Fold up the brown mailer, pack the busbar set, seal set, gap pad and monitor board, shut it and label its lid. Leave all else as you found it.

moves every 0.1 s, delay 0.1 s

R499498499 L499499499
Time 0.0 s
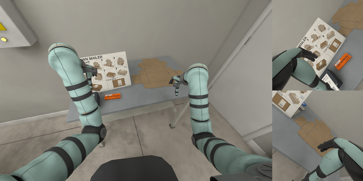C547 R559604352500600500489500599081t513490603i518589604m503590605e576611279 L446580341500600500511500401080t513510603i518411604m503410605e461597281 E494545

B501498500
B503492501
R501499499 L501498499 B505485503
L504498500 B508477504
B512469505
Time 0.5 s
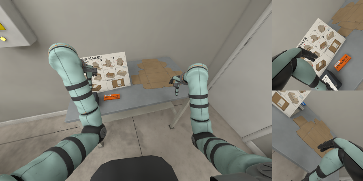C547 R560603352500600500489500599081t513490603i518589604m503590605e577611279 L447580341500600500511500401080t513510603i518411604m503410605e461597281 E494545

B514463506
B516457507
B518451508
B520447508
B521443509
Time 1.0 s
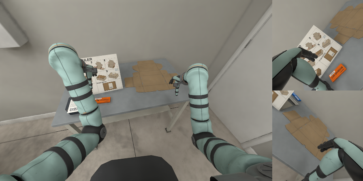C547 R559604352500600500489500599081t513490603i518589604m503590605e574611278 L447580341500600500511500401080t513510603i518411604m503410605e458597280 E494545

B522439510
B524437510
B524436510
B524435510
B524436511
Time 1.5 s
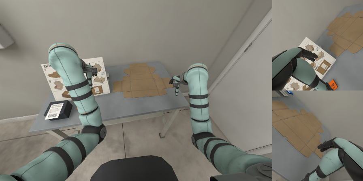C547 R559604352500600499489500599081t513490603i518589604m503590605e573611277 L446580341500600500511500401080t513510603i518411604m503410605e457597280 E494545

B523438510
B522441509
B521444509
B520448509
B518453508
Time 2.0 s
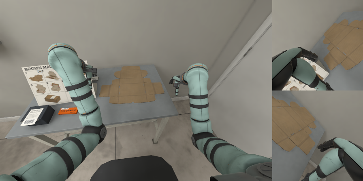C547 R559604352499600500489500599081t513490603i518589604m503590605e573611277 L446580341500600500511500401080t513510603i518411604m503410605e457597280 E494545

B515458507
B513465506
B511471504
B508478503
B505487502
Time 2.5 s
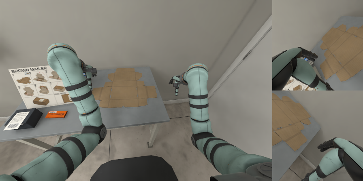C547 R558604351499600499489500599081t513490603i518589604m503590605e573611278 L446580340500600500511500401080t513510603i518411604m503410605e458597280 E494545

B502494501
hold
hold
hold
hold
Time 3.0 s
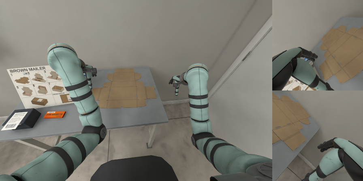C547 R559603352500600500489500599081t513490603i518589604m503590605e576611279 L446580341500600500511500401080t513510603i518411604m503410605e461597281 E494545

hold
hold
hold
hold
R487504515500501502500 L489511514501501498500e459509502
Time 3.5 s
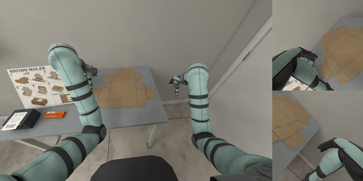C547 R559604352500600500489500599081t513490603i518589604m503590605e576611279 L446580341500600500511500401080t513510603i518411604m503410605e461597281 E494545

R477511532500501504500 L480524530501501497500e420513501
R472513538500501504500 L474530534500501496500e413505497
R471513538501501504500 L473531534500501495500e430497494
R473512536501502504500 L474530533501501494500
R475512535501502505500 L477528532502502495500
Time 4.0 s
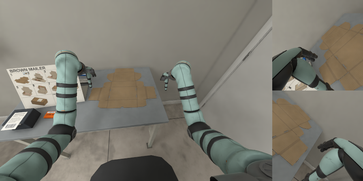C547 R547611369493600498491501600081t513490603i518589604m503590605e572606286 L436594357505600499510498400080t513510603i518411604m503410605e429599280 E494545

R476512536501501505500 L478527533502502496500
R476512537501501505500 L477527534502501496500
R474513537502502505500 L476529534502501496500
R475512534502502504500 L476529534503501496500
R485506520 L477528534503501496500
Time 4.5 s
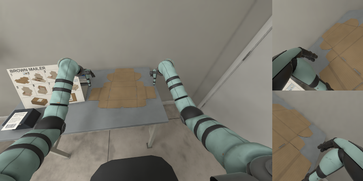C547 R532619390485599498494501600081t513490603i518589604m503590605e564595298 L423611377513599499506498400080t513510603i518411604m503410605e419591283 E494545

R496500505 L478525531502501496500
R500498499501500501500 L487514518
L497502504
hold
hold
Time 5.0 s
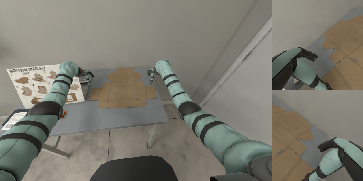C547 R529620394483599499495500600081t513490603i518589604m503590605e561590301 L416620388518598500505499400080t513510603i518411604m503410605e420578291 E494545

hold
L500499498
hold
R501497498
hold
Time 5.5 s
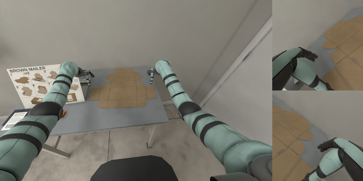C547 R529620394483599499495500600081t513490603i518589604m503590605e561590301 L416620388518598501505500400080t513510603i518411604m503410605e420578291 E494545

hold
hold
hold
R500503499e498503501 L501502498e501503502
R500511499e497512502 L501511498e501513502
R500519499e497521502 L501519498e501523502
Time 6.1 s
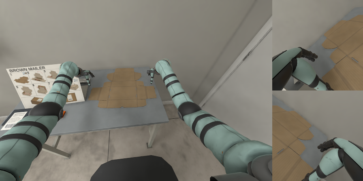C547 R529620393483599499495500600081t513490603i518589604m503590605e561590301 L416620387518598501505500400080t513510603i518411604m503410605e420578291 E494545

R500523499e496525502 L501523499e501526502
R500523499e496525501 L500523499e500525503
R500519499500500500500e497523502 L500518499e500524502
R501517498e498523503 L501516498e499525502
R501517498e498524503 L501517497e499526502
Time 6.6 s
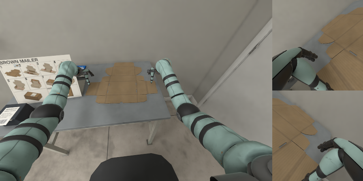C549 R530621390483599499495500600081t513490603i518589604m503590605e560592297 L417622384518598501505500400080t513510603i518411604m503410605e420580287 E494545

R500516498e497524503 L501516498e499525502
R500513499e496523503 L501513499e498524503
R500508499e496522504 L500507499e497523503
R500501499e497511503 L500500498
Re498500502
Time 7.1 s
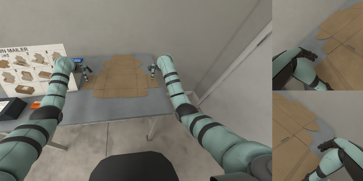C551 R530617385483599499495500600081t513490603i518589604m503590605e559594293 L417618379518598501505500400080t513510603i518411604m503410605e419584283 E494545

R501496498
hold
hold
Lt501500500
Lt517490502i501494498m500497500
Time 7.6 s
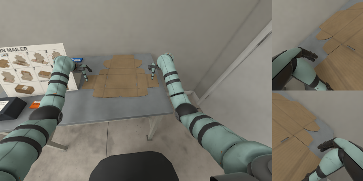C551 R530617385483599499495500600081t513490603i518589604m503590605e558595294 L417617379518598501505500400080t513510603i518411604m503410605e419585283 E494545

Lt542465496i502486493m500488497
Lt550439481i504474483m500476492
Lt530424465i504475481m500468484
Lt497431462
Lt482456474m500485489
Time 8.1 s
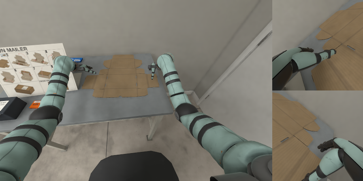C551 R530617385483599499495500600081t513490603i518589604m503590605e558595294 L417617379518598501505500400048t567445582i522387590m503382595e419585283 E494545

Lm500493493
Li500496496
Rt501500500 Lt495497499
Rt517510502i501506498m500503500
Rt542535496i502514493m500511497 Li500498497
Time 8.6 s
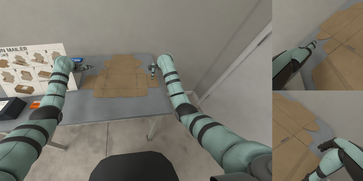C551 R530617385483599499495500600081t513490603i518589604m503590605e558595294 L417617379518598501505500400024t548414563i522381584m503372586e419585283 E494545

Rt550561481i504526483m500524492 Li500498497
Rt530576465i504525481m500532484 Lt500500499
Rt497569462 Li501497496
Rt482544474i501508492m500515489
Rm500507494
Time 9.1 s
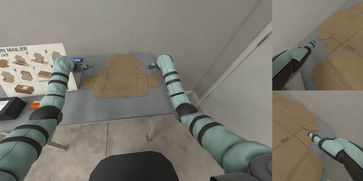C551 R530617385483599499495500600033t561574570i522615588m503623591e558595294 L417617379518598501505500400024t546413562i522381583m503371585e419585283 E494545

Ri500504496
R501501498t495503499m500502498 L501501498i500498498
R501513498e509502498 L502513498i500498497
R502525497501500500500i500502497e512504496 L502524498i500498498
R503531497i500502497e507506494 L503528498i500498497
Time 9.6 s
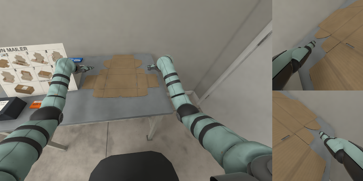C551 R531621385483599499495500600025t547587563i522619583m503629586e560595294 L417622379518598501505500400025t547413562i523380582m503371585e419586283 E494545

R502528497t500500499 L503526497i500498498
R501520497500500501500 L501519497
R500510498 L500510497i500501501
R500508498 L500507497
R500507498 L501506498
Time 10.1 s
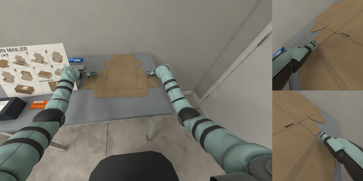C551 R531634384482598499495500600024t546587562i522619584m503629586e562598291 L418634378518598501505500400025t547413562i523379581m503371585e421588282 E494545

R501503498
L501500498m501500500
hold
Rm500499501
R500499498 L501499497m500500501
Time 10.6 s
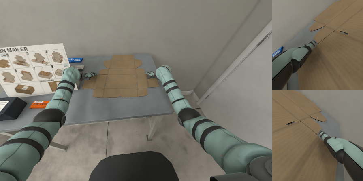C551 R531635384482598500495499600025t547587562i522619584m504630585e562599291 L418635379518598501505500400026t547413562i523379581m504370584e421588282 E494545

R501498491 L501498490
R502497483m500498502e509510490 L502497483m500501502
R502497478e515511488 L503497477500499500500m500503503
R503498476i501503497m500498502 L505497472m500503504
R504499475500499500500 L505498471m500503504
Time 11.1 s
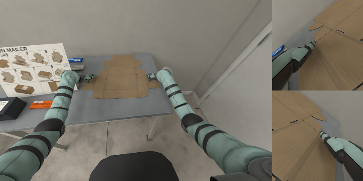C551 R532635377483598500495499600024t547587562i522619583m504629585e566603286 L419635370517598502506501400026t547413562i523379581m504370584e420596275 E494545

R504499475 L505499471499499500500
R504499476499499500500 L505499471m500502502
R504499476 L504499472m500502502
R504499476499499500500i500499501 L504499472m500502502
R504499476 L505500472499499500500
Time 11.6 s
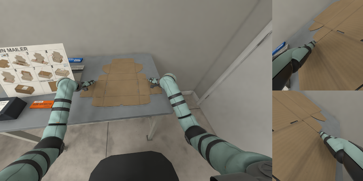C551 R534635362483598500493499600025t547587562i523621581m504628586e570612273 L421634354517599502507501400025t547413562i523379581m504372587e419609258 E494545

R504499475500499500500 L505500472
R504500475500498500500m500500501 L504500471499499499500
R504499476 L504500471m499500500
R504499476499499500500m500500501 L504500472m499500499
R504499476m500498502 L504500472498499500500m499500499
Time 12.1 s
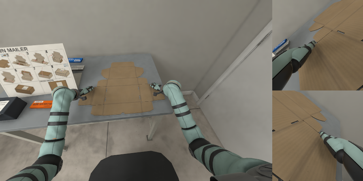C551 R536635350483598500491499600026t547587562i523621581m504630585e573617264 L424634340517598503509502400025t547413562i523379581m504372587e419615248 E494545

R504499476499499500500m500497503 L505500472m499500499
R504500476m499499500 L505500472m499500498
R504500475499499500500 L505500472499499499500m499500498e506507477
R504500475m499501498 L505500471m500500497e507507477
R505501476499499500500 L504500471m500499497e505505477
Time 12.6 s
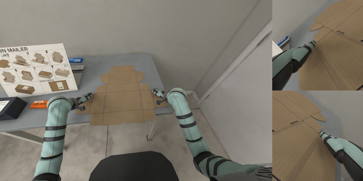C551 R539634337483598500490498599025t547587562i523621581m504628587e575620253 L426635325517598503511501401025t547413562i523379581m503372586e421620235 E494545

R505501476m500501498 L504500472499499500500m500499496
R504500476499499500500m500500498 L505499473m500499496
R504500476m500500498 L505498472m500499498
R504497479499498500500m499500497 L504496475m500501502
R503488493500496500500m499500497 L504485487500502500500m500501504
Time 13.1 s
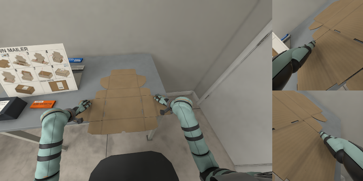C551 R541634324483598500488498599025t547587562i523621581m504628587e578622241 L429634310517599503512501401026t547413562i523379581m503370581e424622220 E494545

R503481509501494500500m500500497 L505477497502505501500m500499501
R503488517504489500500m501500500 L509484496504510502500m500501502
R505498519507485500500m500501501 L514493490506514502500
R506501518508484500500m500501501 L516497485507516502500
R506501517508483500500m500500501 L517498484507516502500e498498479
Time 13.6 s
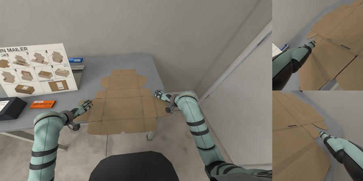C551 R543630330483598503468491594025t547587562i523621581m504629585e585620245 L434628305515599508495509400025t547413562i523379581m503371585e422621215 E494545

R506502518508483500500 L516500485507516502500e499498481
R507503519508483500500 L515501486507516502500
R506502520508483500500 L515501486507516502500
R506502519508484500500 L516500485507517502500
R506502518508484500500 L517501485507517502500
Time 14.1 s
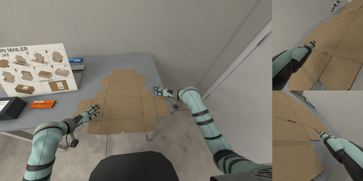C551 R546632342480597512439478576025t547587562i523621581m504629586e594614253 L443628298513598517464521409025t547413562i523379581m503371585e420619205 E494545

R506502518508483500500 L517502486506517501500
R506502518508483500500 L518504488504517499500e494496494
R505502518508483500500 L519506490503517498500
R506503519508483499500 L520508491502518498500
R506503519508484499500 L520508491502518498500
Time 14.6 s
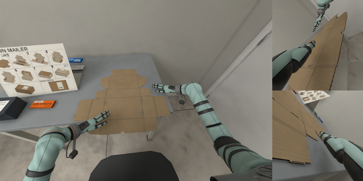C551 R549634354475595520417468545025t547587562i523621581m504629586e595608267 L455632291520596521434529431025t547413562i523379581m503371585e415616200 E494545

R504503518508484499500 L520508491502518497500
R502504518508483499500 L521508491502518497500e495500509
R500505518507483498500 L521508492502518498500
R498507518506483497500 L518508493501516498500
R497507517506483497500 L510504495500509498500
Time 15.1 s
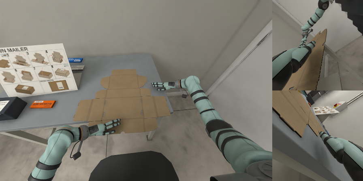C551 R550637364469592523407466515025t547587562i523621581m504629586e590602279 L466636287529594516417534455025t547413562i523379581m503371585e412616203 E494545

R496506515506485498500
R498502508503491498500
R499499501 L500498499500500500500
hold
hold
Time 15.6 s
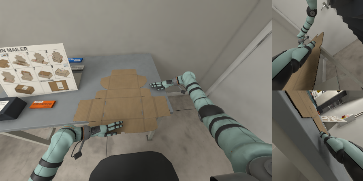C551 R549640369467592523406468495025t547587562i523621581m504629586e583593292 L467637286531594515415535460025t547413562i523379581m503371585e411616205 E494545

hold
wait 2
L500498499
hold
hold
L499500499
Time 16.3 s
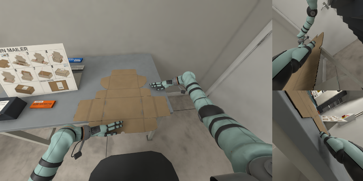C551 R549640369468592523405468496025t547587562i523621581m504629586e583593292 L467637286531594515415535460025t547413562i523379581m503371585e411616205 E494545

L494507498500503500500
L489513497500505500500
L492513498
L497511499500501500500
L500511499m500501501e507503499
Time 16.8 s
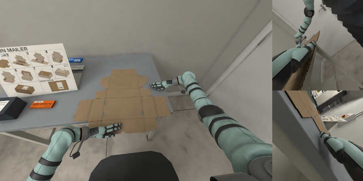C551 R549640369468592523405468496025t547587562i523621581m504629586e583593292 L464642286532594513414535464025t547413562i523379581m503371584e410615204 E494545

R498499499 L500511499m500501502
R487499500 L500506499500500501500i500501501m501503504
R475498502501501500500
R469498503501502500500 L500500499m501504505
R468498502500502500500
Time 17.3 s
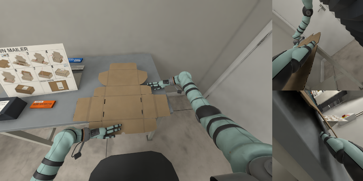C551 R541640370468592524405468496025t547587562i523621581m504629586e580594292 L464646286533594514414535464026t547413562i523380582m504368582e412616204 E494545

R469498502500502500500 Lm500505506
R469498502500502501500
R468498502500502501500 Lm501506507
R471498502 L500498499m501506507
R483498501 L500490499500499501500m501507508
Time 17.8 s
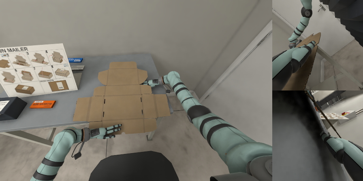C551 R523640372468592525405468500025t547587562i523621581m504629586e572596293 L464646286533594514414535464026t547413562i523380582m503369583e412616204 E494545

L501482500500498501500
L502479505499495501500
L503480511499492500500m499498498
L505485519500488500500m499496496e515508509
R500498499 L507491527501484500500m499496495
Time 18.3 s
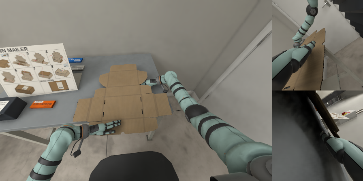C551 R521640372469592525405468500025t547587562i523621581m504629586e569595294 L465637290530594516417534455023t547413562i523380582m504374589e410615205 E494545

L508493529501482500500m500498497
L509494527500481500500
L510496521500481501500
L511497516501482502500e534508501
L511497512501482502500e526505500
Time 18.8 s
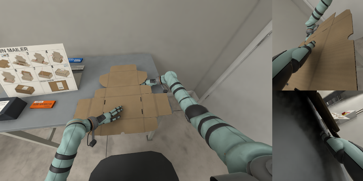C551 R521640372468592525405467500025t547587562i523621581m504629586e569595293 L469635304523594525437534430025t547413562i523380582m504371586e426622210 E494545

L512498509501481502500e521504499
L512501508501482502500e523503498
L511505508501484502500e523502498
L507509504501490501500e508500499
L503514500e490499500
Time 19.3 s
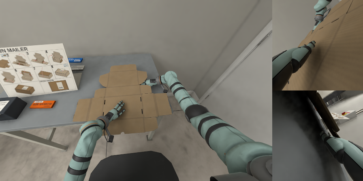C551 R520640372468592525405467500025t547587562i523621581m504629586e569595294 L475637310511594531462533414025t547413562i523380582m504371585e439624210 E494545

L500516499m500501501e482499502
L499516499m500501502e482499504
L500511499m500501502e489499503
Rt498501500 L500505499499500501500i500502503m501504505e496499502
Lm501505507e499500503
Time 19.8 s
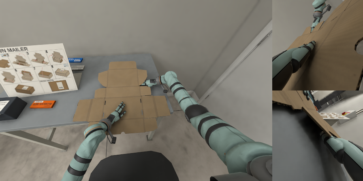C551 R521640372469592525405468500025t547587562i523621581m504629586e569595294 L475643311511594533463535414029t547413562i522376577m503367580e432623210 E494545

Lm501506507
R497497499500501500500t501500500 Lm501506508
R483495500496503500500 Li501504505m501507509
R468491500492505501500 Li501504505m501508509
R467483494489505504500m499500500 Li502505505
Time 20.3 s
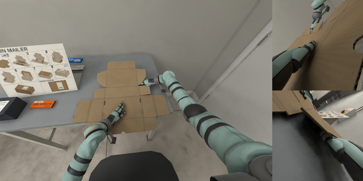C551 R515640372469592522406467504024t546587562i523620582m504629586e567595294 L475643311511594534464535414028t547413562i521377578m502368582e432623210 E494545

R475475487487503507500 Li502505505m504508509
R483470482490496506500m500500499 Li502506506m504509509
R489466478493490503500m501500500 Lm505509509
R495467474493488499500t502500499 Lm505509510
R499471470494489496500 Li499506506m502508508
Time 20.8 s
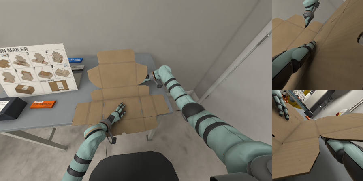C551 R505625363462592502408461505024t545588563i523621581m504629585e566594295 L475642311511593534464536414025t547413562i525380581m505371585e432623210 E494545

R501477466492493495500 Li498506506m501508508
R503483463490496495500
R503490461489499496500 Li497505506m500507507
R503495460489502497500t504499499
R502500460488503498500 L499504499i496505506m500507508
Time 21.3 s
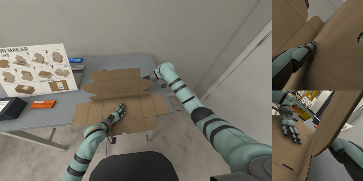C551 R507616343470594484404471504024t544588562i523621581m504629586e575597291 L475642311511593534463536414024t547413562i524380582m505372586e432623211 E494545

R502503462487504497500t505498499e515512483 Li496504505
R502507466487504495500t505498500 Lm500507508
R502509469487503494500
R502511471487503492500 Li497504504m500507507
R502510476489502493500 Li497504505m500506506
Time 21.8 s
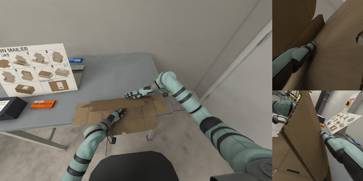C551 R508620321479590462403485519025t549587561i523621581m504629586e586602282 L475642311511593535463536414025t547413562i523380582m504371586e431623211 E494545

R500500498499499500500t501499501 Li497503504
R498490521510497506500t500499501 Lm500507507
R497486533514495508500 Li496507507
R497487537515495508500t499500501e482495513
R496491542515495506500e477492517 Li497504503
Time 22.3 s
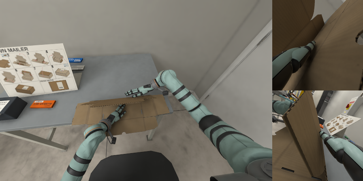C551 R508618330474592471404476512026t549586562i523621581m504629586e584601285 L475642311511593535463536414025t547413562i522380582m504371586e431623211 E494545

R496496547515495504500 Li497505504
R496502548514497504500t499500501 Li497503502m500506506
R497509547514500505500 Li497503503
R499519542512505505500 Li497504504
R503527536509510504500
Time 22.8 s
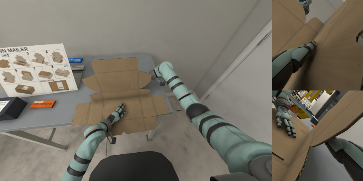C551 R506620356465593493406465500025t547587563i523621581m504629586e570594294 L475642311511593534463536414025t547413562i522380581m504371586e431623211 E494545

R515528526506513501500
R528524515503513499500t499501499
R540514507502510499500
R548505502501507498500 Li497504505
R551501500500506498500t501500500
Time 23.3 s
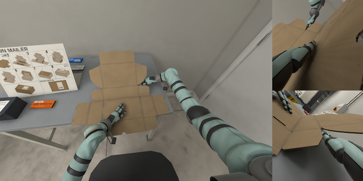C551 R520632366463593506409463516025t547587563i523621581m504629586e571596293 L475642311511593534463536414025t547413562i522380581m504371586e431623211 E494545

R550500500500505499500
R549500500500505499500 Li498504504
R545501499499505498500t498501500
R527500499t497501500
R508499500 Li498503504
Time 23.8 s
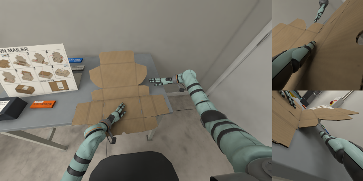C551 R546633367466594509410465525025t547587562i523621581m504629586e585597288 L475642311511593534463536414025t547413562i522380582m503371586e431623211 E494545

Rt499500500
Rt501500500
Li499503503
hold
R502494492500496498500 L499497499e498500506
R506484479500490495500 L499486497e492500509
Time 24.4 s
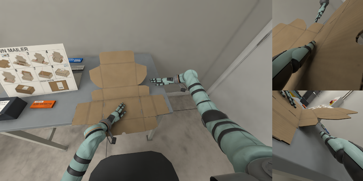C551 R547633367467594509410465525025t547587562i523621581m504629586e586596288 L475642311511593534463536414025t547413562i522379581m504371586e431623211 E494545

R509477470499486493500 L492482487498503500500e480496500
R511476466499485493500 L480487469500509498500i501499499m500499499e457486482
R507477466499484493500 L472493457501513497500i501498497m500495495
R501480467499484493500 L470495454502514497500m500494494
R489488470501484494500 L470496455502515496500
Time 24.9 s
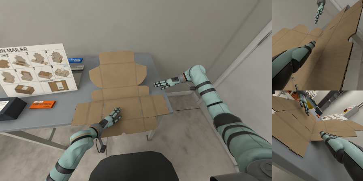C551 R552623352477597502403477502025t547587562i523621581m504629586e597594282 L468636299516593532454536419022t547413562i522381583m504375590e413617204 E494545

R473500476504484496500 L471498455502515496500
R461508480506485498500 L476502454502515494500
R456511481507486498500e479516499 L484508452502515491500
R455511483506487499500e475516501 L490516453501512489500
R455511487505489500500e473514502 L493523457501510488500
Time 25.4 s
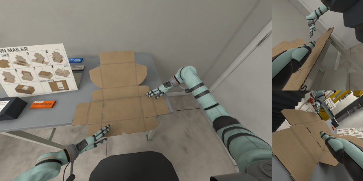C551 R537623339485599506405487473025t547587562i523621581m504629586e595598281 L456637273534589530437545437025t547413562i522380581m504371586e380584196 E494545

R454511490504492501500e470512503 L498531468501506488500
R454510493503494501500e469510504 L508540485500501487500
R454510494503494501500e467508504 L513536501499499489500
R454510494503495501500 L509518515499499495500
R464511495503496501500 L505506523500500499500
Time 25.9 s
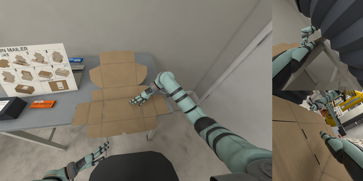C551 R512630334483598511410489457025t547587562i523621581m504629586e578604283 L459654261556578528445560442025t547413562i522380581m504371586e376583211 E494545

R485514497 L503503525501500500500
R498515499 L503502525501500499500
R502516499 L503502525501500499500
R502513499 L502501519
Ri500498502m500498503 L501500508
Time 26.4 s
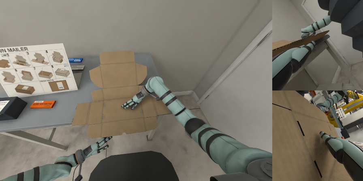C551 R502638333481597512412489453027t547587562i522623578m503631583e570606282 L460658275558576529447563443025t547413562i522380581m504371586e379589220 E494545

Ri501496505m501497504 L499491501504498502500
Ri502496506 L498476499509496505500
Ri502494508m502496506 L497466498509497508500
Ri502493509m502495506 L495463500505499510500
Ri503492509m502494507 L493464503499501511500
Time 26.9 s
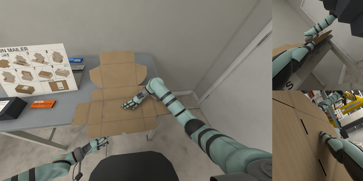C551 R502639333479597511412486454029t547588562i521625576m502633580e570607282 L459649277551577538444563447024t547413562i522380581m503372587e378587214 E494545

Ri503491510m502494508 L493464506493503512500
Rt500499502m503493508 L494466511491503512500m500494493
Ri503490511m503492509 L495467516490502513500
Rt501498502i504490511m503490510 L498471521490497512500m498490489
Ri504490511 L502479524492491509500m497489488
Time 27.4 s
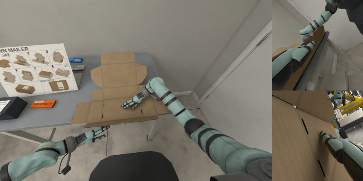C551 R501639333478597510412485454027t546588562i521623577m502631583e570607282 L455631283529593523428537442021t547413562i522380581m508379594e375580212 E494545

Rt501500500i505492509m505491509 L503488525492487508500m496488487
Ri505491509 L504496526492486508500m495492491
Rt500501499i506491510m506492509 L504499521494489507500m494493491
Ri506490510 L502500511497494503500
Rm506491509 L501500504499497501500m493498497
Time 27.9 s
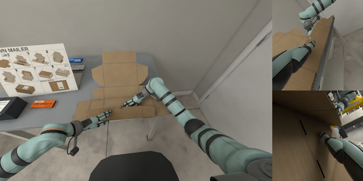C551 R501639333478597511412485455026t547587563i521622579m501630584e569607282 L455627293512598514436519426026t547413562i522380581m508368582e380591221 E494545

Rt501500500i506489510m506491510 Lm493498497
Ri506489511m507491509 Lm492499499
Ri507489510m507491509 Lm492500500e506509495
L501500501m493502502e516521488
Rt499500500i507489510m507491509 Lm493502502e524528484
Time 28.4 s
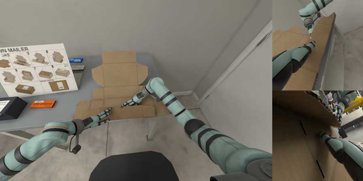C551 R501638333478597511412485455026t548587562i521621580m502629585e570607282 L455627294511598514437518425027t547413562i522380581m504365578e382593221 E494545

Lm494504505e529530484
Ri506489510m507491509 Lm495506507e531529485
Ri506489511 Lm496506507e523520491
Lm497506507
Lm498506507
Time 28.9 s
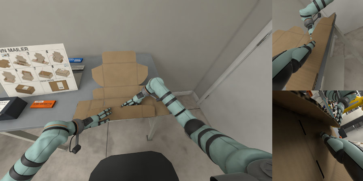C551 R501638333478597511412485455025t547587562i522621581m503629585e569607282 L455627294511598514437518424026t547413562i522380581m501368581e396607213 E494545

Ri507489511m507490509
Ri507488511 Lm499504505
L500500498500500499500m500504505
Ri506486512m507491509 L499498489503505496500m500505506
Ri506488511 L498498479506510493500m501505506
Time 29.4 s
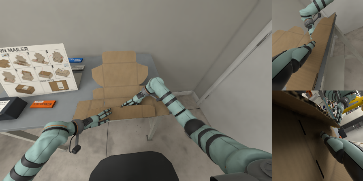C551 R501638333478597510412485455025t547587562i522621581m503629586e570607282 L455627294512598515437519425025t547413562i522380581m501370584e396607212 E494545

Ri506488510 L498503476507513492500
Ri506489510 L498510476507513492500m501502502e488479471
Rm507491508 L499520475508510489500m501502502e496483468
Ri506489510 L497524475508507489500m501499498
L481513479503506497500m501497496
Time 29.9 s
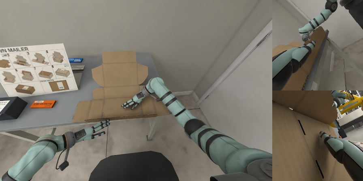C551 R501638333478597510412485455025t547587562i523621581m504629586e570607282 L454632281532592524427540444023t547413562i522380581m503375590e391597195 E494545

Ri506488510 L466498484498508505500m501496496
L461491486495510508500
L461489488495511509500
L463486495495512510500
L465482501495512510500
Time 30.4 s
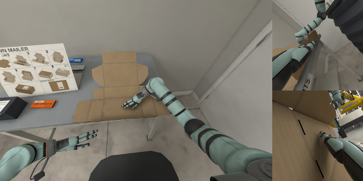C551 R501638333478597510412484455025t547587562i523620581m504628586e570607282 L435632271529594515416533457025t547413562i522380581m504371586e378576193 E494545

L468480506496512510500
Ri505489511m506492508 L471481508496512509500
L483487505497507506500
Ri505488511
Rm505491509
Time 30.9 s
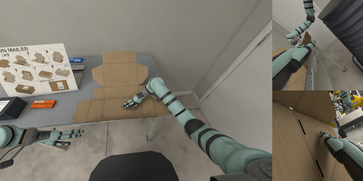C551 R501638333478597510412485455025t547587562i523621581m505629585e570607282 L420624273518598505406518472025t547413562i522380581m504371586e372564200 E494545

Ri505488511
Ri505488511 L501499500
hold
R504507496
R504507492
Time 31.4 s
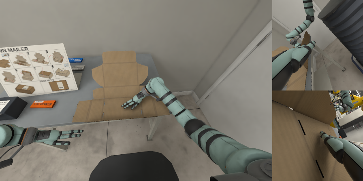C551 R501638333478597510412484455025t547587562i523621581m504629586e570607282 L420624274517598505406518472025t547413562i522380581m504371586e372564201 E494545

R504507488m505492508
R504508487i505488510
R503508490
R503508494m505493507
Rm505493506
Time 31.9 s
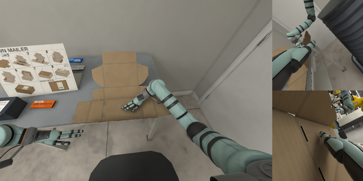C551 R502638329477597510412484455024t547587562i522620582m504628587e572609279 L420624274517598505406518471025t547413562i522380581m504371586e371564201 E494545

Ri506490509m505493506
hold
Lt503501501i500500501
Ri506489510m505493507 Lt519517508i499502503m500502501
Lt524545522i497506506m500506503
Ri507489510 Lt508573532i496508507m500514505
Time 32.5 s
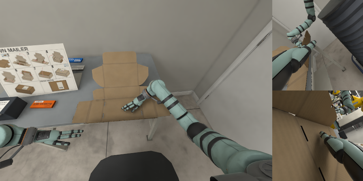C551 R502638328477597510412484455024t547587562i522620582m504628586e572609279 L420624274517598505406518471027t552416564i522380582m504372587e371564201 E494545

Rm505493507 Lt472589528i497508506m500514503
Ri507490509 Lt447579510i498505503m499508500
Rm505494506 Lt454552497m499504499
Lt472526490m500502499
Lt488511492m500502500
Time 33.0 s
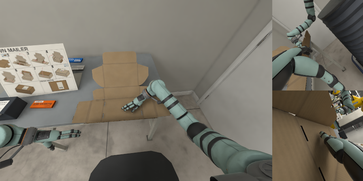C551 R502638329477597510412484455024t547587562i522620582m504628586e572609279 L420624274517598505406518471080t526520597i518390590m503387591e371564201 E494545

R502507497503498495500i508490509 L501499500
L512504507500500503500t495502497
L525509516499500505500t498501499
R503507499m504495506 L520505526499500504500
L505498534500502502500
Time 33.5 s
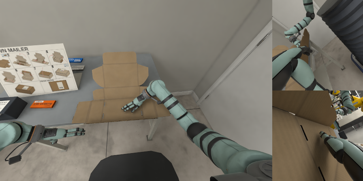C551 R502638328477597510412484455025t547587562i523620582m504628586e572609279 L425627277513599504405514471080t512531589i518390590m503389591e371567207 E494545

Ri507490509 L499495536500503500500
Rm504495505 L501495536500504500500
Rm503494506 L509495534501505500500
L518495531501506500500
Rm503495505 L526495523500507500500
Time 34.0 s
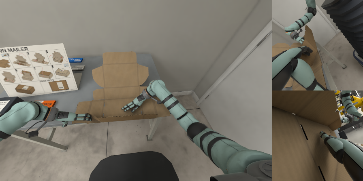C551 R502638328477597510412484455025t547587562i523621581m505629586e572609279 L428626297512599503403512478080t513531589i518390590m504390591e372575227 E494545

Ri506490510m503494506 L532495514500508500500
L534498502501506500500
L531502493501504500500
Rm502494506 L509500496500501500500
Ri506488511 L484496505500498500500i501498499
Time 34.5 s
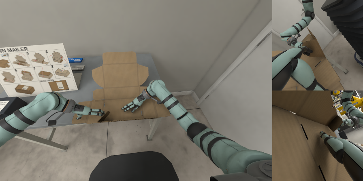C551 R502638328477597510412484455026t547587562i523621581m505629585e572609278 L443625302512599501401512490080t513531589i517391590m503390591e377581240 E494545

Rm502493507 L468497507500495500500
Ri506488511 L462500506500493500500
Ri506489510 L461501516501496499500
Rm502494506 L462501530501499498500i500501500
Ri506489509 L465501538500500498500
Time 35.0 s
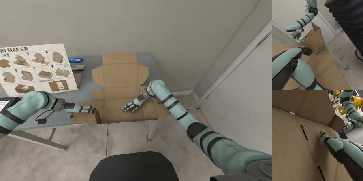C551 R502638328477597510412484455025t547587562i522620582m504628586e572609279 L427625307513599502402514483080t513531589i518389589m503389591e375578237 E494545

Ri506490509 L466500540501500498500
Ri506490509 L474500544501498499500
L485501549501496500500
L497501551501494502500
L506501549500493503500
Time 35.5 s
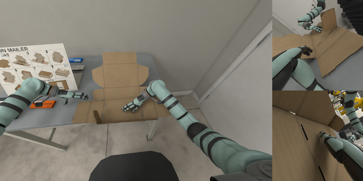C551 R502638328477597510412484455025t547587562i523621581m504629585e572609278 L411626331519598503404519481080t513531589i518390589m503389591e383579256 E494545

L520501538500493504500
Rm502494507 L532501524500495506500
Ri506489510 L525498500
L509493476501501502500
Rm502494507 L503492465500504500500
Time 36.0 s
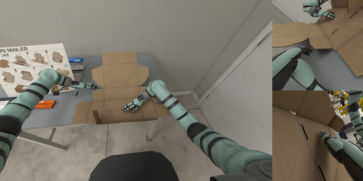C551 R502638328477597510412484455025t547587562i523621581m504629585e572609278 L420628346512599503405513472080t513531589i518390589m503389591e392579268 E494545

Rm502494506 L506492464500505500500
Rm502495506 L516492470500506500500i501500501
L527493479499507500500
L533495491499508499500
Rm502494506 L535496502500509499500i502499499
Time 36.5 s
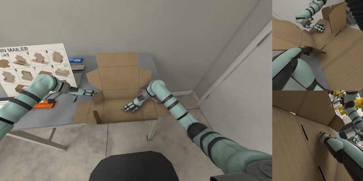C551 R502638328477597510412484455025t547587562i523621581m504629585e572609278 L427624330511599503403512480080t513531589i517391590m503389591e384580257 E494545

L533501511500507500500
L528506514499504500500i500499499
Ri505489510m501495505 L508501504500501500500m500497499
Rm501494506 L485493489501498500500m500497499
Rm501493506 L469493480500495500500
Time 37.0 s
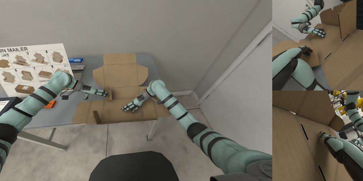C551 R502638328477597510412484455025t547587562i523621581m504629585e572609278 L440625333512599501401512490080t513531589i518390589m504390591e390582264 E494545

L463498478500493500500
L471501476501491497500m500501500
Rm502492507 L483501472502489493500
Rm502493507 L490501469503488492500
Ri506488511 L491502468503487491500
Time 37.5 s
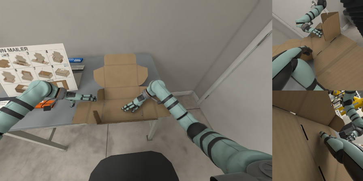C551 R502638328477597510412484455025t547587562i522621581m503628585e572609278 L425624321517598506405518476080t513531589i518390589m504389591e379580245 E494545

L490502468503487491500
L490502468503488491500
L491503468503488490500e499501452
L492503470503488491500
L495501480502492494500
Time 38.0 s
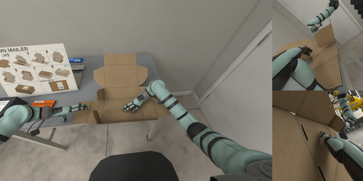C551 R502638328477597510412484455025t547587562i522620581m504628585e572609279 L420625304531593518418535455080t513531589i518390589m504389591e375581217 E494545

Rm502494507 L499500492501497497500
hold
Rm502493508
Rm502494507
hold
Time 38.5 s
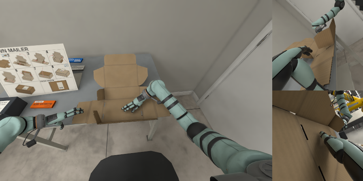C551 R502639328477597510412484455025t547587562i523621581m504629586e572609279 L419626299534591522424541450080t513531589i518390589m504390591e376582209 E494545

hold
Rm502495506 L501498499
Rm502494506
Rm502493507
Rm502492508
Rm502494506
L503502495501498499500
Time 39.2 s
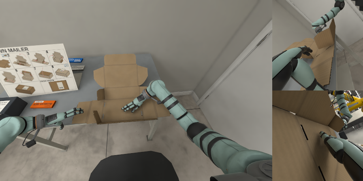C551 R502639328477597510412484455025t547587562i522620581m504629586e572609279 L419626299534591522423541450080t513531589i518390589m504390591e376582209 E494545

L508510484505492495500
L511516475508488492500
Rm501494506 L512517471509486491500
L512518471509486491500
L512519473508486492500
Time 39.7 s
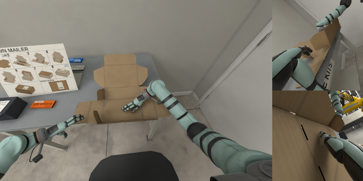C551 R502639328477597510412484455025t547587562i523620581m504629586e572609279 L423632290539584537437554444080t513531589i518390589m504390591e387591192 E494545

L512523478509487492500
L513529486510488491500
L514533495510489491500
L513533506510491493500
Ri506489511 L511526517508493495500
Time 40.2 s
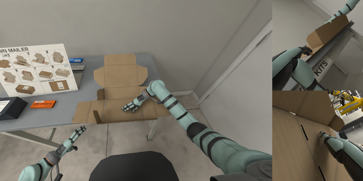C551 R502639329477597510412484455025t547587562i522620581m503629586e572609279 L429646281540568562462573443080t513531589i518390589m504390591e418607178 E494545

L508513526e509516523
L503497525498500501500e489506516
Ri506486512 L498479512494503504500e473492500
Ri505486513 L495468503491506506500
Ri506486512 L496466505489509507500m497495499
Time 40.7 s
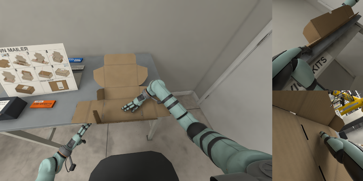C551 R502638328477597510412484455025t547587562i522621581m504629585e572609279 L432650291539565566466576445080t513531589i518390589m507393592e421613185 E494545

Ri506488511 L498468509490511507500m497492498
L500472511490512507500m496493497
Ri507488510m502495505 L502475510491513507500
L505478510492514507500m497498498
L507480511493514507500
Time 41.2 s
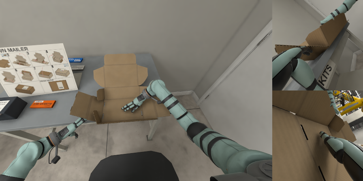C551 R502638328477597510412484455025t547587562i523621581m504629586e572609279 L431635294540581544444559442080t513531589i518391590m503388591e392598193 E494545

Ri506489510m502495506 L508481512494514508500m501501500
L509483513495515508500m502502501
L510485514495515507500i501497498m502502501
Rm502495505 L512487515495515507500
Ri506488510m502495506 L514489516496515508500i501496497
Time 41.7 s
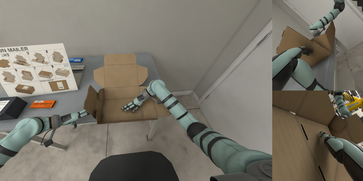C551 R502638328477597510412484455025t547587562i523621581m504629585e572609279 L435626301537590523422543454080t513531589i517392591m503388590e377586215 E494545

L517492517496514509500
Rm502495505 L521495518496513509500i500496497
Rm502492508 L516497511498508506500i500495497
Ri505487511m502495505 L497499495501497498500i499495496
L484500481503488492500i499495496
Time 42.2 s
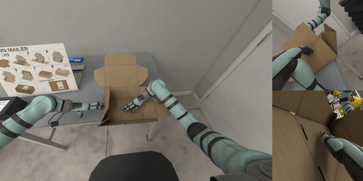C551 R502638328477597510412484455025t547587562i523620581m504629586e572609279 L443623308527596508408528473080t513531589i519392591m503389590e377582236 E494545

Rm501496504 L483504473504484491500
Rm501496503 L488508471505484491500
Rm501496503 L491510470505484492500e507505444
Ri505488511m502496502 L492512468504483493500i501500501
L493514463505483493500i501501501
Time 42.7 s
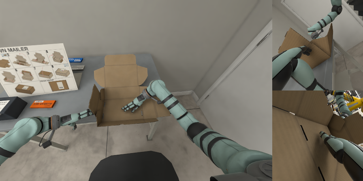C551 R502638328477597510412484455024t547587562i523619582m504628587e572609279 L436626296537589524424545453080t513531589i517387587m503389591e377584209 E494545

L492508464503487497500i500502502
Ri505489511m501494504 L492491475497496505500
Rm501498501 L495477486492504510500i500502501
L497471491490506512500
Ri506489510m502496505 L500470494490507512500
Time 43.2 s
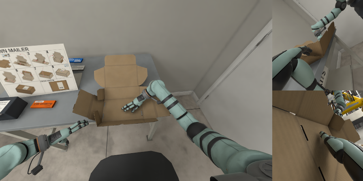C551 R502639329477597510412484455025t547587562i522621581m504628584e572609280 L431625281532590529431543442080t513531589i518389589m503389590e378575192 E494545

Ri506489510 L506471499491509512500
L514474507492510511500
Ri506488511m501495506e500501500 L522479517495512508500e493493547
Ri506487511m501495506 L528483525497514506500e498529546
Ri506487512m501497504 L532484529497515506500e503537557
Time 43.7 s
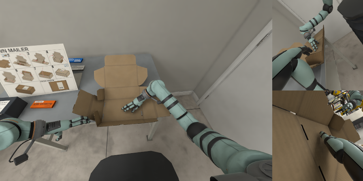C551 R502639328477597510412484455025t547587562i522621580m504629584e572609279 L435611283514599510415517451080t513531589i518390589m503389591e368551213 E494545

Rm501494506 L535484531498515506500e510534565
Rm501496505 L536483531498516506500
L536483531498516506500
L536483532499515506500
Rm501494507 L533485528499514506500
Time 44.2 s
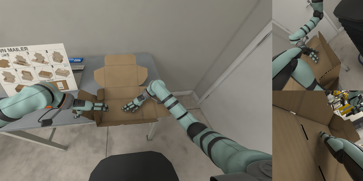C551 R502638328477597510412484454025t547587562i523621581m504629585e572609279 L454604299504600501403504478080t513531589i518390589m503389591e375566248 E494545

L519490515500508503500
Ri505486512 L506495504
hold
L499499499500500500500
Rm501494506
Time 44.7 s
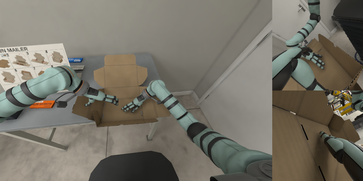C551 R502638328477597510412484454025t547587562i522620581m504629586e572609278 L462600307498600500400498491080t513531589i518390589m503389591e382566264 E494545

L501499500
hold
Ri505487512
R502501499
R502493499
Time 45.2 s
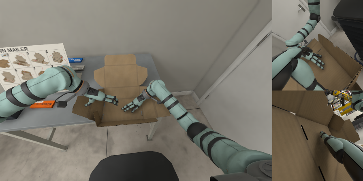C551 R502638328477597510412484454024t547587562i522620582m504628586e572609279 L462600307498600500400498491080t513531589i518390589m503389591e383566264 E494545

R503486499e501496505
R503482499i503489509
R515484500500503497500i503494504m499504496 L508506507
R534490502497508496500i497506495m499505495 L518518519
R546495503494510495500i495511491m499505495 L525525526
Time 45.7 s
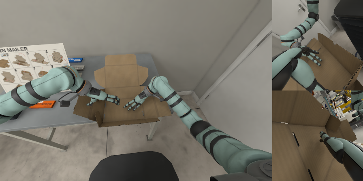C551 R507631328483598511410489457016t547587562i528607594m504625590e576607280 L465603310498600499400498491080t513531589i518390589m503389591e384567265 E494545

R549496503493511496500i495510491 L526528527501500500500
R549495502494511496500i497506494e529493492 L520531520
R548495502494511496500i499504495 L511534509
R546496504494511497500 L504537502
R546496507495511499500 L501538500
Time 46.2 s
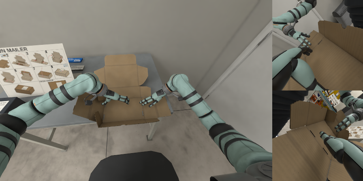C551 R534629330492600502403492479024t547587562i522619583m504629586e593603275 L474621320498600499400498491080t513531589i518390589m503389591e396579273 E494545

R546496513497511501500 L501530499
R544497518499510503500e512494497 L501517499
R530496527500509503500e499495507 L500509500
R510496537500509502500 L500507499
R493496544500509501500 L499506499
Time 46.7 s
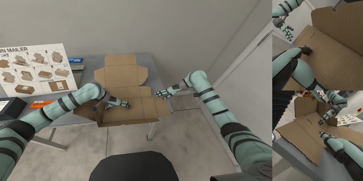C551 R554628342487599500401488499025t547587562i522620581m504629586e601598274 L474633321498600500400498491080t513531589i518390589m504388590e399587270 E494545

R484497545501508500500
R486497532501505499500 Lt499500500m500502503
R493498514 Li500501501m500503503
hold
Li499501501m499504504
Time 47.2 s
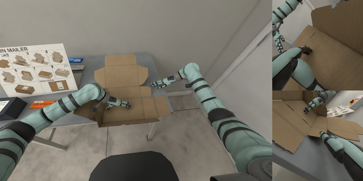C551 R550627358487599501401487508025t547587562i522620581m504629586e592593288 L475633321500600501400500491080t513532589i518390589m504387589e400588270 E494545

Lt499499500
Rt504498501i500500501 Lt498499500m500504504
Rt521480509i499497503m500498501 Lt499499500i500501501m500505504
Rt524452523i497493506m500493503 Lt500499500
Rt505424533i496492507m500488504 Lm500506504
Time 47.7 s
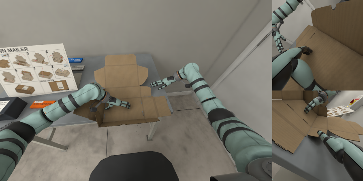C551 R550627358487599501401487508032t558579567i522619583m504627587e592593288 L475633321500600501400501491080t512531588i518390590m504387589e400588270 E494545

Rt467410526i497493505m500485503 Lt500499501
Rt447423508 Lt501500501m499506505
Rt454454497 Lm499507505
Rt474476490
Rt489490493
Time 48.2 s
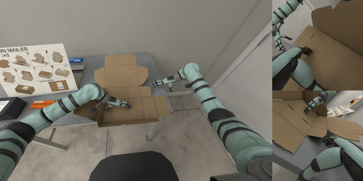C551 R550627358487599501401487508081t521476595i518610590m504611591e592593288 L475633321501600501400501491080t513531589i518390590m504388590e400588270 E494545

R498499500
R488500504500501500500t498498497 Lm499508505
R478501507t498499499
R474501508500501499500
R476500506
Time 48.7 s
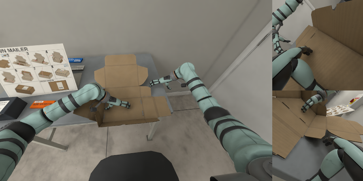C551 R543628360487599501401487509081t513469589i518610590m504611591e588593290 L475633321501600501400501491080t513531589i518390590m503388590e399588270 E494545

R489498490501499500500
R504495472501497500500 Lt500499501m499509506
R506492465500496500500 Li499500500
R500491464499495500500
R487491470499493500500i502499501e505508489 Li500500499
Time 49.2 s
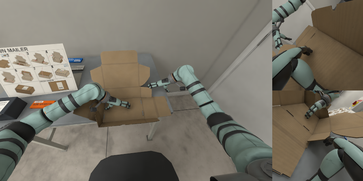C551 R540625350488599502401488506081t512469589i517610589m504611591e591597285 L475633321501600501400501491080t513531589i517390590m503389591e399588270 E494545

R475492478499492500500 Lm500509505
R467494489499492500500
R465497499500492501500
R467504506500494500500i501502499
R473508507500496500500i500501499 Lt499500500
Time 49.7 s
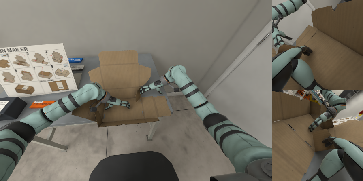C551 R525623343488599499401488492081t512469589i518609590m504608592e588598285 L475633321501600501400501491080t513531589i518390589m504389591e399588270 E494545

R497500500500500500500m500503498
R522491491500503500500i499500500
R537492487500505500500m499502499 Lm499510505
R542498485500506500500e529505476
R538502476500504501500m500500501e528508469
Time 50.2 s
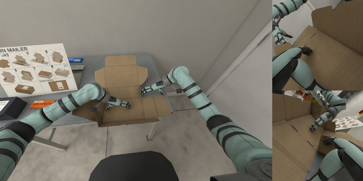C551 R532623340488599500401488495081t512469589i518610590m504612590e591598283 L475633321501600501400501491080t513531589i518390589m503389591e399588270 E494545

R533504465499501502500m500499501e529507464
R531504461499499502500e528505461
R530504460499499502500e526504459
R526505458499500502500
R521504455499501502500
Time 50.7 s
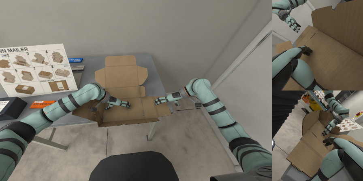C551 R550625321484599500401484498081t512469589i518610590m503611591e606602262 L475633321501600501400501491080t513531589i518390589m503389590e399588270 E494545

R514503452499503501500
R507502450499505500500e508503448
R499502452499505499500e502505449
R491502456499505499500e498504456 Lm500510506
R479502467499505497500e493506473
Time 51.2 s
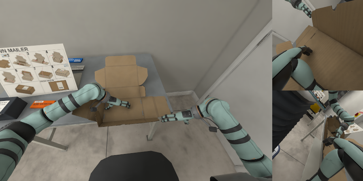C551 R554627295484599502401484506081t512469589i518610590m503611591e613604235 L475633321501600501400501491080t512531589i518390589m503389590e399588270 E494545

R470501483499503496500e489509496
R479498507 Lt500500499
R493494528499498499500
R497493536500496500500
R493492536500495500500e494499543 Lt501500500
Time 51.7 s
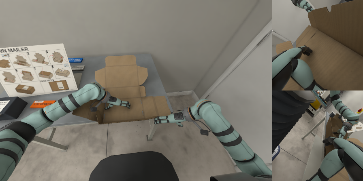C551 R546627297488599501401488507081t512469589i518610590m504611591e611606236 L475633321501600501400501491080t512531588i518390589m503389591e400588270 E494545

R484492531500495500500
R475493524500494500500 Lt500500501
R468494515501493500500 Lt501500500
R465495505501492500500m499501499 Lt500500501
R467500495500494500500e479508514
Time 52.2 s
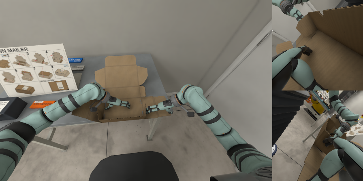C551 R533624310488599499401488495081t512469589i518610590m503610592e604606259 L475633321501600501400501491080t513531588i518390589m504389591e399588270 E494545

R474505489500496501500e482511502
R495500497501500501500i501502498 Lm499510505
R518494508501503500500i501502498m501500500
R532495513500505500500 Lt499500500
R536499512500507501500e516494488
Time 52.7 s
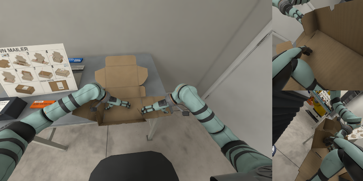C551 R531624310488599500401488493081t512469589i518610589m503611591e601607262 L475633321501600501400501491080t513531589i518390589m503389591e400588270 E494545

R528501506501510504500e508503479
R517501500501512507500i500500501e502509472 Lt499499500
R513501498502512509500
R513501498502512509500i500499501
R513502497502513509500
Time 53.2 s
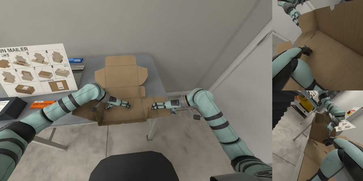C551 R543624312476597505404476513081t512469589i518611590m504611591e605608249 L475633321501600501400501491080t512531589i518390589m503389590e399588270 E494545

R513502497502513509500
R513502497502513509500 Lt500500501m500510506
R512501498501512508500
R507500499501507505500
R501500499
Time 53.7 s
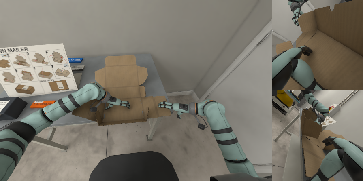C551 R550625312462591515415459534081t512469589i518610590m504611591e601613232 L475633321501600501400501491080t512531589i518390589m503389591e399588270 E494545

hold
hold
R497507487503506504500e480509473
R495516474506512509500e460514446
R494518469507514511500e452509441 Lt499499500
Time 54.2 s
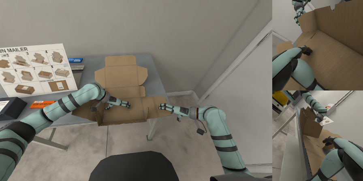C551 R549628307459589521420454538081t512469589i518610590m504611591e597615226 L475633321501600501400501491080t513531589i518390589m504389591e399588270 E494545

R493518470506513510500e457499444
R493519473506513510500e466490450
R493522475507513511500e471487456 Lm500511506
R491528482508513511500e473490470
R489534492509511510500e475497487 Lt501500500
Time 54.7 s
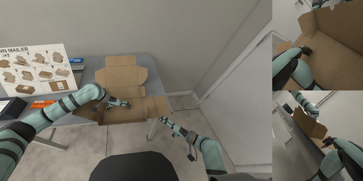C551 R545642293449573546446431549081t512469589i518610590m504611591e572613194 L475633321501600501400501491080t512531589i518390589m503389591e400588270 E494545

R487535503509509508500e482504503
R487531513507508507500e489509514
R488518522504504504500e503510521
R490502526501501500500e519508521
R498484517496498496500e540498510
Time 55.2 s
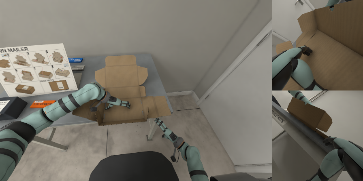C551 R539654300448561559460421546081t512469589i518610590m504611591e568616199 L475633321501600501400501491080t513531589i518390589m503389591e400588270 E494545

R504470505493495493500e556489503
R504465502492492492500e564483510 Lm500512506
R502466504492490492500m497503499e568480524
R500469507493488491500m497504498e564477537 Lt501500501
R497473508493487491500m498503498
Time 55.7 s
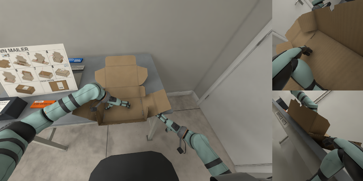C551 R539639304451577541441436549081t512469589i518610590m503610591e604608212 L475633321501600501400501491080t513531589i518390589m503390591e399588270 E494545

R495476509493487491500
R493478509494486491500m499501499
R490480510495486492500i500502499
R489483511496486492500m500499500 Lt499500500
R488485512496485492500i500503498m501499501 Lm500510506
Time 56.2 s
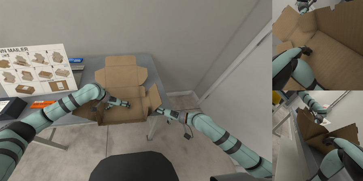C551 R536629308456587522422451538081t512469589i517608591m502612590e618599232 L475633321501600501400501491080t514531589i518390589m504390591e399588270 E494545

R487486513496485492500i501504497
R486487513497485492500
R488490510498487493500i501504497
R501499497500499499500i501504497
R514508481502511506500i500504497 Lt499499499m500510505
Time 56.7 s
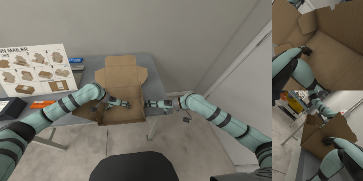C551 R531624314465593508409464519081t512469589i518610590m503611591e619592257 L475633321501600501400501491080t513531589i518390589m504389591e399588270 E494545

R520513472503515509500
R520515470503516509500e501510433 L498504499t498499500
R516517467503517508500i501500500e492510428 L497504504t499500500m500510505
R512517466504516507500 L496505509t501500500
R507511478503510503500i500499501 L496505512
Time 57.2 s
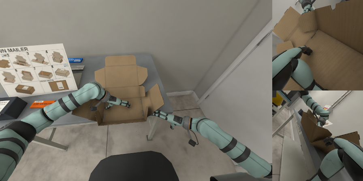C551 R540632299455586524424449541081t512469589i518612588m503611591e620596226 L474633322501600501400501491080t512531588i518390589m506390591e400588271 E494545

R502504493i500498501 L496505513t501500500
L497505510
Lt500501500
Lm495509506
Lt499500501m495509506
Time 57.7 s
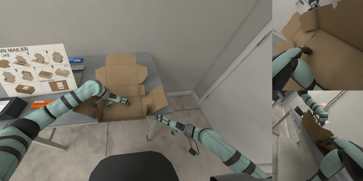C551 R542634295456585528428447545081t512469589i518610589m503611591e618597215 L474633326501600501400501491080t514531588i518390589m507390591e402587273 E494545

Lm494509506
Lt499500500
Lt499500500m494509505 B506500500
B519500500
B529500500
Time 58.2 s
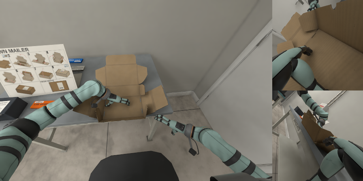C550 R542634296456585529428447544081t512469589i518610589m503611591e618597216 L474633327501600501400501492080t513531589i518390589m504390592e402588274 E494545

R499501507 Lm496507504 B530501500
B520501500
hold
hold
hold
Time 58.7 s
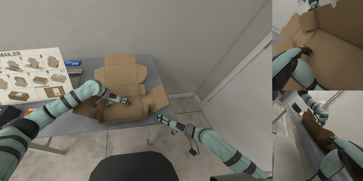C551 R542634294456585528427448545081t512469589i518610589m503611591e618596213 L474633325501600501400501492080t512532589i518390589m501388590e402587271 E494545

Lm499510506
hold
Lm501510505
Lm501510505
Lt499499500m501510505
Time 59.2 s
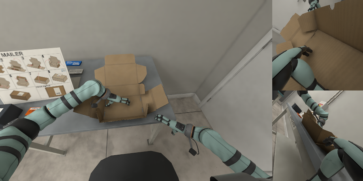C551 R542634295456585528427448545081t512469589i518610589m503611591e618597215 L474633326501600501400501491080t513532589i518390589m500389590e402587273 E494545

Lm502510505
Lm502510506
R501499503497501502500 L499494500500500500500t500494505i500505505m504509506
R504498509492503505500 L499484499t500490509i500511509m503513510
R506497513489505507500 L500474499t500489509i500511509m502511508
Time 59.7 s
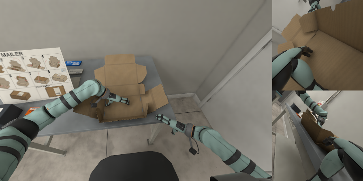C551 R542634296454585525429448548081t512469589i518610589m503611591e618596215 L474631326502600501400502491080t513529591i518392591m502396595e401587272 E494545

R507498513488505507500 L500465499t500492506i500511508m501510507
R507498513488505507500 L501469496498496500500t500495503i500511507m500511506
R506496514488505507500 L502482492496490498500t500496502i500512506m500511504
R505495514488505507500 L503491490495485498500t500495503i500513505m500511503
R504495515488505507500 L503494490495484498500t500494504i500512503m500510501
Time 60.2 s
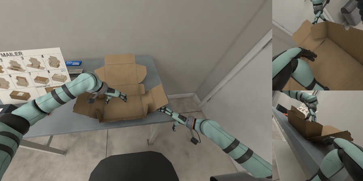C551 R546633304444582510442452566081t512469589i518610589m503611591e621595223 L475618324503600498402502480080t513517599i518410604m503412605e397580274 E494545

R502494515489505507500 L503494489495484497500t500493504i500508501m500512500
R501492515489505507500 L503494489494483497500t500493503i500510500m500512500
R501492516488505508500 L503494489494484497500t500489502i500511500m500512500
R501492516488505508500 L503494488495484497500t500488501i500511500m500505500
R501491517488505507500 L503495488495484497500t500490501i500504500m500505500
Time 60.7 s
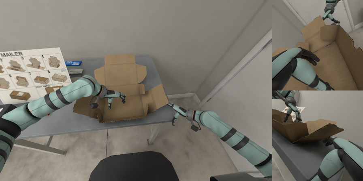C551 R546630313433574497455462581081t512469589i518610589m503611591e623594233 L477615318510599489414503450065t513506604i518427606m503429605e393579270 E494545

R500492517488505507500 L503495489494484497500t500489500i500504500
R500493517489505507500 L503494489494483498500t500494500i500501500m500501500
R500493517489505507500 L503494489495484498500t500489500i500508499m500504499
R500493517488505507500 L503494489495484497500t499500500i500501500m500501500
R500494518488505507500 L503494488495483497500t500496500e500506495
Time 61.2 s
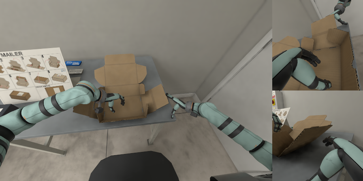C551 R546625323421560487468479593081t512469589i518610589m503611591e623592245 L480613312520597484436500423044t513491605i517435605m503434605e391579267 E494545

R500494518488506507500 L503494488494484497500t500492499i500503500m500502500
R500494518488506507500 L503494488494484497500t501482498i500510499m500505499
R501494518489505507500 L503495488495484498500t500499500i500499500m500499500
R500494517489505508500 L503495489495484498500i500495500
R500494517488505507500 L503494489494483498500
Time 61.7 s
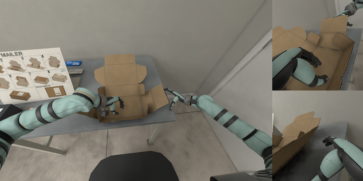C551 R546623333413546483479496598081t512469589i518610589m503611591e621591252 L482610306529594482461495408033t513483604i518438605m503435605e391581266 E494545

R500494517488505507500 L503494488494483497500
R500494517488505507500 L503496488495484497500
R500494517488505507500 L504497487496484498500
R497494519488506507500 L503501487498483498500
R493495521489506507500 L503507489500483498500
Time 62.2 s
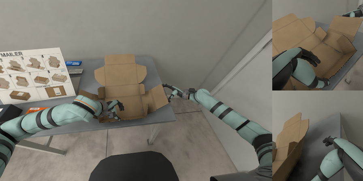C551 R546620343406529482487518598081t512469589i518610589m503611591e619590261 L484609300540591485492487401043t513489605i518433605m503433605e393583267 E494545

R484497521491504505500 L502515493505485499500
R472500521494502503500 L501526496511489500500
R474501516 L500524497511493501500
R487499506500501500500 L499511498
R497498500
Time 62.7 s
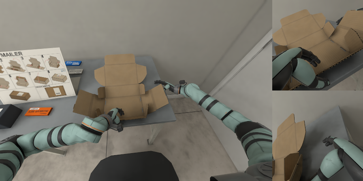C551 R536620354403520483489529595081t512469589i518610589m503611591e611591272 L485619298542591505513499401043t513489605i518433605m503432605e398596259 E494545

hold
hold
L500499499
hold
L498499499
hold
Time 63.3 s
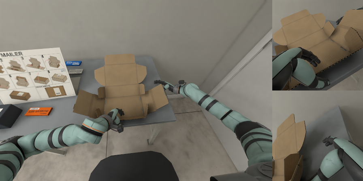C551 R536620354403520484490529595081t512469589i518610589m503611591e611591273 L485619298542591505513500401043t513489605i518433605m503432605e398596259 E494545

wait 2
L500499500t500494500i500505500m500505500
L500499501
L499499501t500494500i500505500m500505500
L499499501t500495500i500505500m500505500
L499498501t500496500i500505500m500505500
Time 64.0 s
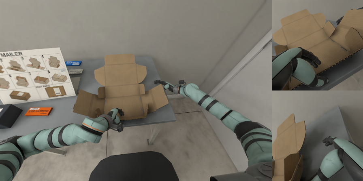C551 R536620354403520484490529595081t512469589i518610589m503611591e611591273 L485619299542591505513500401034t513484605i517437605m503437605e398596259 E494545

L499498501t500496500i500505500m500505500
L500499501t500495500i500505500m500505500
L500499501t500495500i500505500m500505500
L499498501t500495500i500505500m500505500
L499498502t500495500i500505500m500505500
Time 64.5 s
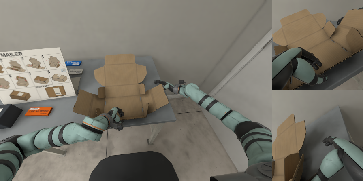C551 R536620354403520484490529595081t512469589i518610589m503611591e611591273 L485619300542591505513500401020t513478605i517444605m503444605e398596259 E494545

L499499502t500495500i500505500m500505500
L499499501t500500499i500505500m500505500
L499499501t500501500i500505500m500505500
L499499501i500505500m500505500
L499498501i500505500m500505500
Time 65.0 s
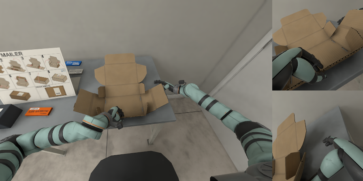C551 R536620354403520484490529595081t512469589i518610589m503611591e611591273 L484619301542591505513500401010t513474604i517452605m503452605e397595260 E494545

L500498501t500498500m500502500
Lt501487496i500506497m500503498
Lt502476491i499512493m500506496
L499499499t503471487i499515491m501509494
Lt503476489m501510494
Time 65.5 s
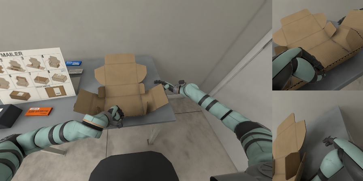C551 R536620354403520484490529595081t512469589i518610589m503611591e611591273 L484619302542591505513500401001t513470603i517458604m503454605e397595260 E494545

Li499514492m501511494
hold
R497498500499499500500 L500500499
R488496503496495502500 L500502499500500500500i498514493
R479493506492491503500 L500503499
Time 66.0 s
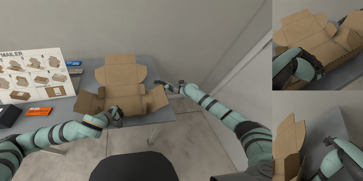C551 R535620354403520483490529595081t512469589i518610589m503611591e610591273 L484619302542591506513500401000t513469603i518459603m504455605e397595260 E494545

R475493507491489503500
R474493506492489504500
R474494503493490505500
R475496501494491505500t498501500e473505516
R476498499497491504500e471508512
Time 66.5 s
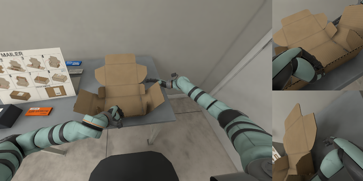C551 R522616357408507463469541586081t512468589i518610589m503611591e598590286 L484619303542591506513501401000t513469603i518459604m504455604e397595260 E494545

R478500498500491504500e470509510
R479501498503491504500t502500500e469507509
R481501497504492503500e471505508
R489500498502496502500e483502505
Rt502500500
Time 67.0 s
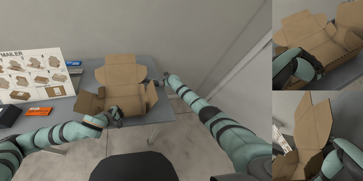C551 R511617355415501447451538579081t512469589i518610589m503611591e582594291 L484619302542591506513501401000t513469603i518459604m504455604e397595260 E494545

hold
hold
R500495491495501499500t500503503i500496503m500496503 L500503501
R500491483488502498500t500509507i500491507m500490507 L500503503
R501489481486503498500t500512509i500488509m500487509 L500503504
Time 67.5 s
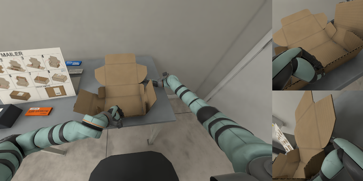C551 R510616353415498447451542576081t513470590i518609591m503609592e586595289 L484619303542590506513501401000t513469603i518460603m504456604e397595260 E494545

R502490481486503499500t500510508i500490508m500495504 L499503505
R502491481487503499500i500496503m500495504 L499504505
R501492482489503498500t500501502i499500500m500500499 L500504505t503476488i498512493m500508496
R499495484493505495500t500503501i499494502m500495501 L499504506
R497497486498508491500t501514504i499488503m500491501 L499504505
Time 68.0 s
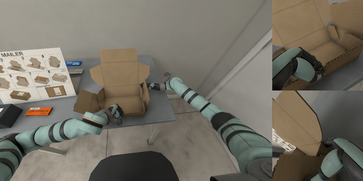C551 R511611343411490455459561567081t512481599i518599598m504601599e598594283 L484619306542590506513500401000t514469603i518460603m504458603e397594262 E494545

R495498489503508489500t501517505i500486504m499490502 L500505503
R494498493506508487500t501517505i500484505m498486505
R494499495507509486500t500517504 Li497513493m501506497
R493500495508509487500t500515503i500489504m498489504
R492499495508508487500t499514502i499486505m498485505
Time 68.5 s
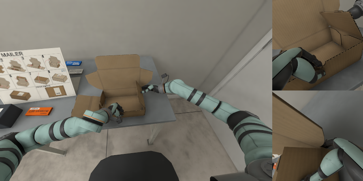C551 R508611340406511469482562576081t514493603i518586603m506594601e606586283 L483619307542590506513500401000t515468603i519459603m504458604e397593262 E494545

R491500495507507486500t499508501i499491504m498486504
R490501495507507486500t499500500i499495503m498489503
R490502495508508486500t499495499i500500501m498493501
R489502495508508486500t499493499i500501500m498496501
R489504495509506486500t499493498i499500500
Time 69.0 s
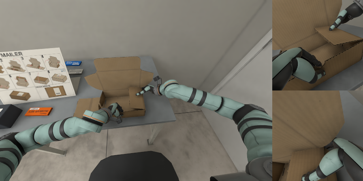C551 R505613339409538487509550586074t514499605i518584606m505586605e606582285 L483619306542591506513500401000t515468603i518459604m505458604e396593261 E494545

R489505495510505486500t499494498i499499500m499499500
R489505495510504487500t498495498m499500500
R491504496507502492500t498496499i499498501
Rt498497499
Rt498497499
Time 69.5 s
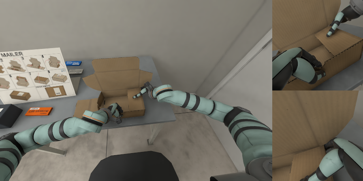C551 R503615339418557503526532591081t515490602i518591604m504585606e601587286 L483619306542591506513500401000t514469603i518460603m505459603e396593261 E494545

hold
hold
Ri500495502
Lt501482493i499509496m499503498
Lt500495499i500503499m500501500
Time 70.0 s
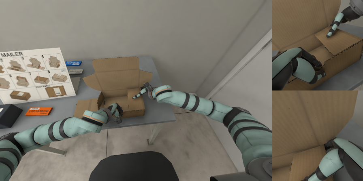C551 R503615338418557504526532591081t515487601i518593603m504586605e601587286 L483619306542591505513500401000t514469603i518460603m505459603e396593261 E494545

Ri499495502 Lt500501500i500499500m500499500
Lm501498500
Lt501500499i500497500m501497500
Lt501499499i500496500m501497500
Lt501503499i500490501m500491501
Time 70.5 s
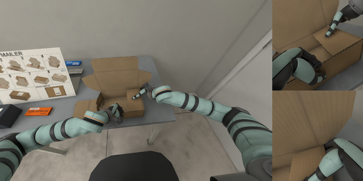C551 R502616337418557503526532591081t515486601i518591604m504586606e601588286 L484620306542591505513500401004t513475604i519459603m505457603e397594261 E494545

Lt501510500i500483502m499488501
Lt501517500i500480502m499479502
Lt501518500i499483501
Lt500515500i499489501m499488501
Lt499502500
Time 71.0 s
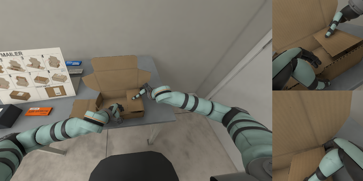C551 R502616337418558503526532591081t515485601i517589604m504586606e600588286 L484620306542591505513500401044t514493604i518436605m504436605e397594261 E494545

L501496498t499494501m499497500
L503485497i500499500
L506475497501500500500e506494514
L510474496504498500500e512497515
L513478496507497500500
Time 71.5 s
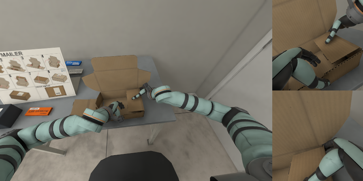C551 R502616337418558503526532591081t515485601i517589604m504586606e600588286 L486613306542591507514502401044t513490605i518432606m503432605e399593264 E494545

L515487497510495501500
L516495496513493501500
L517498496515493501500
L517498497515493501500
L516499497515493500500
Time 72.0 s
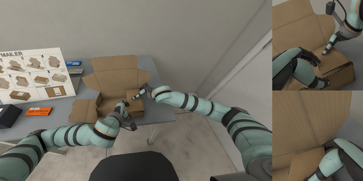C551 R502616338418558503526532591081t515485601i517589604m504586606e600588286 L494608305538587532524524406044t513489605i518432606m503432605e411601266 E494545

L515501497514493500500e521510500
L512506498510495500500
L508510500507497500500
L503507500
hold
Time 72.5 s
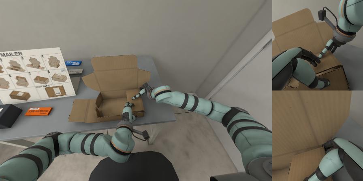C551 R502616337418558503526532591081t515485601i517589604m504586606e600588286 L501611305533579552533542415044t513489605i518432606m503432605e421606265 E494545

hold
hold
R501498498498496505500t498501500m500501499 L497502498498500500500
R503496497495491511500t498499500i500502499m500504498 L495504497497501500500
R504495497493489514500t498496498i500509496m500510496e516483499
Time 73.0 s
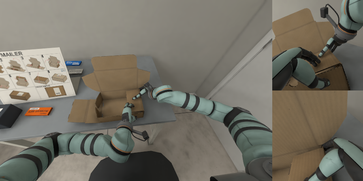C551 R502616337415553498520536591081t514486601i517589604m504586605e601587286 L500612305534579551533540415044t513489605i518432606m503432605e421606265 E494545

R503495497493489514500t499494497i500510495m500513495e514480502 L499501498499500500500
R504496497494489514500t499495497i500512493e511478505
R505497498495488514500e508475508 Lm500501500
R506498501496488513500t500499499e503488504
R507500503497489512500i501504497e497516493 Lm500502500
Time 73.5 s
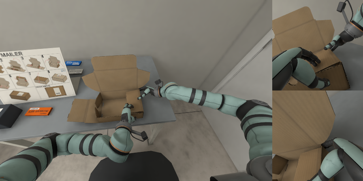C551 R504614335408528473489548587081t512479598i517598600m503599600e608577287 L499613305534580549532539414045t513489605i518432606m504431605e420606264 E494545

R507501503499488513500e491536485
R507500502500486514500
R507501501502486514500
R507503499505488513500 L499499500
R505506497509492511500 L499499502
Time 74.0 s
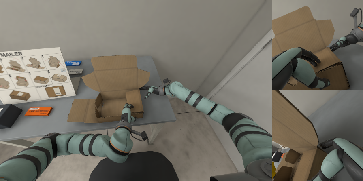C551 R509614337413506451457541581081t513480598i518599600m503600600e603591281 L499613305534580549532539414044t513489605i518432606m504432605e420606264 E494545

R502507496514497509500 L499499505
R499507495516502507500 L498499507
R497507493515506505500 L498499507m499500501
R495504491512511502500 L498499507e497493507
R494502491507514500500i500503497 L498498507e497492507
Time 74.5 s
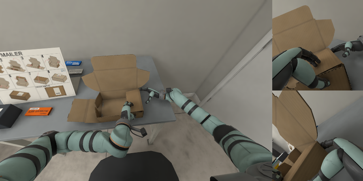C551 R510619334412507454455512588081t513480598i518600599m503600600e596603273 L499613308534580549532539414044t513490605i518432606m503433605e419605266 E494545

R495500493503510500500i500502497 L499499504
Ri500502497 Lt500497500m500499500
Ri500501497 Li500502500m500502500
Ri500498500 Lt500493499i500505499m501504499
Rm500499500
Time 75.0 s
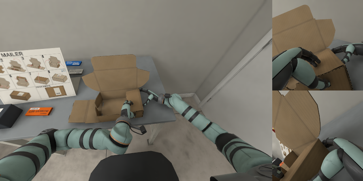C551 R508620333407509465465508593081t513479598i518602596m504601599e597607266 L498613310534580549532539414045t513491605i518433606m503433606e418603268 E494545

Ri500497502 Lt500492499i500504499m500505499
Rm500498500 L498502500496502499500i500503500
R498498498500502500500i499497502 L496508502489505498500t501495500i500501500
R497498498500503499500 L496512503485508498500t500498500i500499500
R497498498499502499500i500497502m500498501 L500514504484509498500m500501500e485481512
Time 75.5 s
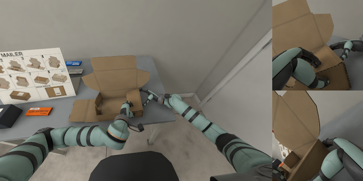C551 R508619333406509467467508594081t513479597i518600597m503601599e597607266 L498616311538584538528529409036t514487604i518438605m503438605e415601268 E494545

R497498498499502500500i500497502m500497501 L505515505484508497500t499500500i500498500m500499500e492482515
R497498498500502500500 L510514505484508498500e499485514
R497498498500502500500t501500500i500497502 L514509504487507498500t500500501i500498501e505490513
Ri500497502 L516502502492504499500e510494510
L515499501496502499500t501499500e513498508
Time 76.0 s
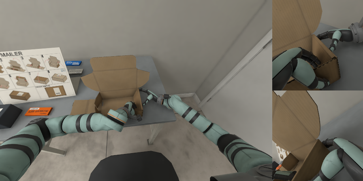C551 R507619333405509470471510595081t512478597i518600598m503600599e599606265 L503623312544589510516503401040t512490605i517437605m503437605e413593274 E494545

Rt502501501 L515498500
L513500500
Rt503502501 L510505500
Ri501497501 L508509499t501498500
Rt503503502 L507512498
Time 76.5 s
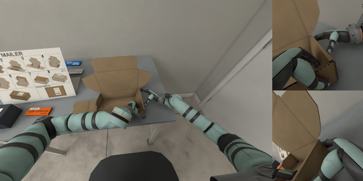C551 R509619333406509468469510595081t511478597i517599599m503599599e599606266 L506623313545589509516501401041t512491604i514439604m503437605e417593277 E494545

Rt504503502m500500501 L508513498
Rt504504502
hold
Rt505505502i501498501
Rm500500499
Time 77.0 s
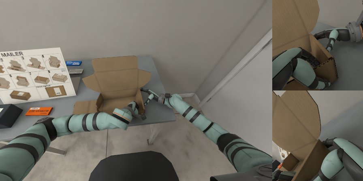C551 R509619334406508468469510594081t511478597i518599598m503600600e599606266 L506624313545589509517502401041t513491604i514438604m503437605e417595276 E494545

Rt505505502 L507508499
Rt505505502i501498501
R493499498499502499500t506505502 L507508499498502500500
R496497499495498497500t507505502 L509508499
R500494501492495494500t508505502 L510507499498501500500
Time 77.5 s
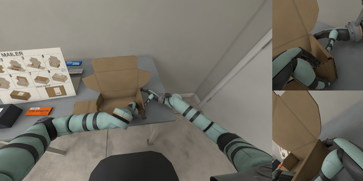C551 R509619334406509466467511594081t511479597i518600598m503600599e599606267 L507624313544589509516502401041t513491604i514438604m503437605e417594277 E494545

R500491502489496492500 L509507499
R498490502488498490500
R496491501489500488500t510504502m500498501
R495492501491503486500t511504502i500498501
R495494500496505484500t502501501
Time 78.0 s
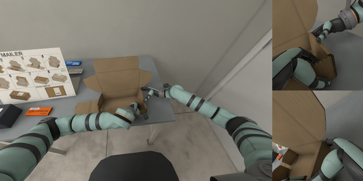C551 R508615334411518458465535587081t517482598i519598599m503601598e605592278 L509625313544589508517500401041t514490604i516435605m503437605e419595277 E494545

R495497500502506485500t496498500m500497502
R496500500506506487500t493497499m500497502e504460521 L502503499
R497501498509505489500i499500500
R498503497512503492500 L503503499
R498505497514502495500i499500500m500499500 L504503499
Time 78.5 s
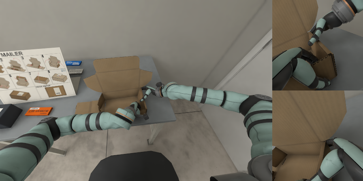C551 R506616335414542470483533593081t513480598i518598598m504599600e609571289 L509625313544589508516500401041t514490605i516435605m503437605e420595277 E494545

R498507497513501497500m500501499 L504503499
R498508497509500500500i501499501 L505503499
R498504498500500503500i502498501
R498499500491501505500t491500501i502497502
R498495502487502506500t489501500i502496502 L500502499
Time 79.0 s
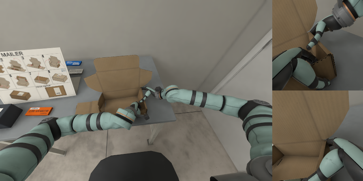C551 R506617335414545475485525596081t520479597i517601597m504599600e610576287 L509625313544589508517501401041t513490604i515435605m503437605e420595277 E494545

R500493504487502506500t490501500i501496502e496473516 L497501498
R500494503492501503500t495501500e496478512 L497501498
Rt501500500
R499498499500500500500i499500500
Rt503500500i499501500
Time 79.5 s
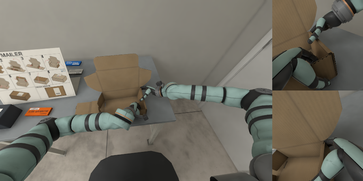C551 R506615336411535470485538591081t511479598i518598599m504599599e608566292 L508626312544589507516500401041t514490605i517434605m503437605e419595276 E494545

L499500499
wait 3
R498499498
hold
hold
R502500498499497502500 L497497500500499499500
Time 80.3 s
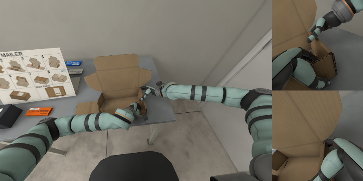C551 R506615336411535470485538591081t512480598i518599598m504599599e608567292 L508626312544589507516500401041t514490605i517435605m503437605e419595276 E494545

R504500499498494505500e502517492 L496494501
R505498500498493508500e502536483 L496493501
R507498499498491510500e498545478 L498495500500499500500
R510500499500490511500
R508502498504492512500
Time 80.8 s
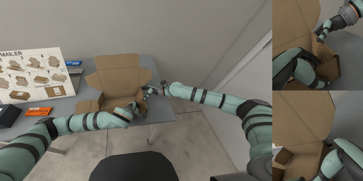C551 R509615335412524459470539587081t512480598i518599598m504600599e608578286 L507623313544589508518500402041t513489605i517436605m503437605e418595276 E494545

R504504497508496513500 L499499499
R502506496510499512500
R500506496511502510500m500498501 Li500499500
R497505495509507508500
R494504494506511505500i500499500 L500499500
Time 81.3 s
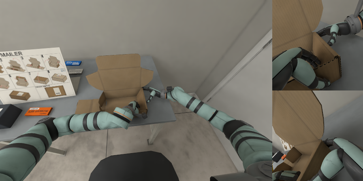C551 R512617335411511456458517589081t513480598i518600598m504600599e603597275 L507624313544589508518500402041t513490605i518436605m503437605e418595276 E494545

R495502495503509503500 L505497501
L511496501e510497506
Rm500501500 L513496502
Rt497501501 L513496502
L509500501
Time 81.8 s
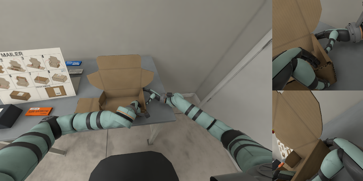C551 R511619334406508466467510594081t515479597i518599598m504599600e602602268 L510623314544589508518500402043t511492604i515435605m503437605e421595278 E494545

Rt495502501 L505504500
L503508499
Rt495502501i499499501 L503510499
L503508500
Rt495503501
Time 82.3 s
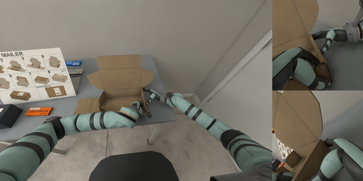C551 R511619335406508466467510594081t514478597i518600598m504600600e602603269 L512625315544589509519500402044t513492604i516434605m503437605e423596278 E494545

L503506500
hold
R496500498t495501500i500500499m500502498 L502505500i501500500
R503498503496502496500t494494495i500507494m500507494 L494501499t499499500i501499500m500498500
R512494509491503492500t494490490i500512490m500509492 L483495498t499501500i501495500m500493501e481493499
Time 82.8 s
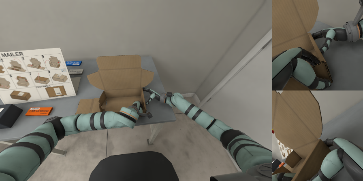C551 R511619335406508466467511594081t514479597i517600598m504600599e601603269 L512625315544589509519500402043t514491604i516434605m503437605e423596278 E494545

R513492508489505490500t499491491i500510492m500509493 L477479498t499504500i501493500m500490500e477487501
R509491504488506490500t503495495i500505496m500505496 L477465497m500492500e478484503
R508490502488507491500t504499499 L478458496t500503500i501496500e480481505
R508491502488507492500 L477457496e480479505
R507491503487506492500t502500500 L467469500500501500500e468480496
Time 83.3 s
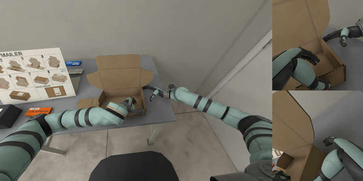C551 R517616338405517472479535591081t511469589i517610589m503610591e613583277 L501613313545589508518500402054t512494604i517427605m503427605e413589278 E494545

R507491502488505491500 L455484505500502499500e454481482
R506492497497499492500 L449491506500502498500e450480473
R504492490507492493500 L449492506500502499500
R503493486511488493500 L450492505500502499500
R503493485511487494500 L450492505500502499500
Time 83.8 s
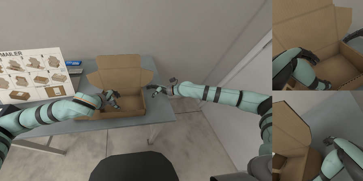C551 R521612337408528472487546588081t513469589i517610589m503610591e617564283 L478603315547588507515500401055t513495604i518426605m503427605e390577267 E494545

R503493485511487494500 L450492506500502499500
R503494486511487494500 L450492507501502498500
R503494487511487494500 L449493507501502498500
R502493486511487494500 L452493506500502499500
R502492487511487495500 L470495504
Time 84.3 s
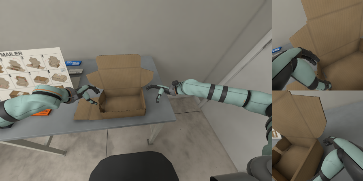C551 R523610329421546459469529591081t513469589i517610589m503610591e620563281 L449599319549587506511500401055t513495604i518426605m503427605e372560246 E494545

R501492490511487495500 L490497501
R499491493511488494500
R498490495511488494500
R497490495510487494500
R496490495511487494500e495492508
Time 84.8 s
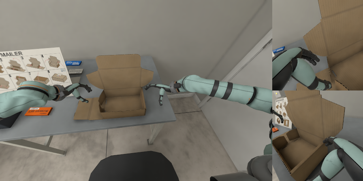C551 R524607325438564454450514586081t513469589i517610589m503610591e620560282 L441598320550587505510500400055t513495604i518426605m503427605e370555241 E494545

R495491496511488494500
R495491496511488494500
R494492496511487495500
R493492496511487495500
R492494496510487495500
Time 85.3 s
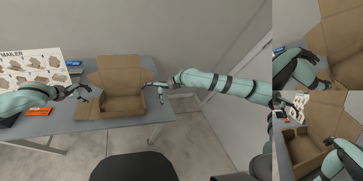C551 R522603323457579456431503573081t513469589i517610589m503610591e618556286 L441598320550587505510500400055t513495604i518426605m503427605e370555241 E494545

R491495496510487495500
R488497495511487495500
R485499495511486496500
R483501496510486496500
R480503496509486496500
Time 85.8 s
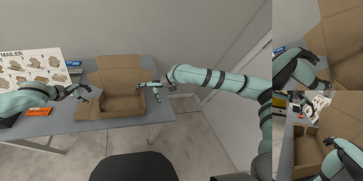C551 R516602321476591465415497552081t513469589i517610589m503610591e612556291 L441598320550587505510500400055t513495604i518426605m503427605e370555241 E494545

R479504495509486497500
R479504495510486497500
R479504495510485497500
R479504495510485497500
R479504495510486497500
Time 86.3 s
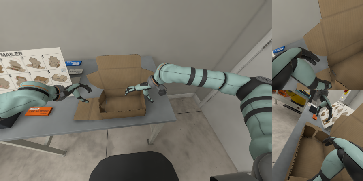C551 R505605319490597478403496526081t513469589i517610589m503610591e601559300 L441598320550587505510500400055t513495604i518426605m503427605e370555241 E494545

R479504495509486497500
R480505495509486497500
R482509495510486497500 L501499499
R488522497508489497500
R495536500506493498500
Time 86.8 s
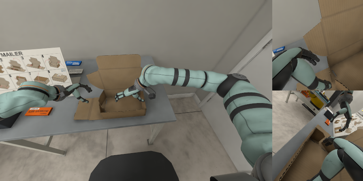C551 R494609318500600495400500497081t513469589i517610589m503610591e588562305 L442598320550587505510500400055t513495604i518426605m503427605e370555241 E494545

R502544501503496500500
R505545502
R504532501501500500500
R502516499
R501509499
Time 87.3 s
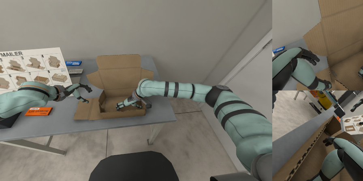C551 R493631319502600500401502490081t513469589i517610589m503610591e584575302 L442598320550587505510500400055t513495604i518426605m503427605e370555241 E494545

R501507499
R501506499
hold
Ri501499501m500498503
Rm500497503
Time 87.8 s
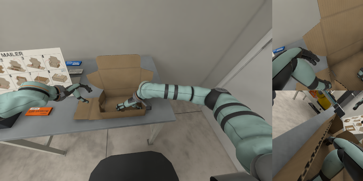C551 R493634319500600501400500491081t513469589i517611589m503612589e584577302 L441598321550587505510500400055t513495604i518426605m503427605e370555242 E494545

Rm500497504 L500500500
R501505499 L502512501500500498500
R501506499m500496504 L503526503501499496500
Rt499500501m500496505 L504529503
Ri500499501 L506525501
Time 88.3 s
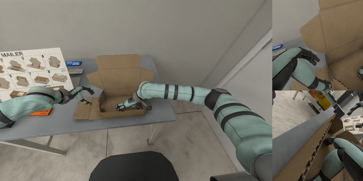C551 R493634319499600501400499491081t513469588i518611589m503612589e584577302 L442606322553585506510500401055t513495604i518426605m503427605e371561242 E494545

Rm500495505 L506523501500500500500
Ri500499501m500495505 L507521501
Rt498501501 L513513502
Rt498501500 L519505503
Rm500494505 L523501504
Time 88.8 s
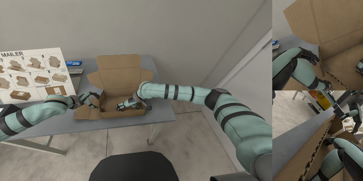C551 R493633319499600501400499491081t513468589i518610590m503612590e584577302 L448617323553585506510500401055t513495604i518426605m503427605e375572244 E494545

L524500505
Rt499501500 L522500506
Rm500493505 L520500508
L514499512
Rt500501501 L507499513
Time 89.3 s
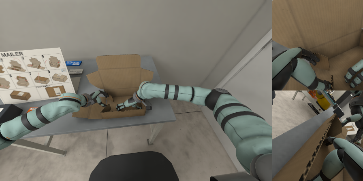C551 R493633319498600501400498491081t512469588i518610590m504612590e584578302 L460618327553585506510500401055t512495604i517427605m503427605e381581252 E494545

L503499502
Ri501499500m500492505 L502499489t501501500
Rt500501502m500492506 L502499483t501501500
L501499481e494498491
L501499481
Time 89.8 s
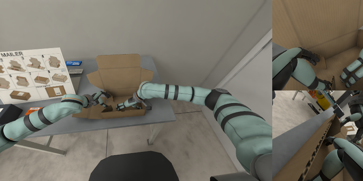C551 R493633319498600501400498491081t513469589i518610590m504612590e584578302 L462618324553585506511500401055t513495604i518427605m503427605e383582252 E494545

Rm500491506 L501499483
Ri499501500 L494498498
L485497513
Rm500490506 L475494513t500502500
L468491504
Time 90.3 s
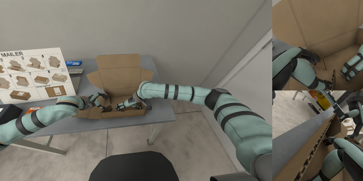C551 R493633319499600501400499491081t513469589i518610590m503612590e584577302 L457617322553585506510500401055t513495604i518427605m503427605e379579249 E494545

L466488499
L466485497t500499500
Rm500490506 L468475497t500499500
Rt499500500m500489506 L471467497
L482476498
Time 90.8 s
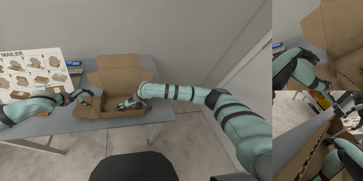C551 R493633319499600501400499491081t513469589i518610590m503612590e584577302 L438605321553585506510500401056t513495604i518426605m503427605e370558239 E494545

Rm500489507 L494491500
hold
hold
Rm500489507
Rt499501501 L500499499
L494502498500500497500t500505500i500495500m500495500
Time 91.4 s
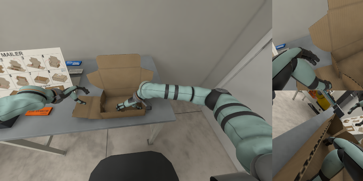C551 R493633319498600501400498491081t513468589i518610590m503612590e584577302 L436603321553585506510500401056t513495604i518426605m503427605e369555238 E494545

Rm500488507 L481509497500500490500t500508500i500492500m500492500
L472514496501501485500
L469514497502500484500e498501484
L468514499502499484500e500527478
L468515498502499484500
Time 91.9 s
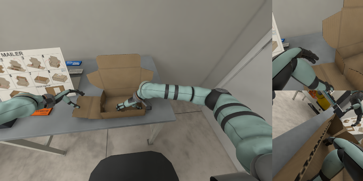C551 R493633319498600501400498491081t513469589i518610590m503611590e585577302 L426608320568573506510499400071t513503604i518419605m503419605e368553231 E494545

L468515496502500483500
Rm500487507 L469514496502500483500
L475517497502500484500e520553489
L486525498502500487500e525553497
Rt500501501m501487507 L499527499501500491500e525544500
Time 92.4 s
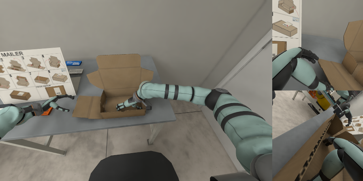C551 R493633319498600501400498491081t513469589i518610590m503611590e585577302 L409616318587548509511500401072t513503604i518419605m503419605e374580220 E494545

L512519500e519528501
L519510502
L521503502
L521496502500500501500
L518487502499502503500
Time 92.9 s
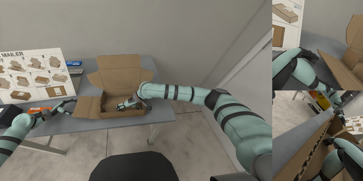C551 R493634320498600501400498491081t513469589i518610590m503611590e584578302 L416626319591541510511500401072t513503604i518419605m503419605e383594221 E494545

L517481502498504505500
L518481502497504506500
L519482502496505507500
L522485503495506509500
L524489503495506511500
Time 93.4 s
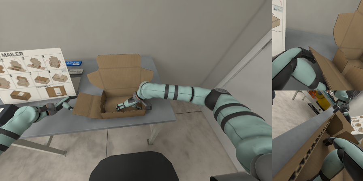C551 R493633320498600501400498491081t513469589i518610590m503611590e585578302 L425618320587549502504496400072t513503604i518418605m503419605e377585224 E494545

L525490503496506511500
L525490503496505511500
L525492503496504512500
L525494503496503512500
L523496502496502511500
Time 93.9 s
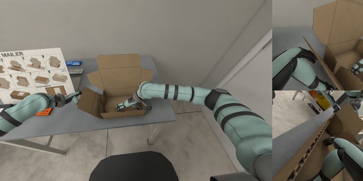C551 R493633319498600501400498491081t513469589i518610590m504611590e585578302 L438614321574566489496487401072t513503604i517418605m503419605e373572237 E494545

Rm500487508 L521498502497502511500
L520499502497502511500
L517500502498501509500
L509500501499501505500
L503499500i501500501
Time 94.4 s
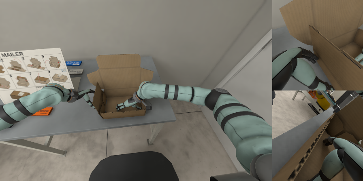C551 R493633319498600501400498491081t513469589i518610590m503611591e584578302 L448614322559579483497481402072t513503604i517418605m503419605e375569249 E494545

Rm500486507
hold
Li501500500
L494497500499501499500
L477492498497502497500
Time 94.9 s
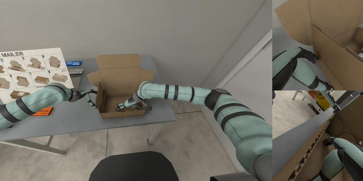C551 R493633319498600501400498491081t513469589i518610590m503611591e585578302 L449614323558580482497480402072t513503604i517419606m503419605e376569250 E494545

L462490497496503495500i501500499
L457495496497503495500
L456502496497503496500
Rt499500500 L457508496497503497500i500499500
R502507500 L465509497498502497500
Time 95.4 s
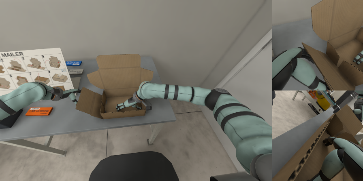C551 R493633319498600501400498490081t513469589i518610590m503611591e585578302 L430612321562574475490475404071t513503604i518419605m503419605e372563242 E494545

L483505498i499500500
Rm501487506 L497501499
hold
hold
hold
Rt499501501
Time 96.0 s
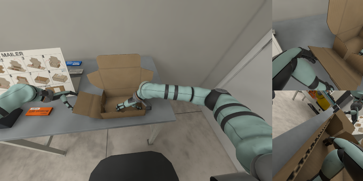C551 R492633319498600501400498491081t513468588i518610590m504610590e585578302 L420614319564572472488474404072t513503604i517419605m503419605e371565239 E494545

L501499501
Rm500488507
hold
L501499500
hold
Rt500501501 Lt500501500i500499500m500498500
L498501499505503501500t500506499i500494500m500493500
L495503497511508502500t500512497i500488497m500487498
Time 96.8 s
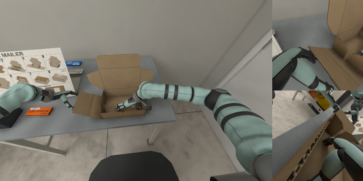C551 R493633319498600501400498491081t513469589i518610590m504611590e584578302 L420614320564572472488474404072t513503604i517418605m503419605e371565240 E494545

L493504496514510502500t500512496i500488496m500488497
L493504497514511502500
L494504497514511502500i500493496
L494505496514510502500
L494504496513510502500i501495497
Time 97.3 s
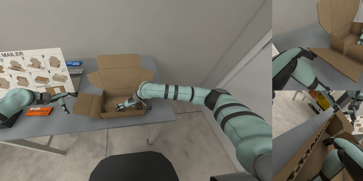C551 R493633320498600501400498491081t513469589i518610590m504611590e584578302 L417617318556580480470497405080t513516601i517408603m503405602e372570235 E494545

L494504496513511502500
L494504497514511501500
L495505497514511501500
L495505496513510502500
L495504496513510502500
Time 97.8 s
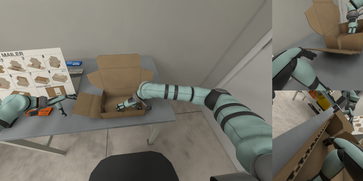C551 R493633320498600501400498491081t513469589i518610590m504611590e584578302 L413621317551586491451520415080t513516600i518406602m503405602e374579230 E494545

L495504496514511502500
Rm500488508 L496504496514511502500
L497504496513510502500
L497504497514510502500
Rm500488507 L498504497514511502500
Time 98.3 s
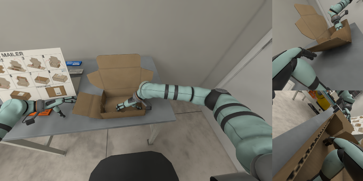C551 R493633320498600501400498491081t513469589i518610590m504611591e584578302 L410623315547588505435538435080t513516600i518406602m503405602e377586228 E494545

L500503497513511502500
L501502497513510502500
L502503497513510502500t498500499
L502504499509507501500
Rt501500500 L501505501t494500499
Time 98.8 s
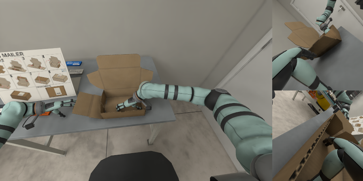C551 R492633320498600501400498491081t512469589i518610590m503611591e584578302 L409624314545587519422549461080t517517600i518406602m503405602e380591229 E494545

Rm501488506 Lt493499500
Rt502500500 Lt492499500
L501504501t492498501i500502501m500501501
Rt502500500 L512494504500503499500t494495503i500509503m500505503
Rt502500500 L526481508500506500500t495496503
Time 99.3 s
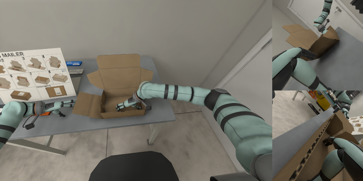C551 R492633320498600501400498490081t513469589i518610590m503611591e584578302 L410624314544588520420548464080t515517600i518407603m503405603e380591229 E494545

Rt502500500m501488506 L532471509500507500500t500496502m500505502
Rt502500500 L534469507500507501500t501494503i500503501m500505501
Rt502500501 L534469506500507501500t501494502i500506500m500505500
L534469506499508501500m500505500
L534475507499508502500t500496501m500505500
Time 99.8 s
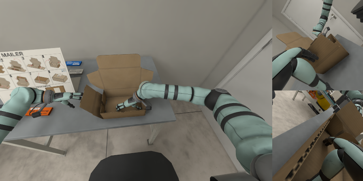C551 R492633320498600501400498490081t514468589i518610590m504610591e584578302 L428609318544589513415546475080t513509604i518419606m503414605e380587236 E494545

Rm500489506 L534482507500509502500t500496501i500504500m500505500
L534489507500509503500t500496500i500505500m500505500
Rt501501500 L533495506499508504500t500496500i500506500m500505500
Rt500501500m499489507 L531501505499506503500t500497500i500505500m500505500
L528506504500503503500t500496500i500505500m500505500
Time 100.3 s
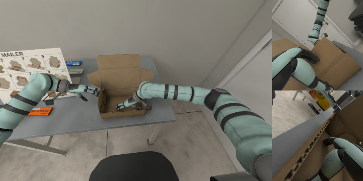C551 R492633319498600501400498490081t514468589i518610590m504610590e584578302 L446603321540591505409540488066t513503605i518426605m503422605e383584251 E494545

L525510503500501503500t500496500i500505500m500505500
L523513502500500502500i500505500m500505500
L519515501500500502500t500497499i500505500m500505500
L515516501500500503500t500496499i500505500m500505500
Rt502500501 L510517501500500506500t500496500i500505500m500505500
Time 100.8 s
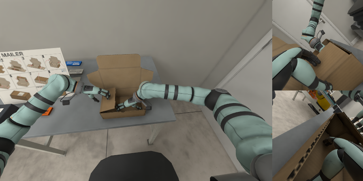C551 R492633319498600501400498490081t514469588i518610590m503611591e584578302 L458610323536593504407536490052t513497604i518435605m503431605e389588257 E494545

L505517501499500508500t500494500i500504500m500505500
L502516500499500509500t500493500i500504500m500504500
Rt501501501 L500514499499500509500t500499500i500499500m500504500
L498513499499500509500m500504500
L498512500500500509500m500504500
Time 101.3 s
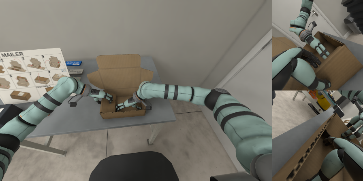C551 R492633320498600501401498490081t514469589i518610590m503611591e584578302 L460619323521598502403522490042t513493604i518439605m503438605e391588260 E494545

L497509500500500508500t500491500i500505500m500501500
Rt500501501 L495507499499500507500
L495506499499500506500t500491500
L495506500500500505500t500493499i500506499m500503500
L495505500500500504500t500494499i500506499m500504500
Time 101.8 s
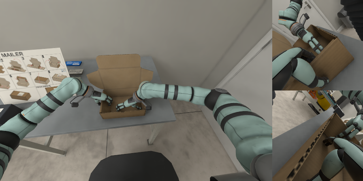C551 R492633319498600501400498490081t514469589i518610590m503611591e584578302 L457624323507600501401507490030t513484604i518442605m503440605e391587262 E494545

Rt501500500 L496504499499500504500t500494499i500507499m500504500
L497503499499500504500t500494499i500507499m500504499
L496504500500500504500t500495499i500508498
Rm500487507 Lt500494499i499510498m500505499
L495504499500500502500t500494499i499511498
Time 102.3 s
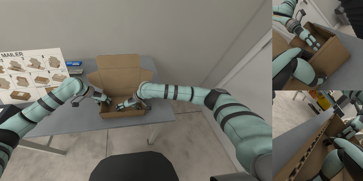C551 R492634319498600501400498490081t514469589i518610590m503612591e583578302 L456625323502600500401502490023t513478603i518442605m503442605e391585263 E494545

L495503499t500493499m500506499
L495503500i500513497
L495502500t501493498m501507498
Rm501486506 L495501499t501492498i499514496
L495500499t501491497i499515496m501508498
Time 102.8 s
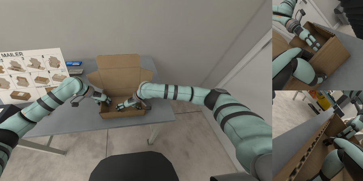C551 R492634319498600501400498490081t514469589i518610590m503612590e583578302 L455625323501600500401501490021t513476603i518443605m503442605e390585263 E494545

L495499500t501490497
L495498500t501489496i500516495
Rm500485507 L496497500t501488496i499517495m500509497
Ri500499500 Li499518494
Rm500484508 Lt501487496m500510496
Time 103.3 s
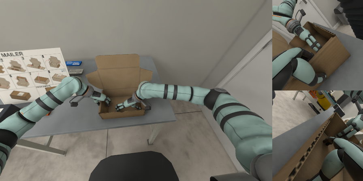C551 R492634319499600501400499490081t514469589i518611589m504613590e584577302 L455624322501600500401501490020t514475603i518443605m504442605e391584263 E494545

Rt502500499 Lt501486495i499519493
Rm500483508 Lt501485495m500510496
Lt501484494i499520493m500511496
Rt502499499m500482508 Lt501483494
Rt503499499 L498496500i499521492
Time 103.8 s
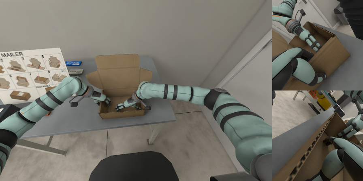C551 R492634319499600501401499490081t514469589i518610589m504613590e584577302 L455624322501600500401501490018t514474603i518444605m503443605e390584263 E494545

Rm500481508 L498495500t501482493i499519493
Lt502479491i499521492m500512496
Rt503499500m500481509 Lt502480492m500510497
Li500516494
Lt502481492i502517493m501507498
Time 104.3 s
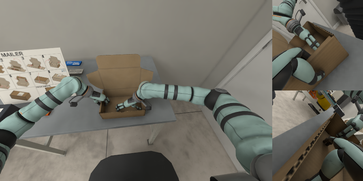C551 R492634319498600501401499490081t516468588i518610589m503611590e584578301 L454624322500600500401500490004t513469602i514453603m503452603e390584263 E494545

Rt500499500m500481509 Lt503480491i502518493m501507498
Rt499500500 Lt503478490i502518492m501508497
hold
Rt501500499 L501495500
Rt499500500 L501494499
Rt498500500
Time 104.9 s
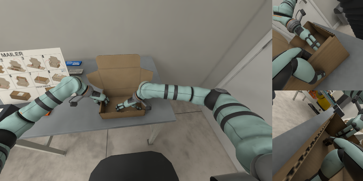C551 R492633319498600501400498490081t515468588i518610589m503611590e584578301 L455624322500600500401500489004t513470603i519454605m504453604e390584263 E494545

hold
Rt498501500m500480508
Rt497501500
hold
Rm500480509
R504503500t498504505i500496504m500488508 L500497501t501485494i498511495m500506497
R504492500t499509509i500491508m500488509 L497505504t500496499i500503499m500501499
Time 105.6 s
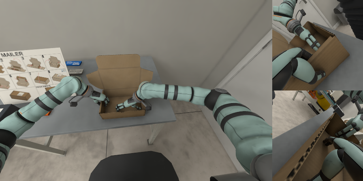C551 R492633319498600500400498490081t513469588i518610589m504611591e584578301 L455624322500600500401500489004t514470603i519454605m504453604e390584263 E494545

R502479499t500512510i500489509m500487510 L495511505t500501500i500499500m500499500
R496465499i500487508m500488508 L496515503t500502500i501499500m500498500
R493457499t501506503i500486508m500488506 L498514501t500502500i500498500m500498500
R496454499500501499500t500504502i500488507m500487505 L499511499t500502500i500498500m500498500
R504457499500504500500t500504503i500490505m500490503 L500509498t500507501i500491500m500493501
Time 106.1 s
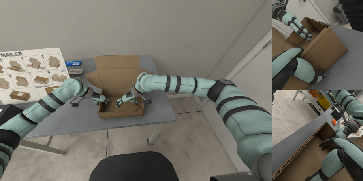C551 R491617319502600501400502491081t513481599i517593602m504592603e584568305 L453629324501600500401501490008t514472603i519452605m504450604e392586262 E494545

R518467500499510500500t500506503i500495502m500497501 Lt499513501i500482500m500487501
R529477503499514500500t500507503i500496501m500498500 L500505499t499518501i500474500m500483501
R532483504500515501500t500508503 L500494499t499519501i500468500m499476501
R533486503500515501500t500505502 L500482498t500520500i498466496m499471499
R533487502499516500500 L500467499500500500500t500518500i499479498m499477499
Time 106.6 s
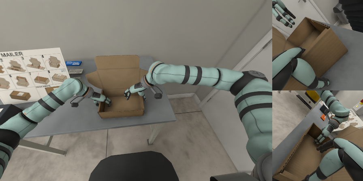C551 R504603320501600501401501513081t513490603i517582606m504585605e596556303 L453628324500600500401500490053t512492605i518424604m504429605e392586262 E494545

R533487501499516500500t500503501 L501459498t500518498i500491500m500483499
R534487501500516500500 L501458498t500516495i501492497m500486496
R530489501500514500500t500512502i500498500m500495500 L500464499t500517492i500490494m500487494
R516494501500507500500t500501500i500503499m500499500 L500480499t500518489i500488491m500487491
Ri501506498m500501500 Lt501515489i500486490m500487491
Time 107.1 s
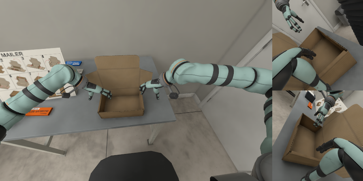C551 R521597322500600500409500541069t513499606i517578607m504582605e612548292 L453608324500600500401500490080t512521597i518400597m503400599e387574266 E494545

Ri501506498m500502500 Lt501510491i500490492m500490492
Lt500505495
L500498499t499502498
Lt500501499
R502498498 L500498498m500499500
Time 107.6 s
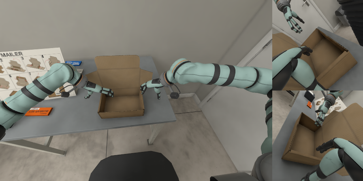C551 R521597322500600500409500541076t513494604i518581607m504584605e613548292 L453608324500600500401500490080t513531589i518390590m503390591e387574266 E494545

L500498498
hold
hold
L482497498500492500500t499499501i500501501m500502501
L465495496500484500500t499494506i500507506m500507506
L459496494500482500500t500489509i500512509m500513509
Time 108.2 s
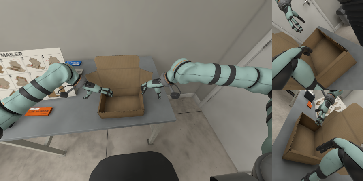C551 R521597321500600500409500541076t513494604i518581607m504584605e613548291 L447607323500600500402500481080t513531589i518390590m503390591e382572260 E494545

L458498495500482500500t500489508i500512509m500512509
L459500496500482500500t500492505i500513508m500513508
L460501496500481501500t500495503i500512507m500512506
L461501496500481501500t500497502i500512506m500512504
L461501496500482500500t500495502i500512503m500512502
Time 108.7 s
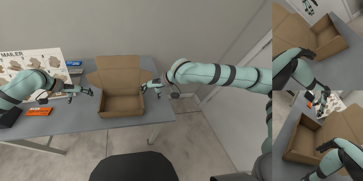C551 R521597322500600500409500541076t513494604i518581607m504584605e613548292 L427607321500600500413500451080t513519599i518407602m503407603e374568246 E494545

L460501496500482500500t500494503i500504502m500503501e492493477
L460501496500482500500t500492503i500504500m500504500
L460501496500482501500t500490503i500502500
L460501496500481501500t500498500m500502500
L460501495500481501500t500491502i500508501m500505500
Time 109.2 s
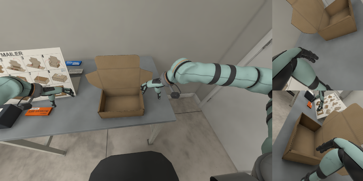C551 R521596322500600500409500541076t513494604i518581607m504584605e613548292 L402608319500600500439500421077t513508604i518418605m503417605e369560230 E494545

L460500495500482501500t500496501i501500500m500501500
L460500496500482500500i500499500
L461501496500481500500
L461501496500481501500
L460501496500482501500
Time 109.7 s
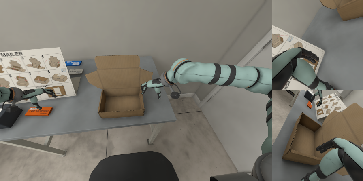C551 R521596322500600500409500541076t513494604i518581607m504584605e613548292 L381609317501600500467500405071t513503605i518419606m503419605e368554224 E494545

L461505495500482501500
L464512496500483501500
L476528497500489501500
L490540498500495501500
L498528499
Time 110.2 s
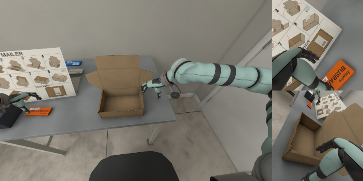C551 R521596322500600500409500541076t513494604i518581607m504584605e613548292 L361617316500600500497500400072t513503605i518419606m503419605e368556222 E494545

hold
hold
hold
hold
L501499499
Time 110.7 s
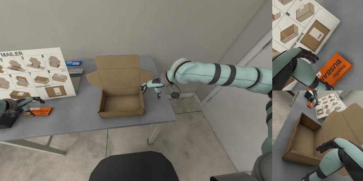C551 R521596322500600500409500541076t513494604i518581607m504584605e613548292 L360624316500600500499500400072t513503605i518419606m503419605e368561223 E494545

hold
hold
hold
L497501496500498500500t500495500i500504500m500506500
L494503493500496500500t500489500i500510500m500512500
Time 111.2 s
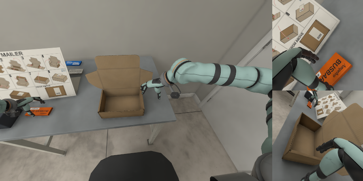C551 R521597322500600500409500541076t513494604i518581607m504584605e613548292 L360625315500600500499500400071t513503605i518419606m503419605e368561222 E494545

L496504495t500489500i500510500m500512500
L499505498t500489500i500510500m500512500
L501506499t500490500i500510500m500505500
L501506499t500497500i500503500m500505500
Lt500500499m500501500
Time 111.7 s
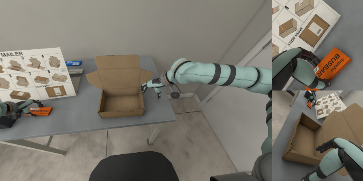C551 R521596322500600500409500541076t513494604i518581607m504584605e613548292 L358628314500600500502500400046t513491605i518432606m503432605e369562222 E494545

L501502499t501488499i500506499m500504499
Lt502477496i500514497m500508498
Lt502469493i500519496m500511497
hold
Lt502469493i499520496m501512498
hold
L501498499
L501493499
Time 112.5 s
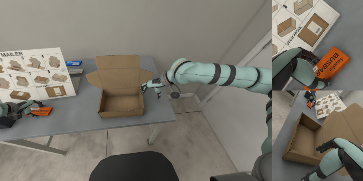C551 R521597322500600500409500541076t513494604i518581607m504584605e613548292 L358629314500600500502500400044t513490604i518434605m504433605e369563222 E494545

L501486499
L501482499
L501480499t503470493i500518496
L503468499
L508456500t502471493m500511497
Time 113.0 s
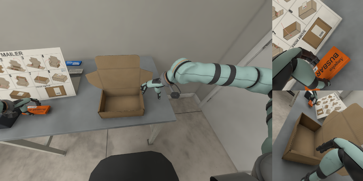C551 R521596322500600500409500541076t513494604i518581607m504584605e613548292 L359623314500600500502500400044t513490605i518434605m504433605e368558221 E494545

L524464501
L541479503500499500500t502472494i499517497
L548489504
L550493504
L550495503500500499500
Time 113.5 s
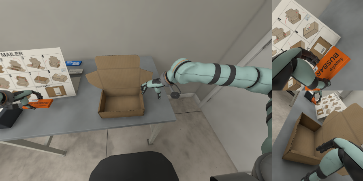C551 R521597322500600500409500541076t513494604i518581607m504584605e613548292 L374609316499600500503500400044t513490605i518434605m504434605e367546221 E494545

L550495503500499499500
L551495504
L551495504
L551495503
L551495503500500499500
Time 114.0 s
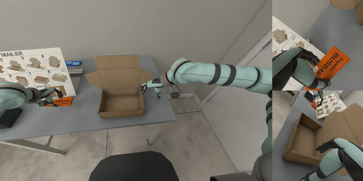C551 R521596322500600500409500541076t513494604i518581607m504584605e613548292 L402607318500600500505500400044t513490605i518434605m504434605e368555230 E494545

L551495504500499499500
L550495504
L550495503
L550495503e523523540
L550495503500500500500
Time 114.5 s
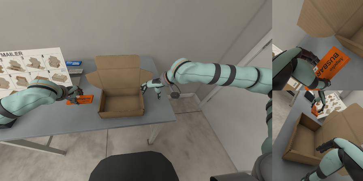C551 R521597322500600500409500541076t513494604i518581607m504584605e613548292 L430605321500600500506500400044t513490605i518434605m504434605e375567248 E494545

L550496504500499500500
L550495504
L550495503
L550495503
L549496503500499499500
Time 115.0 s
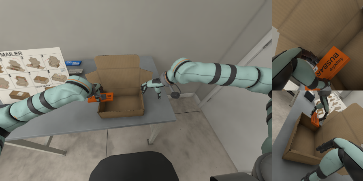C551 R521596321500600500409500541076t513494604i518581607m504584605e613548291 L457604323500600500507500400044t513490605i518434605m504434605e392575271 E494545

L547500503
L543508502
L528522501501500500500
L512534500
L502541498
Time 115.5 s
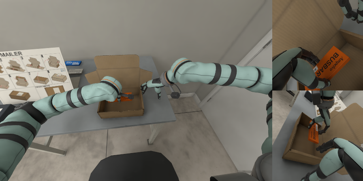C551 R521596321500600500409500541076t513494604i518581607m504584605e612548291 L481609326500600500508500400044t513490605i518434605m504434605e411579283 E494545

L498540498500500499500
L498527498
L498513498
L498507499
L499506499
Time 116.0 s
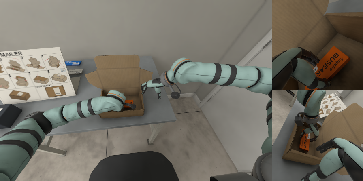C551 R521596321500600500409500541076t513494604i518581607m504584605e613548291 L482626326500600500508500400044t513490605i518434605m504434605e413588279 E494545

L499503499
Lt501473494i499516497
hold
hold
hold
hold
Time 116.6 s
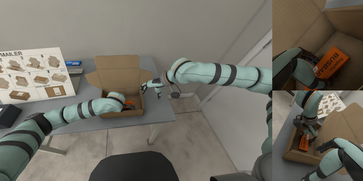C551 R521596321500600500409500541076t513494604i518581607m504584605e613548291 L482628326500600500508500400044t513490605i517434605m503434605e412589278 E494545

L498498499
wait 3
L500499499t500486498i500508499m500505499
Lt500499500i500501500m500501500
Lt500501500i500499500m500499500
Lt500501500i500498500m500498500
Lt500501500i500498500m500498500
Lt500502500i500497500m500497500
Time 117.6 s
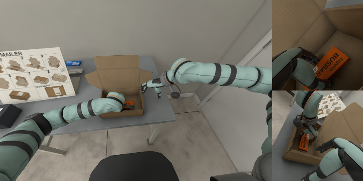C551 R521596321500600500409500541076t513494604i518581607m504584605e613548291 L481628326500600500508500400049t513493604i517431605m503431605e412589278 E494545

Lt500508500i500492500m500492500
Lt500511500i500487500m500487500
Lt500513500i500488500m500486500
hold
Lt500504500i500495500
hold
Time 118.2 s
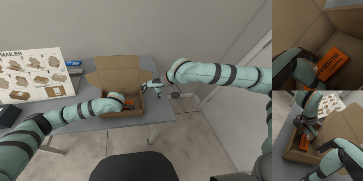C551 R521596321500600500409500541076t513494604i518581607m504584605e613548291 L481628326500600500508500400077t513507604i517417605m503416605e412589278 E494545

hold
hold
L499492499
L499481498
L499469499
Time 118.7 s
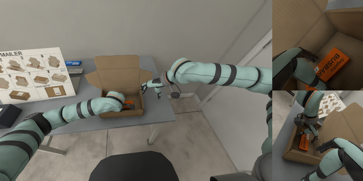C551 R521596321500600500409500541076t513494604i518581607m504584605e613548291 L481626326500600500508500400080t513507604i517414605m503415605e412588278 E494545

L500458499
L499452497500499501500
L495451495500496501500e500473515
L490453491500493500500e496465515
L486455485500489500500e491454515
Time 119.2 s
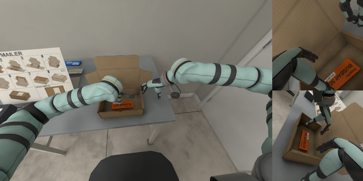C551 R521596321500600500409500541076t513494604i518581607m504584605e613548291 L480602325500600501512501401080t513507604i517414605m503415605e412579284 E494545

L483456482499486500500e486432515
L481457481499485501500e485413510
L480457480499485501500e489412500
L480457480499485500500e491418489
L485466485499488500500e495439487
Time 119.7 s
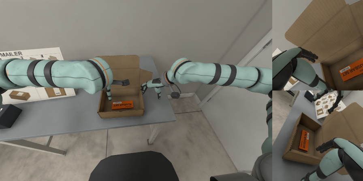C551 R521596321500600500409500541076t513494604i518581607m504584605e613548291 L469577314500600501540501408080t513507604i517414605m503415605e404532287 E494545

L493483492
hold
L499499500499499500500
L499499500
E507499
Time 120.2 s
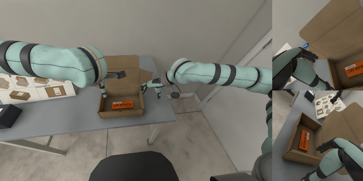C551 R521597322500600500409500541076t513494604i518581607m504584605e613548291 L467573312500600500545500411080t513507604i517414605m503415605e404525285 E494545

E527498
E556495
E588493
E616490
E636489
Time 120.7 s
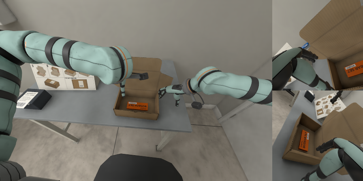C549 R552597310500600500427500568076t513494604i518581607m504584605e628548251 L498574319500600500513500401080t513507604i517414605m503415605e429525314 E513543

E646488
E644488
E632489
E610491
E580493
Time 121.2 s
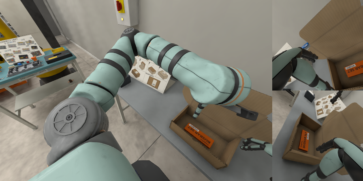C544 R594600258500600500488500599076t513494604i518581607m504584605e615551164 L558576299500600500446500416080t513507604i517414605m503415605e503528340 E553540

E546496
hold
hold
hold
hold
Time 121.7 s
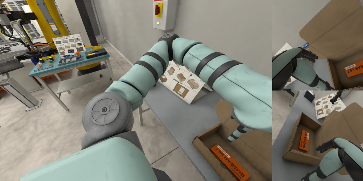C541 R599601237500600500510500600076t513494604i518581607m504584605e599552140 L573577285500600500429500429080t513507604i517414605m503415605e528529337 E566539

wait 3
B499502499
B498506497
B496510494
B494515492
B492519490
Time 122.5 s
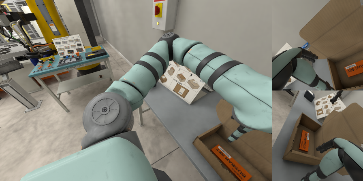C541 R599601237500600500510500600076t513494604i518581607m504584605e598552141 L573577285500600500429500429080t513507604i517414605m503415605e527529338 E566539

B491522487
B489526485
B488530484
B487533482
B485537479
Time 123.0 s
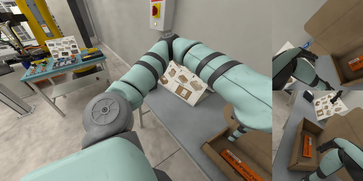C541 R599601237500600500510500600076t513494604i518581607m504584605e599552141 L573577285500600500429500429080t513507604i517414605m503415605e527529338 E566539

B484540477
B483543476
B481547475
B480550473
B480553471
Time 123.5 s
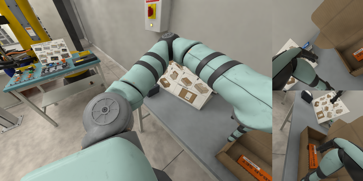C541 R599601237500600500510500600076t513494604i518581607m504584605e599552141 L573577285500600500429500429080t513507604i517414605m503415605e527529338 E566539

B479555469
B478557468
B477559467
B476562466
B476564465
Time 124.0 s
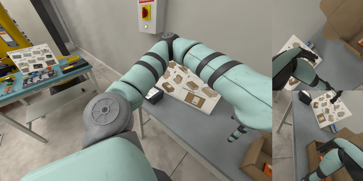C541 R599601237500600500510500600076t513494604i518581607m504584605e599552141 L573577285500600500429500429080t513507604i517414605m503415605e527529337 E566539

B475564465
B475565464
B475567463
B474568462
B474568462
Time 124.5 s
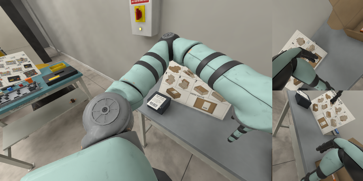C541 R599601237500600500510500600076t513494604i518581607m504584605e599552141 L573577285500600500429500430080t513507604i517414605m503415605e528529337 E566539

B474569463
B474569463
B474568462
B474567462
B474567463
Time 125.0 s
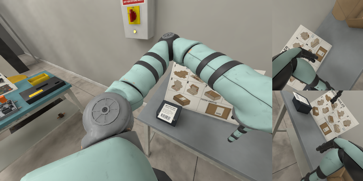C541 R599601237500600500510500600076t513494604i518581607m504584605e599552141 L573577285500600500429500429080t513507604i517414605m503415605e528529337 E566539

B475566464
B476565465
B476563465
B476561466
B477560467
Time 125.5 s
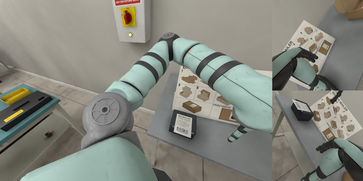C541 R599601237500600500510500600076t513494604i518581607m504584605e600552140 L573577285500600500429500429080t513507604i517414605m503415605e528529337 E566539

B478558468
B478555469
B479552471
B481550473
B482548474
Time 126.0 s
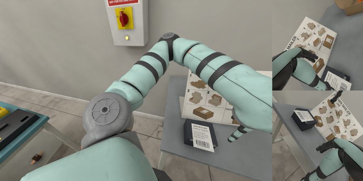C541 R599601237500600500510500600076t513494604i518581607m504584605e600552140 L573577285500600500429500429080t513507604i517414605m503415605e528529337 E566539

B482544475
B484540477
B485537479
B486534482
B488530484
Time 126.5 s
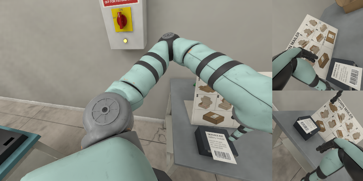C541 R599601237500600500510500600076t513494604i518581607m504584605e600552140 L573577285500600500429500429080t513507604i517414605m503415605e528529337 E566539

B490527485
B491523487
B492519489
B494515492
B496511494
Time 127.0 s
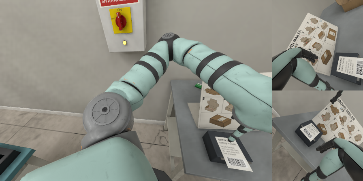C541 R599601237500600500510500600076t513494604i518581607m504584605e599552140 L573577285500600500429500429080t513507604i517414605m503415605e528529337 E566539

B497506496
B498503498
B499504496
B497509488
B494516478
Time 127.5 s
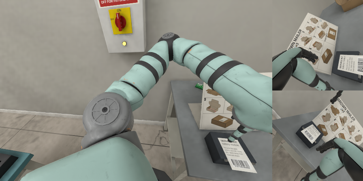C541 R599601237500600500510500600076t513494604i518581607m504584605e599552141 L573577285500600500429500429080t513507604i517414605m503415605e527529337 E566539

B491523468
B489530460
B488537452
B486542444
B484547437
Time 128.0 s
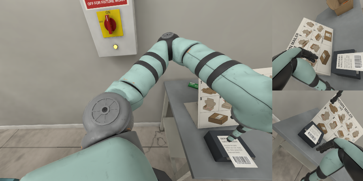C541 R599601237500600500510500600076t513494604i518581607m504584605e599552141 L573577285500600500429500429080t513507604i517414605m503415605e527529338 E566539

B484551432
B483555428
B482557425
B482558423
B481560422
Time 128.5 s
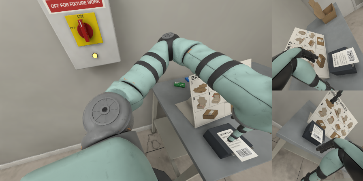C541 R599601237500600500510500600076t513494604i518581607m504584605e599552141 L573577285500600500429500429080t513507604i517414605m503415605e528529338 E566539

B481559422
B482558423
B483556427
B483553431
B484549435
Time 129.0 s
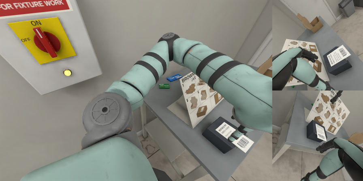C541 R599601237500600500510500600076t513494604i518581607m504584605e600552141 L574577285500600500429500430080t513507604i517414605m503415605e528529337 E566539

B486544441
B487539448
B488533456
B491527465
B493520474
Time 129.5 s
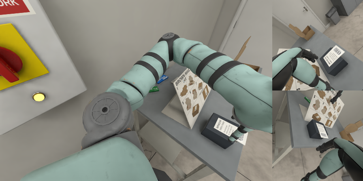C541 R599601237500600500510500600076t513494604i518581607m504584605e600552140 L574577285500600500429500429080t513507604i517414605m503415605e528529337 E566539

B495513482
hold
hold
hold
hold
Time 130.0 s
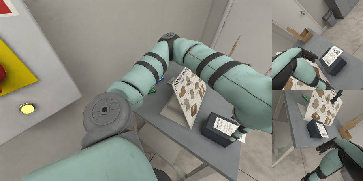C541 R599601237500600500510500600076t513494604i518581607m504584605e600552140 L574577285500600500429500429080t513507604i517414605m503415605e528529336 E566539

hold
hold
R498497501 L498497501
R499493500e499496501 L499493500e496482497
R499487499e498490500 L499487499e492465494
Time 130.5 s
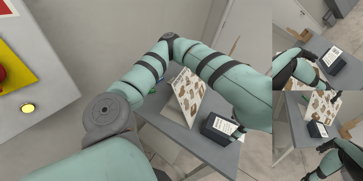C541 R599600237500600500510500600076t513494604i518581607m504584605e599552140 L573577285500600500429500429080t513507604i517414605m503415605e528529337 E566539

R498481499e497484500 L498480498e490461493
R498476499e497481501 L497476499500500499500e490462493
R499474500500500499500e496479501 L498474500e491464494
R499477500e496479501 L499477501e493468494
R499478501e497479501 L499478501e494470495
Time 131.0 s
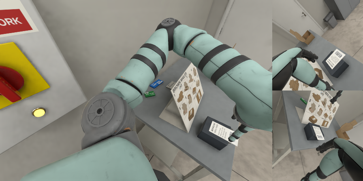C541 R602599238501600500510500600076t513494604i518581607m504584605e601552142 L577576286501600500429501430080t513507604i517414605m503415605e526517335 E566539

R499478501e497479501 L499477500e494471495
R499480500e497481501 L499479500e496474495
R499479499e497480500 L499479500e496474496
R499478500e498480501 L499478500500500500500e496474496
R499479500e498481501 L499480500e497475496
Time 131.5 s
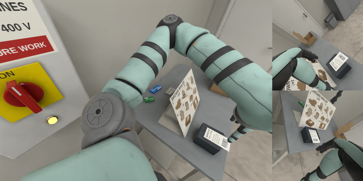C540 R606600240500600500510500600076t513494604i518581607m504584605e603552144 L581576288501600500429501430080t513507604i517414605m503415605e527513334 E566539

R499480500e498481501 L499480500e497475496
R499481500e498482501 L499480500e498477496
R499481500e499483501 L499481500e498477496
R499482501e499484501 L499482500e499477496
R499483500e499484501 L499483500e499477496
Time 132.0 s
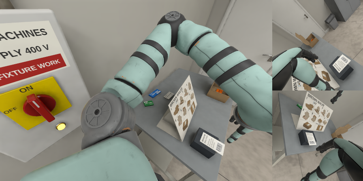C540 R609600241501600500510500600076t513494604i518581607m504584605e604552145 L583577289501600500429501430080t513507604i517414605m503415605e527509332 E566539

R499485500e499485501 L499486501e500478496
R499491500500500501500e499491501 L499491500e501483496
Le501490497
hold
hold
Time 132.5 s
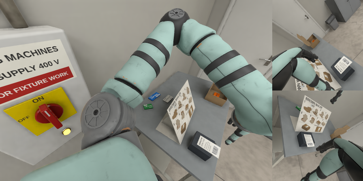C539 R610603242500600500510500600076t513494604i518581607m504584605e605555146 L585580290501600500429501430080t513507604i517414605m503415605e528508330 E566539

hold
hold
hold
L500497498500502500500
L505496493499505499500e503507502
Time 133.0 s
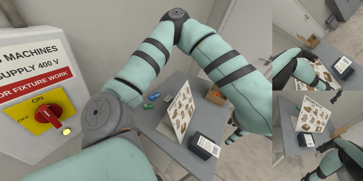C539 R610603242500600500510500600076t513494604i518581607m504584605e605555145 L584580290501600500429501430080t513507604i517414605m503415605e528507330 E566539

L511495487499508498500e508514503
L516493482499511497500e512519503
R499498500 L520490479498513494500e513525505
L524486477496514492500e514531505
L526482478496515491500e514539507
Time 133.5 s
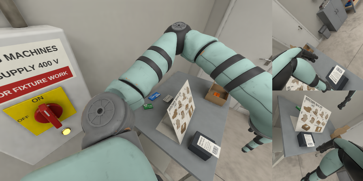C539 R610603242500600500510500600076t513494604i518581607m504584605e604555146 L594576280507600497416504445080t513507604i517414605m503415605e533515332 E566539

L528477483495514489500e513545507
L531473492494510487500e511551507
L532471506494506486500e507558508
L531473525494502486500e501562508
L529479547494496488500e497565504
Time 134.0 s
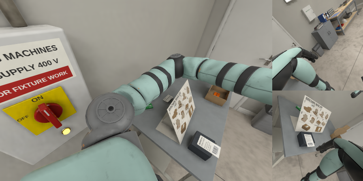C539 R610603242500600500510500600076t513494604i518581607m504584605e604554146 L612562277525596485410518461080t513507604i517414605m503415605e539540335 E566539

L523491570494489491500e491567502
L514506592495484494500e482568501
L500528609496480499500e477569497
L482549618496476505500e471565494
L462560618497473509500e468558491
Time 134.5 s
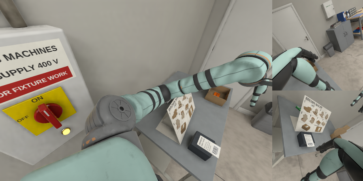C539 R610603241500600500510500600076t513494604i518581607m504584605e604554145 L619567324537591483425519437080t513507604i517414605m503415605e532576336 E566539

L442551612500468508500e470548489
L425542602502464508500e472539489
L413541588502464511500e473533489
L406543572500466514500e474528488
L406542555499468515500e476524489
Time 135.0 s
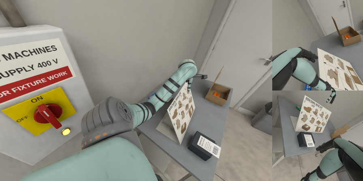C539 R610603241500600500510500600076t513494604i518581607m504584605e605554145 L581595380526597500472507404080t513507604i517414605m503415605e516601330 E566539

L411538540498472515500e478519490
L422532526498477513500e481515491
L437523515498482511500e485511492
L455515507498488509500e490507495
L475507502499493505500e495504498
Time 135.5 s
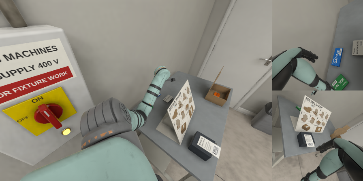C539 R610603241500600500510500600076t513494604i518581607m504584605e605554145 L539613396503600500514500401080t513507604i517414605m503415605e504611325 E566539

L490500500e499501500
hold
hold
hold
hold
hold
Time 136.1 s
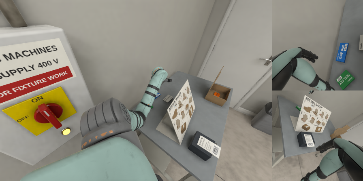C539 R610603241500600500510500600076t513494604i518581607m504584605e605554145 L534614397500600500518500402080t513507604i517414605m503415605e503612324 E566539

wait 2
L497518503t500498500i500502500m500501500
L494537507500499500500t500495501i500502501
L492543508500498500500t500499500i500501500
L491544509
L492543509500499500500e478503501
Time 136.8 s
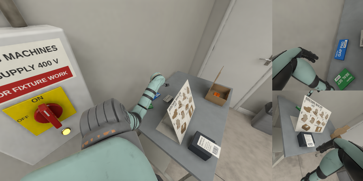C539 R610603242500600500510500600076t513494604i518581607m504584605e605554145 L532628400500600500520500402076t513504605i517416606m503416605e496615323 E566539

L493543507e481501502
L494542505501499499500
L495540504
L497539502
L498538500500500500500
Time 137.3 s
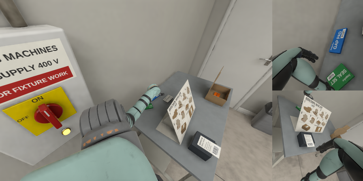C539 R610603242500600500510500600076t513494604i518581607m504584605e605554145 L529652404499600500521500402077t513506604i517416605m503416605e487616323 E566539

L499537500
L499534499
L499520499
L499505499
hold
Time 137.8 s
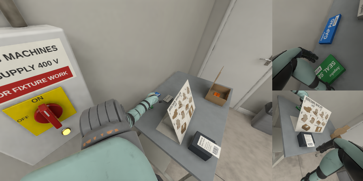C539 R610603241500600500510500600076t513494604i518581607m504584605e605554145 L529671404499600500521500402077t513506604i517416605m503416605e488616323 E566539

hold
hold
hold
L501499499
hold
hold
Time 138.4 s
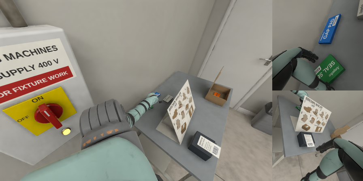C539 R610603242500600500510500600076t513494604i518581607m504584605e605554145 L529671404499600500521500402077t513506604i517416605m503416605e488616323 E566539

hold
L499500499t500494500i500505500m500505500
L499503499t500488500i500511500m500511500
L499505499t500488500i500511500m500512500
L499505499t499489500i500510500m500512500
L499505499t499499500i501500500m500501500
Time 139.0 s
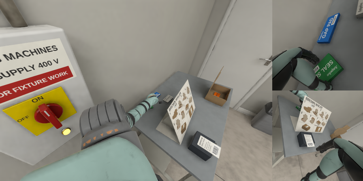C539 R610603242500600500510500600076t513494604i518581607m504584605e605554145 L529673404499600500521500402058t513496605i517425606m503425605e488616324 E566539

L499505499t500490500i500505500m500503500
L499504499t501478497i500512499m500506499
Lt502468493i499520497m500511498
Lt502471493
Lt502470493i500522497m501513498
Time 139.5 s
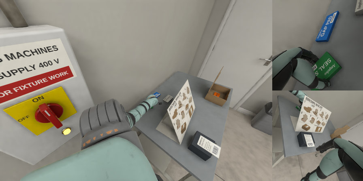C539 R610603242500600500510500600076t513494604i518581607m504584605e605555146 L529675404499600500521500402049t513490605i518429605m503428605e489615324 E566539

Lm501513498
hold
hold
L500500499t502471493i499520497
L500494499
L499488499t502473494i499518497m500511498
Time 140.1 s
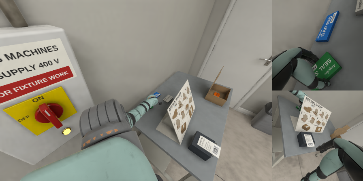C539 R610603242500600500510500600076t513494604i518581607m504584605e605555145 L529674404499600500521500402048t513490605i518430605m504429605e489615324 E566539

L499484499e495500501
L499480499
L499467499t502474495i500517498
L500455499
L502450497
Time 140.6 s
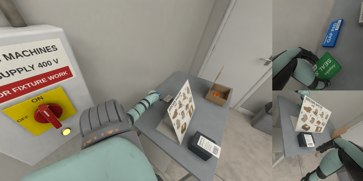C539 R610603241500600500510500600076t513494604i518581607m504584605e605554145 L529662404500600500521500402048t513491605i518430605m503429605e487616323 E566539

L504449495
L507450492e511498501
L509451489500501500500
L511451487
L512452486
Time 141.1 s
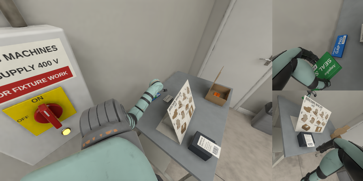C539 R610603242500600500510500600076t513494604i518581607m504584605e605554145 L533635400500600500520500402048t513491605i518430605m504429605e491616323 E566539

L512452486500501501500
L512452486
L513452485e534487501
L515455482499501500500
L518461475
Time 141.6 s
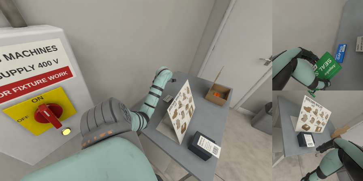C539 R610603242500600500510500600076t513494604i518581607m504584605e605554145 L540610393500600501519501402048t513491605i518430605m504429605e507612322 E566539

L522469469500501501500
L526479463
L528489460
L529495459e522499471
L529497458e518499471
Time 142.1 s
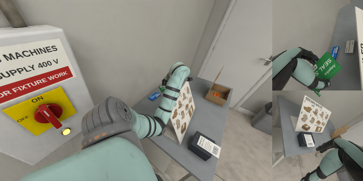C539 R610603242500600500510500600076t513494604i518581607m504584605e605554145 L555598372499600501518501402048t513491605i518430605m504429605e528608309 E566539

L529499458e517498470
L528499459e515498472
L528498459e512497476
L528498460e510496479
L527499460e509495479
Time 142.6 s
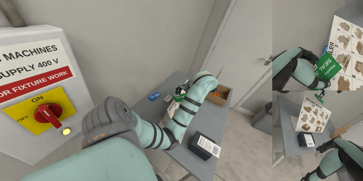C539 R610603242500600500510500600076t513494604i518581607m504584605e605554145 L570598351499600501518501402048t513491605i518430605m504429605e534607296 E566539

L527499459e510494477
L528499460
L525499463
L514498477
L503498493
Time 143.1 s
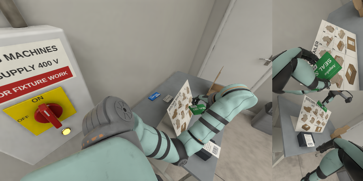C539 R610603242500600500510500600076t513494604i518581607m504584605e604554146 L585598330499600501518501402048t513491605i518430605m504429605e539604283 E566539

L499499501499500499500
hold
hold
B502496502
Lt503473494 B505489505
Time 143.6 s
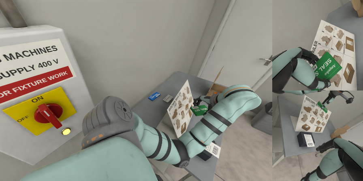C539 R610603241500600500510500600076t513494604i518581607m504584605e605554145 L586598330500600500518500402048t513491605i518430605m504429605e540603281 E566539

B509481509
B513473512
B517465515
B520459518
B522453521
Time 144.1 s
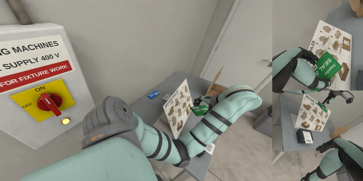C539 R611603241500600500510500600076t513494604i518581607m504584605e603555146 L586598329500600500518500402048t514491605i518430605m504429605e540603282 E566539

B524449524
L498498499 B527445526
B529442526
Lt501474495m500510499 B530440527
B530439528
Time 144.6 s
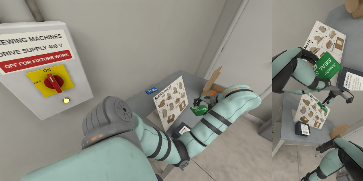C539 R610603242500600500510500600076t513494604i518581607m504584605e602555147 L586598330500600500518500402048t514491604i518430605m504429605e539603283 E566539

B530439528
B529441527
B528443526
B526447524
B524451522
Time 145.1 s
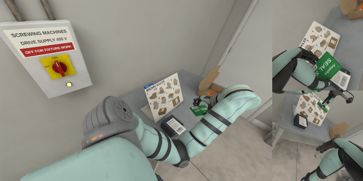C539 R610603242499600500510500600076t513494604i518581607m504584605e601555148 L585598330500600500518500402048t514491605i518430605m504429606e537603284 E566539

B521456520
B518462518
B515469514
B511476511
B507484508
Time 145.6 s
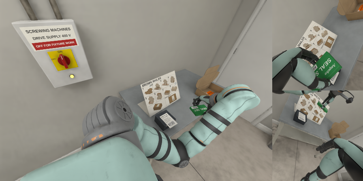C539 R609603242499600500510500600076t513494604i518581607m504584605e602554148 L585598330499600500518500402048t514491605i518430605m504429606e537603283 E566539

B504492504
B503498501
B505500501
Lt500475495 B510500502
B516499503
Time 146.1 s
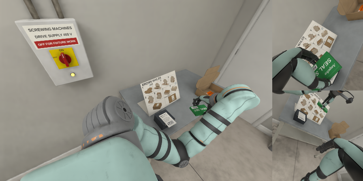C539 R610602242500600500510500600076t513494604i518581607m504584605e605554146 L586598330500600500518500402048t514491605i518430605m504429606e541603281 E566539

B522498505
B527497507
B532496508
B537496508
B541496509
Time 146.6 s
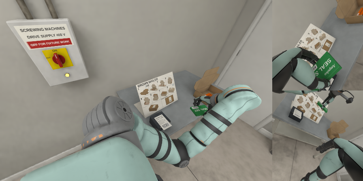C539 R610603242500600500510500600076t513494604i518581607m504584605e603555145 L586598330500600500518500402048t512491604i518430605m504429606e538603281 E566539

B545496511
B548495512
B552495512
B556495513
B559494514
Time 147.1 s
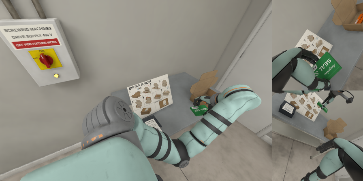C539 R610603242500600500510500600076t513494604i518581607m504584605e602555145 L586598330500600500518500402048t512491604i518430605m504429606e538603281 E566539

B561494515
B562494515
B564494515
B565494515
B566493516
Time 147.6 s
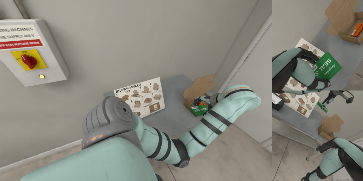C539 R610603242500600500510500600076t513494604i518581607m504584605e601555144 L586598330500600500518500402048t512491604i518430605m504429606e537603280 E566539

B566493516
L499499500 B565494515
B564494515
B564494515
Lt503475495i499516498m500510498 B562494515
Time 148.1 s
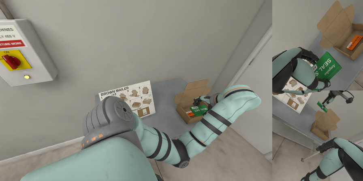C539 R610603242500600500510500600076t513494604i518581607m504584605e600554144 L585598330500600500518500402048t512491604i518430605m504429606e536603280 E566539

B559494514
B557494513
B554495513
B551495512
B547495511
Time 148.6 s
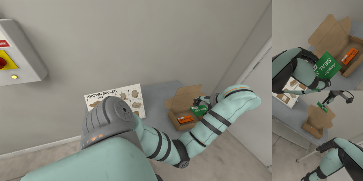C539 R609603241499600500510500600076t513494604i518581607m504584605e600554144 L585598330500600500518500402048t514491605i518430605m503430605e536603280 E566539

B543496510
Lt500474495i499517498 B539496509
B535496509
B530497508
B524498506
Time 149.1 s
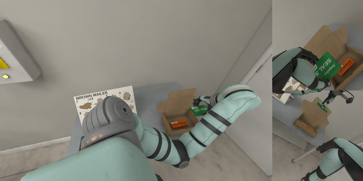C539 R609603241499600500510500600076t513494604i518581607m504584605e602554144 L585598329500600500518500402048t513491604i517430605m503430605e537603280 E566539

B519498504
B514498503
B509499502
hold
hold
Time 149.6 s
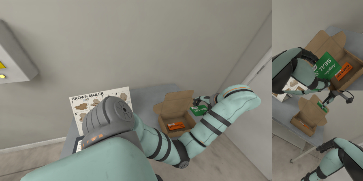C539 R609603241500600500510500600076t513494604i518581607m504584605e603554145 L585598329500600500518500402048t513491604i517430605m503430605e539603281 E566539

hold
hold
hold
hold
L498518510e488512515
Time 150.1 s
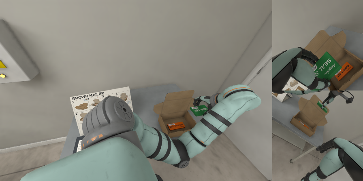C539 R610603242500600500510500600076t513494604i518581607m504584605e605554146 L586598330500600500518500402048t513491604i517430605m503430605e540603281 E566539

L494537519e475522531
L492544523e470523537
L492544524
L492544524
L493544522
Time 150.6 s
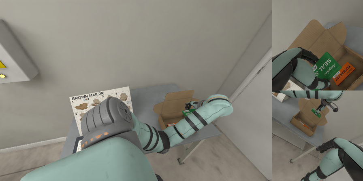C539 R610603241500600500510500600076t513494604i518581607m504584605e605554145 L583619340499600500518500402048t513491604i517430605m503430605e528612295 E566539

L493544522
L494543521
L494544519e479500526
L495545516e482499523
L496544510e488499515
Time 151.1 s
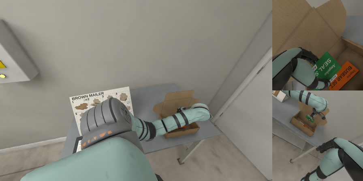C539 R610603242500600500510500600076t513494604i518581607m504584605e604555145 L581645351499600500518500402048t513491604i517430605m503430605e514616309 E566539

L497542504e493499509
L498542501e497498506
L498540500e500498503
L498526500e502499502
L499512500500500499500
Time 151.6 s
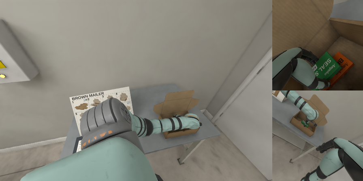C539 R610603242500600500510500600076t513494604i518581607m504584605e605555145 L580668353499600500518500402048t513491604i517430605m503430605e511615314 E566539

L499507500
L499506500
hold
L499500499
hold
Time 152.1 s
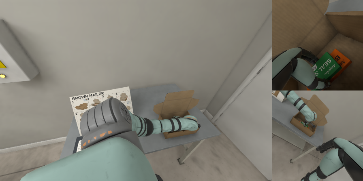C539 R610603242500600500510500600076t513494604i518581607m504584605e605554146 L580671353500600500518500402048t512491604i517430605m503430605e512615314 E566539

hold
L499499500
hold
L499499500
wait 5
Lt500481497i500512499m500507499
Lt500494500i500503500m500502500
Lt500501500i500499500m500499500
Lt500501500i500499500m500499500
Lt500501500i500498500m500498500
Lt500502500i500498500m500498500
Lt500507500i500494500m500494500
Lt500512500i500489500m500489500
Lt500509500i500491500m500491500
Li500496500m501496500
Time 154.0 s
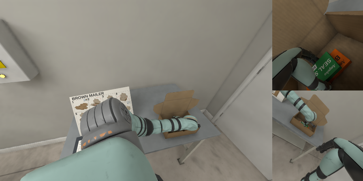C539 R610603242500600500510500600076t513494604i518581607m504584605e605554145 L580672353500600500518500402065t512500605i517422606m503422606e512615314 E566539

hold
Lt500499500
L499496500
L499486499
L499474499
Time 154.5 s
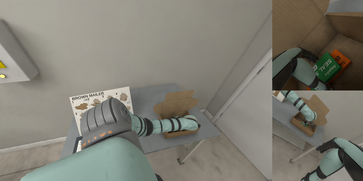C539 R610603242500600500510500600076t513494604i518581607m504584605e605554145 L580670353500600500518500402073t512503605i517418606m504418605e511615314 E566539

L499461499
L499452499500500499500
L498448498500501497500e500501498
L497447495500503495500e498502498
L496447491500506491500e494504496
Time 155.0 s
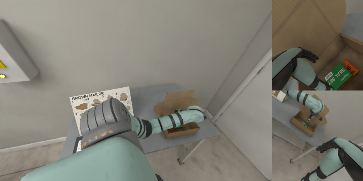C539 R610603242500600500510500600076t513494604i518581607m504584605e605554145 L580646352504600500516499401073t512503605i517418606m504418605e510616313 E566539

L495448489500508487500e491505496
L494449488500509486500e491504497
L494450487500510485500e494503498
L495449487500510485500e498502498
L495449487500509485500e502501498
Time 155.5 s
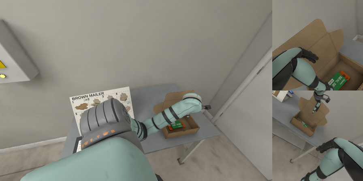C539 R610603242500600500510500600076t513494604i518581607m504584605e605555145 L578615345532595497497498400073t512503605i517418606m504418605e506619311 E566539

L495449487500509484500
L495455489500509486500
L497473493500505492500
L499490497500502497500
hold
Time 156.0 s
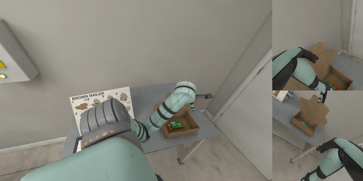C539 R610603242500600500510500600076t513494604i518581607m504584605e605555146 L577597341549587493485500401073t512503605i517418606m504418605e508619309 E566539

hold
hold
hold
L498499500
hold
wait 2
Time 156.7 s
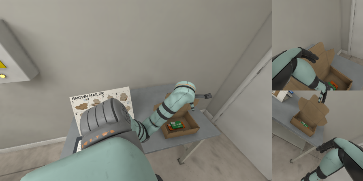C539 R610603242500600500510500600076t513494604i518581607m504584605e605555146 L577597341549587492485500401073t512503605i517418606m504418605e508619309 E566539

B498500499
B494500498
B487501496
B481501494
B475501492
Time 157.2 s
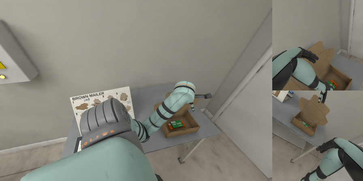C539 R609603241499600500510500600076t513494604i518581607m504584605e604554145 L576598340549587492485500401073t512503605i517418606m504418605e507619309 E566539

B468501489
B462502487
B458502486
B453502485
B448503483
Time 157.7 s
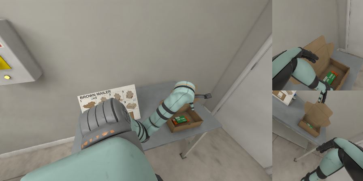C539 R609603241500600500510500600076t513494604i518581607m504584605e607554147 L577597341549587492485500401073t512503605i517418606m504418605e509619310 E566539

B443503481
B440503480
B437503479
B434504478
B432504478
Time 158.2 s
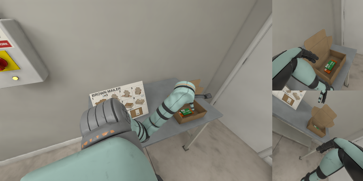C539 R610603241500600500510500600076t513494604i518581607m504584605e608554148 L577597341549587492485500401073t512503605i517418606m504418605e510619310 E566539

B431504477
B430504477
B429504477
B430504477
B431504477
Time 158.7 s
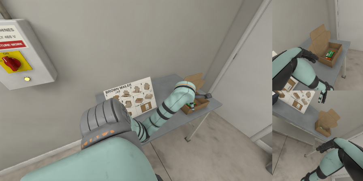C539 R610603242500600500510500600076t513494604i518581607m504584605e609555148 L577597341549587492485500401073t512503605i517418606m504418605e511619311 E566539

B432504477
B434504478
B436503479
B439503480
B443503481
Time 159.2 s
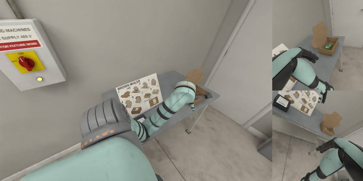C539 R610603242500600500510500600076t513494604i518581607m504584605e605555146 L578597341549587492485500401073t512503605i517418606m504418605e509619310 E566539

B447503483
B452503484
B457502485
B462501488
B468501490
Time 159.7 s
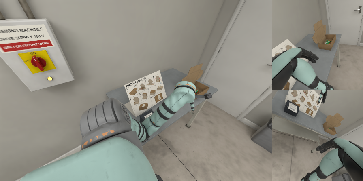C539 R610603242500600500510500600076t513494604i518581607m504584605e608555147 L578597341549587492485500401073t512503605i517418606m504418605e511619311 E566539

B474502491
B479501493
L501500502 B486500495
B493500498
B497502499
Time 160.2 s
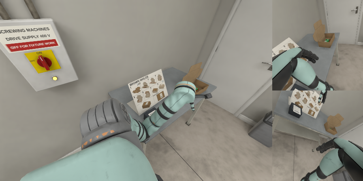C539 R611603242500600500510500600076t513494604i518581607m504584605e607555146 L578597341550587492485500401073t512503605i517418606m504418605e510619310 E566539

B497506497
B493513493
B489521490
B485528487
B482534483
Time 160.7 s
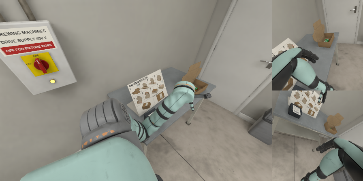C539 R609603242499600500510500600076t513494604i518581607m504584605e604555146 L576598341549587493485500401073t512503605i517418606m504418605e506619309 E566539

B479540480
B476545478
B474550476
B472554474
B470557472
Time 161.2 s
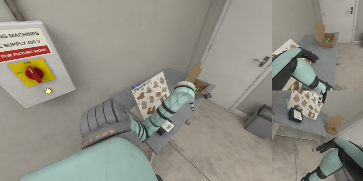C539 R610603242499600500510500600076t513494604i518581607m504584605e608555145 L577597341549587493485500401073t512503605i517418606m504418605e509619308 E566539

B469559471
B468560470
B468561470
B469560471
B470558472
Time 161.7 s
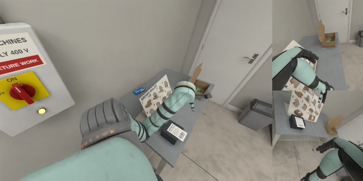C539 R610603242500600500510500600076t513494604i518581607m504584605e609555145 L577597341549587492485500401073t512503605i517418606m504418605e511619307 E566539

B471556472
B472553474
B474549476
B477544478
B480538481
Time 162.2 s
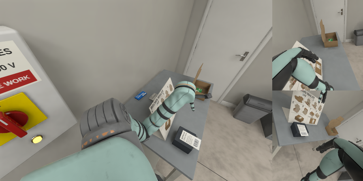C539 R610603242500600500510500600076t513494604i518581607m504584605e609555144 L578598341549587492485500401073t512503605i517418606m504418605e510619307 E566539

B483531485
B486525488
B490518491
B494511495
hold
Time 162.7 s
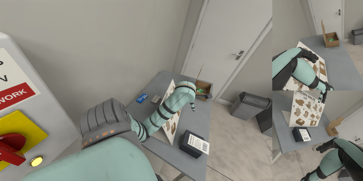C539 R611603241500600500510500600076t513494604i518581607m504584605e606555145 L578597341549587492485500401073t512503605i517418606m504418605e509619308 E566539

hold
L499498500500499500500i500499500 B500500500
L484498513500494500500t500498500i500501500
L467497526500489500500t501493501i500504501m500502500
L460497532500487500500t500499500i500501500m499500500e487502505
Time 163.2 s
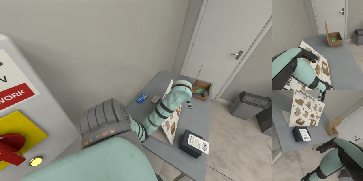C539 R610603242499600500510500600076t513494604i518581607m504584605e604555146 L572597345550587495491500400072t512502605i517418606m504418606e506619310 E566539

L460497534500486500500t500502500e486501508
L462497533501486500500m500499500e488500507
L463497532501486501500e488500508
L464497531500486501500e488499510
L463497531500485500500e487498510
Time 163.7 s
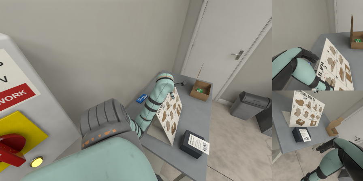C539 R610603242500600500510500600076t513494604i518581607m504584605e605555145 L552596364549587508517500401072t512503605i517418606m504418606e500620312 E566539

L462498531501485501500e486498511
L462500532500485502500e486497512
L464505531499485503500e487496511
L466509530498485504500e486496510
L469515527496485506500e488497508
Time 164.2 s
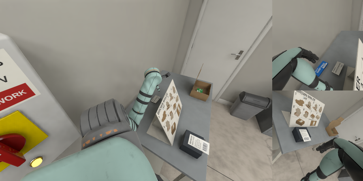C539 R610603242500600500510500600076t513494604i518581607m504584605e605555145 L531598381542588520544499410072t512503605i517418606m504418605e493618318 E566539

L472520524495485507500e491497507
L476523521494485508500e493497506
L478525519494486509500
L479526518494486509500
L479527518493486509500
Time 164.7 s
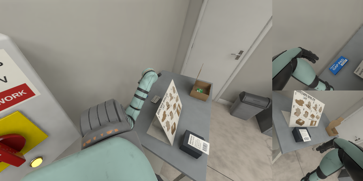C539 R610603242500600500510500600076t513494604i518581607m504584605e605555145 L517611394524595518567498426072t512503605i517418606m504418605e488617322 E566539

L480527518493487509500
L482525516494488509500
L489514509496493506500e498495508
L496503502499498502500
hold
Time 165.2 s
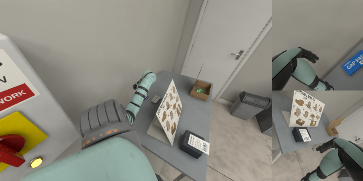C539 R610603241500600500510500600076t513494604i518581607m504584605e605555145 L508623402508599510580500440072t512503605i517418606m504418605e488614326 E566539

hold
hold
hold
hold
L501499499
hold
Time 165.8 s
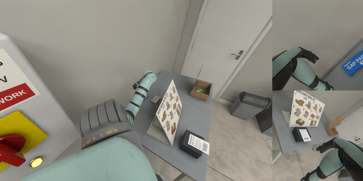C539 R610603242500600500510500600076t513494604i518581607m504584605e605555145 L508623402508599511580500440072t512503605i517418606m504418605e487614326 E566539

hold
hold
R499500499 L499499499e505502498
R499505499e500507500 L499504499e516509493
R500512499e501514500 L499511499e523517490
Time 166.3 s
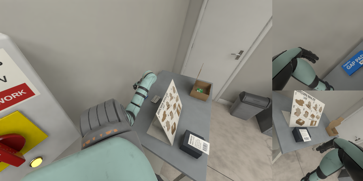C539 R610603242500600500510500600076t513494604i518581607m504584605e605554145 L508623402508599511580500440072t512503605i517418606m504418605e489614326 E566539

R500518499e501520500 L500518499e525523490
R499523499e502524500 L500522499e524525490
R499524499e502525500 L500524499e522524490
R499521499e502522500 L499521499e518522493
R499518499500500500500e502520500 L499518499e515520496
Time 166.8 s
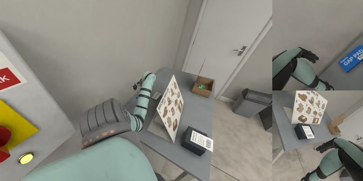C540 R608605241499600500510500600076t513494604i518581607m504584605e604555145 L507625401508599511580500440072t512503605i517418606m504418605e499615319 E566539

R499517499e502520500 L499518499e514520496
R500517499e503520500 L499517499e514519497
R500518499e503521500 L500517499e515519497
R499518499e503520500 L500517499e515519497
R499519499e503520500 L499518500e515519497
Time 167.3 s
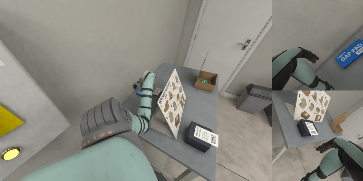C540 R606604240499600500510500600076t513494604i518581607m504584605e602555143 L504625400508599511580500440072t512503605i517418606m504418605e505614316 E566539

R499518499e503521501 L499519500e516518497
R499516500e504520501 L499517499e516517498
R499517499e504519501 L500516499e518517497
R499515499e504519500 L500515499e521515498
R499510499e504516500 L499510499e523512500
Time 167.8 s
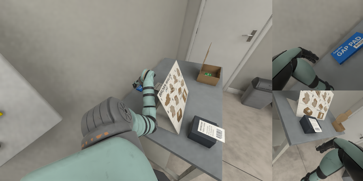C541 R602603238499600500510500600076t513494604i518581607m504584605e600554142 L500624398508599511580500440072t512503605i517418606m504418605e510613312 E566539

Le520503499
hold
R498498499
hold
hold
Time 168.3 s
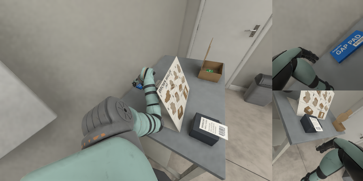C541 R600601237500600500510500600076t513494604i518581607m504584605e600553141 L498621397508599511580500440072t512503605i517418606m504418605e515611312 E566539

L504502517
L509504535
L509505541
R499499500 L508505541501500499500
L508504540
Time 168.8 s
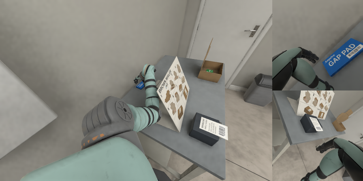C541 R600601237499600500510500600076t513494604i518581607m504584605e600554141 L501623412508599510580500440072t512503605i517418606m504418605e514606321 E566539

L508505537
L506515526
L503523514
L501516506
hold
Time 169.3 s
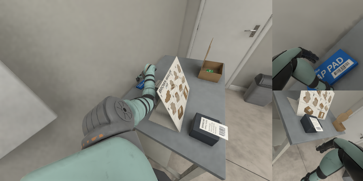C541 R600601237499600500510500600076t513494604i518581607m504584605e600554140 L505632427508599511580500440072t512503605i517418606m504418605e508597334 E566539

hold
hold
L500501498t500496500i500504500m500505500
L501504497t500491500i500510500m500511500
L501505498t500490500i500510500m500511500
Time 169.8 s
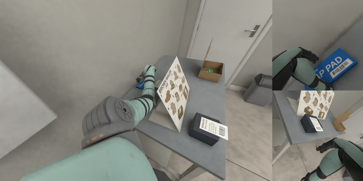C541 R600601237499600500510500600076t513494604i518581607m504584605e600554141 L505633427508599511580500440064t513500605i517422606m504423606e508597334 E566539

L500506499t500491500i500510500m500510500
L499506499t500493500i500503500m500499500
L499506498t500497500m500501500
L500505499t501485499i500509499m500505499
Lt501474496i500517498m500511498
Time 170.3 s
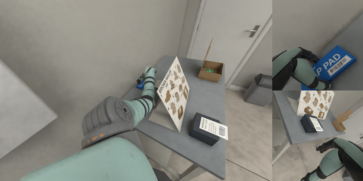C541 R600601237499600500510500600076t513494604i518581607m504584605e600554141 L505636427508599512580501440054t513494605i517428606m504427605e507598334 E566539

Lt501471495i500519498m500512498
L499502499t502470494i500521497m500514498
Lt502470494
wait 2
L499501499
L499496499
L500489499
L499484500
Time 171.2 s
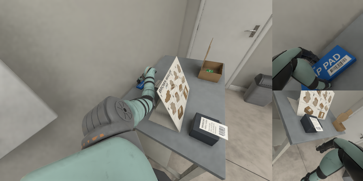C541 R600601237499600500510500600076t513494604i518581607m504584605e600554141 L505635426508599511580500440052t513494605i518429605m504429605e508598333 E566539

L497482496
L490483483500501500500
L482485469500502500500
L477487461500503500500t501471495i499519497m500512498e500527470
L475489459500503500500
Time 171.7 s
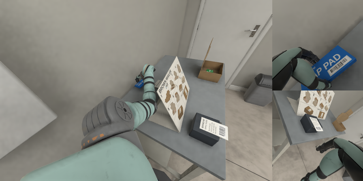C541 R600601237499600500510501600076t513494604i518581607m504584605e600554140 L501628420509599511579500439052t513494605i518429605m504429605e510603327 E566539

L475490460499503500500
L475490460499503501500
L476487460499504501500
L476484461499506501500t502469494
L476482461499507500500e498509483
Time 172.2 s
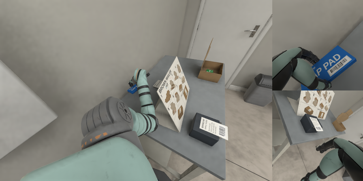C541 R600601237499600500510500600076t513494604i518581607m504584605e600554141 L487621396510599511574500432052t513494605i518429605m504429605e510615310 E566539

L477482461499507500500
L477481462499507501500
L478482465499507501500t502471495
L487489478
L495496493499501500500
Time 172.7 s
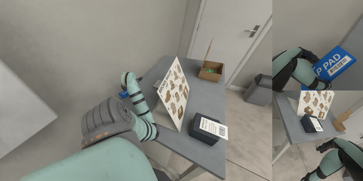C541 R600601237499600500510500600076t513494604i518581607m504584605e600554141 L476613377511599510565501424052t513494605i518429605m504429605e510617304 E566539

hold
hold
Lt502470494
hold
hold
L498498499
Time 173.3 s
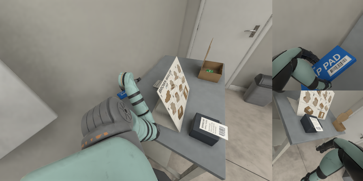C541 R600601237499600500510500600076t513494604i518581607m504584605e600554141 L475612375511599509564500423052t513494605i518429605m504429605e510617305 E566539

hold
Lt501472495i499518497m500511498
Li499517498
Lt501473496
B500497504
B502487515
B505473530
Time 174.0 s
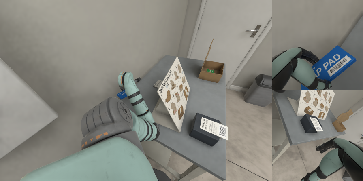C541 R600601237500600499510501600076t513494604i518581607m504584605e600554140 L475613375511599509564500423052t513494605i517429605m504429605e511617304 E566539

B507460544
Lt501471495 B509451554
Lt502470494i500519497 B511445561
Lt502469494m500512498 B512444564
B511446562
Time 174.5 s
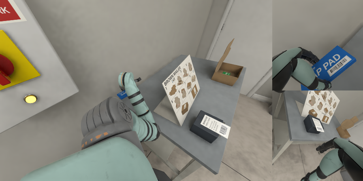C541 R601601237499600500510500600076t513494604i518581607m504584605e596554141 L475612375511599509564500423052t513494604i517429605m504429605e511617308 E566539

B510451556
Lt502470495 B508459546
B505471532
Lt501471495i500518497m501511498 B502485517
B501494504
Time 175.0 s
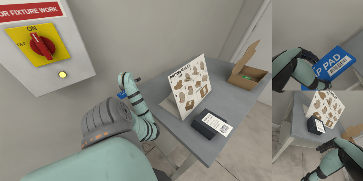C541 R600601238499600500510500600076t513494604i518581607m504584605e598554143 L474612376510599510564501423052t513494605i517430605m503429605e509617307 E566539

Lt501472496i500517498 B502492499
B503484499
Lt502473496 B505476499
Lt502470495i499518498 B507468499
Lt502469494i499519497 B509461499
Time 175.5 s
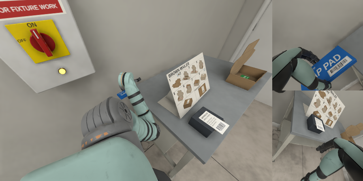C541 R601601236500600499510501600076t513494604i518581607m504584605e600554140 L475613374511599509564500423052t512494605i518430605m504429605e510617304 E566539

Lm500512498 B511454499
Lt503468494 B512449499
B512444499
B513440499
B514436499
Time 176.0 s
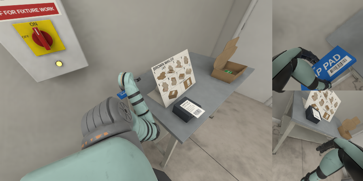C541 R600601237500600499510501600076t513494604i518581607m504584605e598554143 L475613375511599509564500423052t513494605i517430605m504429605e508617306 E566539

B515434499
B515433499
B515433499
B515434498
B514437498
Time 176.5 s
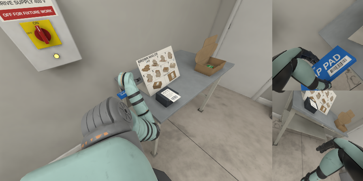C541 R600601237499600500510500600076t513494604i518581607m504584605e597554144 L474612375511599509564500423052t513494605i517430605m504429605e507617308 E566539

B513440499
B513443499
B512448499
B510454499
B509461500
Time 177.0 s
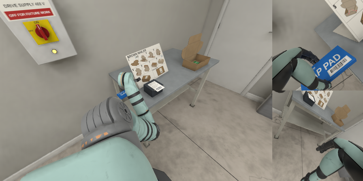C541 R600601237499600500510500600076t513494604i518581607m504584605e598554144 L474612376510599509564501423052t513494605i517430605m504429605e508617308 E566539

B508468500
B506475499
B503483499
B502491500
B502498500
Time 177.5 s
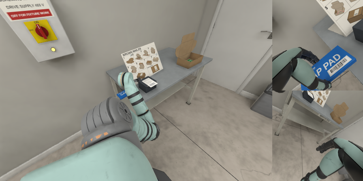C541 R600601238499600500510500600076t513494604i518581607m504584605e599554142 L474612376510599509564501423052t513494605i517430605m504429605e509617306 E566539

B506505498
B512510495
B519514492
B526519489
B532523487
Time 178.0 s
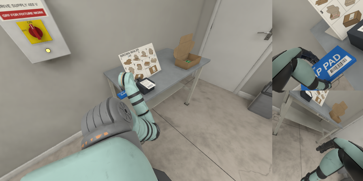C541 R601601238500600500510500600076t513494604i518581607m504584605e600554141 L475612376511599509564500423052t513494605i517430605m504429605e510617304 E566539

B537526485
B542530483
B546533481
B550535479
B552537478
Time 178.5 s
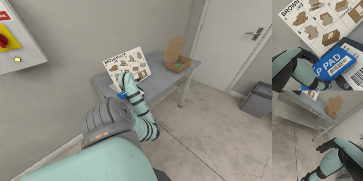C541 R601601237499600500510500600076t513494604i518581607m504584605e599554139 L475612376511599509564500423052t513494605i517430605m504429605e508617302 E566539

B555539477
B556539477
B556539477
B556539477
B554539478
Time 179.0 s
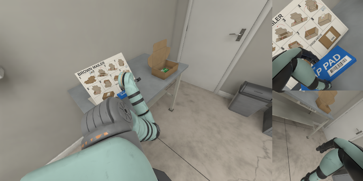C541 R600601237499600500510501600076t513494604i518581607m504584605e599554138 L475612375511599509564500423052t513494605i517430605m504429605e507617301 E566539

B552537479
B550535480
B546533481
B541529482
B537526485
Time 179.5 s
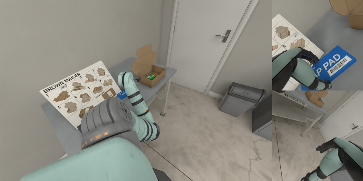C541 R600601237499600499510501600076t513494604i518581607m504584605e599554138 L474613375510599509564500423052t513494605i517430605m504429605e508617301 E566539

B532523487
B525518489
B519514492
B513509495
B506504498
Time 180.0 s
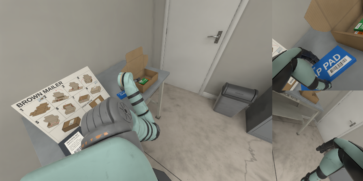C541 R600601237499600499510501600076t513494604i518581607m504584605e599554139 L474613375510599509564500423052t513494605i517430605m504429605e509617303 E566539

Lt501469494i500519497m500512498
hold
hold
hold
hold
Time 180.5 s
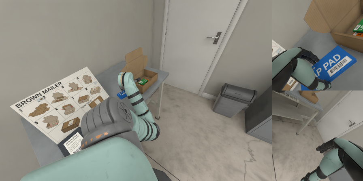C541 R600601237499600500510500600076t513494604i518581607m504584605e600554141 L475612375511599509564500423052t512494605i517430605m504429605e510617305 E566539

hold
hold
hold
L507493519500495500500
L517489540500491500500
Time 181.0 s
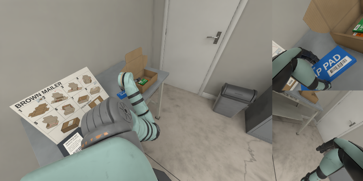C541 R600601237499600500510500600076t513494604i518581607m504584605e600554141 L476611379510599509566500425052t512494605i517430605m504429605e511616308 E566539

L520488547500490500500
L521488547501490500500
L523490546501492500500e502479529
L525492544501494500500e500479527
L527494542
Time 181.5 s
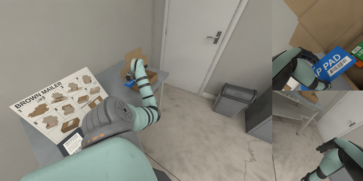C541 R600601237499600500510500600076t513494604i518581607m504584605e600554140 L487607402508599510577500436052t512494605i517430605m504429605e513606321 E566539

L529496542t503469494
L530499542
L529503540
L522515530
L514529519
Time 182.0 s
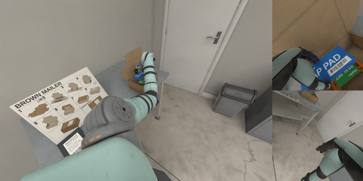C541 R600601237499600500510500600076t513494604i518581607m504584605e600554140 L502609426508599510578500438052t513494605i517430605m504429605e513592335 E566539

L507538509t502470495i500518497m500511498
L502539502
L500527499501500499500t502471495i500517498
L499512498
L499506498t502472496
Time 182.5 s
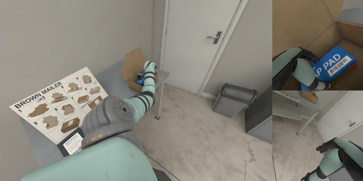C541 R600601237499600500510500600076t513494604i518581607m504584605e600554140 L505628430508599510578500438052t513494605i518430605m504429605e508593336 E566539

L500504498
L500502498
L499499499t502470495i499518498
L499499499t502469494i499519497
Lm500512498
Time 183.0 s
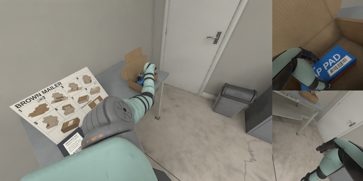C541 R600601237499600500510500600076t513494604i518581607m504584605e600554141 L505630430509599511578500438052t513494605i517430605m504429605e507594336 E566539

Lt502476497i500514499m500509499
Lt500492500i500505500m500503500
Lt500501500i500499500m500499500
Lt500501500i500499500m500499500
Lt500501500i500498500m500498500
Lt500502500i500498500m500498500
Lt500505500i500494500m500494500
Lt500510500i500489500m500490500
Lt500507500i500491500m500491500
hold
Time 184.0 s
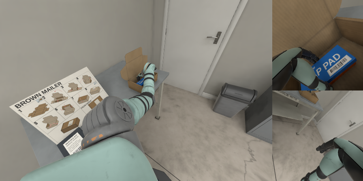C541 R600601237499600500510500600076t513494604i518581607m504584605e600554140 L505630430509599511578500438072t513504605i518419606m504420606e507594336 E566539

hold
hold
L499496499
L499487499
L499475497
L497462492e508497499
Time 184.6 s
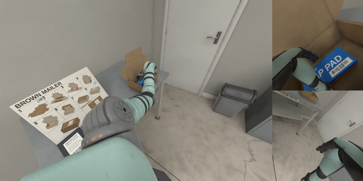C541 R600601237499600500510500600076t513494604i518581607m504584605e600554140 L505626429509599511578500438076t513505605i518416605m504417605e508594336 E566539

L493454485e510498496
L487458475499500501500
L481468466498500501500
L476483460497500502500
L474495457497501503500
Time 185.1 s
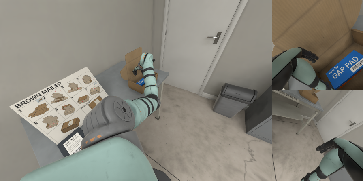C541 R600601237499600500510500600076t513494604i518581607m504584605e600554141 L498607417508599510578500437076t513505605i518416605m504417605e514595332 E566539

L476500459497506503500
L479502464496512503500
L484502471497516503500e490519484
L489503478498518503500
L492503483498518502500
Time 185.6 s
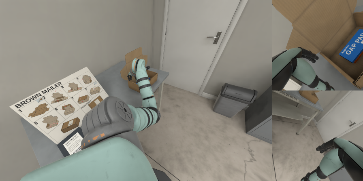C541 R600601237499600500510500600076t513494604i518581607m504584605e600554141 L488607398504600505564501423076t513505605i518416605m504417605e512607320 E566539

L493502486498518502500
L494502487499518502500
L495502487499518501500
L495502487499518501500
L494502488499518501500
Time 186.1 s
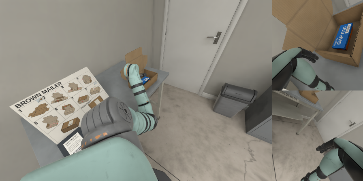C541 R600601237499600500510500600076t513494604i518581607m504584605e600554141 L485610389502600502529501404076t513505605i518416605m504417605e508613314 E566539

L494502488499518501500
L495501488499517501500
L497500493499510501500e496502500
hold
L499499499
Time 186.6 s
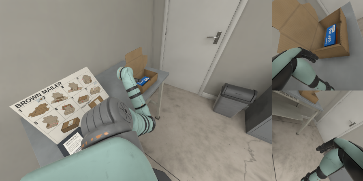C541 R600601237499600500510500600076t513494604i518581607m504584605e600554141 L483611385500600500506500400076t513505605i518416605m504417605e506615313 E566539

hold
hold
B497497501
B491493504
B485488507
B479483509
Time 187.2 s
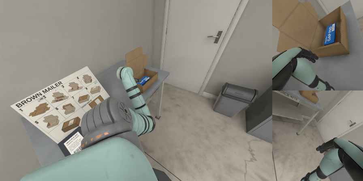C541 R600601237499600499510501600076t513494604i518581607m504584605e599554139 L482611384500600500507500400076t513505605i518416605m504417605e505615312 E566539

B473478512
B468473514
B463469516
B459466519
B455463520
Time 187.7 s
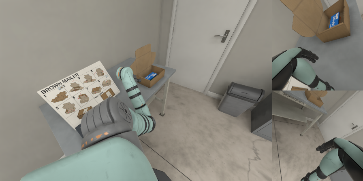C541 R600601237499600500510501600076t513494604i518581607m504584605e599554140 L482611385500600500507500400076t513505605i518416605m504417605e506615313 E566539

B452461521
B450458523
B448457523
B447456523
B447456524
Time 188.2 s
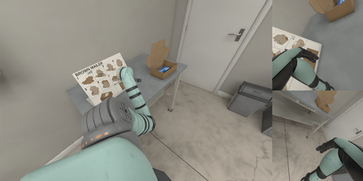C541 R600601237499600500510500600076t513494604i518581607m504584605e599554138 L483611385500600500507500400076t513505605i518416605m504417605e503615310 E566539

L500498499 B448456524
B449457523
B451459522
B454462520
B457465519
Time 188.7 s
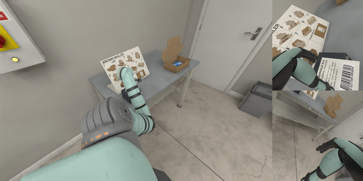C541 R600601237499600500510500600076t513494604i518581607m504584605e600554141 L483611385500600500507500400076t513505605i518416605m504417605e506615314 E566539

B461468517
B466472515
B471476513
B476480511
B482485508
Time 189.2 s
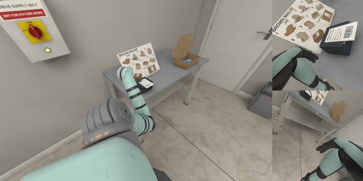C541 R601601238499600500510500600076t513494604i518581607m504584605e601554142 L483610386500600500507500400076t513505605i518416605m504417605e507615314 E566539

B488491505
B494496502
B498501500
B498509500
B496517500
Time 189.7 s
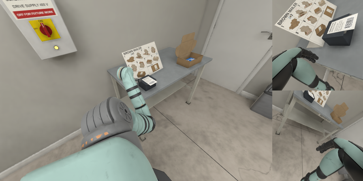C541 R600601238499600500510500600076t513494604i518581607m504584605e600554142 L483610385500600500507500400076t513505605i518416605m504417605e506615314 E566539

B494525499
B492533499
B490540500
B488546500
B486551499
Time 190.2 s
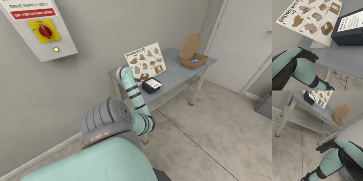C541 R600601238499600500510500600076t513494604i518581607m504584605e599554142 L482610385500600500507500400076t513505605i518416605m504417605e505615315 E566539

B485556499
B484560499
B484562499
B483565499
B483566498
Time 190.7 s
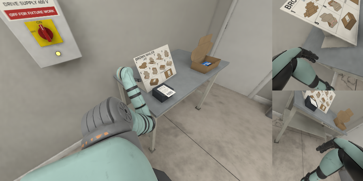C541 R600601237499600500510500600076t513494604i518581607m504584605e600554141 L483611385500600500507500400076t513505605i518416605m504417605e506615314 E566539

B483566498
B483565499
B483563499
B484560499
B485556499
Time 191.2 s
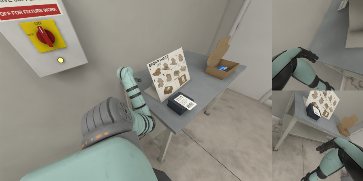C541 R600601237499600500510501600076t513494604i518581607m504584605e600554140 L483611385500600500507500400076t513505605i518416605m504417605e506615313 E566539

B486551499
B488546499
B489540500
B491533500
B494525499
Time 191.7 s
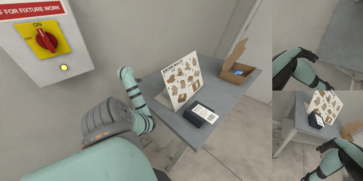C541 R600601237499600499510501600076t513494604i518581607m504584605e600554140 L483611385500600500507500400076t513505605i518416605m504417605e507615313 E566539

B496517499
B497510500
B498506498
B498511489
B497523476
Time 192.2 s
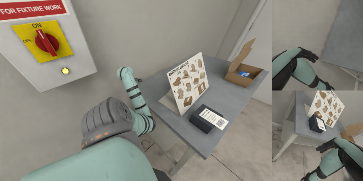C541 R600601237499600500510500600076t513494604i518581607m504584605e600554140 L483611385500600500507500400076t513505605i518416605m504417605e506615313 E566539

B495535463
B494545453
B493554445
B492559440
B493560439
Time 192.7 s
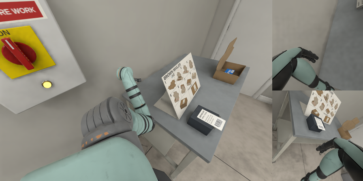C541 R600601238500600500510500600076t513494604i518581607m504584605e600554142 L482611386500600500507500400076t513505605i518416605m504417605e505615315 E566539

B493558440
B493553445
B494546453
B495536463
B496524475
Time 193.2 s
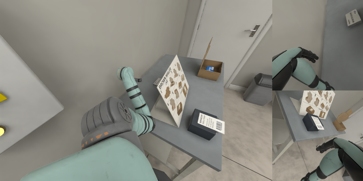C541 R601601237500600499510501600076t513494604i518581607m504584605e601554140 L483611385500600500507500400076t513505605i518416605m504417605e507615313 E566539

B498511489
hold
hold
hold
hold
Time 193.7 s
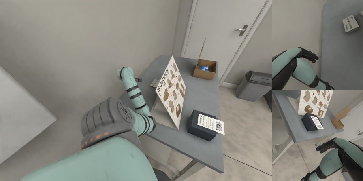C541 R600601237499600500510500600076t513494604i518581607m504584605e599554141 L483610385500600500507500400076t513505605i518416605m504417605e506615314 E566539

hold
hold
hold
hold
hold
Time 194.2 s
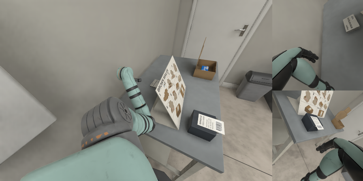C541 R600601237499600500510500600076t513494604i518581607m504584605e600554140 L483611385500600500507500400076t513505605i518416605m504417605e506615313 E566539

L509504516500508500500t500502500i500498500m500498500
L519510533500516500500t500507498i500493498m500492499
L522512538500518500500t500512495i500488495m500487496
L524512538501518500500t500515492i500485492m500487494
L530511537501517499500t500517490i500482488m500483490
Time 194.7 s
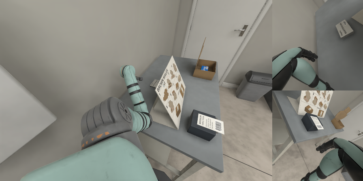C541 R600601237499600500510500600076t513494604i518581607m504584605e600554141 L490615397499600499488499401080t513511603i518410604m504410604e501613319 E566539

L535510534501515499500t499514490i500487491m500489492
L539508530502513499500t500509492i500491492m500489492
L542508526502510499500
L544507524501509499500t500502498i500498498
L545506524501508499500
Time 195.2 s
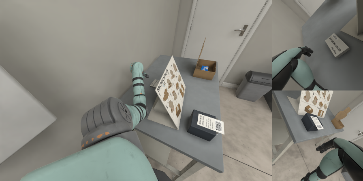C541 R600601237499600500510500600076t513494604i518581607m504584605e600554141 L510621415500600499462499407080t513530591i518392591m504391593e498607329 E566539

L545506524502508500500
L543508523502508499500
L533517517501506499500
L522523511501504499500
L510515505
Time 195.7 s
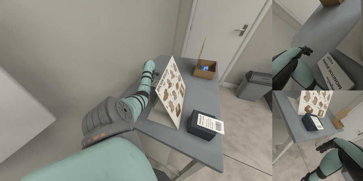C541 R600601237499600500510500600076t513494604i518581607m504584605e600554140 L533628428499600499449499414080t512530590i518391591m504390592e501593340 E566539

L502503501
hold
hold
hold
hold
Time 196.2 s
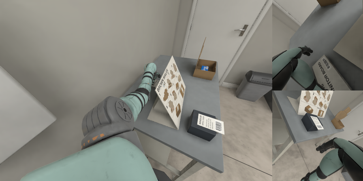C541 R600601237499600500510500600076t513494604i518581607m504584605e600554140 L536632430500600500448500415080t512530590i518391591m504390592e501591341 E566539

L496502495
L492505492
L493505493500501500500
L496506495
L498507497
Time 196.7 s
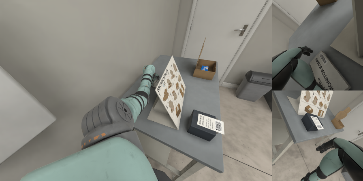C541 R600601237499600500510500600076t513494604i518581607m504584605e600554140 L534635428500600500447500415080t512530590i518391591m504390592e500595339 E566539

L499506498
L500502499
hold
L499498499
hold
R500498498500501501500t500503500m500497500 Lt500498502i500502502m500503502
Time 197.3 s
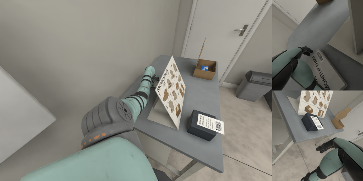C541 R600601237499600500510500600076t513494604i518581607m504584605e600554140 L533638427500600500447500415080t512530590i518391591m504390592e499595339 E566539

R506497492501504506500t500506500i500498499m500495500 Lt500492506i500508506m500509506
R512497486501508512500i500495499m500495500 Lt500489508i500512509m500512509
R515497483501510515500t500505500m500495500 Lt500490507i500512508m500512508
R515496483502510515500t500505500i500498498m500495500 Lt500500501i500509506m500511507
R515496484502510515500i500507499m500498500 Lt500501499i500502500m500499498
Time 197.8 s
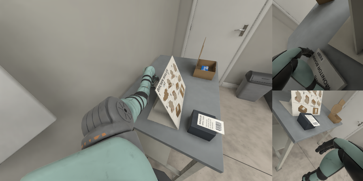C541 R605600232481598502522502598063t513501604i518575606m504578605e598552136 L533638428500600500447500415080t512524596i518400598m504400600e499595339 E566539

R515496484501510515500t500515500i500498501m500494500 Lt500499499
R514497484501511514500t500502500i500500499m500499500 Lt500491504i500504501m500501499
R514497484502511514500t500510500i500491500m500496500 Li500505503m500504502
R514497483502510515500t500494500i500499499m500501500 Li500507504
R514497483501510515500 Lt500494503m500505502
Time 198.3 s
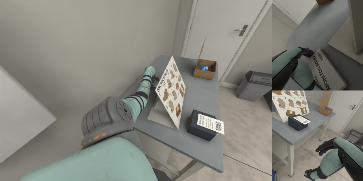C541 R613598223455589512540508591050t513510605i518573606m504574605e594552130 L533638428500600500447500415080t513522597i518400598m504401599e499595339 E566539

R514497484501510515500m500501500 Lt500493504i499508504
R514497484501510515500 L499498499t500492504i499509504
R514497483501510514500 L499493499
R514497483502510514500 L500487500t500490504i500509504m500505502
R513497483502510515500 L500483501
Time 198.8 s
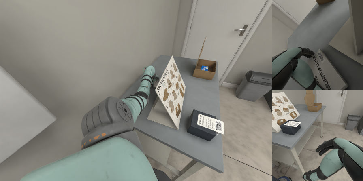C541 R621597215435572525553520583058t513504605i518575605m504575605e592552127 L533636427500600500447500415080t513522597i518401599m503402600e499595339 E566539

R513498483501510515500 L498481499t500488505i500510504m500506502
R513498483501510515500e498512499 L489476492
R513497484501510514500e499517500 L478473485500499500500t500487505i499512504m500507501
R513498483501510514500e498516500 L466477479t500485505i499512504
R512498483502510515500e499515501 L460484475500499500500t500484506i499513505m500508502
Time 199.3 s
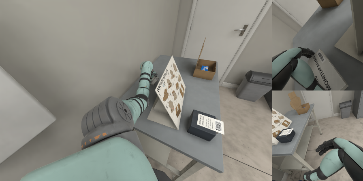C541 R629595205423548542561536571058t513504605i518575605m504575605e590558126 L524624422500600501448501415080t513521598i518402599m503402600e498601335 E566539

R512497484502510515500e497517501 L458487473500498500500
R511498485501510514500e498519502 L457488473499498501500t499483506i500514505m501509502
R506499491500506508500e499512502 L458487472t499481506i500515505
R501499497 L461487470
R499498499500500500500 L465485468t500479507i499516505m500510502
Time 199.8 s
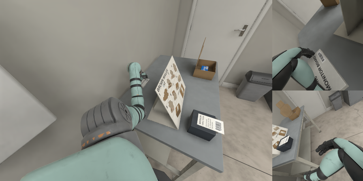C541 R634594200422532553562547563058t513504605i518575605m504575605e589565126 L504618408500600501450501414080t513521598i518402599m504402601e495609327 E566539

L468482464e512504490
L472480461499501500500t500477507i499517505m500511502e520499493
L477481463499502500500e525493498
L486489477498502501500
L495496493
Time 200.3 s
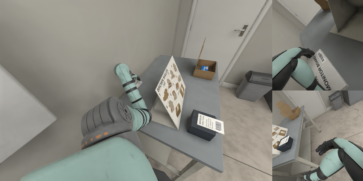C541 R634594200422532553562547563058t513504605i518575605m504575605e589565127 L490609389501600502448502414080t512521598i518402599m504403601e502611322 E566539

hold
hold
hold
L499498499
B500497503
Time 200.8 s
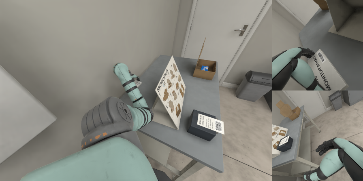C541 R634594200422532553562547563058t513504605i518575605m504575605e589565126 L489609388500600500448500415080t512521598i518402599m504403601e504610323 E566539

B501487513
B503474527
B505462540
B507452551
B508445558
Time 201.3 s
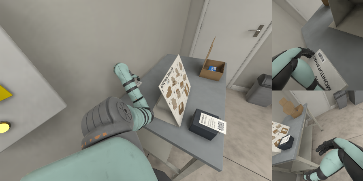C541 R635594199422533553562547563058t513504605i518575605m504575605e587565125 L490609387500600500448500415080t512521598i518402599m504403601e507609323 E566539

B508442561
B508442561
Lt501476507m500512503 B508445557
B507452550
R499498502 B505462541
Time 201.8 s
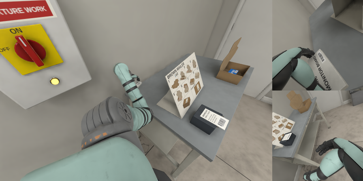C541 R634594200421532553562547563058t513504605i518575605m504575605e586565128 L489608389500600500448500415080t512521598i518402599m504403601e505610326 E566539

B503473528
B501487513
B501495504
B502492501
B504485501
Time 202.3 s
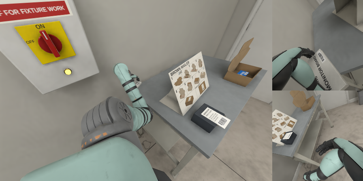C541 R634594200422533553562547563058t513504605i518575605m504575605e589565127 L489609389500600500448500415080t513521598i518402599m504403601e504610323 E566539

B506478502
B508471502
B510464503
B511458505
B513453505
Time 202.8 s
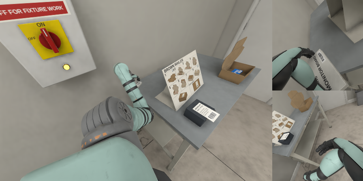C541 R634594200422532553562547563058t513504605i518575605m504575605e588565128 L490609388500600500448500415080t513521598i518402599m504403601e503610324 E566539

B514448505
B515443506
B517439507
B518436507
B518435507
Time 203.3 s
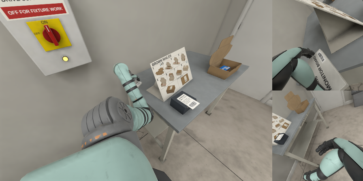C541 R635594200422532553562547563058t513504605i518575605m504575605e587565129 L490609388500600500448500415080t513521598i518402599m504403601e503610325 E566539

B518434507
B518433507
B518433507
Lt499477507i499516505m501512502 B518435507
B517437507
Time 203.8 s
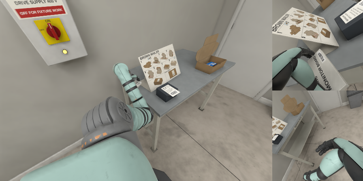C541 R634594200422532553562547563058t513504605i518575605m504575605e587565129 L489609388500600500448500415080t513521598i518402599m504403601e502610326 E566539

B516439506
B515443506
B514448506
B513452505
B512457504
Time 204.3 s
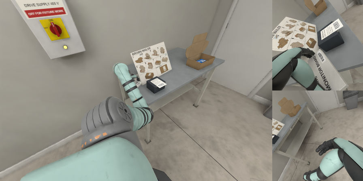C541 R634594200422532553562547563058t513504605i518575605m504575605e587565129 L489608389500600500448500415080t512521598i518402599m504403601e502610326 E566539

B510463504
B508470503
B506477502
B504485502
B502492501
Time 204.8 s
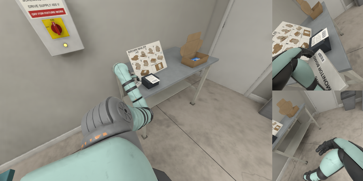C541 R634594200421532553562547563058t513504605i518575605m504575605e588565128 L489608389500600500448500415080t512521598i518402599m504403601e503610325 E566539

B502497501
B506498504
B513497508
B520496512
B527494517
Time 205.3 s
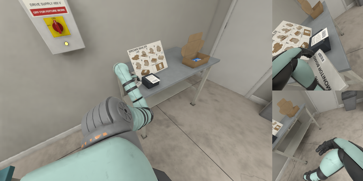C541 R635594200422533553562546563058t513504605i518575605m504575605e590565126 L490609389500600500448500415080t512521598i518402599m504403601e505610323 E566539

Lt501477507m500513503 B534492521
B540490524
B546489528
B551488531
B555487534
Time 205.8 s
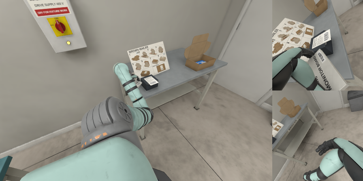C541 R635594200422532553562547563058t513504605i518575605m504575605e586565126 L490609389500600500448500415080t513521598i518402599m504403601e503610323 E566539

B559487537
B563486538
B566485539
B567485541
B568485542
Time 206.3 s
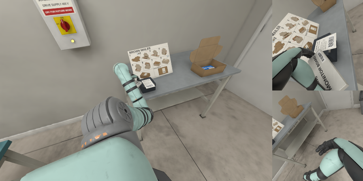C541 R635594200422532553562547563058t513504605i518575605m504575605e584565125 L490609389500600500448500415080t513521598i518402599m504403601e502610322 E566539

B568485542
B567485541
B566485540
B564486539
Lt499478507i499515505 B561486537
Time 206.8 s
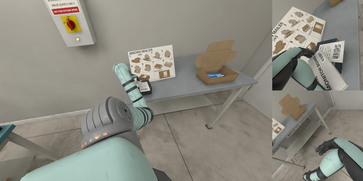C541 R634594200421532553562547563058t513504605i518575605m504575605e584565125 L489609388500600500448500415080t513521598i518402599m504403601e502610322 E566539

B557487535
B553488533
B548489529
B542490526
B536491523
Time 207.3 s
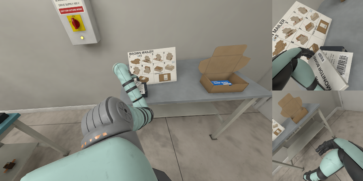C541 R634594200421532553562547563058t513504605i518575605m504575605e588565126 L489609388500600500448500415080t513521598i518402599m504403601e503609323 E566539

B530493518
B524495514
B517496510
B509497506
B503499503
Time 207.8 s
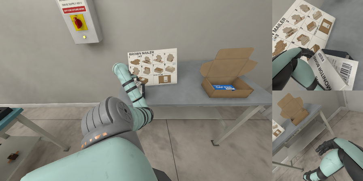C541 R634594200421532553562547563058t513504605i518575605m504575605e587565125 L488609388500600500448500415080t513521598i518402599m504403601e503609322 E566539

B504498504
B509494509
B514490515
B520487520
B525484525
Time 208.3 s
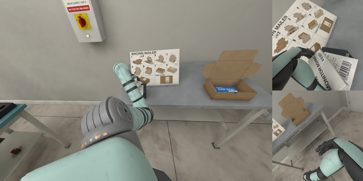C541 R635594200422533553562547563058t513504605i518575605m504575605e589565126 L490609388500600500448500415080t513521598i518402599m504403601e505610323 E566539

B530481531
B535479536
B539476540
B543474544
B548472547
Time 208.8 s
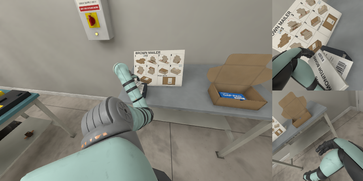C541 R635594200422532553562547563058t513504605i518575605m504575605e591565127 L490609389500600500448500415080t513521598i518402599m504403601e505610323 E566539

B551470551
B554468554
B557466556
B558466559
B559466560
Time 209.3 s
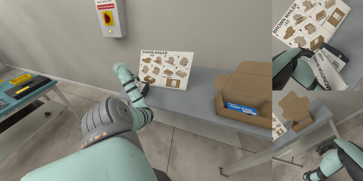C541 R634594200421532553562547563058t513504605i518575605m504575605e590565127 L490608389500600500448500415080t513521598i518402599m504403601e504610323 E566539

B561464561
B562464561
B562465561
B560465560
B559465559
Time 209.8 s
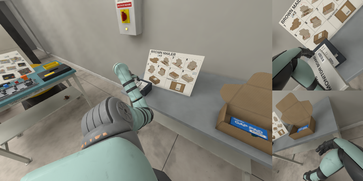C541 R634594200421532553562547563058t513504605i518575605m504575605e583565126 L489608389500600500448500415080t513521598i518402599m504403601e502610324 E566539

B558466558
B556468556
B553469554
B550470550
B547472547
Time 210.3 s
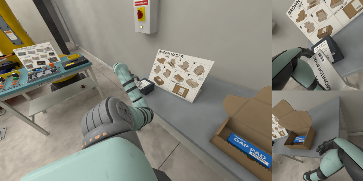C541 R634594200421532553562547563058t513504605i518575605m504575605e584565125 L489609389500600500448500415080t513521598i518402599m504403601e502610323 E566539

B542475543
B538477539
B534479534
B529482529
B524485524
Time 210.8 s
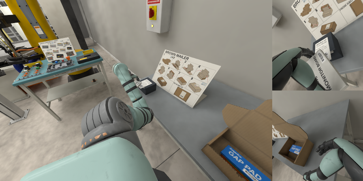C541 R634594200421532553562547563058t513504605i518575605m504575605e586565126 L489609388500600500448500415080t513521598i518402599m504403601e503610323 E566539

B519488519
B513491514
B508495508
hold
hold
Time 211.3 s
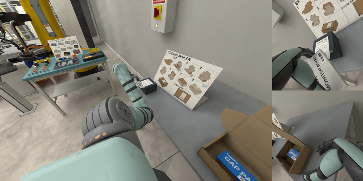C541 R634594200421532553562547563058t513504605i518575605m504575605e588565126 L489608388500600500448500415080t513521598i518402599m504403601e503609323 E566539

hold
hold
hold
hold
hold
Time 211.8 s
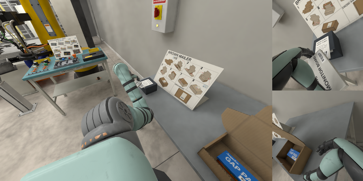C541 R634594200422532553562547563058t513504605i518575605m504575605e590565126 L489609388500600500448500415080t513521598i518402599m504403601e504610323 E566539

hold
hold
E492501
E471504
E440509
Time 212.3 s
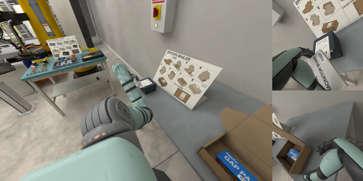C541 R635594203421532551561547564058t513504605i518575605m504575605e591565128 L486609388500600500449500414080t513521598i518402599m504403601e502609323 E565539

E408514
E381518
E362521
E353522
E356521
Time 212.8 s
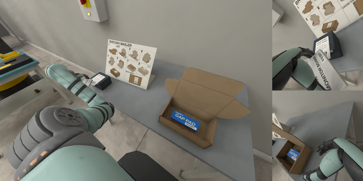C549 R625591279405532500516547587058t513504605i518575605m504575605e630562193 L400605354500600500505500400080t513521598i518402599m504403601e449606308 E532544

E371519
Li500514505m500514503 E395516
E426511
hold
hold
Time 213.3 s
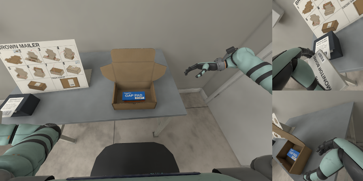C555 R572588342423532446463547580058t513504605i518575605m504575605e625559274 L345603273500600500561500421080t513521598i518402599m504403602e411604264 E497549

hold
hold
hold
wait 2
L515498515503505505500
L531497531507511509500
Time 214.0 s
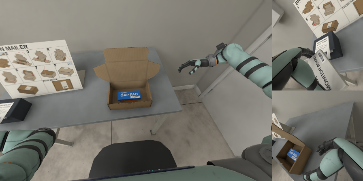C555 R568588344425532443460547579058t513504605i518575605m504575605e623559278 L344603269499600500563501422080t512521598i518402599m504403602e410604261 E495550

L536496536508513510500
L536496536508512510500
L535497535509512510500
L535497535509513511500
L535497535509513511500e532511486
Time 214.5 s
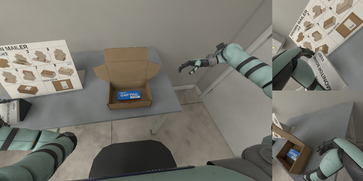C555 R568588344425532443460547579058t513504605i518575605m504575605e623559278 L362601289480597517541524412080t513521598i518402599m504403602e429612258 E495550

L535497535509513510500e522514474
L537497532508515508500e511514465
L539498528506516507500e503512464
L541498524505517506500e494510465
L542498519504518503500e485508466
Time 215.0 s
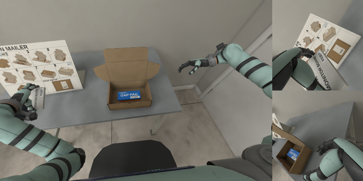C555 R568588344425532443460547579058t513504605i518575605m504575605e623559278 L383600308471589535511540409080t513521598i518402599m504403602e439619244 E495550

L543497513502519501500e476504468
L542497509500519500500e468500471
L541498505498519499500e461496475
L541498503497519498500e465493484
L541498502497519497500e479494496
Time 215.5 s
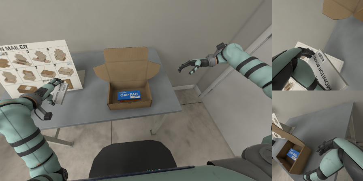C555 R568588344425532443460547579058t513504605i518575605m504575605e623559278 L407599315482589543479539410080t513521598i518402599m504403602e425620228 E495550

L541498501497519497500e489496505
L541497502497519498500e492497510
L541497503497519498500e492496514
L540497503496518499500e492495518
L539498503495518500500e493494521
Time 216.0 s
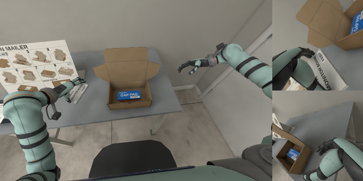C555 R568588344425532443460547579058t513504605i518575605m504575605e623559278 L430598317499591540450535420080t513521598i518402599m504403602e418618231 E495550

L538498504495518500500e493493524
L538498505494518501500e494492528
L538499506494518502500e496490531
L537499507494517503500e498488533
L536499507493517504500e501487535
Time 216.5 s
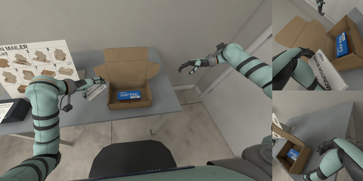C555 R568588344425532443460547579058t513504605i518575605m504575605e623559278 L452599320508595529426525438080t513521598i518402599m504403602e415614244 E495550

L536499507493517504500e504485535
L536499507493516504500e507484535
L536499507493516504500e510484535
L536499508494516504500i499513504e514483534
L535499508494516504500e518482533
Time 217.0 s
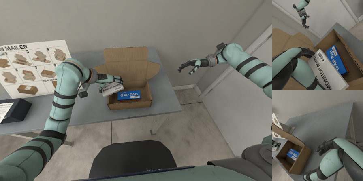C555 R568588344425532443460547579058t513504605i518575605m504575605e623559278 L473599324506599513408511462080t513521598i518402599m504403602e418606263 E495550

L536500507494517504500e521482531
L535503507494516504500e524483527
L528516506495513503500e525493514
L519529503497509502500e517502502
L509538501499504501500e506508493
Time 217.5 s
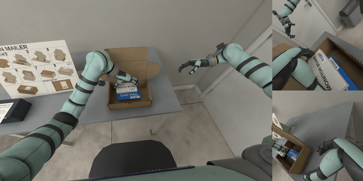C555 R568588344425532443460547579058t513504605i518575605m504575605e623559278 L491605328501600500401501489080t513521598i518402599m504403602e429598277 E495550

L501540500500501500500e500511488
L499527499e497507492
L499513498e496502497
L499507499e498501498
L499506499
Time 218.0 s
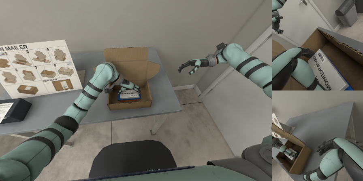C555 R568588344425532443460547579058t513504605i518575605m504575605e623559278 L492621329500600500400500491080t513521598i518402599m504403602e429602274 E495550

L499503499
hold
hold
hold
R484503510e488515513 L499501498507500501500
R469508521e475529523 L499503497513500501500
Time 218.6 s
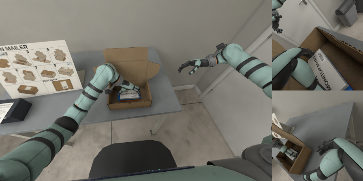C555 R568588344425532443460547579058t513504605i518575605m504575605e623559278 L492622329500600500400500491080t513521598i518402599m504403602e429602273 E495550

R464510525e468529526 L498504497515500501500
R464510525e467520526 L499505497515500502500
R464510525501501500500 L499505497509500501500
R464510525 L499504498503500500500
R464509523
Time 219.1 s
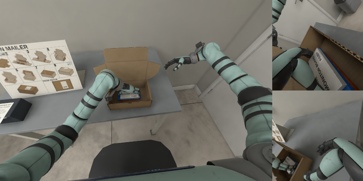C555 R550594358425532443460547579058t513504605i518575605m504575605e607571292 L492622329498597523400500491080t510521598i516402598m504403602e429608267 E495550

R462507519 Lt503478507i501515506
R462503510
R465500500502501499500
R478497489507497500500
R493496482513493501500
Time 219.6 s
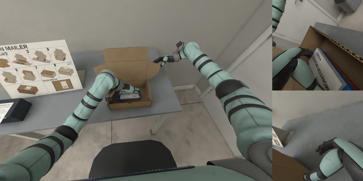C555 R530598365425533443460546579058t513504605i518575605m504575605e593573300 L493622329498597524400500491080t511521598i516401598m504403602e429608266 E495550

R501496478515492502500
R502496477515494502500
R502498477513501501500
R502501477511509500500 Lt503479507i502515505m499515502
R502501481507514500500
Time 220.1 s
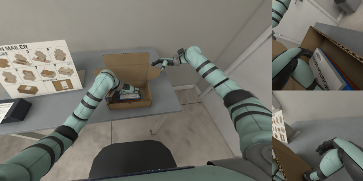C555 R529597354428546448453523585056t514506605i518575605m504575605e603579290 L493622329498597524400501491080t511521598i516401598m504403602e429608266 E495550

R501500485503516500500t498497499
R501500489501517500500t498496499
R499499490500517500500t498495499
R493497489497514500500t499494500
R487495489493511500500
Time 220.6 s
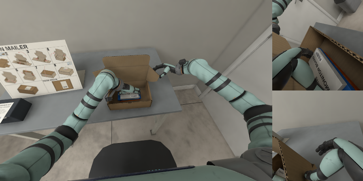C555 R530598347417550475481517597055t512507604i518575605m504575605e616579277 L492622329498597524400500491080t511521598i516402598m503403602e429608266 E495550

R481491494488506500500t500494500
R478489500485500500500t501496500
R479491504487493502500
R481494504491487504500t503499500
R483495504493485504500
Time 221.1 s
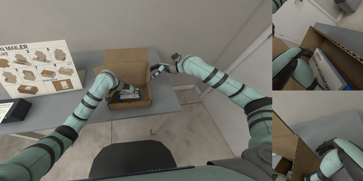C555 R521594345416544469485537592061t510501604i518575605m504575605e613575284 L492622329498597524400500491080t512521598i516402598m503403602e429608267 E495550

R486495504495486503500t504502500
R499492503505493502500
R512490502514500500500t504503500
R517489501517501500500
R515490502518499500500t503503500 Li502515506m498514503
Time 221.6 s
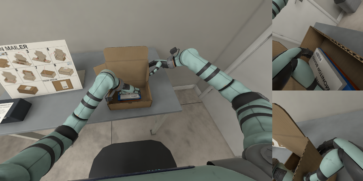C555 R519591347421542456468533589060t512502604i518575605m504575605e608576288 L493622329498597524400500491080t512521598i517402598m503403602e429608266 E495550

R510491505517495500500 L498504500500500500500
R506492507516492501500t501502501
R504493507515490501500
R503493506514490501500
R503492506515490501500t499500500
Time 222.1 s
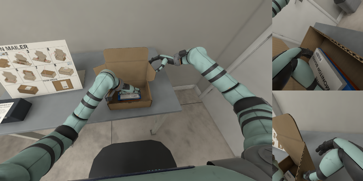C555 R525587350424554463457503590058t515504605i518575605m504575605e608579286 L493622329498597524400500491080t512521598i517401598m503403602e429608267 E495550

R503492506514490500500
R502491503509497494500t498499500
R501489500506505488500
R500488499504508486500
R500488499503509486500
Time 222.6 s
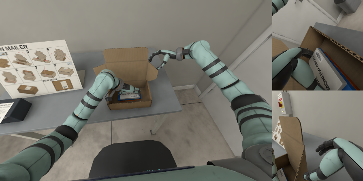C555 R527583353433567469449488585058t513504605i518575605m504575605e608577288 L493622329498597524400500491080t512521598i517401598m503403602e429608266 E495550

R501489499504509485500
R500489499504509485500
R500489498504509486500
R500489498504509486500 Lt501479507i503516506m499514502
R500488499503509486500
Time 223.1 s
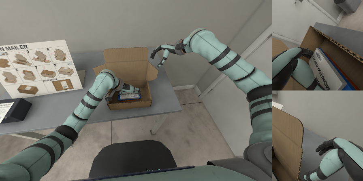C555 R528578353450585485462494592058t513504605i518575605m504575605e612563291 L493622329498597524400500491080t512521598i517401598m503403602e429608267 E495550

R500488499503508485500
R499489499504508485500
R499490499504509485500
R497490499504509485500
R495490499503508486500
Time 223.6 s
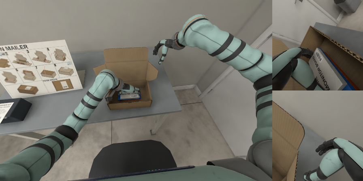C555 R529573353477597499479496598058t513504605i518575605m504575605e607549297 L493622329498597524400500491080t512521598i517401599m503403602e429608267 E495550

R491490498502508486500
R485491498502508486500
R470495496499505490500
R456501494496502495500
R451503494495501498500
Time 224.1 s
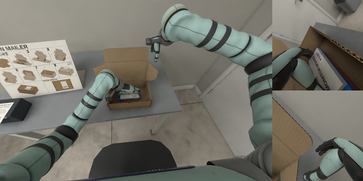C555 R522569353498600503490497599058t513504605i518575605m504575605e595541306 L493622329498597524400500491080t512521598i517401599m503403602e429608267 E495550

R454503494495500499500
R472501496
R491499498
R500499499 Lt500479507i503517506
hold
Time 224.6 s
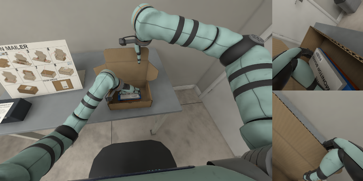C555 R505571350501600497491503600058t513504605i518575605m504575605e579538312 L493622329498597524400500491080t512521598i517401599m503403602e430608267 E495550

hold
hold
R499499500
R499499501
hold
hold
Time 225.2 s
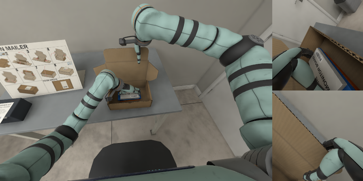C555 R505571350501600497491503600058t513504605i518575605m504575605e579539312 L493622329498597524400500491080t511521598i517402599m503403602e429608267 E495550

hold
L500499500
hold
hold
hold
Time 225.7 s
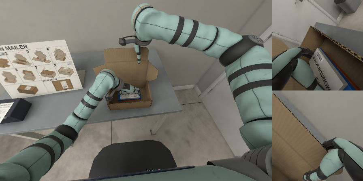C555 R505571350501600497491503600058t513504605i518575605m504575605e579539311 L493622329498597524400500491080t512521598i518402599m503403602e430607266 E495550

hold
R500499499 L500498499
hold
hold
hold
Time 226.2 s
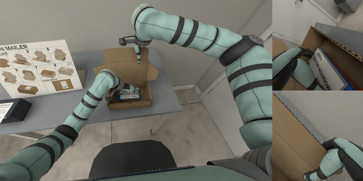C555 R505571350501600497491503600058t513504605i518575605m504575605e579539311 L493621329498597524400500491080t512521598i518402599m503403602e430607267 E495550

L500498499
hold
Lt500478507i500516505m499512502
hold
Rt500499500i500499500m500499500 Lt500479507i500514505m499511502
R492500498498500500500t500503500i500495500m500495500 Lt499491504i500506503m499505501
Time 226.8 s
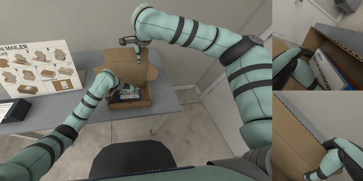C555 R505571350501600497491503600058t513504605i518575605m504575605e579539311 L493621329498597524400500491080t512521598i518403599m503403602e430607267 E495550

R480501496496500500500 Lt500501500i501500500m500499500
R473501496496499500500i500495500m500495500 Lt498501499i501499499m500499499
R471502496496499500500t500503500i500495500m500495500 Lt499501499i501499499m500498499
R474503496496499500500t500503500i500495500m500495500 L499494499t500502498i500498499m500498498
R478504495497499500500i500495500m500495500 L498486499t500504497i500497497m500497497
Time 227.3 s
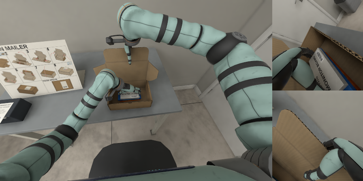C555 R491573348501599488490512599047t513508605i518567605m504567605e566538313 L493620328498597524400500491080t512523596i519400598m503400600e430607267 E495550

R485504496498500500500t500503500i500495500m500495500 L496475496497497500500t501506494i500493494m500491492
R494505497t500503500i500495500m500495500 L492466492492493499500t501504496i499494495m500492493
R499506498t500504500i500495500m500495500 L487467491489490498500m500495496
R500506498t500504500i500495500m500495500 L483473492489488497500e484487509
R500503498t500505500i500495500m500495500 L478480494491487497500e482492502
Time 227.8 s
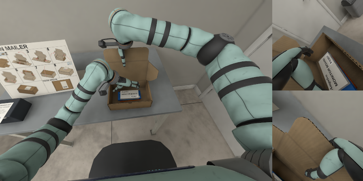C555 R487576347502599486490514599036t513511605i518560605m504560605e562539314 L488607325498599512402501479080t513529591i518393592m503392593e424601272 E495550

Rt500505500i500494500m500495500 L473486495492487498500e479494497
Rt500506500i500494500m500495500 L470490495493486498500
Rt500506500i500494500m500495500 L470492496493486497500
Rt500506500i500494500m500495500 L470492497493487497500
R501500499t500506500i500494500m500495500 L471492496493487498500
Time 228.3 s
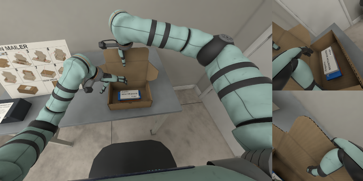C555 R487577347501599486490514599021t513519605i518552606m504553605e562540314 L473600323503600498411501454080t513529592i518393592m503392593e412598270 E495550

Rt500506500i500494500m500495500 L480494497495490499500e487496493
Rt500500499i500494500m500495500 Le497500498
Ri500494500m500495500 L500498499
Rt500498500m500495500
R501499499t500508499i500494498m500498499
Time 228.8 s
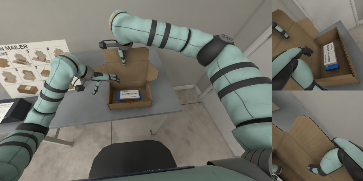C555 R487577347501599486489514599010t513522604i518545606m504545606e562540314 L466598322505600492417500444080t513529592i518393592m503392593e405595267 E495550

Rt502521494i499489494m500496497
Rt503529488i498484491m500494495
Rt503525489i498484490m500494496 L495499499499496497500t500494505i500506505m500506505
Ri497481490m500493497 L485499498496491494500t500489507i500511508m500512508
L478499498493488492500t500489507i500512508m500512508
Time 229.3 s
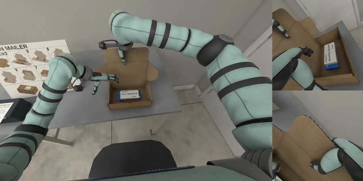C555 R487577347501599487490514599000t513531603i518541605m503542603e562540314 L464599321509599491420502440080t513526594i518395594m503395596e404596266 E495550

L477499498493486491500t500492505i500513508m500512507
L477499498493486491500i500512506m500512505e492506482
L477499498493487491500t500497502i500512504m500512503
L478499498493486491500t500496502i500511502m500511501
L478499498493486491500t500494503m500506500
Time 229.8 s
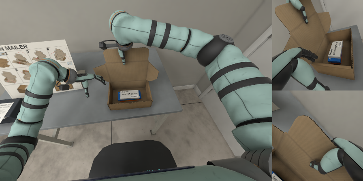C555 R487577347501599487489513599000t513531603i518541605m503541604e562540314 L451599321530594483439505421080t513515601i517415605m504414605e398598256 E495550

L478499498493487491500t500492503m500503500
L478499498493487492500t500489502e494503485
L480500500492487492500t500496501i500503501m500503501e497502489
L483500504491488491500t500486503i500510501m500506500
L488499512490490491500t500496501i500501500m500501500
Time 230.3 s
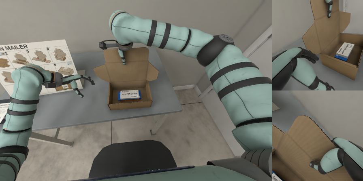C555 R487577347501599487490513599000t513531603i518541605m503541604e562540314 L439599321550584480462501408072t513505604i517421606m504420605e394599247 E495550

Rt502523489m502493496 L493499520488492491500t500498500i500497500m500498500
L498498527487493491500
L501498530487494491500
L503499531487495491500e511490532
L503499531487495491500e514490533
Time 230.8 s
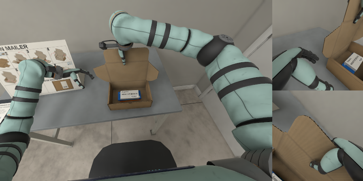C555 R487577347502599487490513599000t513531603i518540605m506541604e562540314 L437598334568566469473483405070t513502605i518420606m504419605e394594256 E495550

L503498531486495490500e514487532
L504498531486494490500e516484532
L506499531487494491500
L510499531488495492500
L521499524491496494500
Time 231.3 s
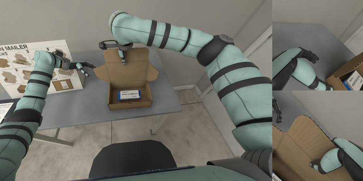C555 R487577347502599487490513599000t513531603i518540605m506541604e562540314 L439598352582541461477463410070t513502605i518420606m504419605e402586273 E495550

L534498514495498497500
L530498506
L514498501500499500500
hold
L501498498
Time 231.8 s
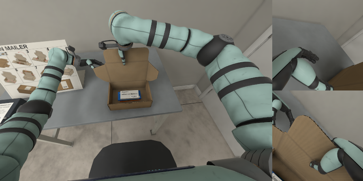C555 R487577347502599487490513599000t513531603i518540605m506541604e562540313 L450598358585534461477457413070t513502605i518420606m504419605e410583281 E495550

Li500499500
R501500499t503523489m498493495 L502499491501504500500t500496500i500503500m500505500
R501503499 L503499481502509499500
R501503498 L504499475503507500500t500496500
R501503498 L503499473504500501500t500497500i500503500m500503500
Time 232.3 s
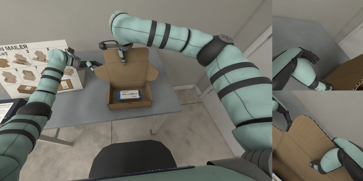C555 R487577347501599487490513599000t513531603i518540605m505541603e562540314 L451598353582535455470459414063t513499605i517422606m504423605e409585280 E495550

L502499477503492502500
L501499483502486503500t499501500i500500499m499500500
L501498487501484503500t499496500i500501500m500502500
L501497489500484503500t499490499i500505500m500504499e494515476
L504496489500484503500t499502500i500501500m500501500
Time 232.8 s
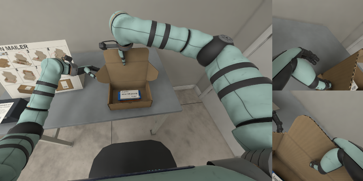C555 R487578347501599487489513599000t513530603i518540605m505541603e562540314 L451598344587542475492462408055t514493605i517424605m503426605e402595265 E495550

L510495488501486503500t499506500m500499500
L516493490500491502500t500511500
L522490493498497500500t500510499
L524491497497504498500t501508499
L521493502497511496500t502506499
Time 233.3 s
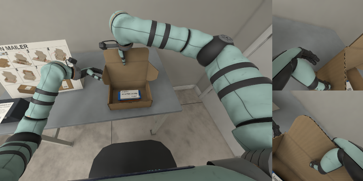C555 R487577348501599487489513599000t513530603i518540605m505541603e562540314 L459595340589544489508461408058t511496604i517425605m503426605e400599258 E495550

L519494505497515495500
L517496505498516495500
L507494503503511497500t503500501
L492490500511502501500t503498501e502504497
L484489498517498503500t503497501
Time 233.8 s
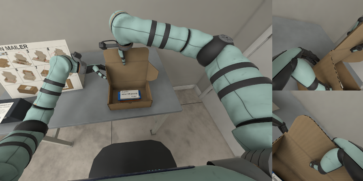C555 R487577347501599487489513599000t513530603i518540605m505541603e562540314 L465592341587539469484462409063t511501604i517425605m503426605e404595267 E495550

Rt504523489i497483491 L484490498518500504500t503496501
L487491501517503503500t502496500
L491491504516507502500t502496500
L494492506515509502500
L495493507515510502500
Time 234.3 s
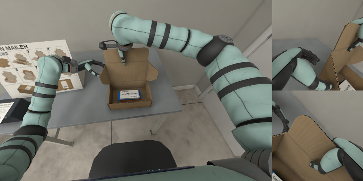C555 R487577348501599487489513599000t514531603i518540605m505541603e562540314 L457588342583552479480493402058t514496604i517425605m503426605e404598264 E495550

L495492506515511502500t500499500
L495492505514510501500t499500500
L497494504511507501500t498501500
hold
L501498500501501500500
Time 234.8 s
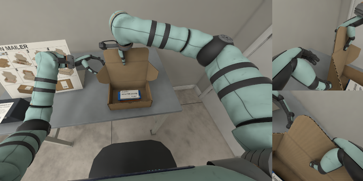C555 R487577347501599487489513599000t514531603i518540605m505541603e562540314 L454585345578559479463515408057t513496604i517425605m503426605e406596268 E495550

hold
Rt503522490i497483491 L501499499
R501502499505500501500t502511496i499492496m500497498
R500501499513500501500t500499500i500501500m500501500
R500500498517500501500
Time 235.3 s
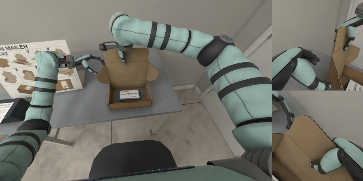C555 R487577348501600493489507599000t514530603i519540605m505541603e563540314 L454585345578559479463516408058t513496604i517425605m503426605e406596268 E495550

R500499498518500502500t500499500i499502500m500502500
R500499499519500502500t500499500i500503500m500503500e505510500
R499498499519500502500t501499499i500504500m500504500
R500498499519500502500t500494499i500513500m500511501
R500499499519500502500t501489499i500517500m500516502
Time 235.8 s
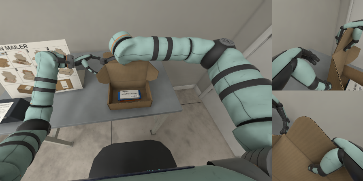C555 R487576348497596527490473596011t513521604i518544605m505545603e565543314 L454585345578559479463515408058t513496604i517425605m503426605e406596268 E495550

R500499498520500502500t501490500i500516501m499514502
R500500498520500502500t501493500m499510502
R500501497520500502500
R500503496520500501500t501501500i499502500m499503500
R500504496520500501500t501503501
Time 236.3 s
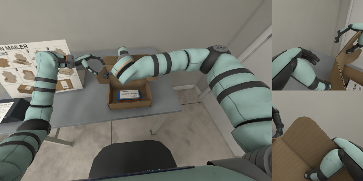C555 R486574348493581558491441580042t512507604i518562606m504562606e566548314 L454585345578559479463516408058t513496604i517425605m503426605e406596269 E495550

R500504497520500502500t501505501e497512499
R500504498515501502500t501505500
R500503499508501501500t501505500
Rt500505500
hold
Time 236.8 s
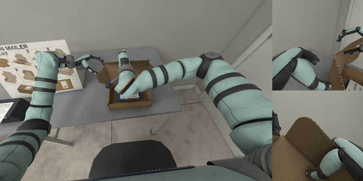C555 R486574347491565575493424565038t513512604i517563606m503563605e565553313 L454585345578559479463515408058t513496604i517425605m503426605e406596268 E495550

hold
R501507495499500499500t501499500i500504500m500504500
R501514490496500499500t501492500i500509500m500509500
R501518489496500499500t500485500i500514500m500514500
R501519492t500484500i500517500m500517500e498512498
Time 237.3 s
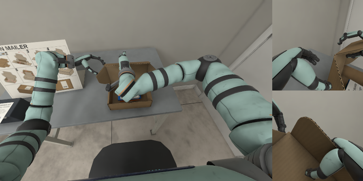C555 R487578344491569572492427568046t513509605i517568606m503568605e565556313 L454585345578559479463515408058t513496604i517425605m503426605e406596268 E495550

R501520496502501500500t500482498i500515500m500518500e497510498
R500521500505501500500t500483495i500518495m500518497
R500520505509501501500t501481492i500517492m500518494
R500517508513500501500t500481489i500517490m500517491
R499514510516500501500t499484489i500519485m500514491e496517495
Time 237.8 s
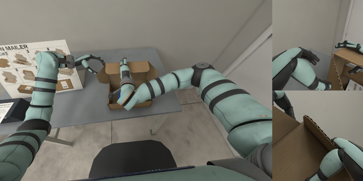C555 R487589344491562578494421561081t514482600i518596600m503596602e564563312 L454585345578559479463515408058t513496604i517425605m503426605e406596268 E495550

R499509509514500501500t499490492i500517485m500510492e498520494
R501500499503500500500i501513488m500508494e503514495
R502491488492500499500t500498497i500503497
R503485484487500499500i500497504
R503480483486500499500i500495505
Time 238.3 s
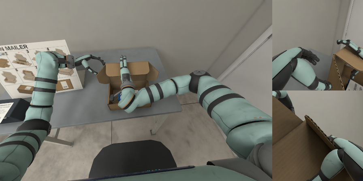C555 R487589343491558581493419558081t513469589i518615585m503610592e564570309 L454585345578559479463515408058t513496604i517425605m503426605e406596268 E495550

R502475483486500498500i500496504
R502474485487500498500e497500500
R502483491492500499500e497499501
R501493497e499499501
Re499499500
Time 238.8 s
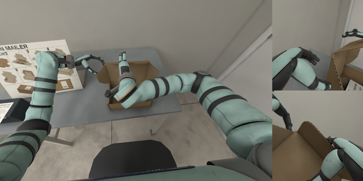C555 R488579336492575566491433574081t513469589i518610590m503611591e565570309 L454585345578559479463515408058t513496604i517425605m503426605e406596268 E495550

hold
R505498499499501500500t500502503i500497503m500497503
R523492502495501500500t500508507i500492507m500491507e521493501
R542486507492500499500t500512509i500488509m500487509e542483500
R551486508490500499500i500487509m500487509e552479496
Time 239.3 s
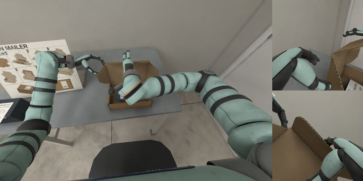C555 R494577337493578563491437577081t513473593i518605594m503605596e570569309 L454585345578559479463516408058t513496604i517425605m503426605e407596268 E495550

R553488506489500499500t500507505i500487509m500487508e553476490
R552490504489500499500i500488506m500488505e553477484
R550492504489500500500t500504502i500488505m500487503e553476478
R541496506488497503500t500504502i500489503m500488501
R530498508488492506500t500507503i500492501m500489500
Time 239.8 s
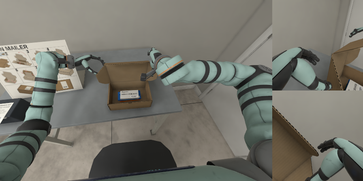C555 R524573341491590542489457590081t513484600i518585605m503584605e604555299 L454585345578559479463515408058t513496604i517425605m503426605e406596268 E495550

R520500509489490509500t500508503i500495500m500495500
R512501509490489511500t500511503i500496500m500495500
R508502509491489512500t500510502i500495500m500496500
R506503508491489512500t500508501i500495500
R505504508492489512500t500507500
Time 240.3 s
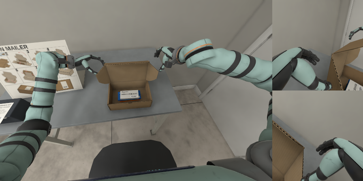C555 R530575345469592522478470593067t513496604i518577605m503576605e617551288 L454585345578559479463515408058t513496604i517425605m503426605e406596268 E495550

R505504509492489512500t500506500
R505505509491489512500t500503500i500498500m500499500
R505505509491489512500t500509501i500494500m500497500
R505504509492489512500t500502500i500501500m501500500
R504505509492489512500i500502500m500501500
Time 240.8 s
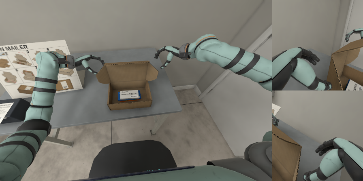C555 R532577350447585498464480591054t513505605i518571605m503573605e621552283 L454585345578559479463515408058t513496604i517425605m503426605e406596268 E495550

R504505509491488511500
R503504508491488511500
R501506507492489512500
R497507505492489512500
R486511500493491509500
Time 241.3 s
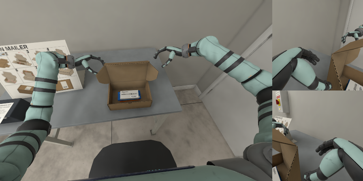C555 R533581355433568471449485584058t513504604i518574605m503575605e616562286 L454585345578559479463515408058t513496604i517425605m503426605e406596268 E495550

R476513495495493507500
R482508495
hold
R499498498500500500500
hold
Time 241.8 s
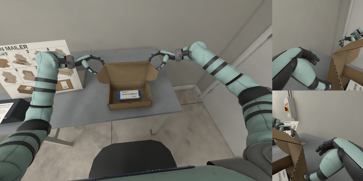C555 R526585353430560461443485581058t513504604i518574605m503575605e609570290 L454585345578559479463515408058t513496604i517425605m503426605e406596268 E495550

hold
hold
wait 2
R500498498
R501498498
hold
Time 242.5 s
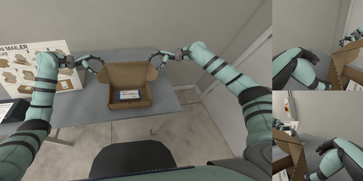C555 R526585353430560461443485581058t513504604i518574605m503575605e609570290 L454585345578559479463515408058t513496604i517425605m503426605e406596268 E495550

hold
hold
R499498494502505503500 L501497495503496498500e505510493
R499497490505509505500 L502496491506491496500e508519484
R500496487506510506500 L503496488507490496500e509521481
R499495487506510506500 L505496488507491496500
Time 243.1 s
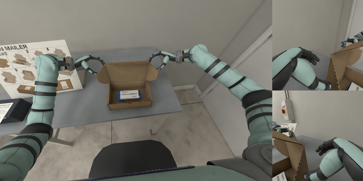C555 R526584351425559468449481584058t513504604i518575605m503575605e613571286 L455584343581558487470520407058t513496604i517425605m503426605e408600264 E495550

R493496488504506504500 L509496491
R488496490503501501500 L513496494502500500500
R486496493502497500500 L514496496501503501500t501500500
R485496494500495499500 L514496497500505501500
R486496495500495498500 L512496498501505501500
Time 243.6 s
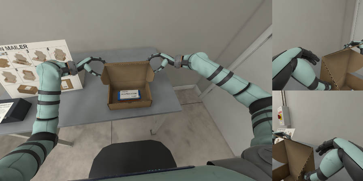C555 R522582347420556479457471586058t512504604i518575605m503575605e615572282 L460583340582556496476528407058t512497604i517425605m503426605e411605260 E495550

R488496496501496499500 L511497498501504501500t502499500
R489496496502497499500t502500501 L511496499501503501500
R489496497502497499500 L510496500502503501500
R493497498t503501501 L506497499501502501500
Lt503498501
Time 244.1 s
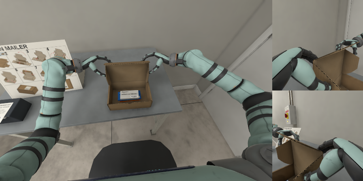C555 R515581345424559474450471581060t511502605i518575605m503575605e612572286 L467582340581558490468529410059t511497604i517425605m503426605e413604263 E495550

R499498498500500500500
Rt503503500 Lt504497501
hold
R500499496502499500500t504503500 L501499496502501500500
R500501490508497501500 L502501491508503500500e509508494
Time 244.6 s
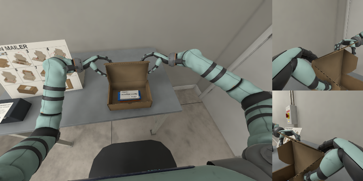C555 R515581345424559473449471581059t512503605i518575605m503575605e611572287 L467581340580559490467529410058t512497605i517425605m503426605e413603263 E495550

R500503485512495503500 L503503485512506500500t503498500
R500504482514494503500 L503504483514507500500
R499504482514494503500 L503504484514507500500t502498499
R499505483513493503500t501501500 L503504484514507500500
R499506484513493503500 L502506484514507499500
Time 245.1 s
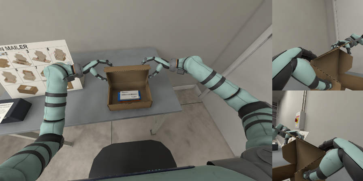C555 R515583338424561479444452568057t514505605i517575605m503575605e612581281 L468584333579561495458547422057t514495605i517425605m503426605e416608258 E495550

R500507484513494503500t500501500 L502508484513506499500t500499500
R501509483513494504500t499500500 L502509484513506499500i501501500
R501511484513494504500 L501511484513506498500t499500500
R501513486513494504500t498500500i501499500 L501512486513506498500t498499500i501502500e513509487
R500513487512494504500i501498500 L500513488513506499500e512507490
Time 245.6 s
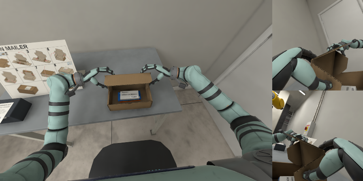C555 R516588330422560486441434546058t515504605i517576605m503575605e609593272 L469589325580560501452566442058t515495604i518424605m503426605e421614250 E495550

R500513489511494503500 L500514489512507499500t498499501e508505492
R501514490511493502500t498501499 L500514489511507500500t498499501i500502500e506504493
R501514490511493502500 L500513490511506500500e502503494
R501513491511493502500t497501499 L499513491511506500500t498499500i499503500e495501494
R501511492509495502500t497502500 L499511492510506500500e493499495
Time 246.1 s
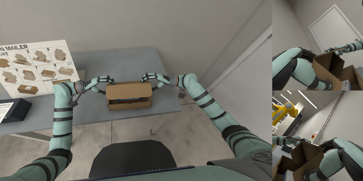C555 R517596324419558490441423523059t514503604i518575605m503575605e603602266 L469596320581558506447577465058t514496605i518425605m503426605e425617245 E495550

R500506495505497501500i499498500 L500506495e496499498
Lt498499500i500503501e498500500
Rt499502501i499497501 L500499499500500500500t498499500
hold
R502496500
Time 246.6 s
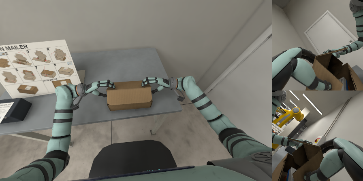C555 R517599322419558491442420513059t512503604i517575605m503575605e601604264 L469599318582558506446580475058t512496605i518425606m503426605e423617244 E495550

R507492502i500498500 Lt499500500i500501500
R512488503t500501500i500501500 Lt500496500i500502500m500502500
R514486503t501506500i501500500m500498500 Lt501493500i500503500
R510488504499499498500t501500500i500502499m501500500
R500493507498497491500m500501500 Li500504500m500502500
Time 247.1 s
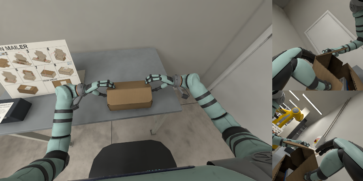C555 R522595324419558491441420513056t512505605i517574606m503574605e604602265 L469599318582557506446580475057t512495605i518425606m503427605e423617243 E495550

R492496511498495486500m500501500 Lt500494500i500505500m500503500
R490497512498494484500 Lt500497500i500504500m500502500
R490497512498494484500 Lt500498500i500503500
R489497511498495484500 Lt500499500i500502500m500499500
R489497511498495484500
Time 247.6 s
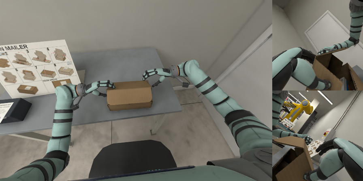C555 R519594330437575481423437509058t512505605i517575605m503575605e605590280 L469599317582557506446580475053t513493605i517425605m503430605e423617243 E495550

R488497511498494484500 Lt499500500
R487497511498494483500 Li500502500
R486498511499495483500
R485499510499495484500
R485500509498495484500 Li500501500
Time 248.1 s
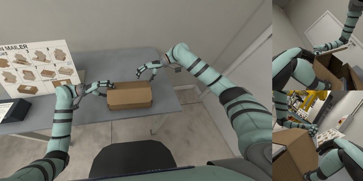C555 R513594336466590472406465502058t512504605i517575605m503575605e597576297 L469599317582557506446580475055t512494605i517425605m503429605e423617243 E495550

R484500509498495484500
R480502508498494484500
R474506504499495486500 Lt500501500
R465511497500497491500
R466514491501499495500 L498497499
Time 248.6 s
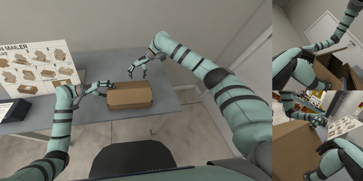C555 R503597340497594465401494492058t512504605i517575605m503575605e578565309 L469599317582558506446580475055t512494605i517424605m503429605e423617243 E495550

R481511490501500498500 L493492500
R496507493 L489487500t500499500
R501503496 L487486500t500501500m500497500
L491487497501501503500
Ri501499501 L501487490503502509500m500497500
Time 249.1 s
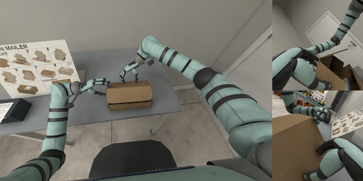C555 R494602337502594466400499491058t512505605i517575605m503575605e571566309 L464595318582558507445580475055t513495605i517426605m503428605e419615244 E495550

L510487484504503513500
L513487482505503515500
L514487482505503515500
R501500498500499500500 L514487483504503515500e489491510
L514487483504504515500e489489514
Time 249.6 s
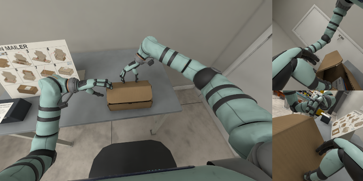C555 R494602337501594466400498491058t512504605i517575606m503575605e571566309 L468589310566575508427566483058t512496605i517426605m503425605e411612246 E495550

Ri501499500 L515488482505504515500
L519489483505503514500
L526492486503503512500
L533496490502502509500e512494524
L537501496e524502519
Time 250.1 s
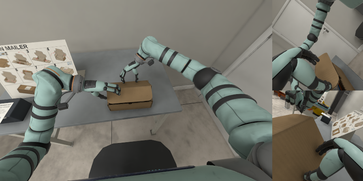C555 R494602338502594466400498491058t512504605i518575605m503575605e571566309 L480585302541590512410542493058t512496605i517426605m503425605e409604258 E495550

L540503500e529506514
Ri501499500 L540504501e531507511
L533504500e527506508
L517501499e515504504
Le505501501
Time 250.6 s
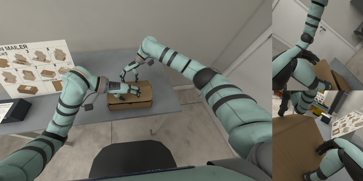C555 R494602337501594466400498491058t512504605i518575605m503575605e571566309 L498587302539591512409540493058t512496605i517426605m503425605e420607263 E495550

hold
Ri500498500
hold
Ri500498500 L501499499501501500500
L501505501503500500500
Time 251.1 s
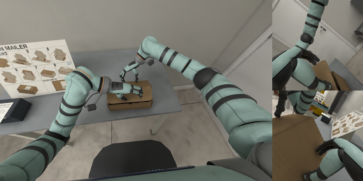C555 R494602337501594466400498491058t512504605i518575605m503575605e571566309 L499587302540591512409541493058t512496605i517426605m503425605e422607263 E495550

L500513502506500501500
L500515502510500501500
L500513503514500501500e511514480
L500512504516499502500e512513479
L500511505515499502500e511511480
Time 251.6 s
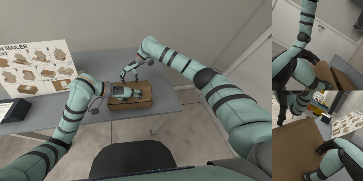C555 R494602337502594466400498490058t512504605i518575605m503575605e571566309 L499593304539589526408540500057t513496605i517426605m503425605e425612256 E495550

L500510506515500502500
L500510507516500502500e503507483
L499509507516500501500e496504486
L499507507515500501500e497504486
R500501497 L500508502512500501500t498501500e502506483
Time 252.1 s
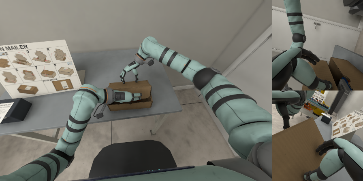C555 R494602338502594466400498490058t512504605i518574605m503575605e571567310 L498599309535578551407535511057t514495605i517426605m503425605e427617246 E495550

R501503495 L501510497509500501500e504506480
R501505494500499499500 L501510494507500501500e504506480
R501506494 L501509493506500500500t497502499
R501507494 L501509494504500500500
R501507494i501500501 L501509495t496502499
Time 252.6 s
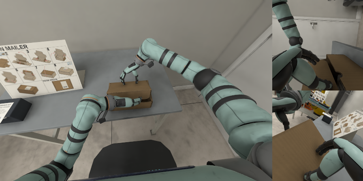C555 R494604336502594466401499490057t512504605i517574605m503575605e571568309 L498605308534569564406531516057t515495605i517426605m503425605e429620235 E495550

R501506495t502499500 L501506497501501500500t495502500
R501503497 L500501498
hold
Lt495501500
Rt503499500 Lt494501500
Ri501501499 L497494497
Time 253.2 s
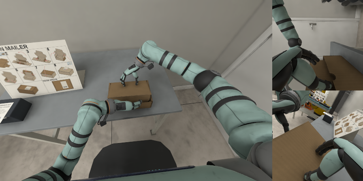C555 R494606335502594466401499490057t512504605i518574606m503575605e572569309 L499608306534568565406531517058t514496605i517426605m503425605e429621231 E495550

L492489494t494501499
R501504496 L490486492
R501508494500500501500t503499500 L488486493e492498502
R501509494500500502500i499500500 L476490499497495498500t499501500e489498495
R502508494500500502500 L461495506494489495500t503500500e483497486
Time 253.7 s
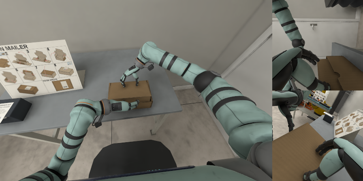C555 R494607334502594466401498490058t513504604i518575605m503574604e573570308 L494603304534568565406531517058t509496604i517426605m503425605e425620232 E495550

R501508494m501500501 L453498509493487493500e481496482
R501507494499499501500 L452499510493486493500t503499500e482495483
R501505495t499500500 L451499511493485493500e484495485
R501502497t498501500 L451499511493485493500e485495486
R501491498m500501501 L452499511493485493500e486495489
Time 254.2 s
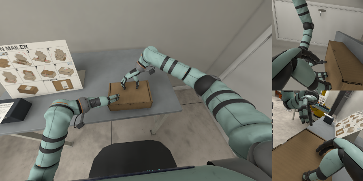C555 R495610332499594466401495489059t515503604i517575605m504574605e574573307 L469602309527572564410542490058t512496604i517426605m503425605e415617223 E495550

R502477499t498501500 L451499511493485493500e487494491
R513479501 L451498511493485493500e488494493
R528490501 L451499511493485494500e489494495
R537497502m500499500 L452499511493485494500e489494498
R539498503500500500500 L453498511493485493500e488493500
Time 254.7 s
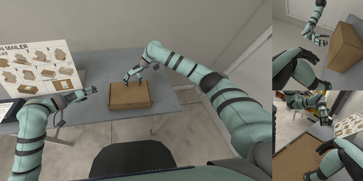C555 R501604333500594466401496489058t512504604i517575605m504575606e580570307 L442602315520578560423550460058t512496604i517426605m503425605e408614218 E495550

R538499503 L452498511493485493500e488493502
R536499502 L451499511493485493500
R524499501 L451499511493485494500
L451498511493485494500
R501499499 L450499511493485493500e489492510
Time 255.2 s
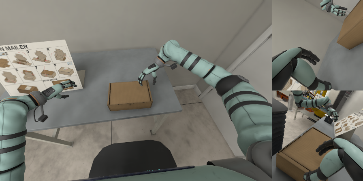C555 R519604335499594466401495489058t512504604i517575605m504575606e592569302 L414602321515583553445552435058t512496604i517426605m503425605e400609219 E495550

L451499511493485493500
L451498511493485494500
L452498511494485494500
L469498507496490496500
L489498502
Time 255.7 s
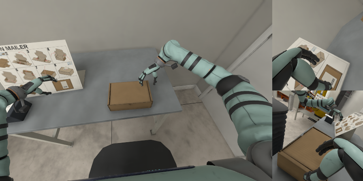C555 R520604335500594466401496489058t512504604i517575605m504575606e593568302 L386602327514588546472548417058t512496604i517426605m503425605e392603224 E495550

hold
L501499499500499500500
hold
hold
L501498499
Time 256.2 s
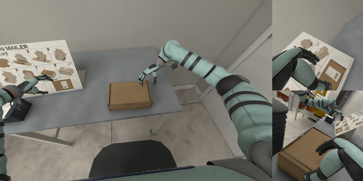C555 R520604335500594466401496489058t512504604i517575605m504575606e593568302 L383603327513588545476547415058t512496604i517426605m503425605e391602224 E495550

hold
R501499500
hold
R501499499
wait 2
B500500502
B499498512
B498496527
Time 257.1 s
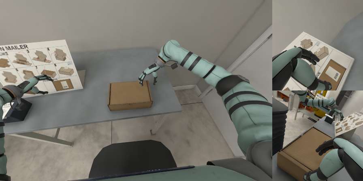C555 R520604335500594466401496489058t512504604i517575605m504575606e592568303 L383603327513588545476547415058t512496604i517426605m503425605e391602223 E495550

B498495542
B497493554
B496492562
B496491567
B497491568
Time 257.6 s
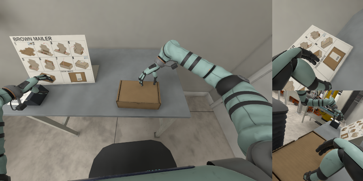C555 R520604335500594466401496489058t512504604i517575605m504575606e593568302 L383603327513588545476547415058t512496604i517426605m503425605e391602224 E495550

B497492564
B497493556
B497494545
B498496531
L501498499 B499498515
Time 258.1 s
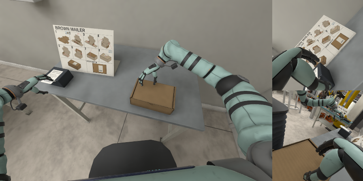C555 R520604335500594465401496489058t512504604i517575605m504575606e593568302 L383603327513588545476547415058t512496604i517426605m503425605e391602224 E495550

hold
hold
hold
hold
hold
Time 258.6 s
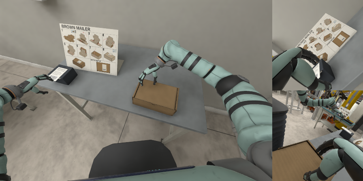C555 R520604335500594466401496489058t512504604i517575605m504575606e593568302 L383603327513588545476547415058t512496604i517426605m503425605e391602224 E495550

Rt500504500i500495500m500496499 L483498514t501495500i500504500m500504500
Rt500505500i500494500m500495499 L466498529t501494500i500510500m500510500
Rt500505500i500494500m500495500 L460498534t501494500i500507500m500510500
Rt500501500i500499500m500500501 L462498532500500501500t500494500i500505500m500505500
Rt501508500i500495500m500498500 L478497518t500495500i500503500m500503500
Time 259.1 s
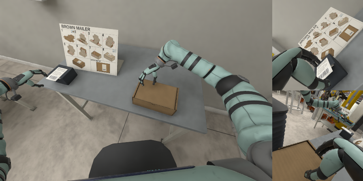C555 R520604335500594466401496489048t512508604i517569605m504570605e593568302 L367603341514588545475547415043t513490604i517434605m503435605e387594241 E495550

Rt500502500i500499500m500498500 L494497504t500496500
Rt500507500i500495500m500497500 Li500503500m500502500
Rt500499500i500501500 Lt501489499i500508499m500505499
L501499500501500500500t500498500i500502500m500501500
L500506499507500498500i500499500m500499500
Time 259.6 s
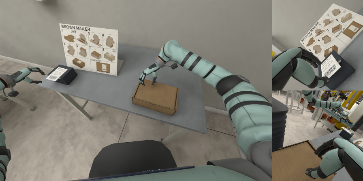C555 R520604335500594466401496489041t513513604i517566605m504567605e593569302 L365602343513588545475547415031t513482604i517440605m503438605e386593243 E495550

L500512497514500496500t499504501
L500514496517500495500
L500514496517500495500
L500515498517499495500
L501515503516499496500
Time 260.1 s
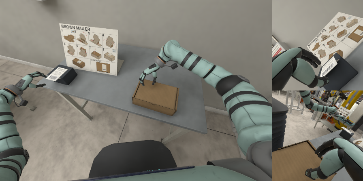C555 R520604335500594466401496489043t513511604i517567605m504567605e593568302 L365609342520571567480570432036t512485605i517437605m503436605e395602242 E495550

L505511511510500498500
L507506516504500499500
L505502510
hold
L501498499
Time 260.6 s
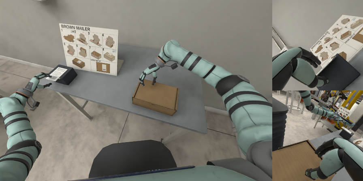C555 R520604335500594466401496489043t513511604i517567605m504567605e593568302 L367614347522561576483579441036t512485605i517437605m503436605e401604249 E495550

hold
Lt500496500i500502500m500503500
L501498502t500493500i500505500m500505500
L502498504
L503498504t500494500i500505500m500505500
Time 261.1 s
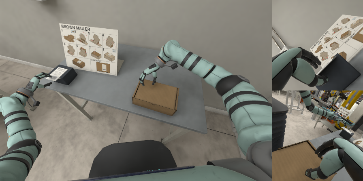C555 R520604335500594466401496489043t513511604i517567605m504567605e593568302 L367614348522561576483579441029t513481605i517440605m503439605e401603250 E495550

L502498504t500495500i500505500m500505500
L501498502t500495500i500505500m500505500
Lt500495500i500505500m500505500
Lt500495500i500505500m500505500
Lt500495500i500505500m500505500
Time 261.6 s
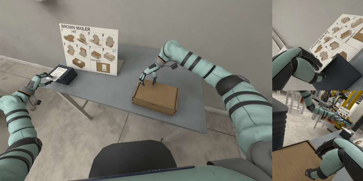C555 R520604335500594466401496489043t513511604i517567605m504567605e593568302 L367614350522561576483579441014t513473605i517447605m503446605e401603252 E495550

Lt500495500i500505500m500505500
Lt500494500i500505500m500505500
Lt500494500i500505500m500505500
Lt500494500m500503500
Lt501491497i500505498m500503498
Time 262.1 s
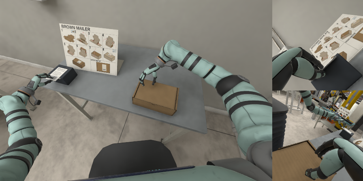C555 R520604335500594466401496489043t513511604i517567605m504567605e593568302 L367614350522561576483579441004t513469606i517453606m503452606e401603252 E495550

hold
Lt501489496i500508497m500507497
Li500509498
L501499499t501490497i499509497
L501496498t501488497i499509497m501507498
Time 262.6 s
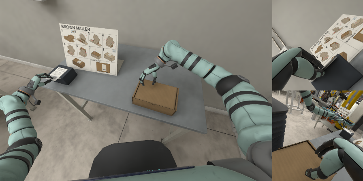C555 R520604335500594466401496489043t513511604i517567605m504567605e592569302 L367614350522561576483579441000t513466605i518454606m503452606e401603252 E495550

L500492496t501487495i499510496m501507497
L499488492t502487495i499511496m501507497
L498484488
L497479485t502487495i499512495m500507497
L497475485
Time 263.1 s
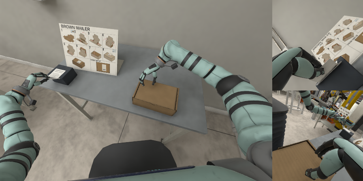C555 R520604334500594466401496489043t513511604i517567605m504567605e593568302 L366608347522561576483579441000t513463604i517455606m504455605e400603248 E495550

L497469488t502485494i500513495
L498464490t502483493i500513494
L498460490
L498463489t502481492i497513494m501508496
L500477492t503479490m501509495
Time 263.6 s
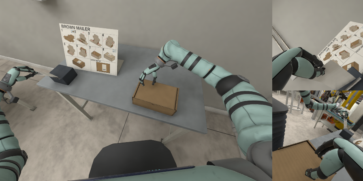C555 R520604335500594465401496489043t513511604i517567605m504567605e593568302 L364590340521562576483579441000t513464605i522458605m503455606e394601241 E495550

L501491497
Lt504477489i494512494
Lt504476488i494513493m499510494
R500498500500501500500 L504499498e504503502
R497491501501506500500 L518498489t506475488i498516492m500511494
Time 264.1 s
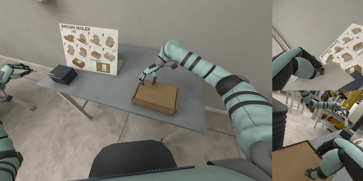C555 R520604335500594465401496489043t513511604i517567605m504567605e593568302 L364587340522561576483579441000t511464604i517457605m504455605e392600240 E495550

R494484502503511500500 L533498480t507474487i500517491
R493482503503514500500 L540498476
R492482503503514500500 L541498476t506473485i498518490m499511494
R491482504503514500500 L541499477
R491482505503514500500 L538499479e518513478
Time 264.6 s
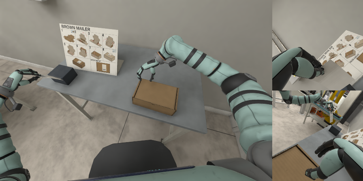C555 R515596337493595471401496512043t513511604i517567605m504567605e595566302 L382586329521562576483579441000t512463604i518457605m503455605e399608228 E495550

R491483504503514500500 L524499487e512508488
R492484503503513500500 Le504502498
R496489502502508500500 L501498499
L500498499
Lt507473485i498519489m503511493
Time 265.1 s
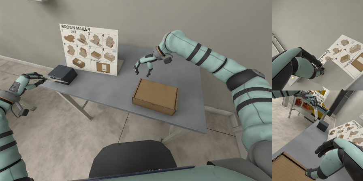C555 R511589340488597477405496532043t513511604i517567605m504567605e597561302 L391587325522561576483579441000t512463604i518457605m501456605e404612222 E495550

hold
B500499500
Li499519490m498510494 B498492500
B495480500
B492468500
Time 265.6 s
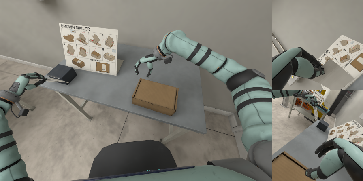C555 R512590339489597477405497532043t513511604i517567605m504567605e598561302 L391587325522561576483579441000t512463604i517457605m506456605e405612221 E495550

B489457500
R506498498 B487448500
B486444499
R500499499 B486444499
B487448500
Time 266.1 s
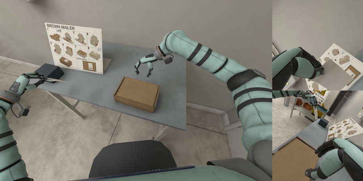C555 R511589340488597477405496532043t513511604i517567605m504567605e594561303 L391586325522561576483579441000t512463604i517456605m504456605e400612222 E495550

B489456500
B491466499
B494478499
hold
hold
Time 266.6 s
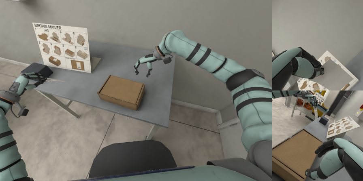C555 R510590340487596477405495532043t513511604i517567605m504567605e594561303 L390586325521561576482579441000t512463604i517456605m504456605e401612222 E495550

hold
hold
Lt508473486m500511494
hold
hold
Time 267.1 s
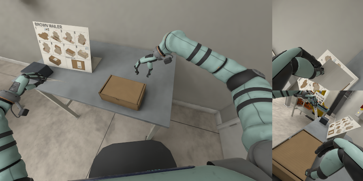C555 R511589339488597477405496532043t513511604i517567605m504567605e597561302 L391586325522561576483579441000t512463604i517456605m501457604e404612222 E495550

hold
hold
hold
R501502498 L522498499501500500500
R503505498 L544497500503501499500
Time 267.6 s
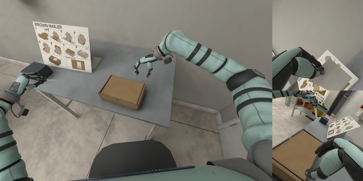C555 R511590339488597477405496532043t513511604i517567605m504567605e598561302 L392587325522561576483579441000t512463604i517456605m501457604e404612222 E495550

R504506498 L551497500503501499500e530515501
R504506499 L551497500503501499500e533514503
R502506499 L550498501503501499500e535513503
R501506499 L549498501503501499500e529509500
R502506498 L549497501503501499500e516504494
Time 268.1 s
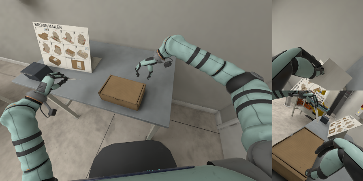C555 R512594339488597477405496532043t513511604i517567605m504567605e598563301 L419586326523557579484582446000t512463604i517456605m501457604e420619222 E495550

R502506498 L549497500503501499500e509502493
R501506498 L549498499503501499500e509502495
R502506498 L549498500503501499500e511503498
R502506498 L549498501503502499500e514503501
R502506499 L549498501503502499500t506473485i499521489e517503503
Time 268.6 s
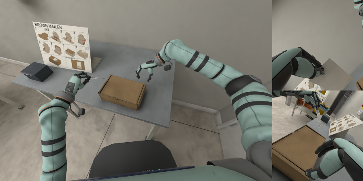C555 R513598339488596477405496532043t513511604i517567605m504567605e598566300 L447585327525552582485586451000t512463604i517456605m501457604e429621219 E495550

R501505499 L548498500503501499500e519502503
R501506498 L548499500503501499500e520502504
R502506498 L549499500503501499500e525501504
R502506498 L547499500503501499500e529500504
R501505498 L541503500502501499500e521499502
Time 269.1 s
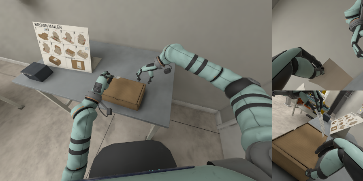C555 R514602339488596477405496532043t513511604i517567605m504567605e599568299 L475585328527546585486589456000t512463604i518456605m501457604e442623220 E495550

R501505498 L532508500502501499500e511499500
R500503499 L517506499
hold
L499499499500501500500
hold
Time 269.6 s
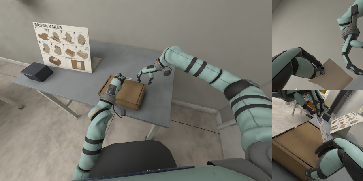C555 R514605338488596477405496532043t513511604i517567605m504567605e599570298 L486588329528544585486590458000t512463604i518456605m501457604e449622220 E495550

hold
L499499499
L498499499
hold
L498499499
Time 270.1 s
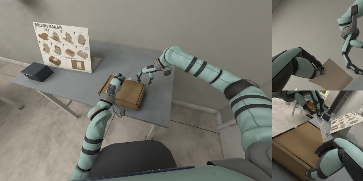C555 R514605338488597477405496532043t513511604i517567605m504567605e599570298 L486588329529544585486590458000t512463604i518456605m501457604e448622221 E495550

hold
hold
Li498522488
L500503499
L500512499e495501496
L499515498500499500500e493501495
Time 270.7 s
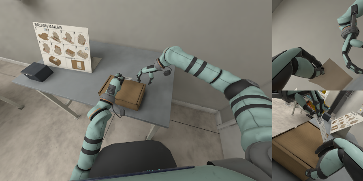C555 R514605338488597477405496532043t513511604i517567605m504567605e599570298 L486589329529544585486590458000t512464604i518457605m501457604e448622220 E495550

L499512498
L499510497499500500500
L497512493498500501500
R492499501 L496513490496500501500
R478499504 L497513489495500502500
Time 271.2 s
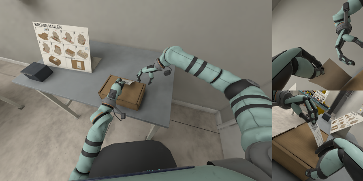C555 R514605338488597477405496532043t513511604i517567605m504567605e599570298 L485597328528545585486589457000t512464604i518457605m501457604e445622216 E495550

R468499506 L497514491495500502500
R465500507 L496513492495500502500
R466500507 L497512493494501502500
R467501507501499500500 L498512493495500501500
R474504505 L498508495497500501500
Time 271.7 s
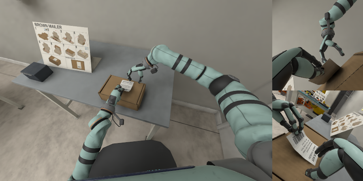C555 R499605342488596476405496531043t513511604i517567605m504567605e585570305 L484605323526555579483584448000t512464604i518457605m501457604e444622211 E495550

R486511501 L499503497
R495513499 Lt505473485i498522487m503510494
R498510498
R498505494
R497504487
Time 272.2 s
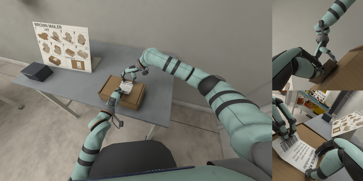C555 R491610344488596477405496531044t513511604i517567605m504567605e578573306 L483608322526557578482582446000t512464604i518457605m501457604e443622209 E495550

R494503482m500501501
R493503481
R495503484m500502501
Rt502502500
Rm500502501
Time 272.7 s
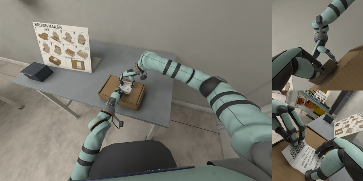C555 R488610337488597478405496531045t511509604i517567605m503567605e579574305 L483608322526557578482582446000t512464604i518457605m501458604e443622209 E495550

Rt503503500m500502501
hold
Lt502485494i499511495m502505497
Rt503504500m500502501 Lt501500500i500501500m500501500
Rm500503501 Lt500501500i500499500m500499500
Lt500502500i500498500m499498500
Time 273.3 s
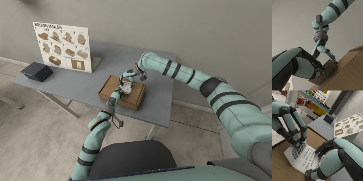C555 R488611336488597477405495531045t512510604i517567605m503567605e579574305 L483608322526557578482582446000t512465605i518457605m502457604e443622209 E495550

Lt500502500m499498500
Rt503504500 Lt501502500i500497500m499497500
Rm500502502 Lt501508499i500492500m500492500
Rt503505500 Lt502514499i500488500m500488500
Rt502505500 Lt502515499m501489501
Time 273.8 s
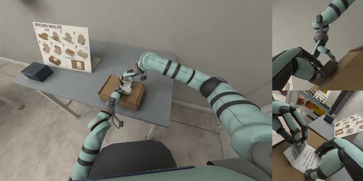C555 R488611336488597477405495531045t513510604i517567605m503568605e579574305 L483608322526557578482582446004t511469605i518453605m501453604e443622210 E495550

Rm500503502 Lt502512499m501493501
Rt500502500 Lm502497500
Rt498498500 Li500499500m502499500
Rt498497500 L498498495t501503500
Rt498497500 L496498488
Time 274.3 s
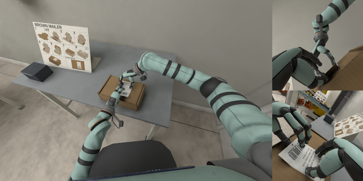C555 R488610336487597478405495531040t515514604i517567605m504567605e580574305 L483608322526557578482582446027t513482603i518443605m503442605e443622210 E495550

Rm499504501 L495498483t501501501
L494498482t501500501
R499503495 L485495488498500500500
R497503488 L471489499494500502500t501499501
R495503484t499499500m498502501 L462486508492500503500t499499500
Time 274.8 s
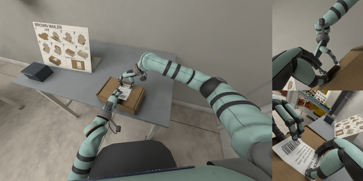C555 R487610334487597477405495531044t514512604i517567605m504570606e580575305 L478607316525559577481581444027t516482604i518443605m503442605e435621205 E495550

R494504483t498498500 L458485512492500503500t496498500
R495504482t499499500m499494500 L457486513492499503500t493498500
R496505481m499490500 L458485513492499503500t492497500
R496505481m499488500 L459483512493500503500t492494499
R497505480m499485500 L459483511493500503500
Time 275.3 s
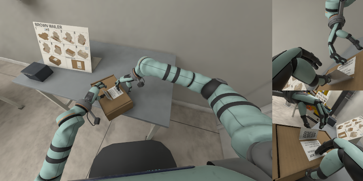C555 R485610326487597478405494531049t513511604i517567605m503578605e581576304 L458601321523571567478571433030t516485605i518443605m503442605e418618216 E495550

R497500483m501487500 L469488508494499502500t500497499
R499493490m501489500 L486493503497499501500t502500500
R501490496m501493500
R502492498m501501500 L501498499500500501500
Rm501505500
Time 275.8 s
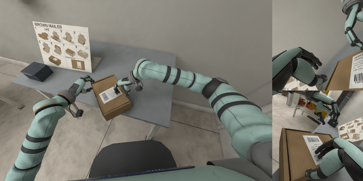C555 R483608320488597477405496531041t513511604i517567605m503562605e582574304 L445596325520576561477564427024t512479604i518443605m503442605e404611222 E495550

Rm500506500
Rm500504500
L501499499
hold
L503499499
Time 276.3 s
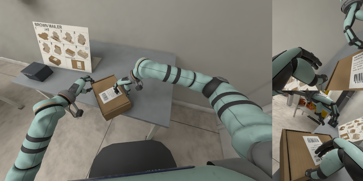C555 R483608320488597477405496531044t513511604i517567605m503567605e581574305 L445596325520577561476564427024t512479604i518443605m503442605e403611222 E495550

hold
hold
hold
R507481500t500495500i500505500m500505500 L497494500t500505500i500494500m500495500
R515466500t500490500i500511500m500511500 L493490501t500511500i500489500m500489500
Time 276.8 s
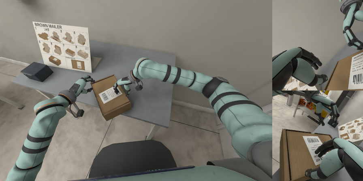C555 R483608320488597477405496531044t513511604i517567605m503567605e581574305 L446596325520577561476564427024t512479604i518443605m503442605e404612222 E495550

R528470497t500485500i500513500m500515500 L493489502t500516500i500484500m500484500
R540480494t500486500i500511501m500514500 L493488502t500518500i500483500m500483500
R545485492 L493488501t500519500i500482500m500482500
R545486492i500505500 L493489501t501513500
R545487492 L492488502e494495506
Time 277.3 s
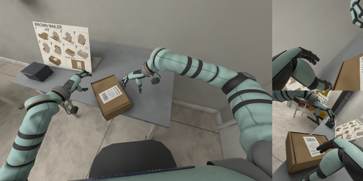C555 R500594318488597478405495531077t512494605i517583606m503584605e597564301 L441591326520577561476564427065t512499605i518421606m503422605e399608225 E495550

R545487492 L491488502t500502500
R544486492 L491489502t500501500
R541487492 L493490502
R526492495e517494483 L496493501
hold
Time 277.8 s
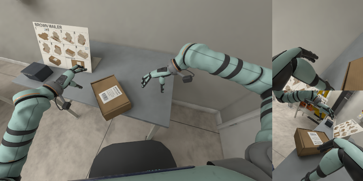C555 R524588315488597478405495531079t512493604i517585606m503586605e617556287 L436585328520577561476564427079t513507604i518415605m503415605e394605228 E495550

hold
hold
hold
L500498498
R490501499500504500500t500506500i500497500m500494500 L503500501498503502500t500494500i500505500m500505500
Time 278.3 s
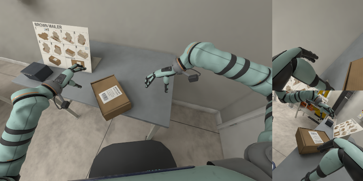C555 R526587315488597477405496531079t512493604i517585606m503586605e618556286 L436585328520577561476564427080t513507604i518415605m503415605e394604228 E495550

R470505500500510500500t500511500i500492500m500489500 L507505507494508505500t500488500i500511500m500511500
R456507502500514500500t500512500i500492499m500488500 L508508511491511507500t500488500i500511500m500512500
R451508502500515500500t500510500m500488500 L508508511490512507500t500490500i500510500m500512500
R451508501501515501500t500504500i500494499m500495500 L509507511491512507500t500498500i500501500m500501500
R452508500501515501500t500505500m500495500 L510507510491513508500t500488499i500508499m500504499
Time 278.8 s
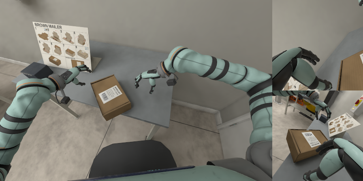C555 R509591315485596478412497548057t513505605i517576605m503573605e607560296 L440589332521585548460552425055t513495605i518427606m503427605e387595237 E495550

R453507500501515501500t500504500i500494500m500497500e455517521 L511506509490513508500t500496500i500503500m500504500
R453507500501516501500i500495500 L511506510490512508500i500504500
R452508500501516501500t500506500i500495500m500497500 L511507511491512508500t500492499i500506500m500504500
R452508501501515500500t500501500i500498500m500499500 L511508511491512508500t500501500i500501500m500501500
R453508501501515500500t500506499i500495499m500497499 L511507510491512508500t500501500
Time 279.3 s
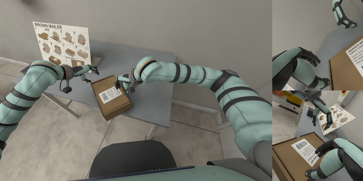C555 R482596316479596484430497571044t513511605i517568605m503568605e582567307 L445594337516595527435531430042t513488605i518433606m503432605e384584253 E495550

R453508501501516501500t500499500i500501500m500501500 L511507510491512507500
R460514500501513501500t500498500m500501500 L512507510490512507500
R475525499502508501500 L512508510490512508500t500501500
R489525499501505501500 L511514509492510507500
R497511499 L510525506495508505500
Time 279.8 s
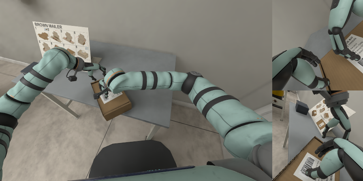C555 R460605317476597490448496586043t512512605i517568605m503568605e557572308 L451600343505600506418508444043t513488605i518433605m503433605e391576270 E495550

R500503499 L506525503497505503500
R500503499 L502515500
R500505499 L501508499
R501506498 L501506499
R502504498 L501504499
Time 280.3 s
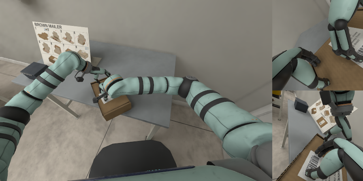C555 R458610317476596490450496587044t512511605i517568605m503568605e556576306 L453611345501600499413500451043t513489605i518433605m503433605e396579273 E495550

hold
R501502500
hold
hold
R502501500500499500500 L500503500500499502500i501498500m501499501
R503501501500498500500m500499501 L500503500500498502500m501498501
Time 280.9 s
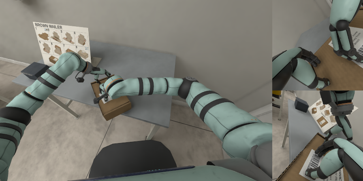C555 R459611318475596490450496586043t513512605i517568605m504568605e556576307 L453611346501600500413501450043t513489605i518433605m503433605e396580274 E495550

R505501502500496500500t499498500 L500503500499496501500
R507501503500494500500 L500503500499494501500
R509501504500492500500 L500503501499492501500e502505498
R511502505500491500500m499500500 L501503502499490501500i499498501m499499501
R513502507500489499500t498499500 L501503502499488501500
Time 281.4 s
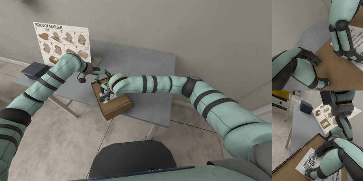C555 R461611319476596488441495580044t514511605i517568605m504567605e560575308 L453611346501600500419501442043t513489605i519433605m505433605e396581274 E495550

R514502508500488499500 L500503502500487501500m498498501
R514502508499487500500t497499500 L500504502500486501500i498497500
R515502509499486500500 L501504502499486501500
R516502509500486500500t495499500m499500501 L502504501499486502500
R516503510500486500500 L502504501499485502500
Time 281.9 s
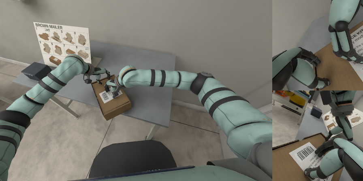C555 R468611323480596483423496563044t515511605i517568605m504568605e568572309 L454611347501600501435501424043t513489605i518434605m503432605e395582273 E495550

R515503510500487499500t494499500 L502504501499485501500i499496500
R514503510500488499500 L502504500499487501500
R513503509500488500500t494500499 L502504500499488501500
R512503509500490500500 L502504501499489501500i500495500
R511503508499492500500t493500499 L502504501499491501500
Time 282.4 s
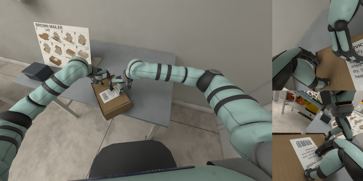C555 R475611327485597479410495543046t514510605i517568605m504569606e574568310 L455611347501600501456501410043t513489605i517434605m503432605e396583273 E495550

R509503507500493499500m499498500 L502504500499493500500i500495500
R506504505500495499500t494501500 L502504499499495500500
R505504503500497499500m499498500 L502503499499497501500i501497501m500499501
Rt494502500 L501503500498498501500
Rm499497500 L501504500i501498501
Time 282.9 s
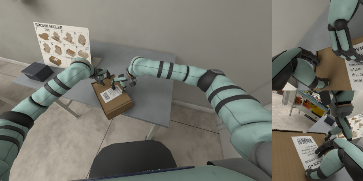C555 R478611329487597477406495535045t513511604i517568605m503569605e575568310 L456611347500600502465502406045t513489605i517431605m503431605e397584273 E495550

L501504500i501499500
Rt493501500
R502502502m499496500 L501502500m500501500
R502490502 L501491500
R505478501 L500479497500501500500i501500500
R519477492t501500500m501501500 L498481481503506497500i500501500
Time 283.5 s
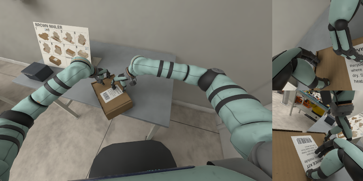C555 R478609329488597477406496535043t509512605i517568605m502566605e575566309 L456610346500600500466500406045t513489605i518430605m503432605e397582273 E495550

R534482483t505499500m501502500 L494491464507512495500i500502500
R540486480 L492497458508514494500e475511458
R541487481 L492498458508514493500
R541488483t502500500 L491500460508514492500
R541489484t501500500 L491501462508514492500
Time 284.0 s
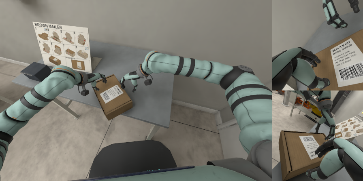C555 R495600322487597478406495535044t512511604i517568605m503567605e593560305 L453605330510599512448515416044t513489605i518432605m503432605e385584256 E495550

R541489484 L491501461508515493500
R541489483 L492500460508515493500e485495452
R541488483 L492500459508514493500e489493452
R541488483 L492501460508514493500e492491454
R541488483 L492507464507514493500e498497457
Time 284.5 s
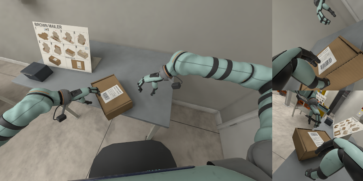C555 R517594313487597478406495535044t513511604i517568605m503567605e614552291 L449605308528594522431535437044t513489605i518432605m503432605e376582228 E495550

R538489484 L493515469506512494500
R523493490 L497524481504507496500
R508498497 L500531493
L501535500
L503533502500500500500
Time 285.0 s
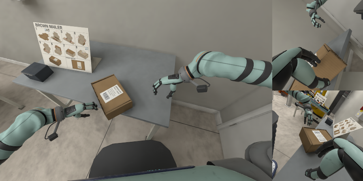C555 R532590308487597478406496535044t513511604i517568605m503567605e625545279 L447618296540588525425547453044t513489605i518432605m503432605e381589211 E495550

L510519503500499500500
L517504505500497501500
L520498507500497501500
L521498508500497500500
L520498508500496500500
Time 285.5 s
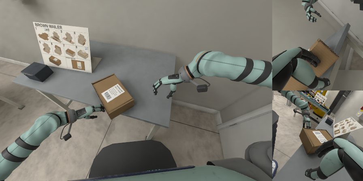C555 R532590308488597478406496535044t513511604i517568605m503567605e625545278 L453625299539588526426547451043t513489605i518432605m503433605e384595214 E495550

L520498508500496500500
L520498507501497500500
L520498507501497500500m501498500
L520499507500497500500e521519508
L521499507500497500500
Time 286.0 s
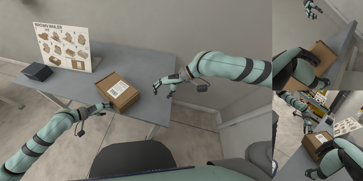C555 R532590308488597477406496535044t513511604i517568605m503567605e625545278 L464625304537588529430547446043t513489605i518432605m503434605e392603219 E495550

L521498508500497500500
L520498508500497500500m500498500
L520499507500497500500
L517498505500497500500m499498500
L502494495
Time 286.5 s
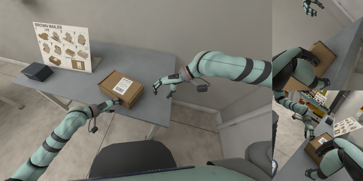C555 R532590308487597477406496535044t513511604i517568605m503567605e625545278 L476625309536588530433547442043t513489605i518432605m504433605e404612224 E495550

L486489484
L474479485m500501500e477486487
L468470492
L466465497
L465464500500499500500
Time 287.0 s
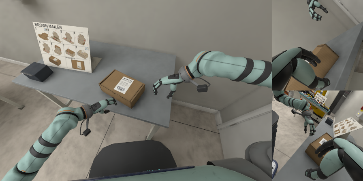C555 R532590308487597477406496535044t513511604i517568605m503567605e625545278 L466614304535588531434547441044t513489605i518432605m503432605e392603220 E495550

L463468504500498500500
L460473508500496500500e475471496
L458479512501494500500e482477494
L456485515501493500500e487481494
L456488518500492500500e490484496
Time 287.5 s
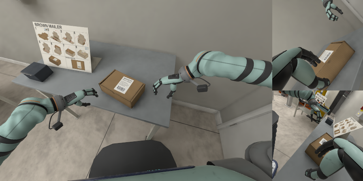C555 R532590307487597477406496535044t513511604i517568605m503567605e625545278 L446600307533588533438547437044t513489605i518432605m503432605e381590218 E495550

L456489519500491500500e493487499
L456490519500491500500
L456491519500491501500
L456490519501491501500
L460490517501492500500
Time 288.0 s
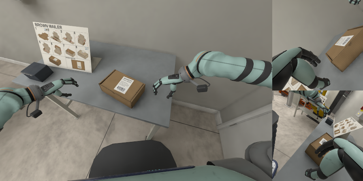C555 R532590308487597477406496535044t513511604i517568605m503567605e625545278 L419595319527588538450547427044t513489605i518432605m503432605e376582218 E495550

L476494510500495500500
L492497503
hold
hold
R501489499t500497500i500502500m500503500 L502489499t500503500i500497500m500497500
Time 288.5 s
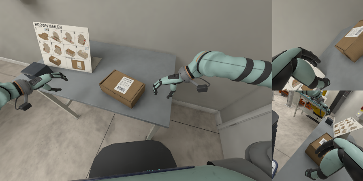C555 R532590307488597477406496535044t513511604i517568605m503567605e625545278 L410593323525588540454547425044t513489605i518432605m503432605e375580219 E495550

R500481499t500492500i500508500m500509500 L501481499t500509500i500492500m500492500
R500486499t500486500i500513500m500514500 L500486499t500514500i500487500m500486500
Rt500484500i500517500m500517500 Lt500516500i500484500m500483500
Rt500485498m500515499 Lt500515499i500487499m500485500
Rt500491498 Li500492499
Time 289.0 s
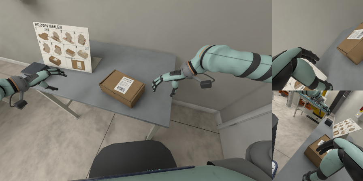C555 R532585308488597478406496535069t512498605i517581606m503580606e625542278 L410588323525588540454547424069t513502605i518419606m503419606e374577220 E495550

Ri500504499m500504500
hold
Li500499500
hold
hold
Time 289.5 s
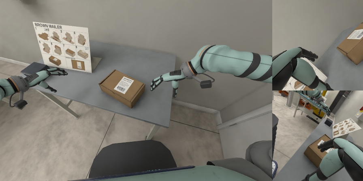C555 R532585308488597477406496535081t512490603i518590604m503590605e625542278 L410588323525588540454547425080t513510603i518412605m503410605e373577220 E495550

hold
hold
L500498499
hold
L500498499
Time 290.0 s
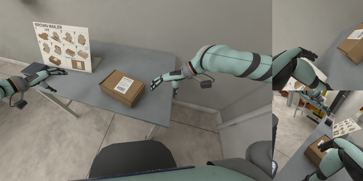C555 R532585308488597477406496535081t512490603i518590604m503589605e625542278 L410588323525588540454547425080t513510603i518411604m503410605e373577220 E495550

hold
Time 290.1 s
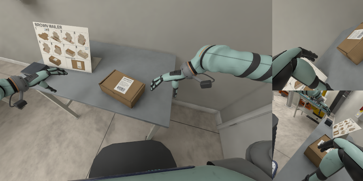C555 R532585308488597477406496535081t512490603i518590604m503589605e625542278 L410588323525588540454547424080t513510603i518411604m503410605e373577220 E495550

hold
hold
hold
hold
hold
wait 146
done
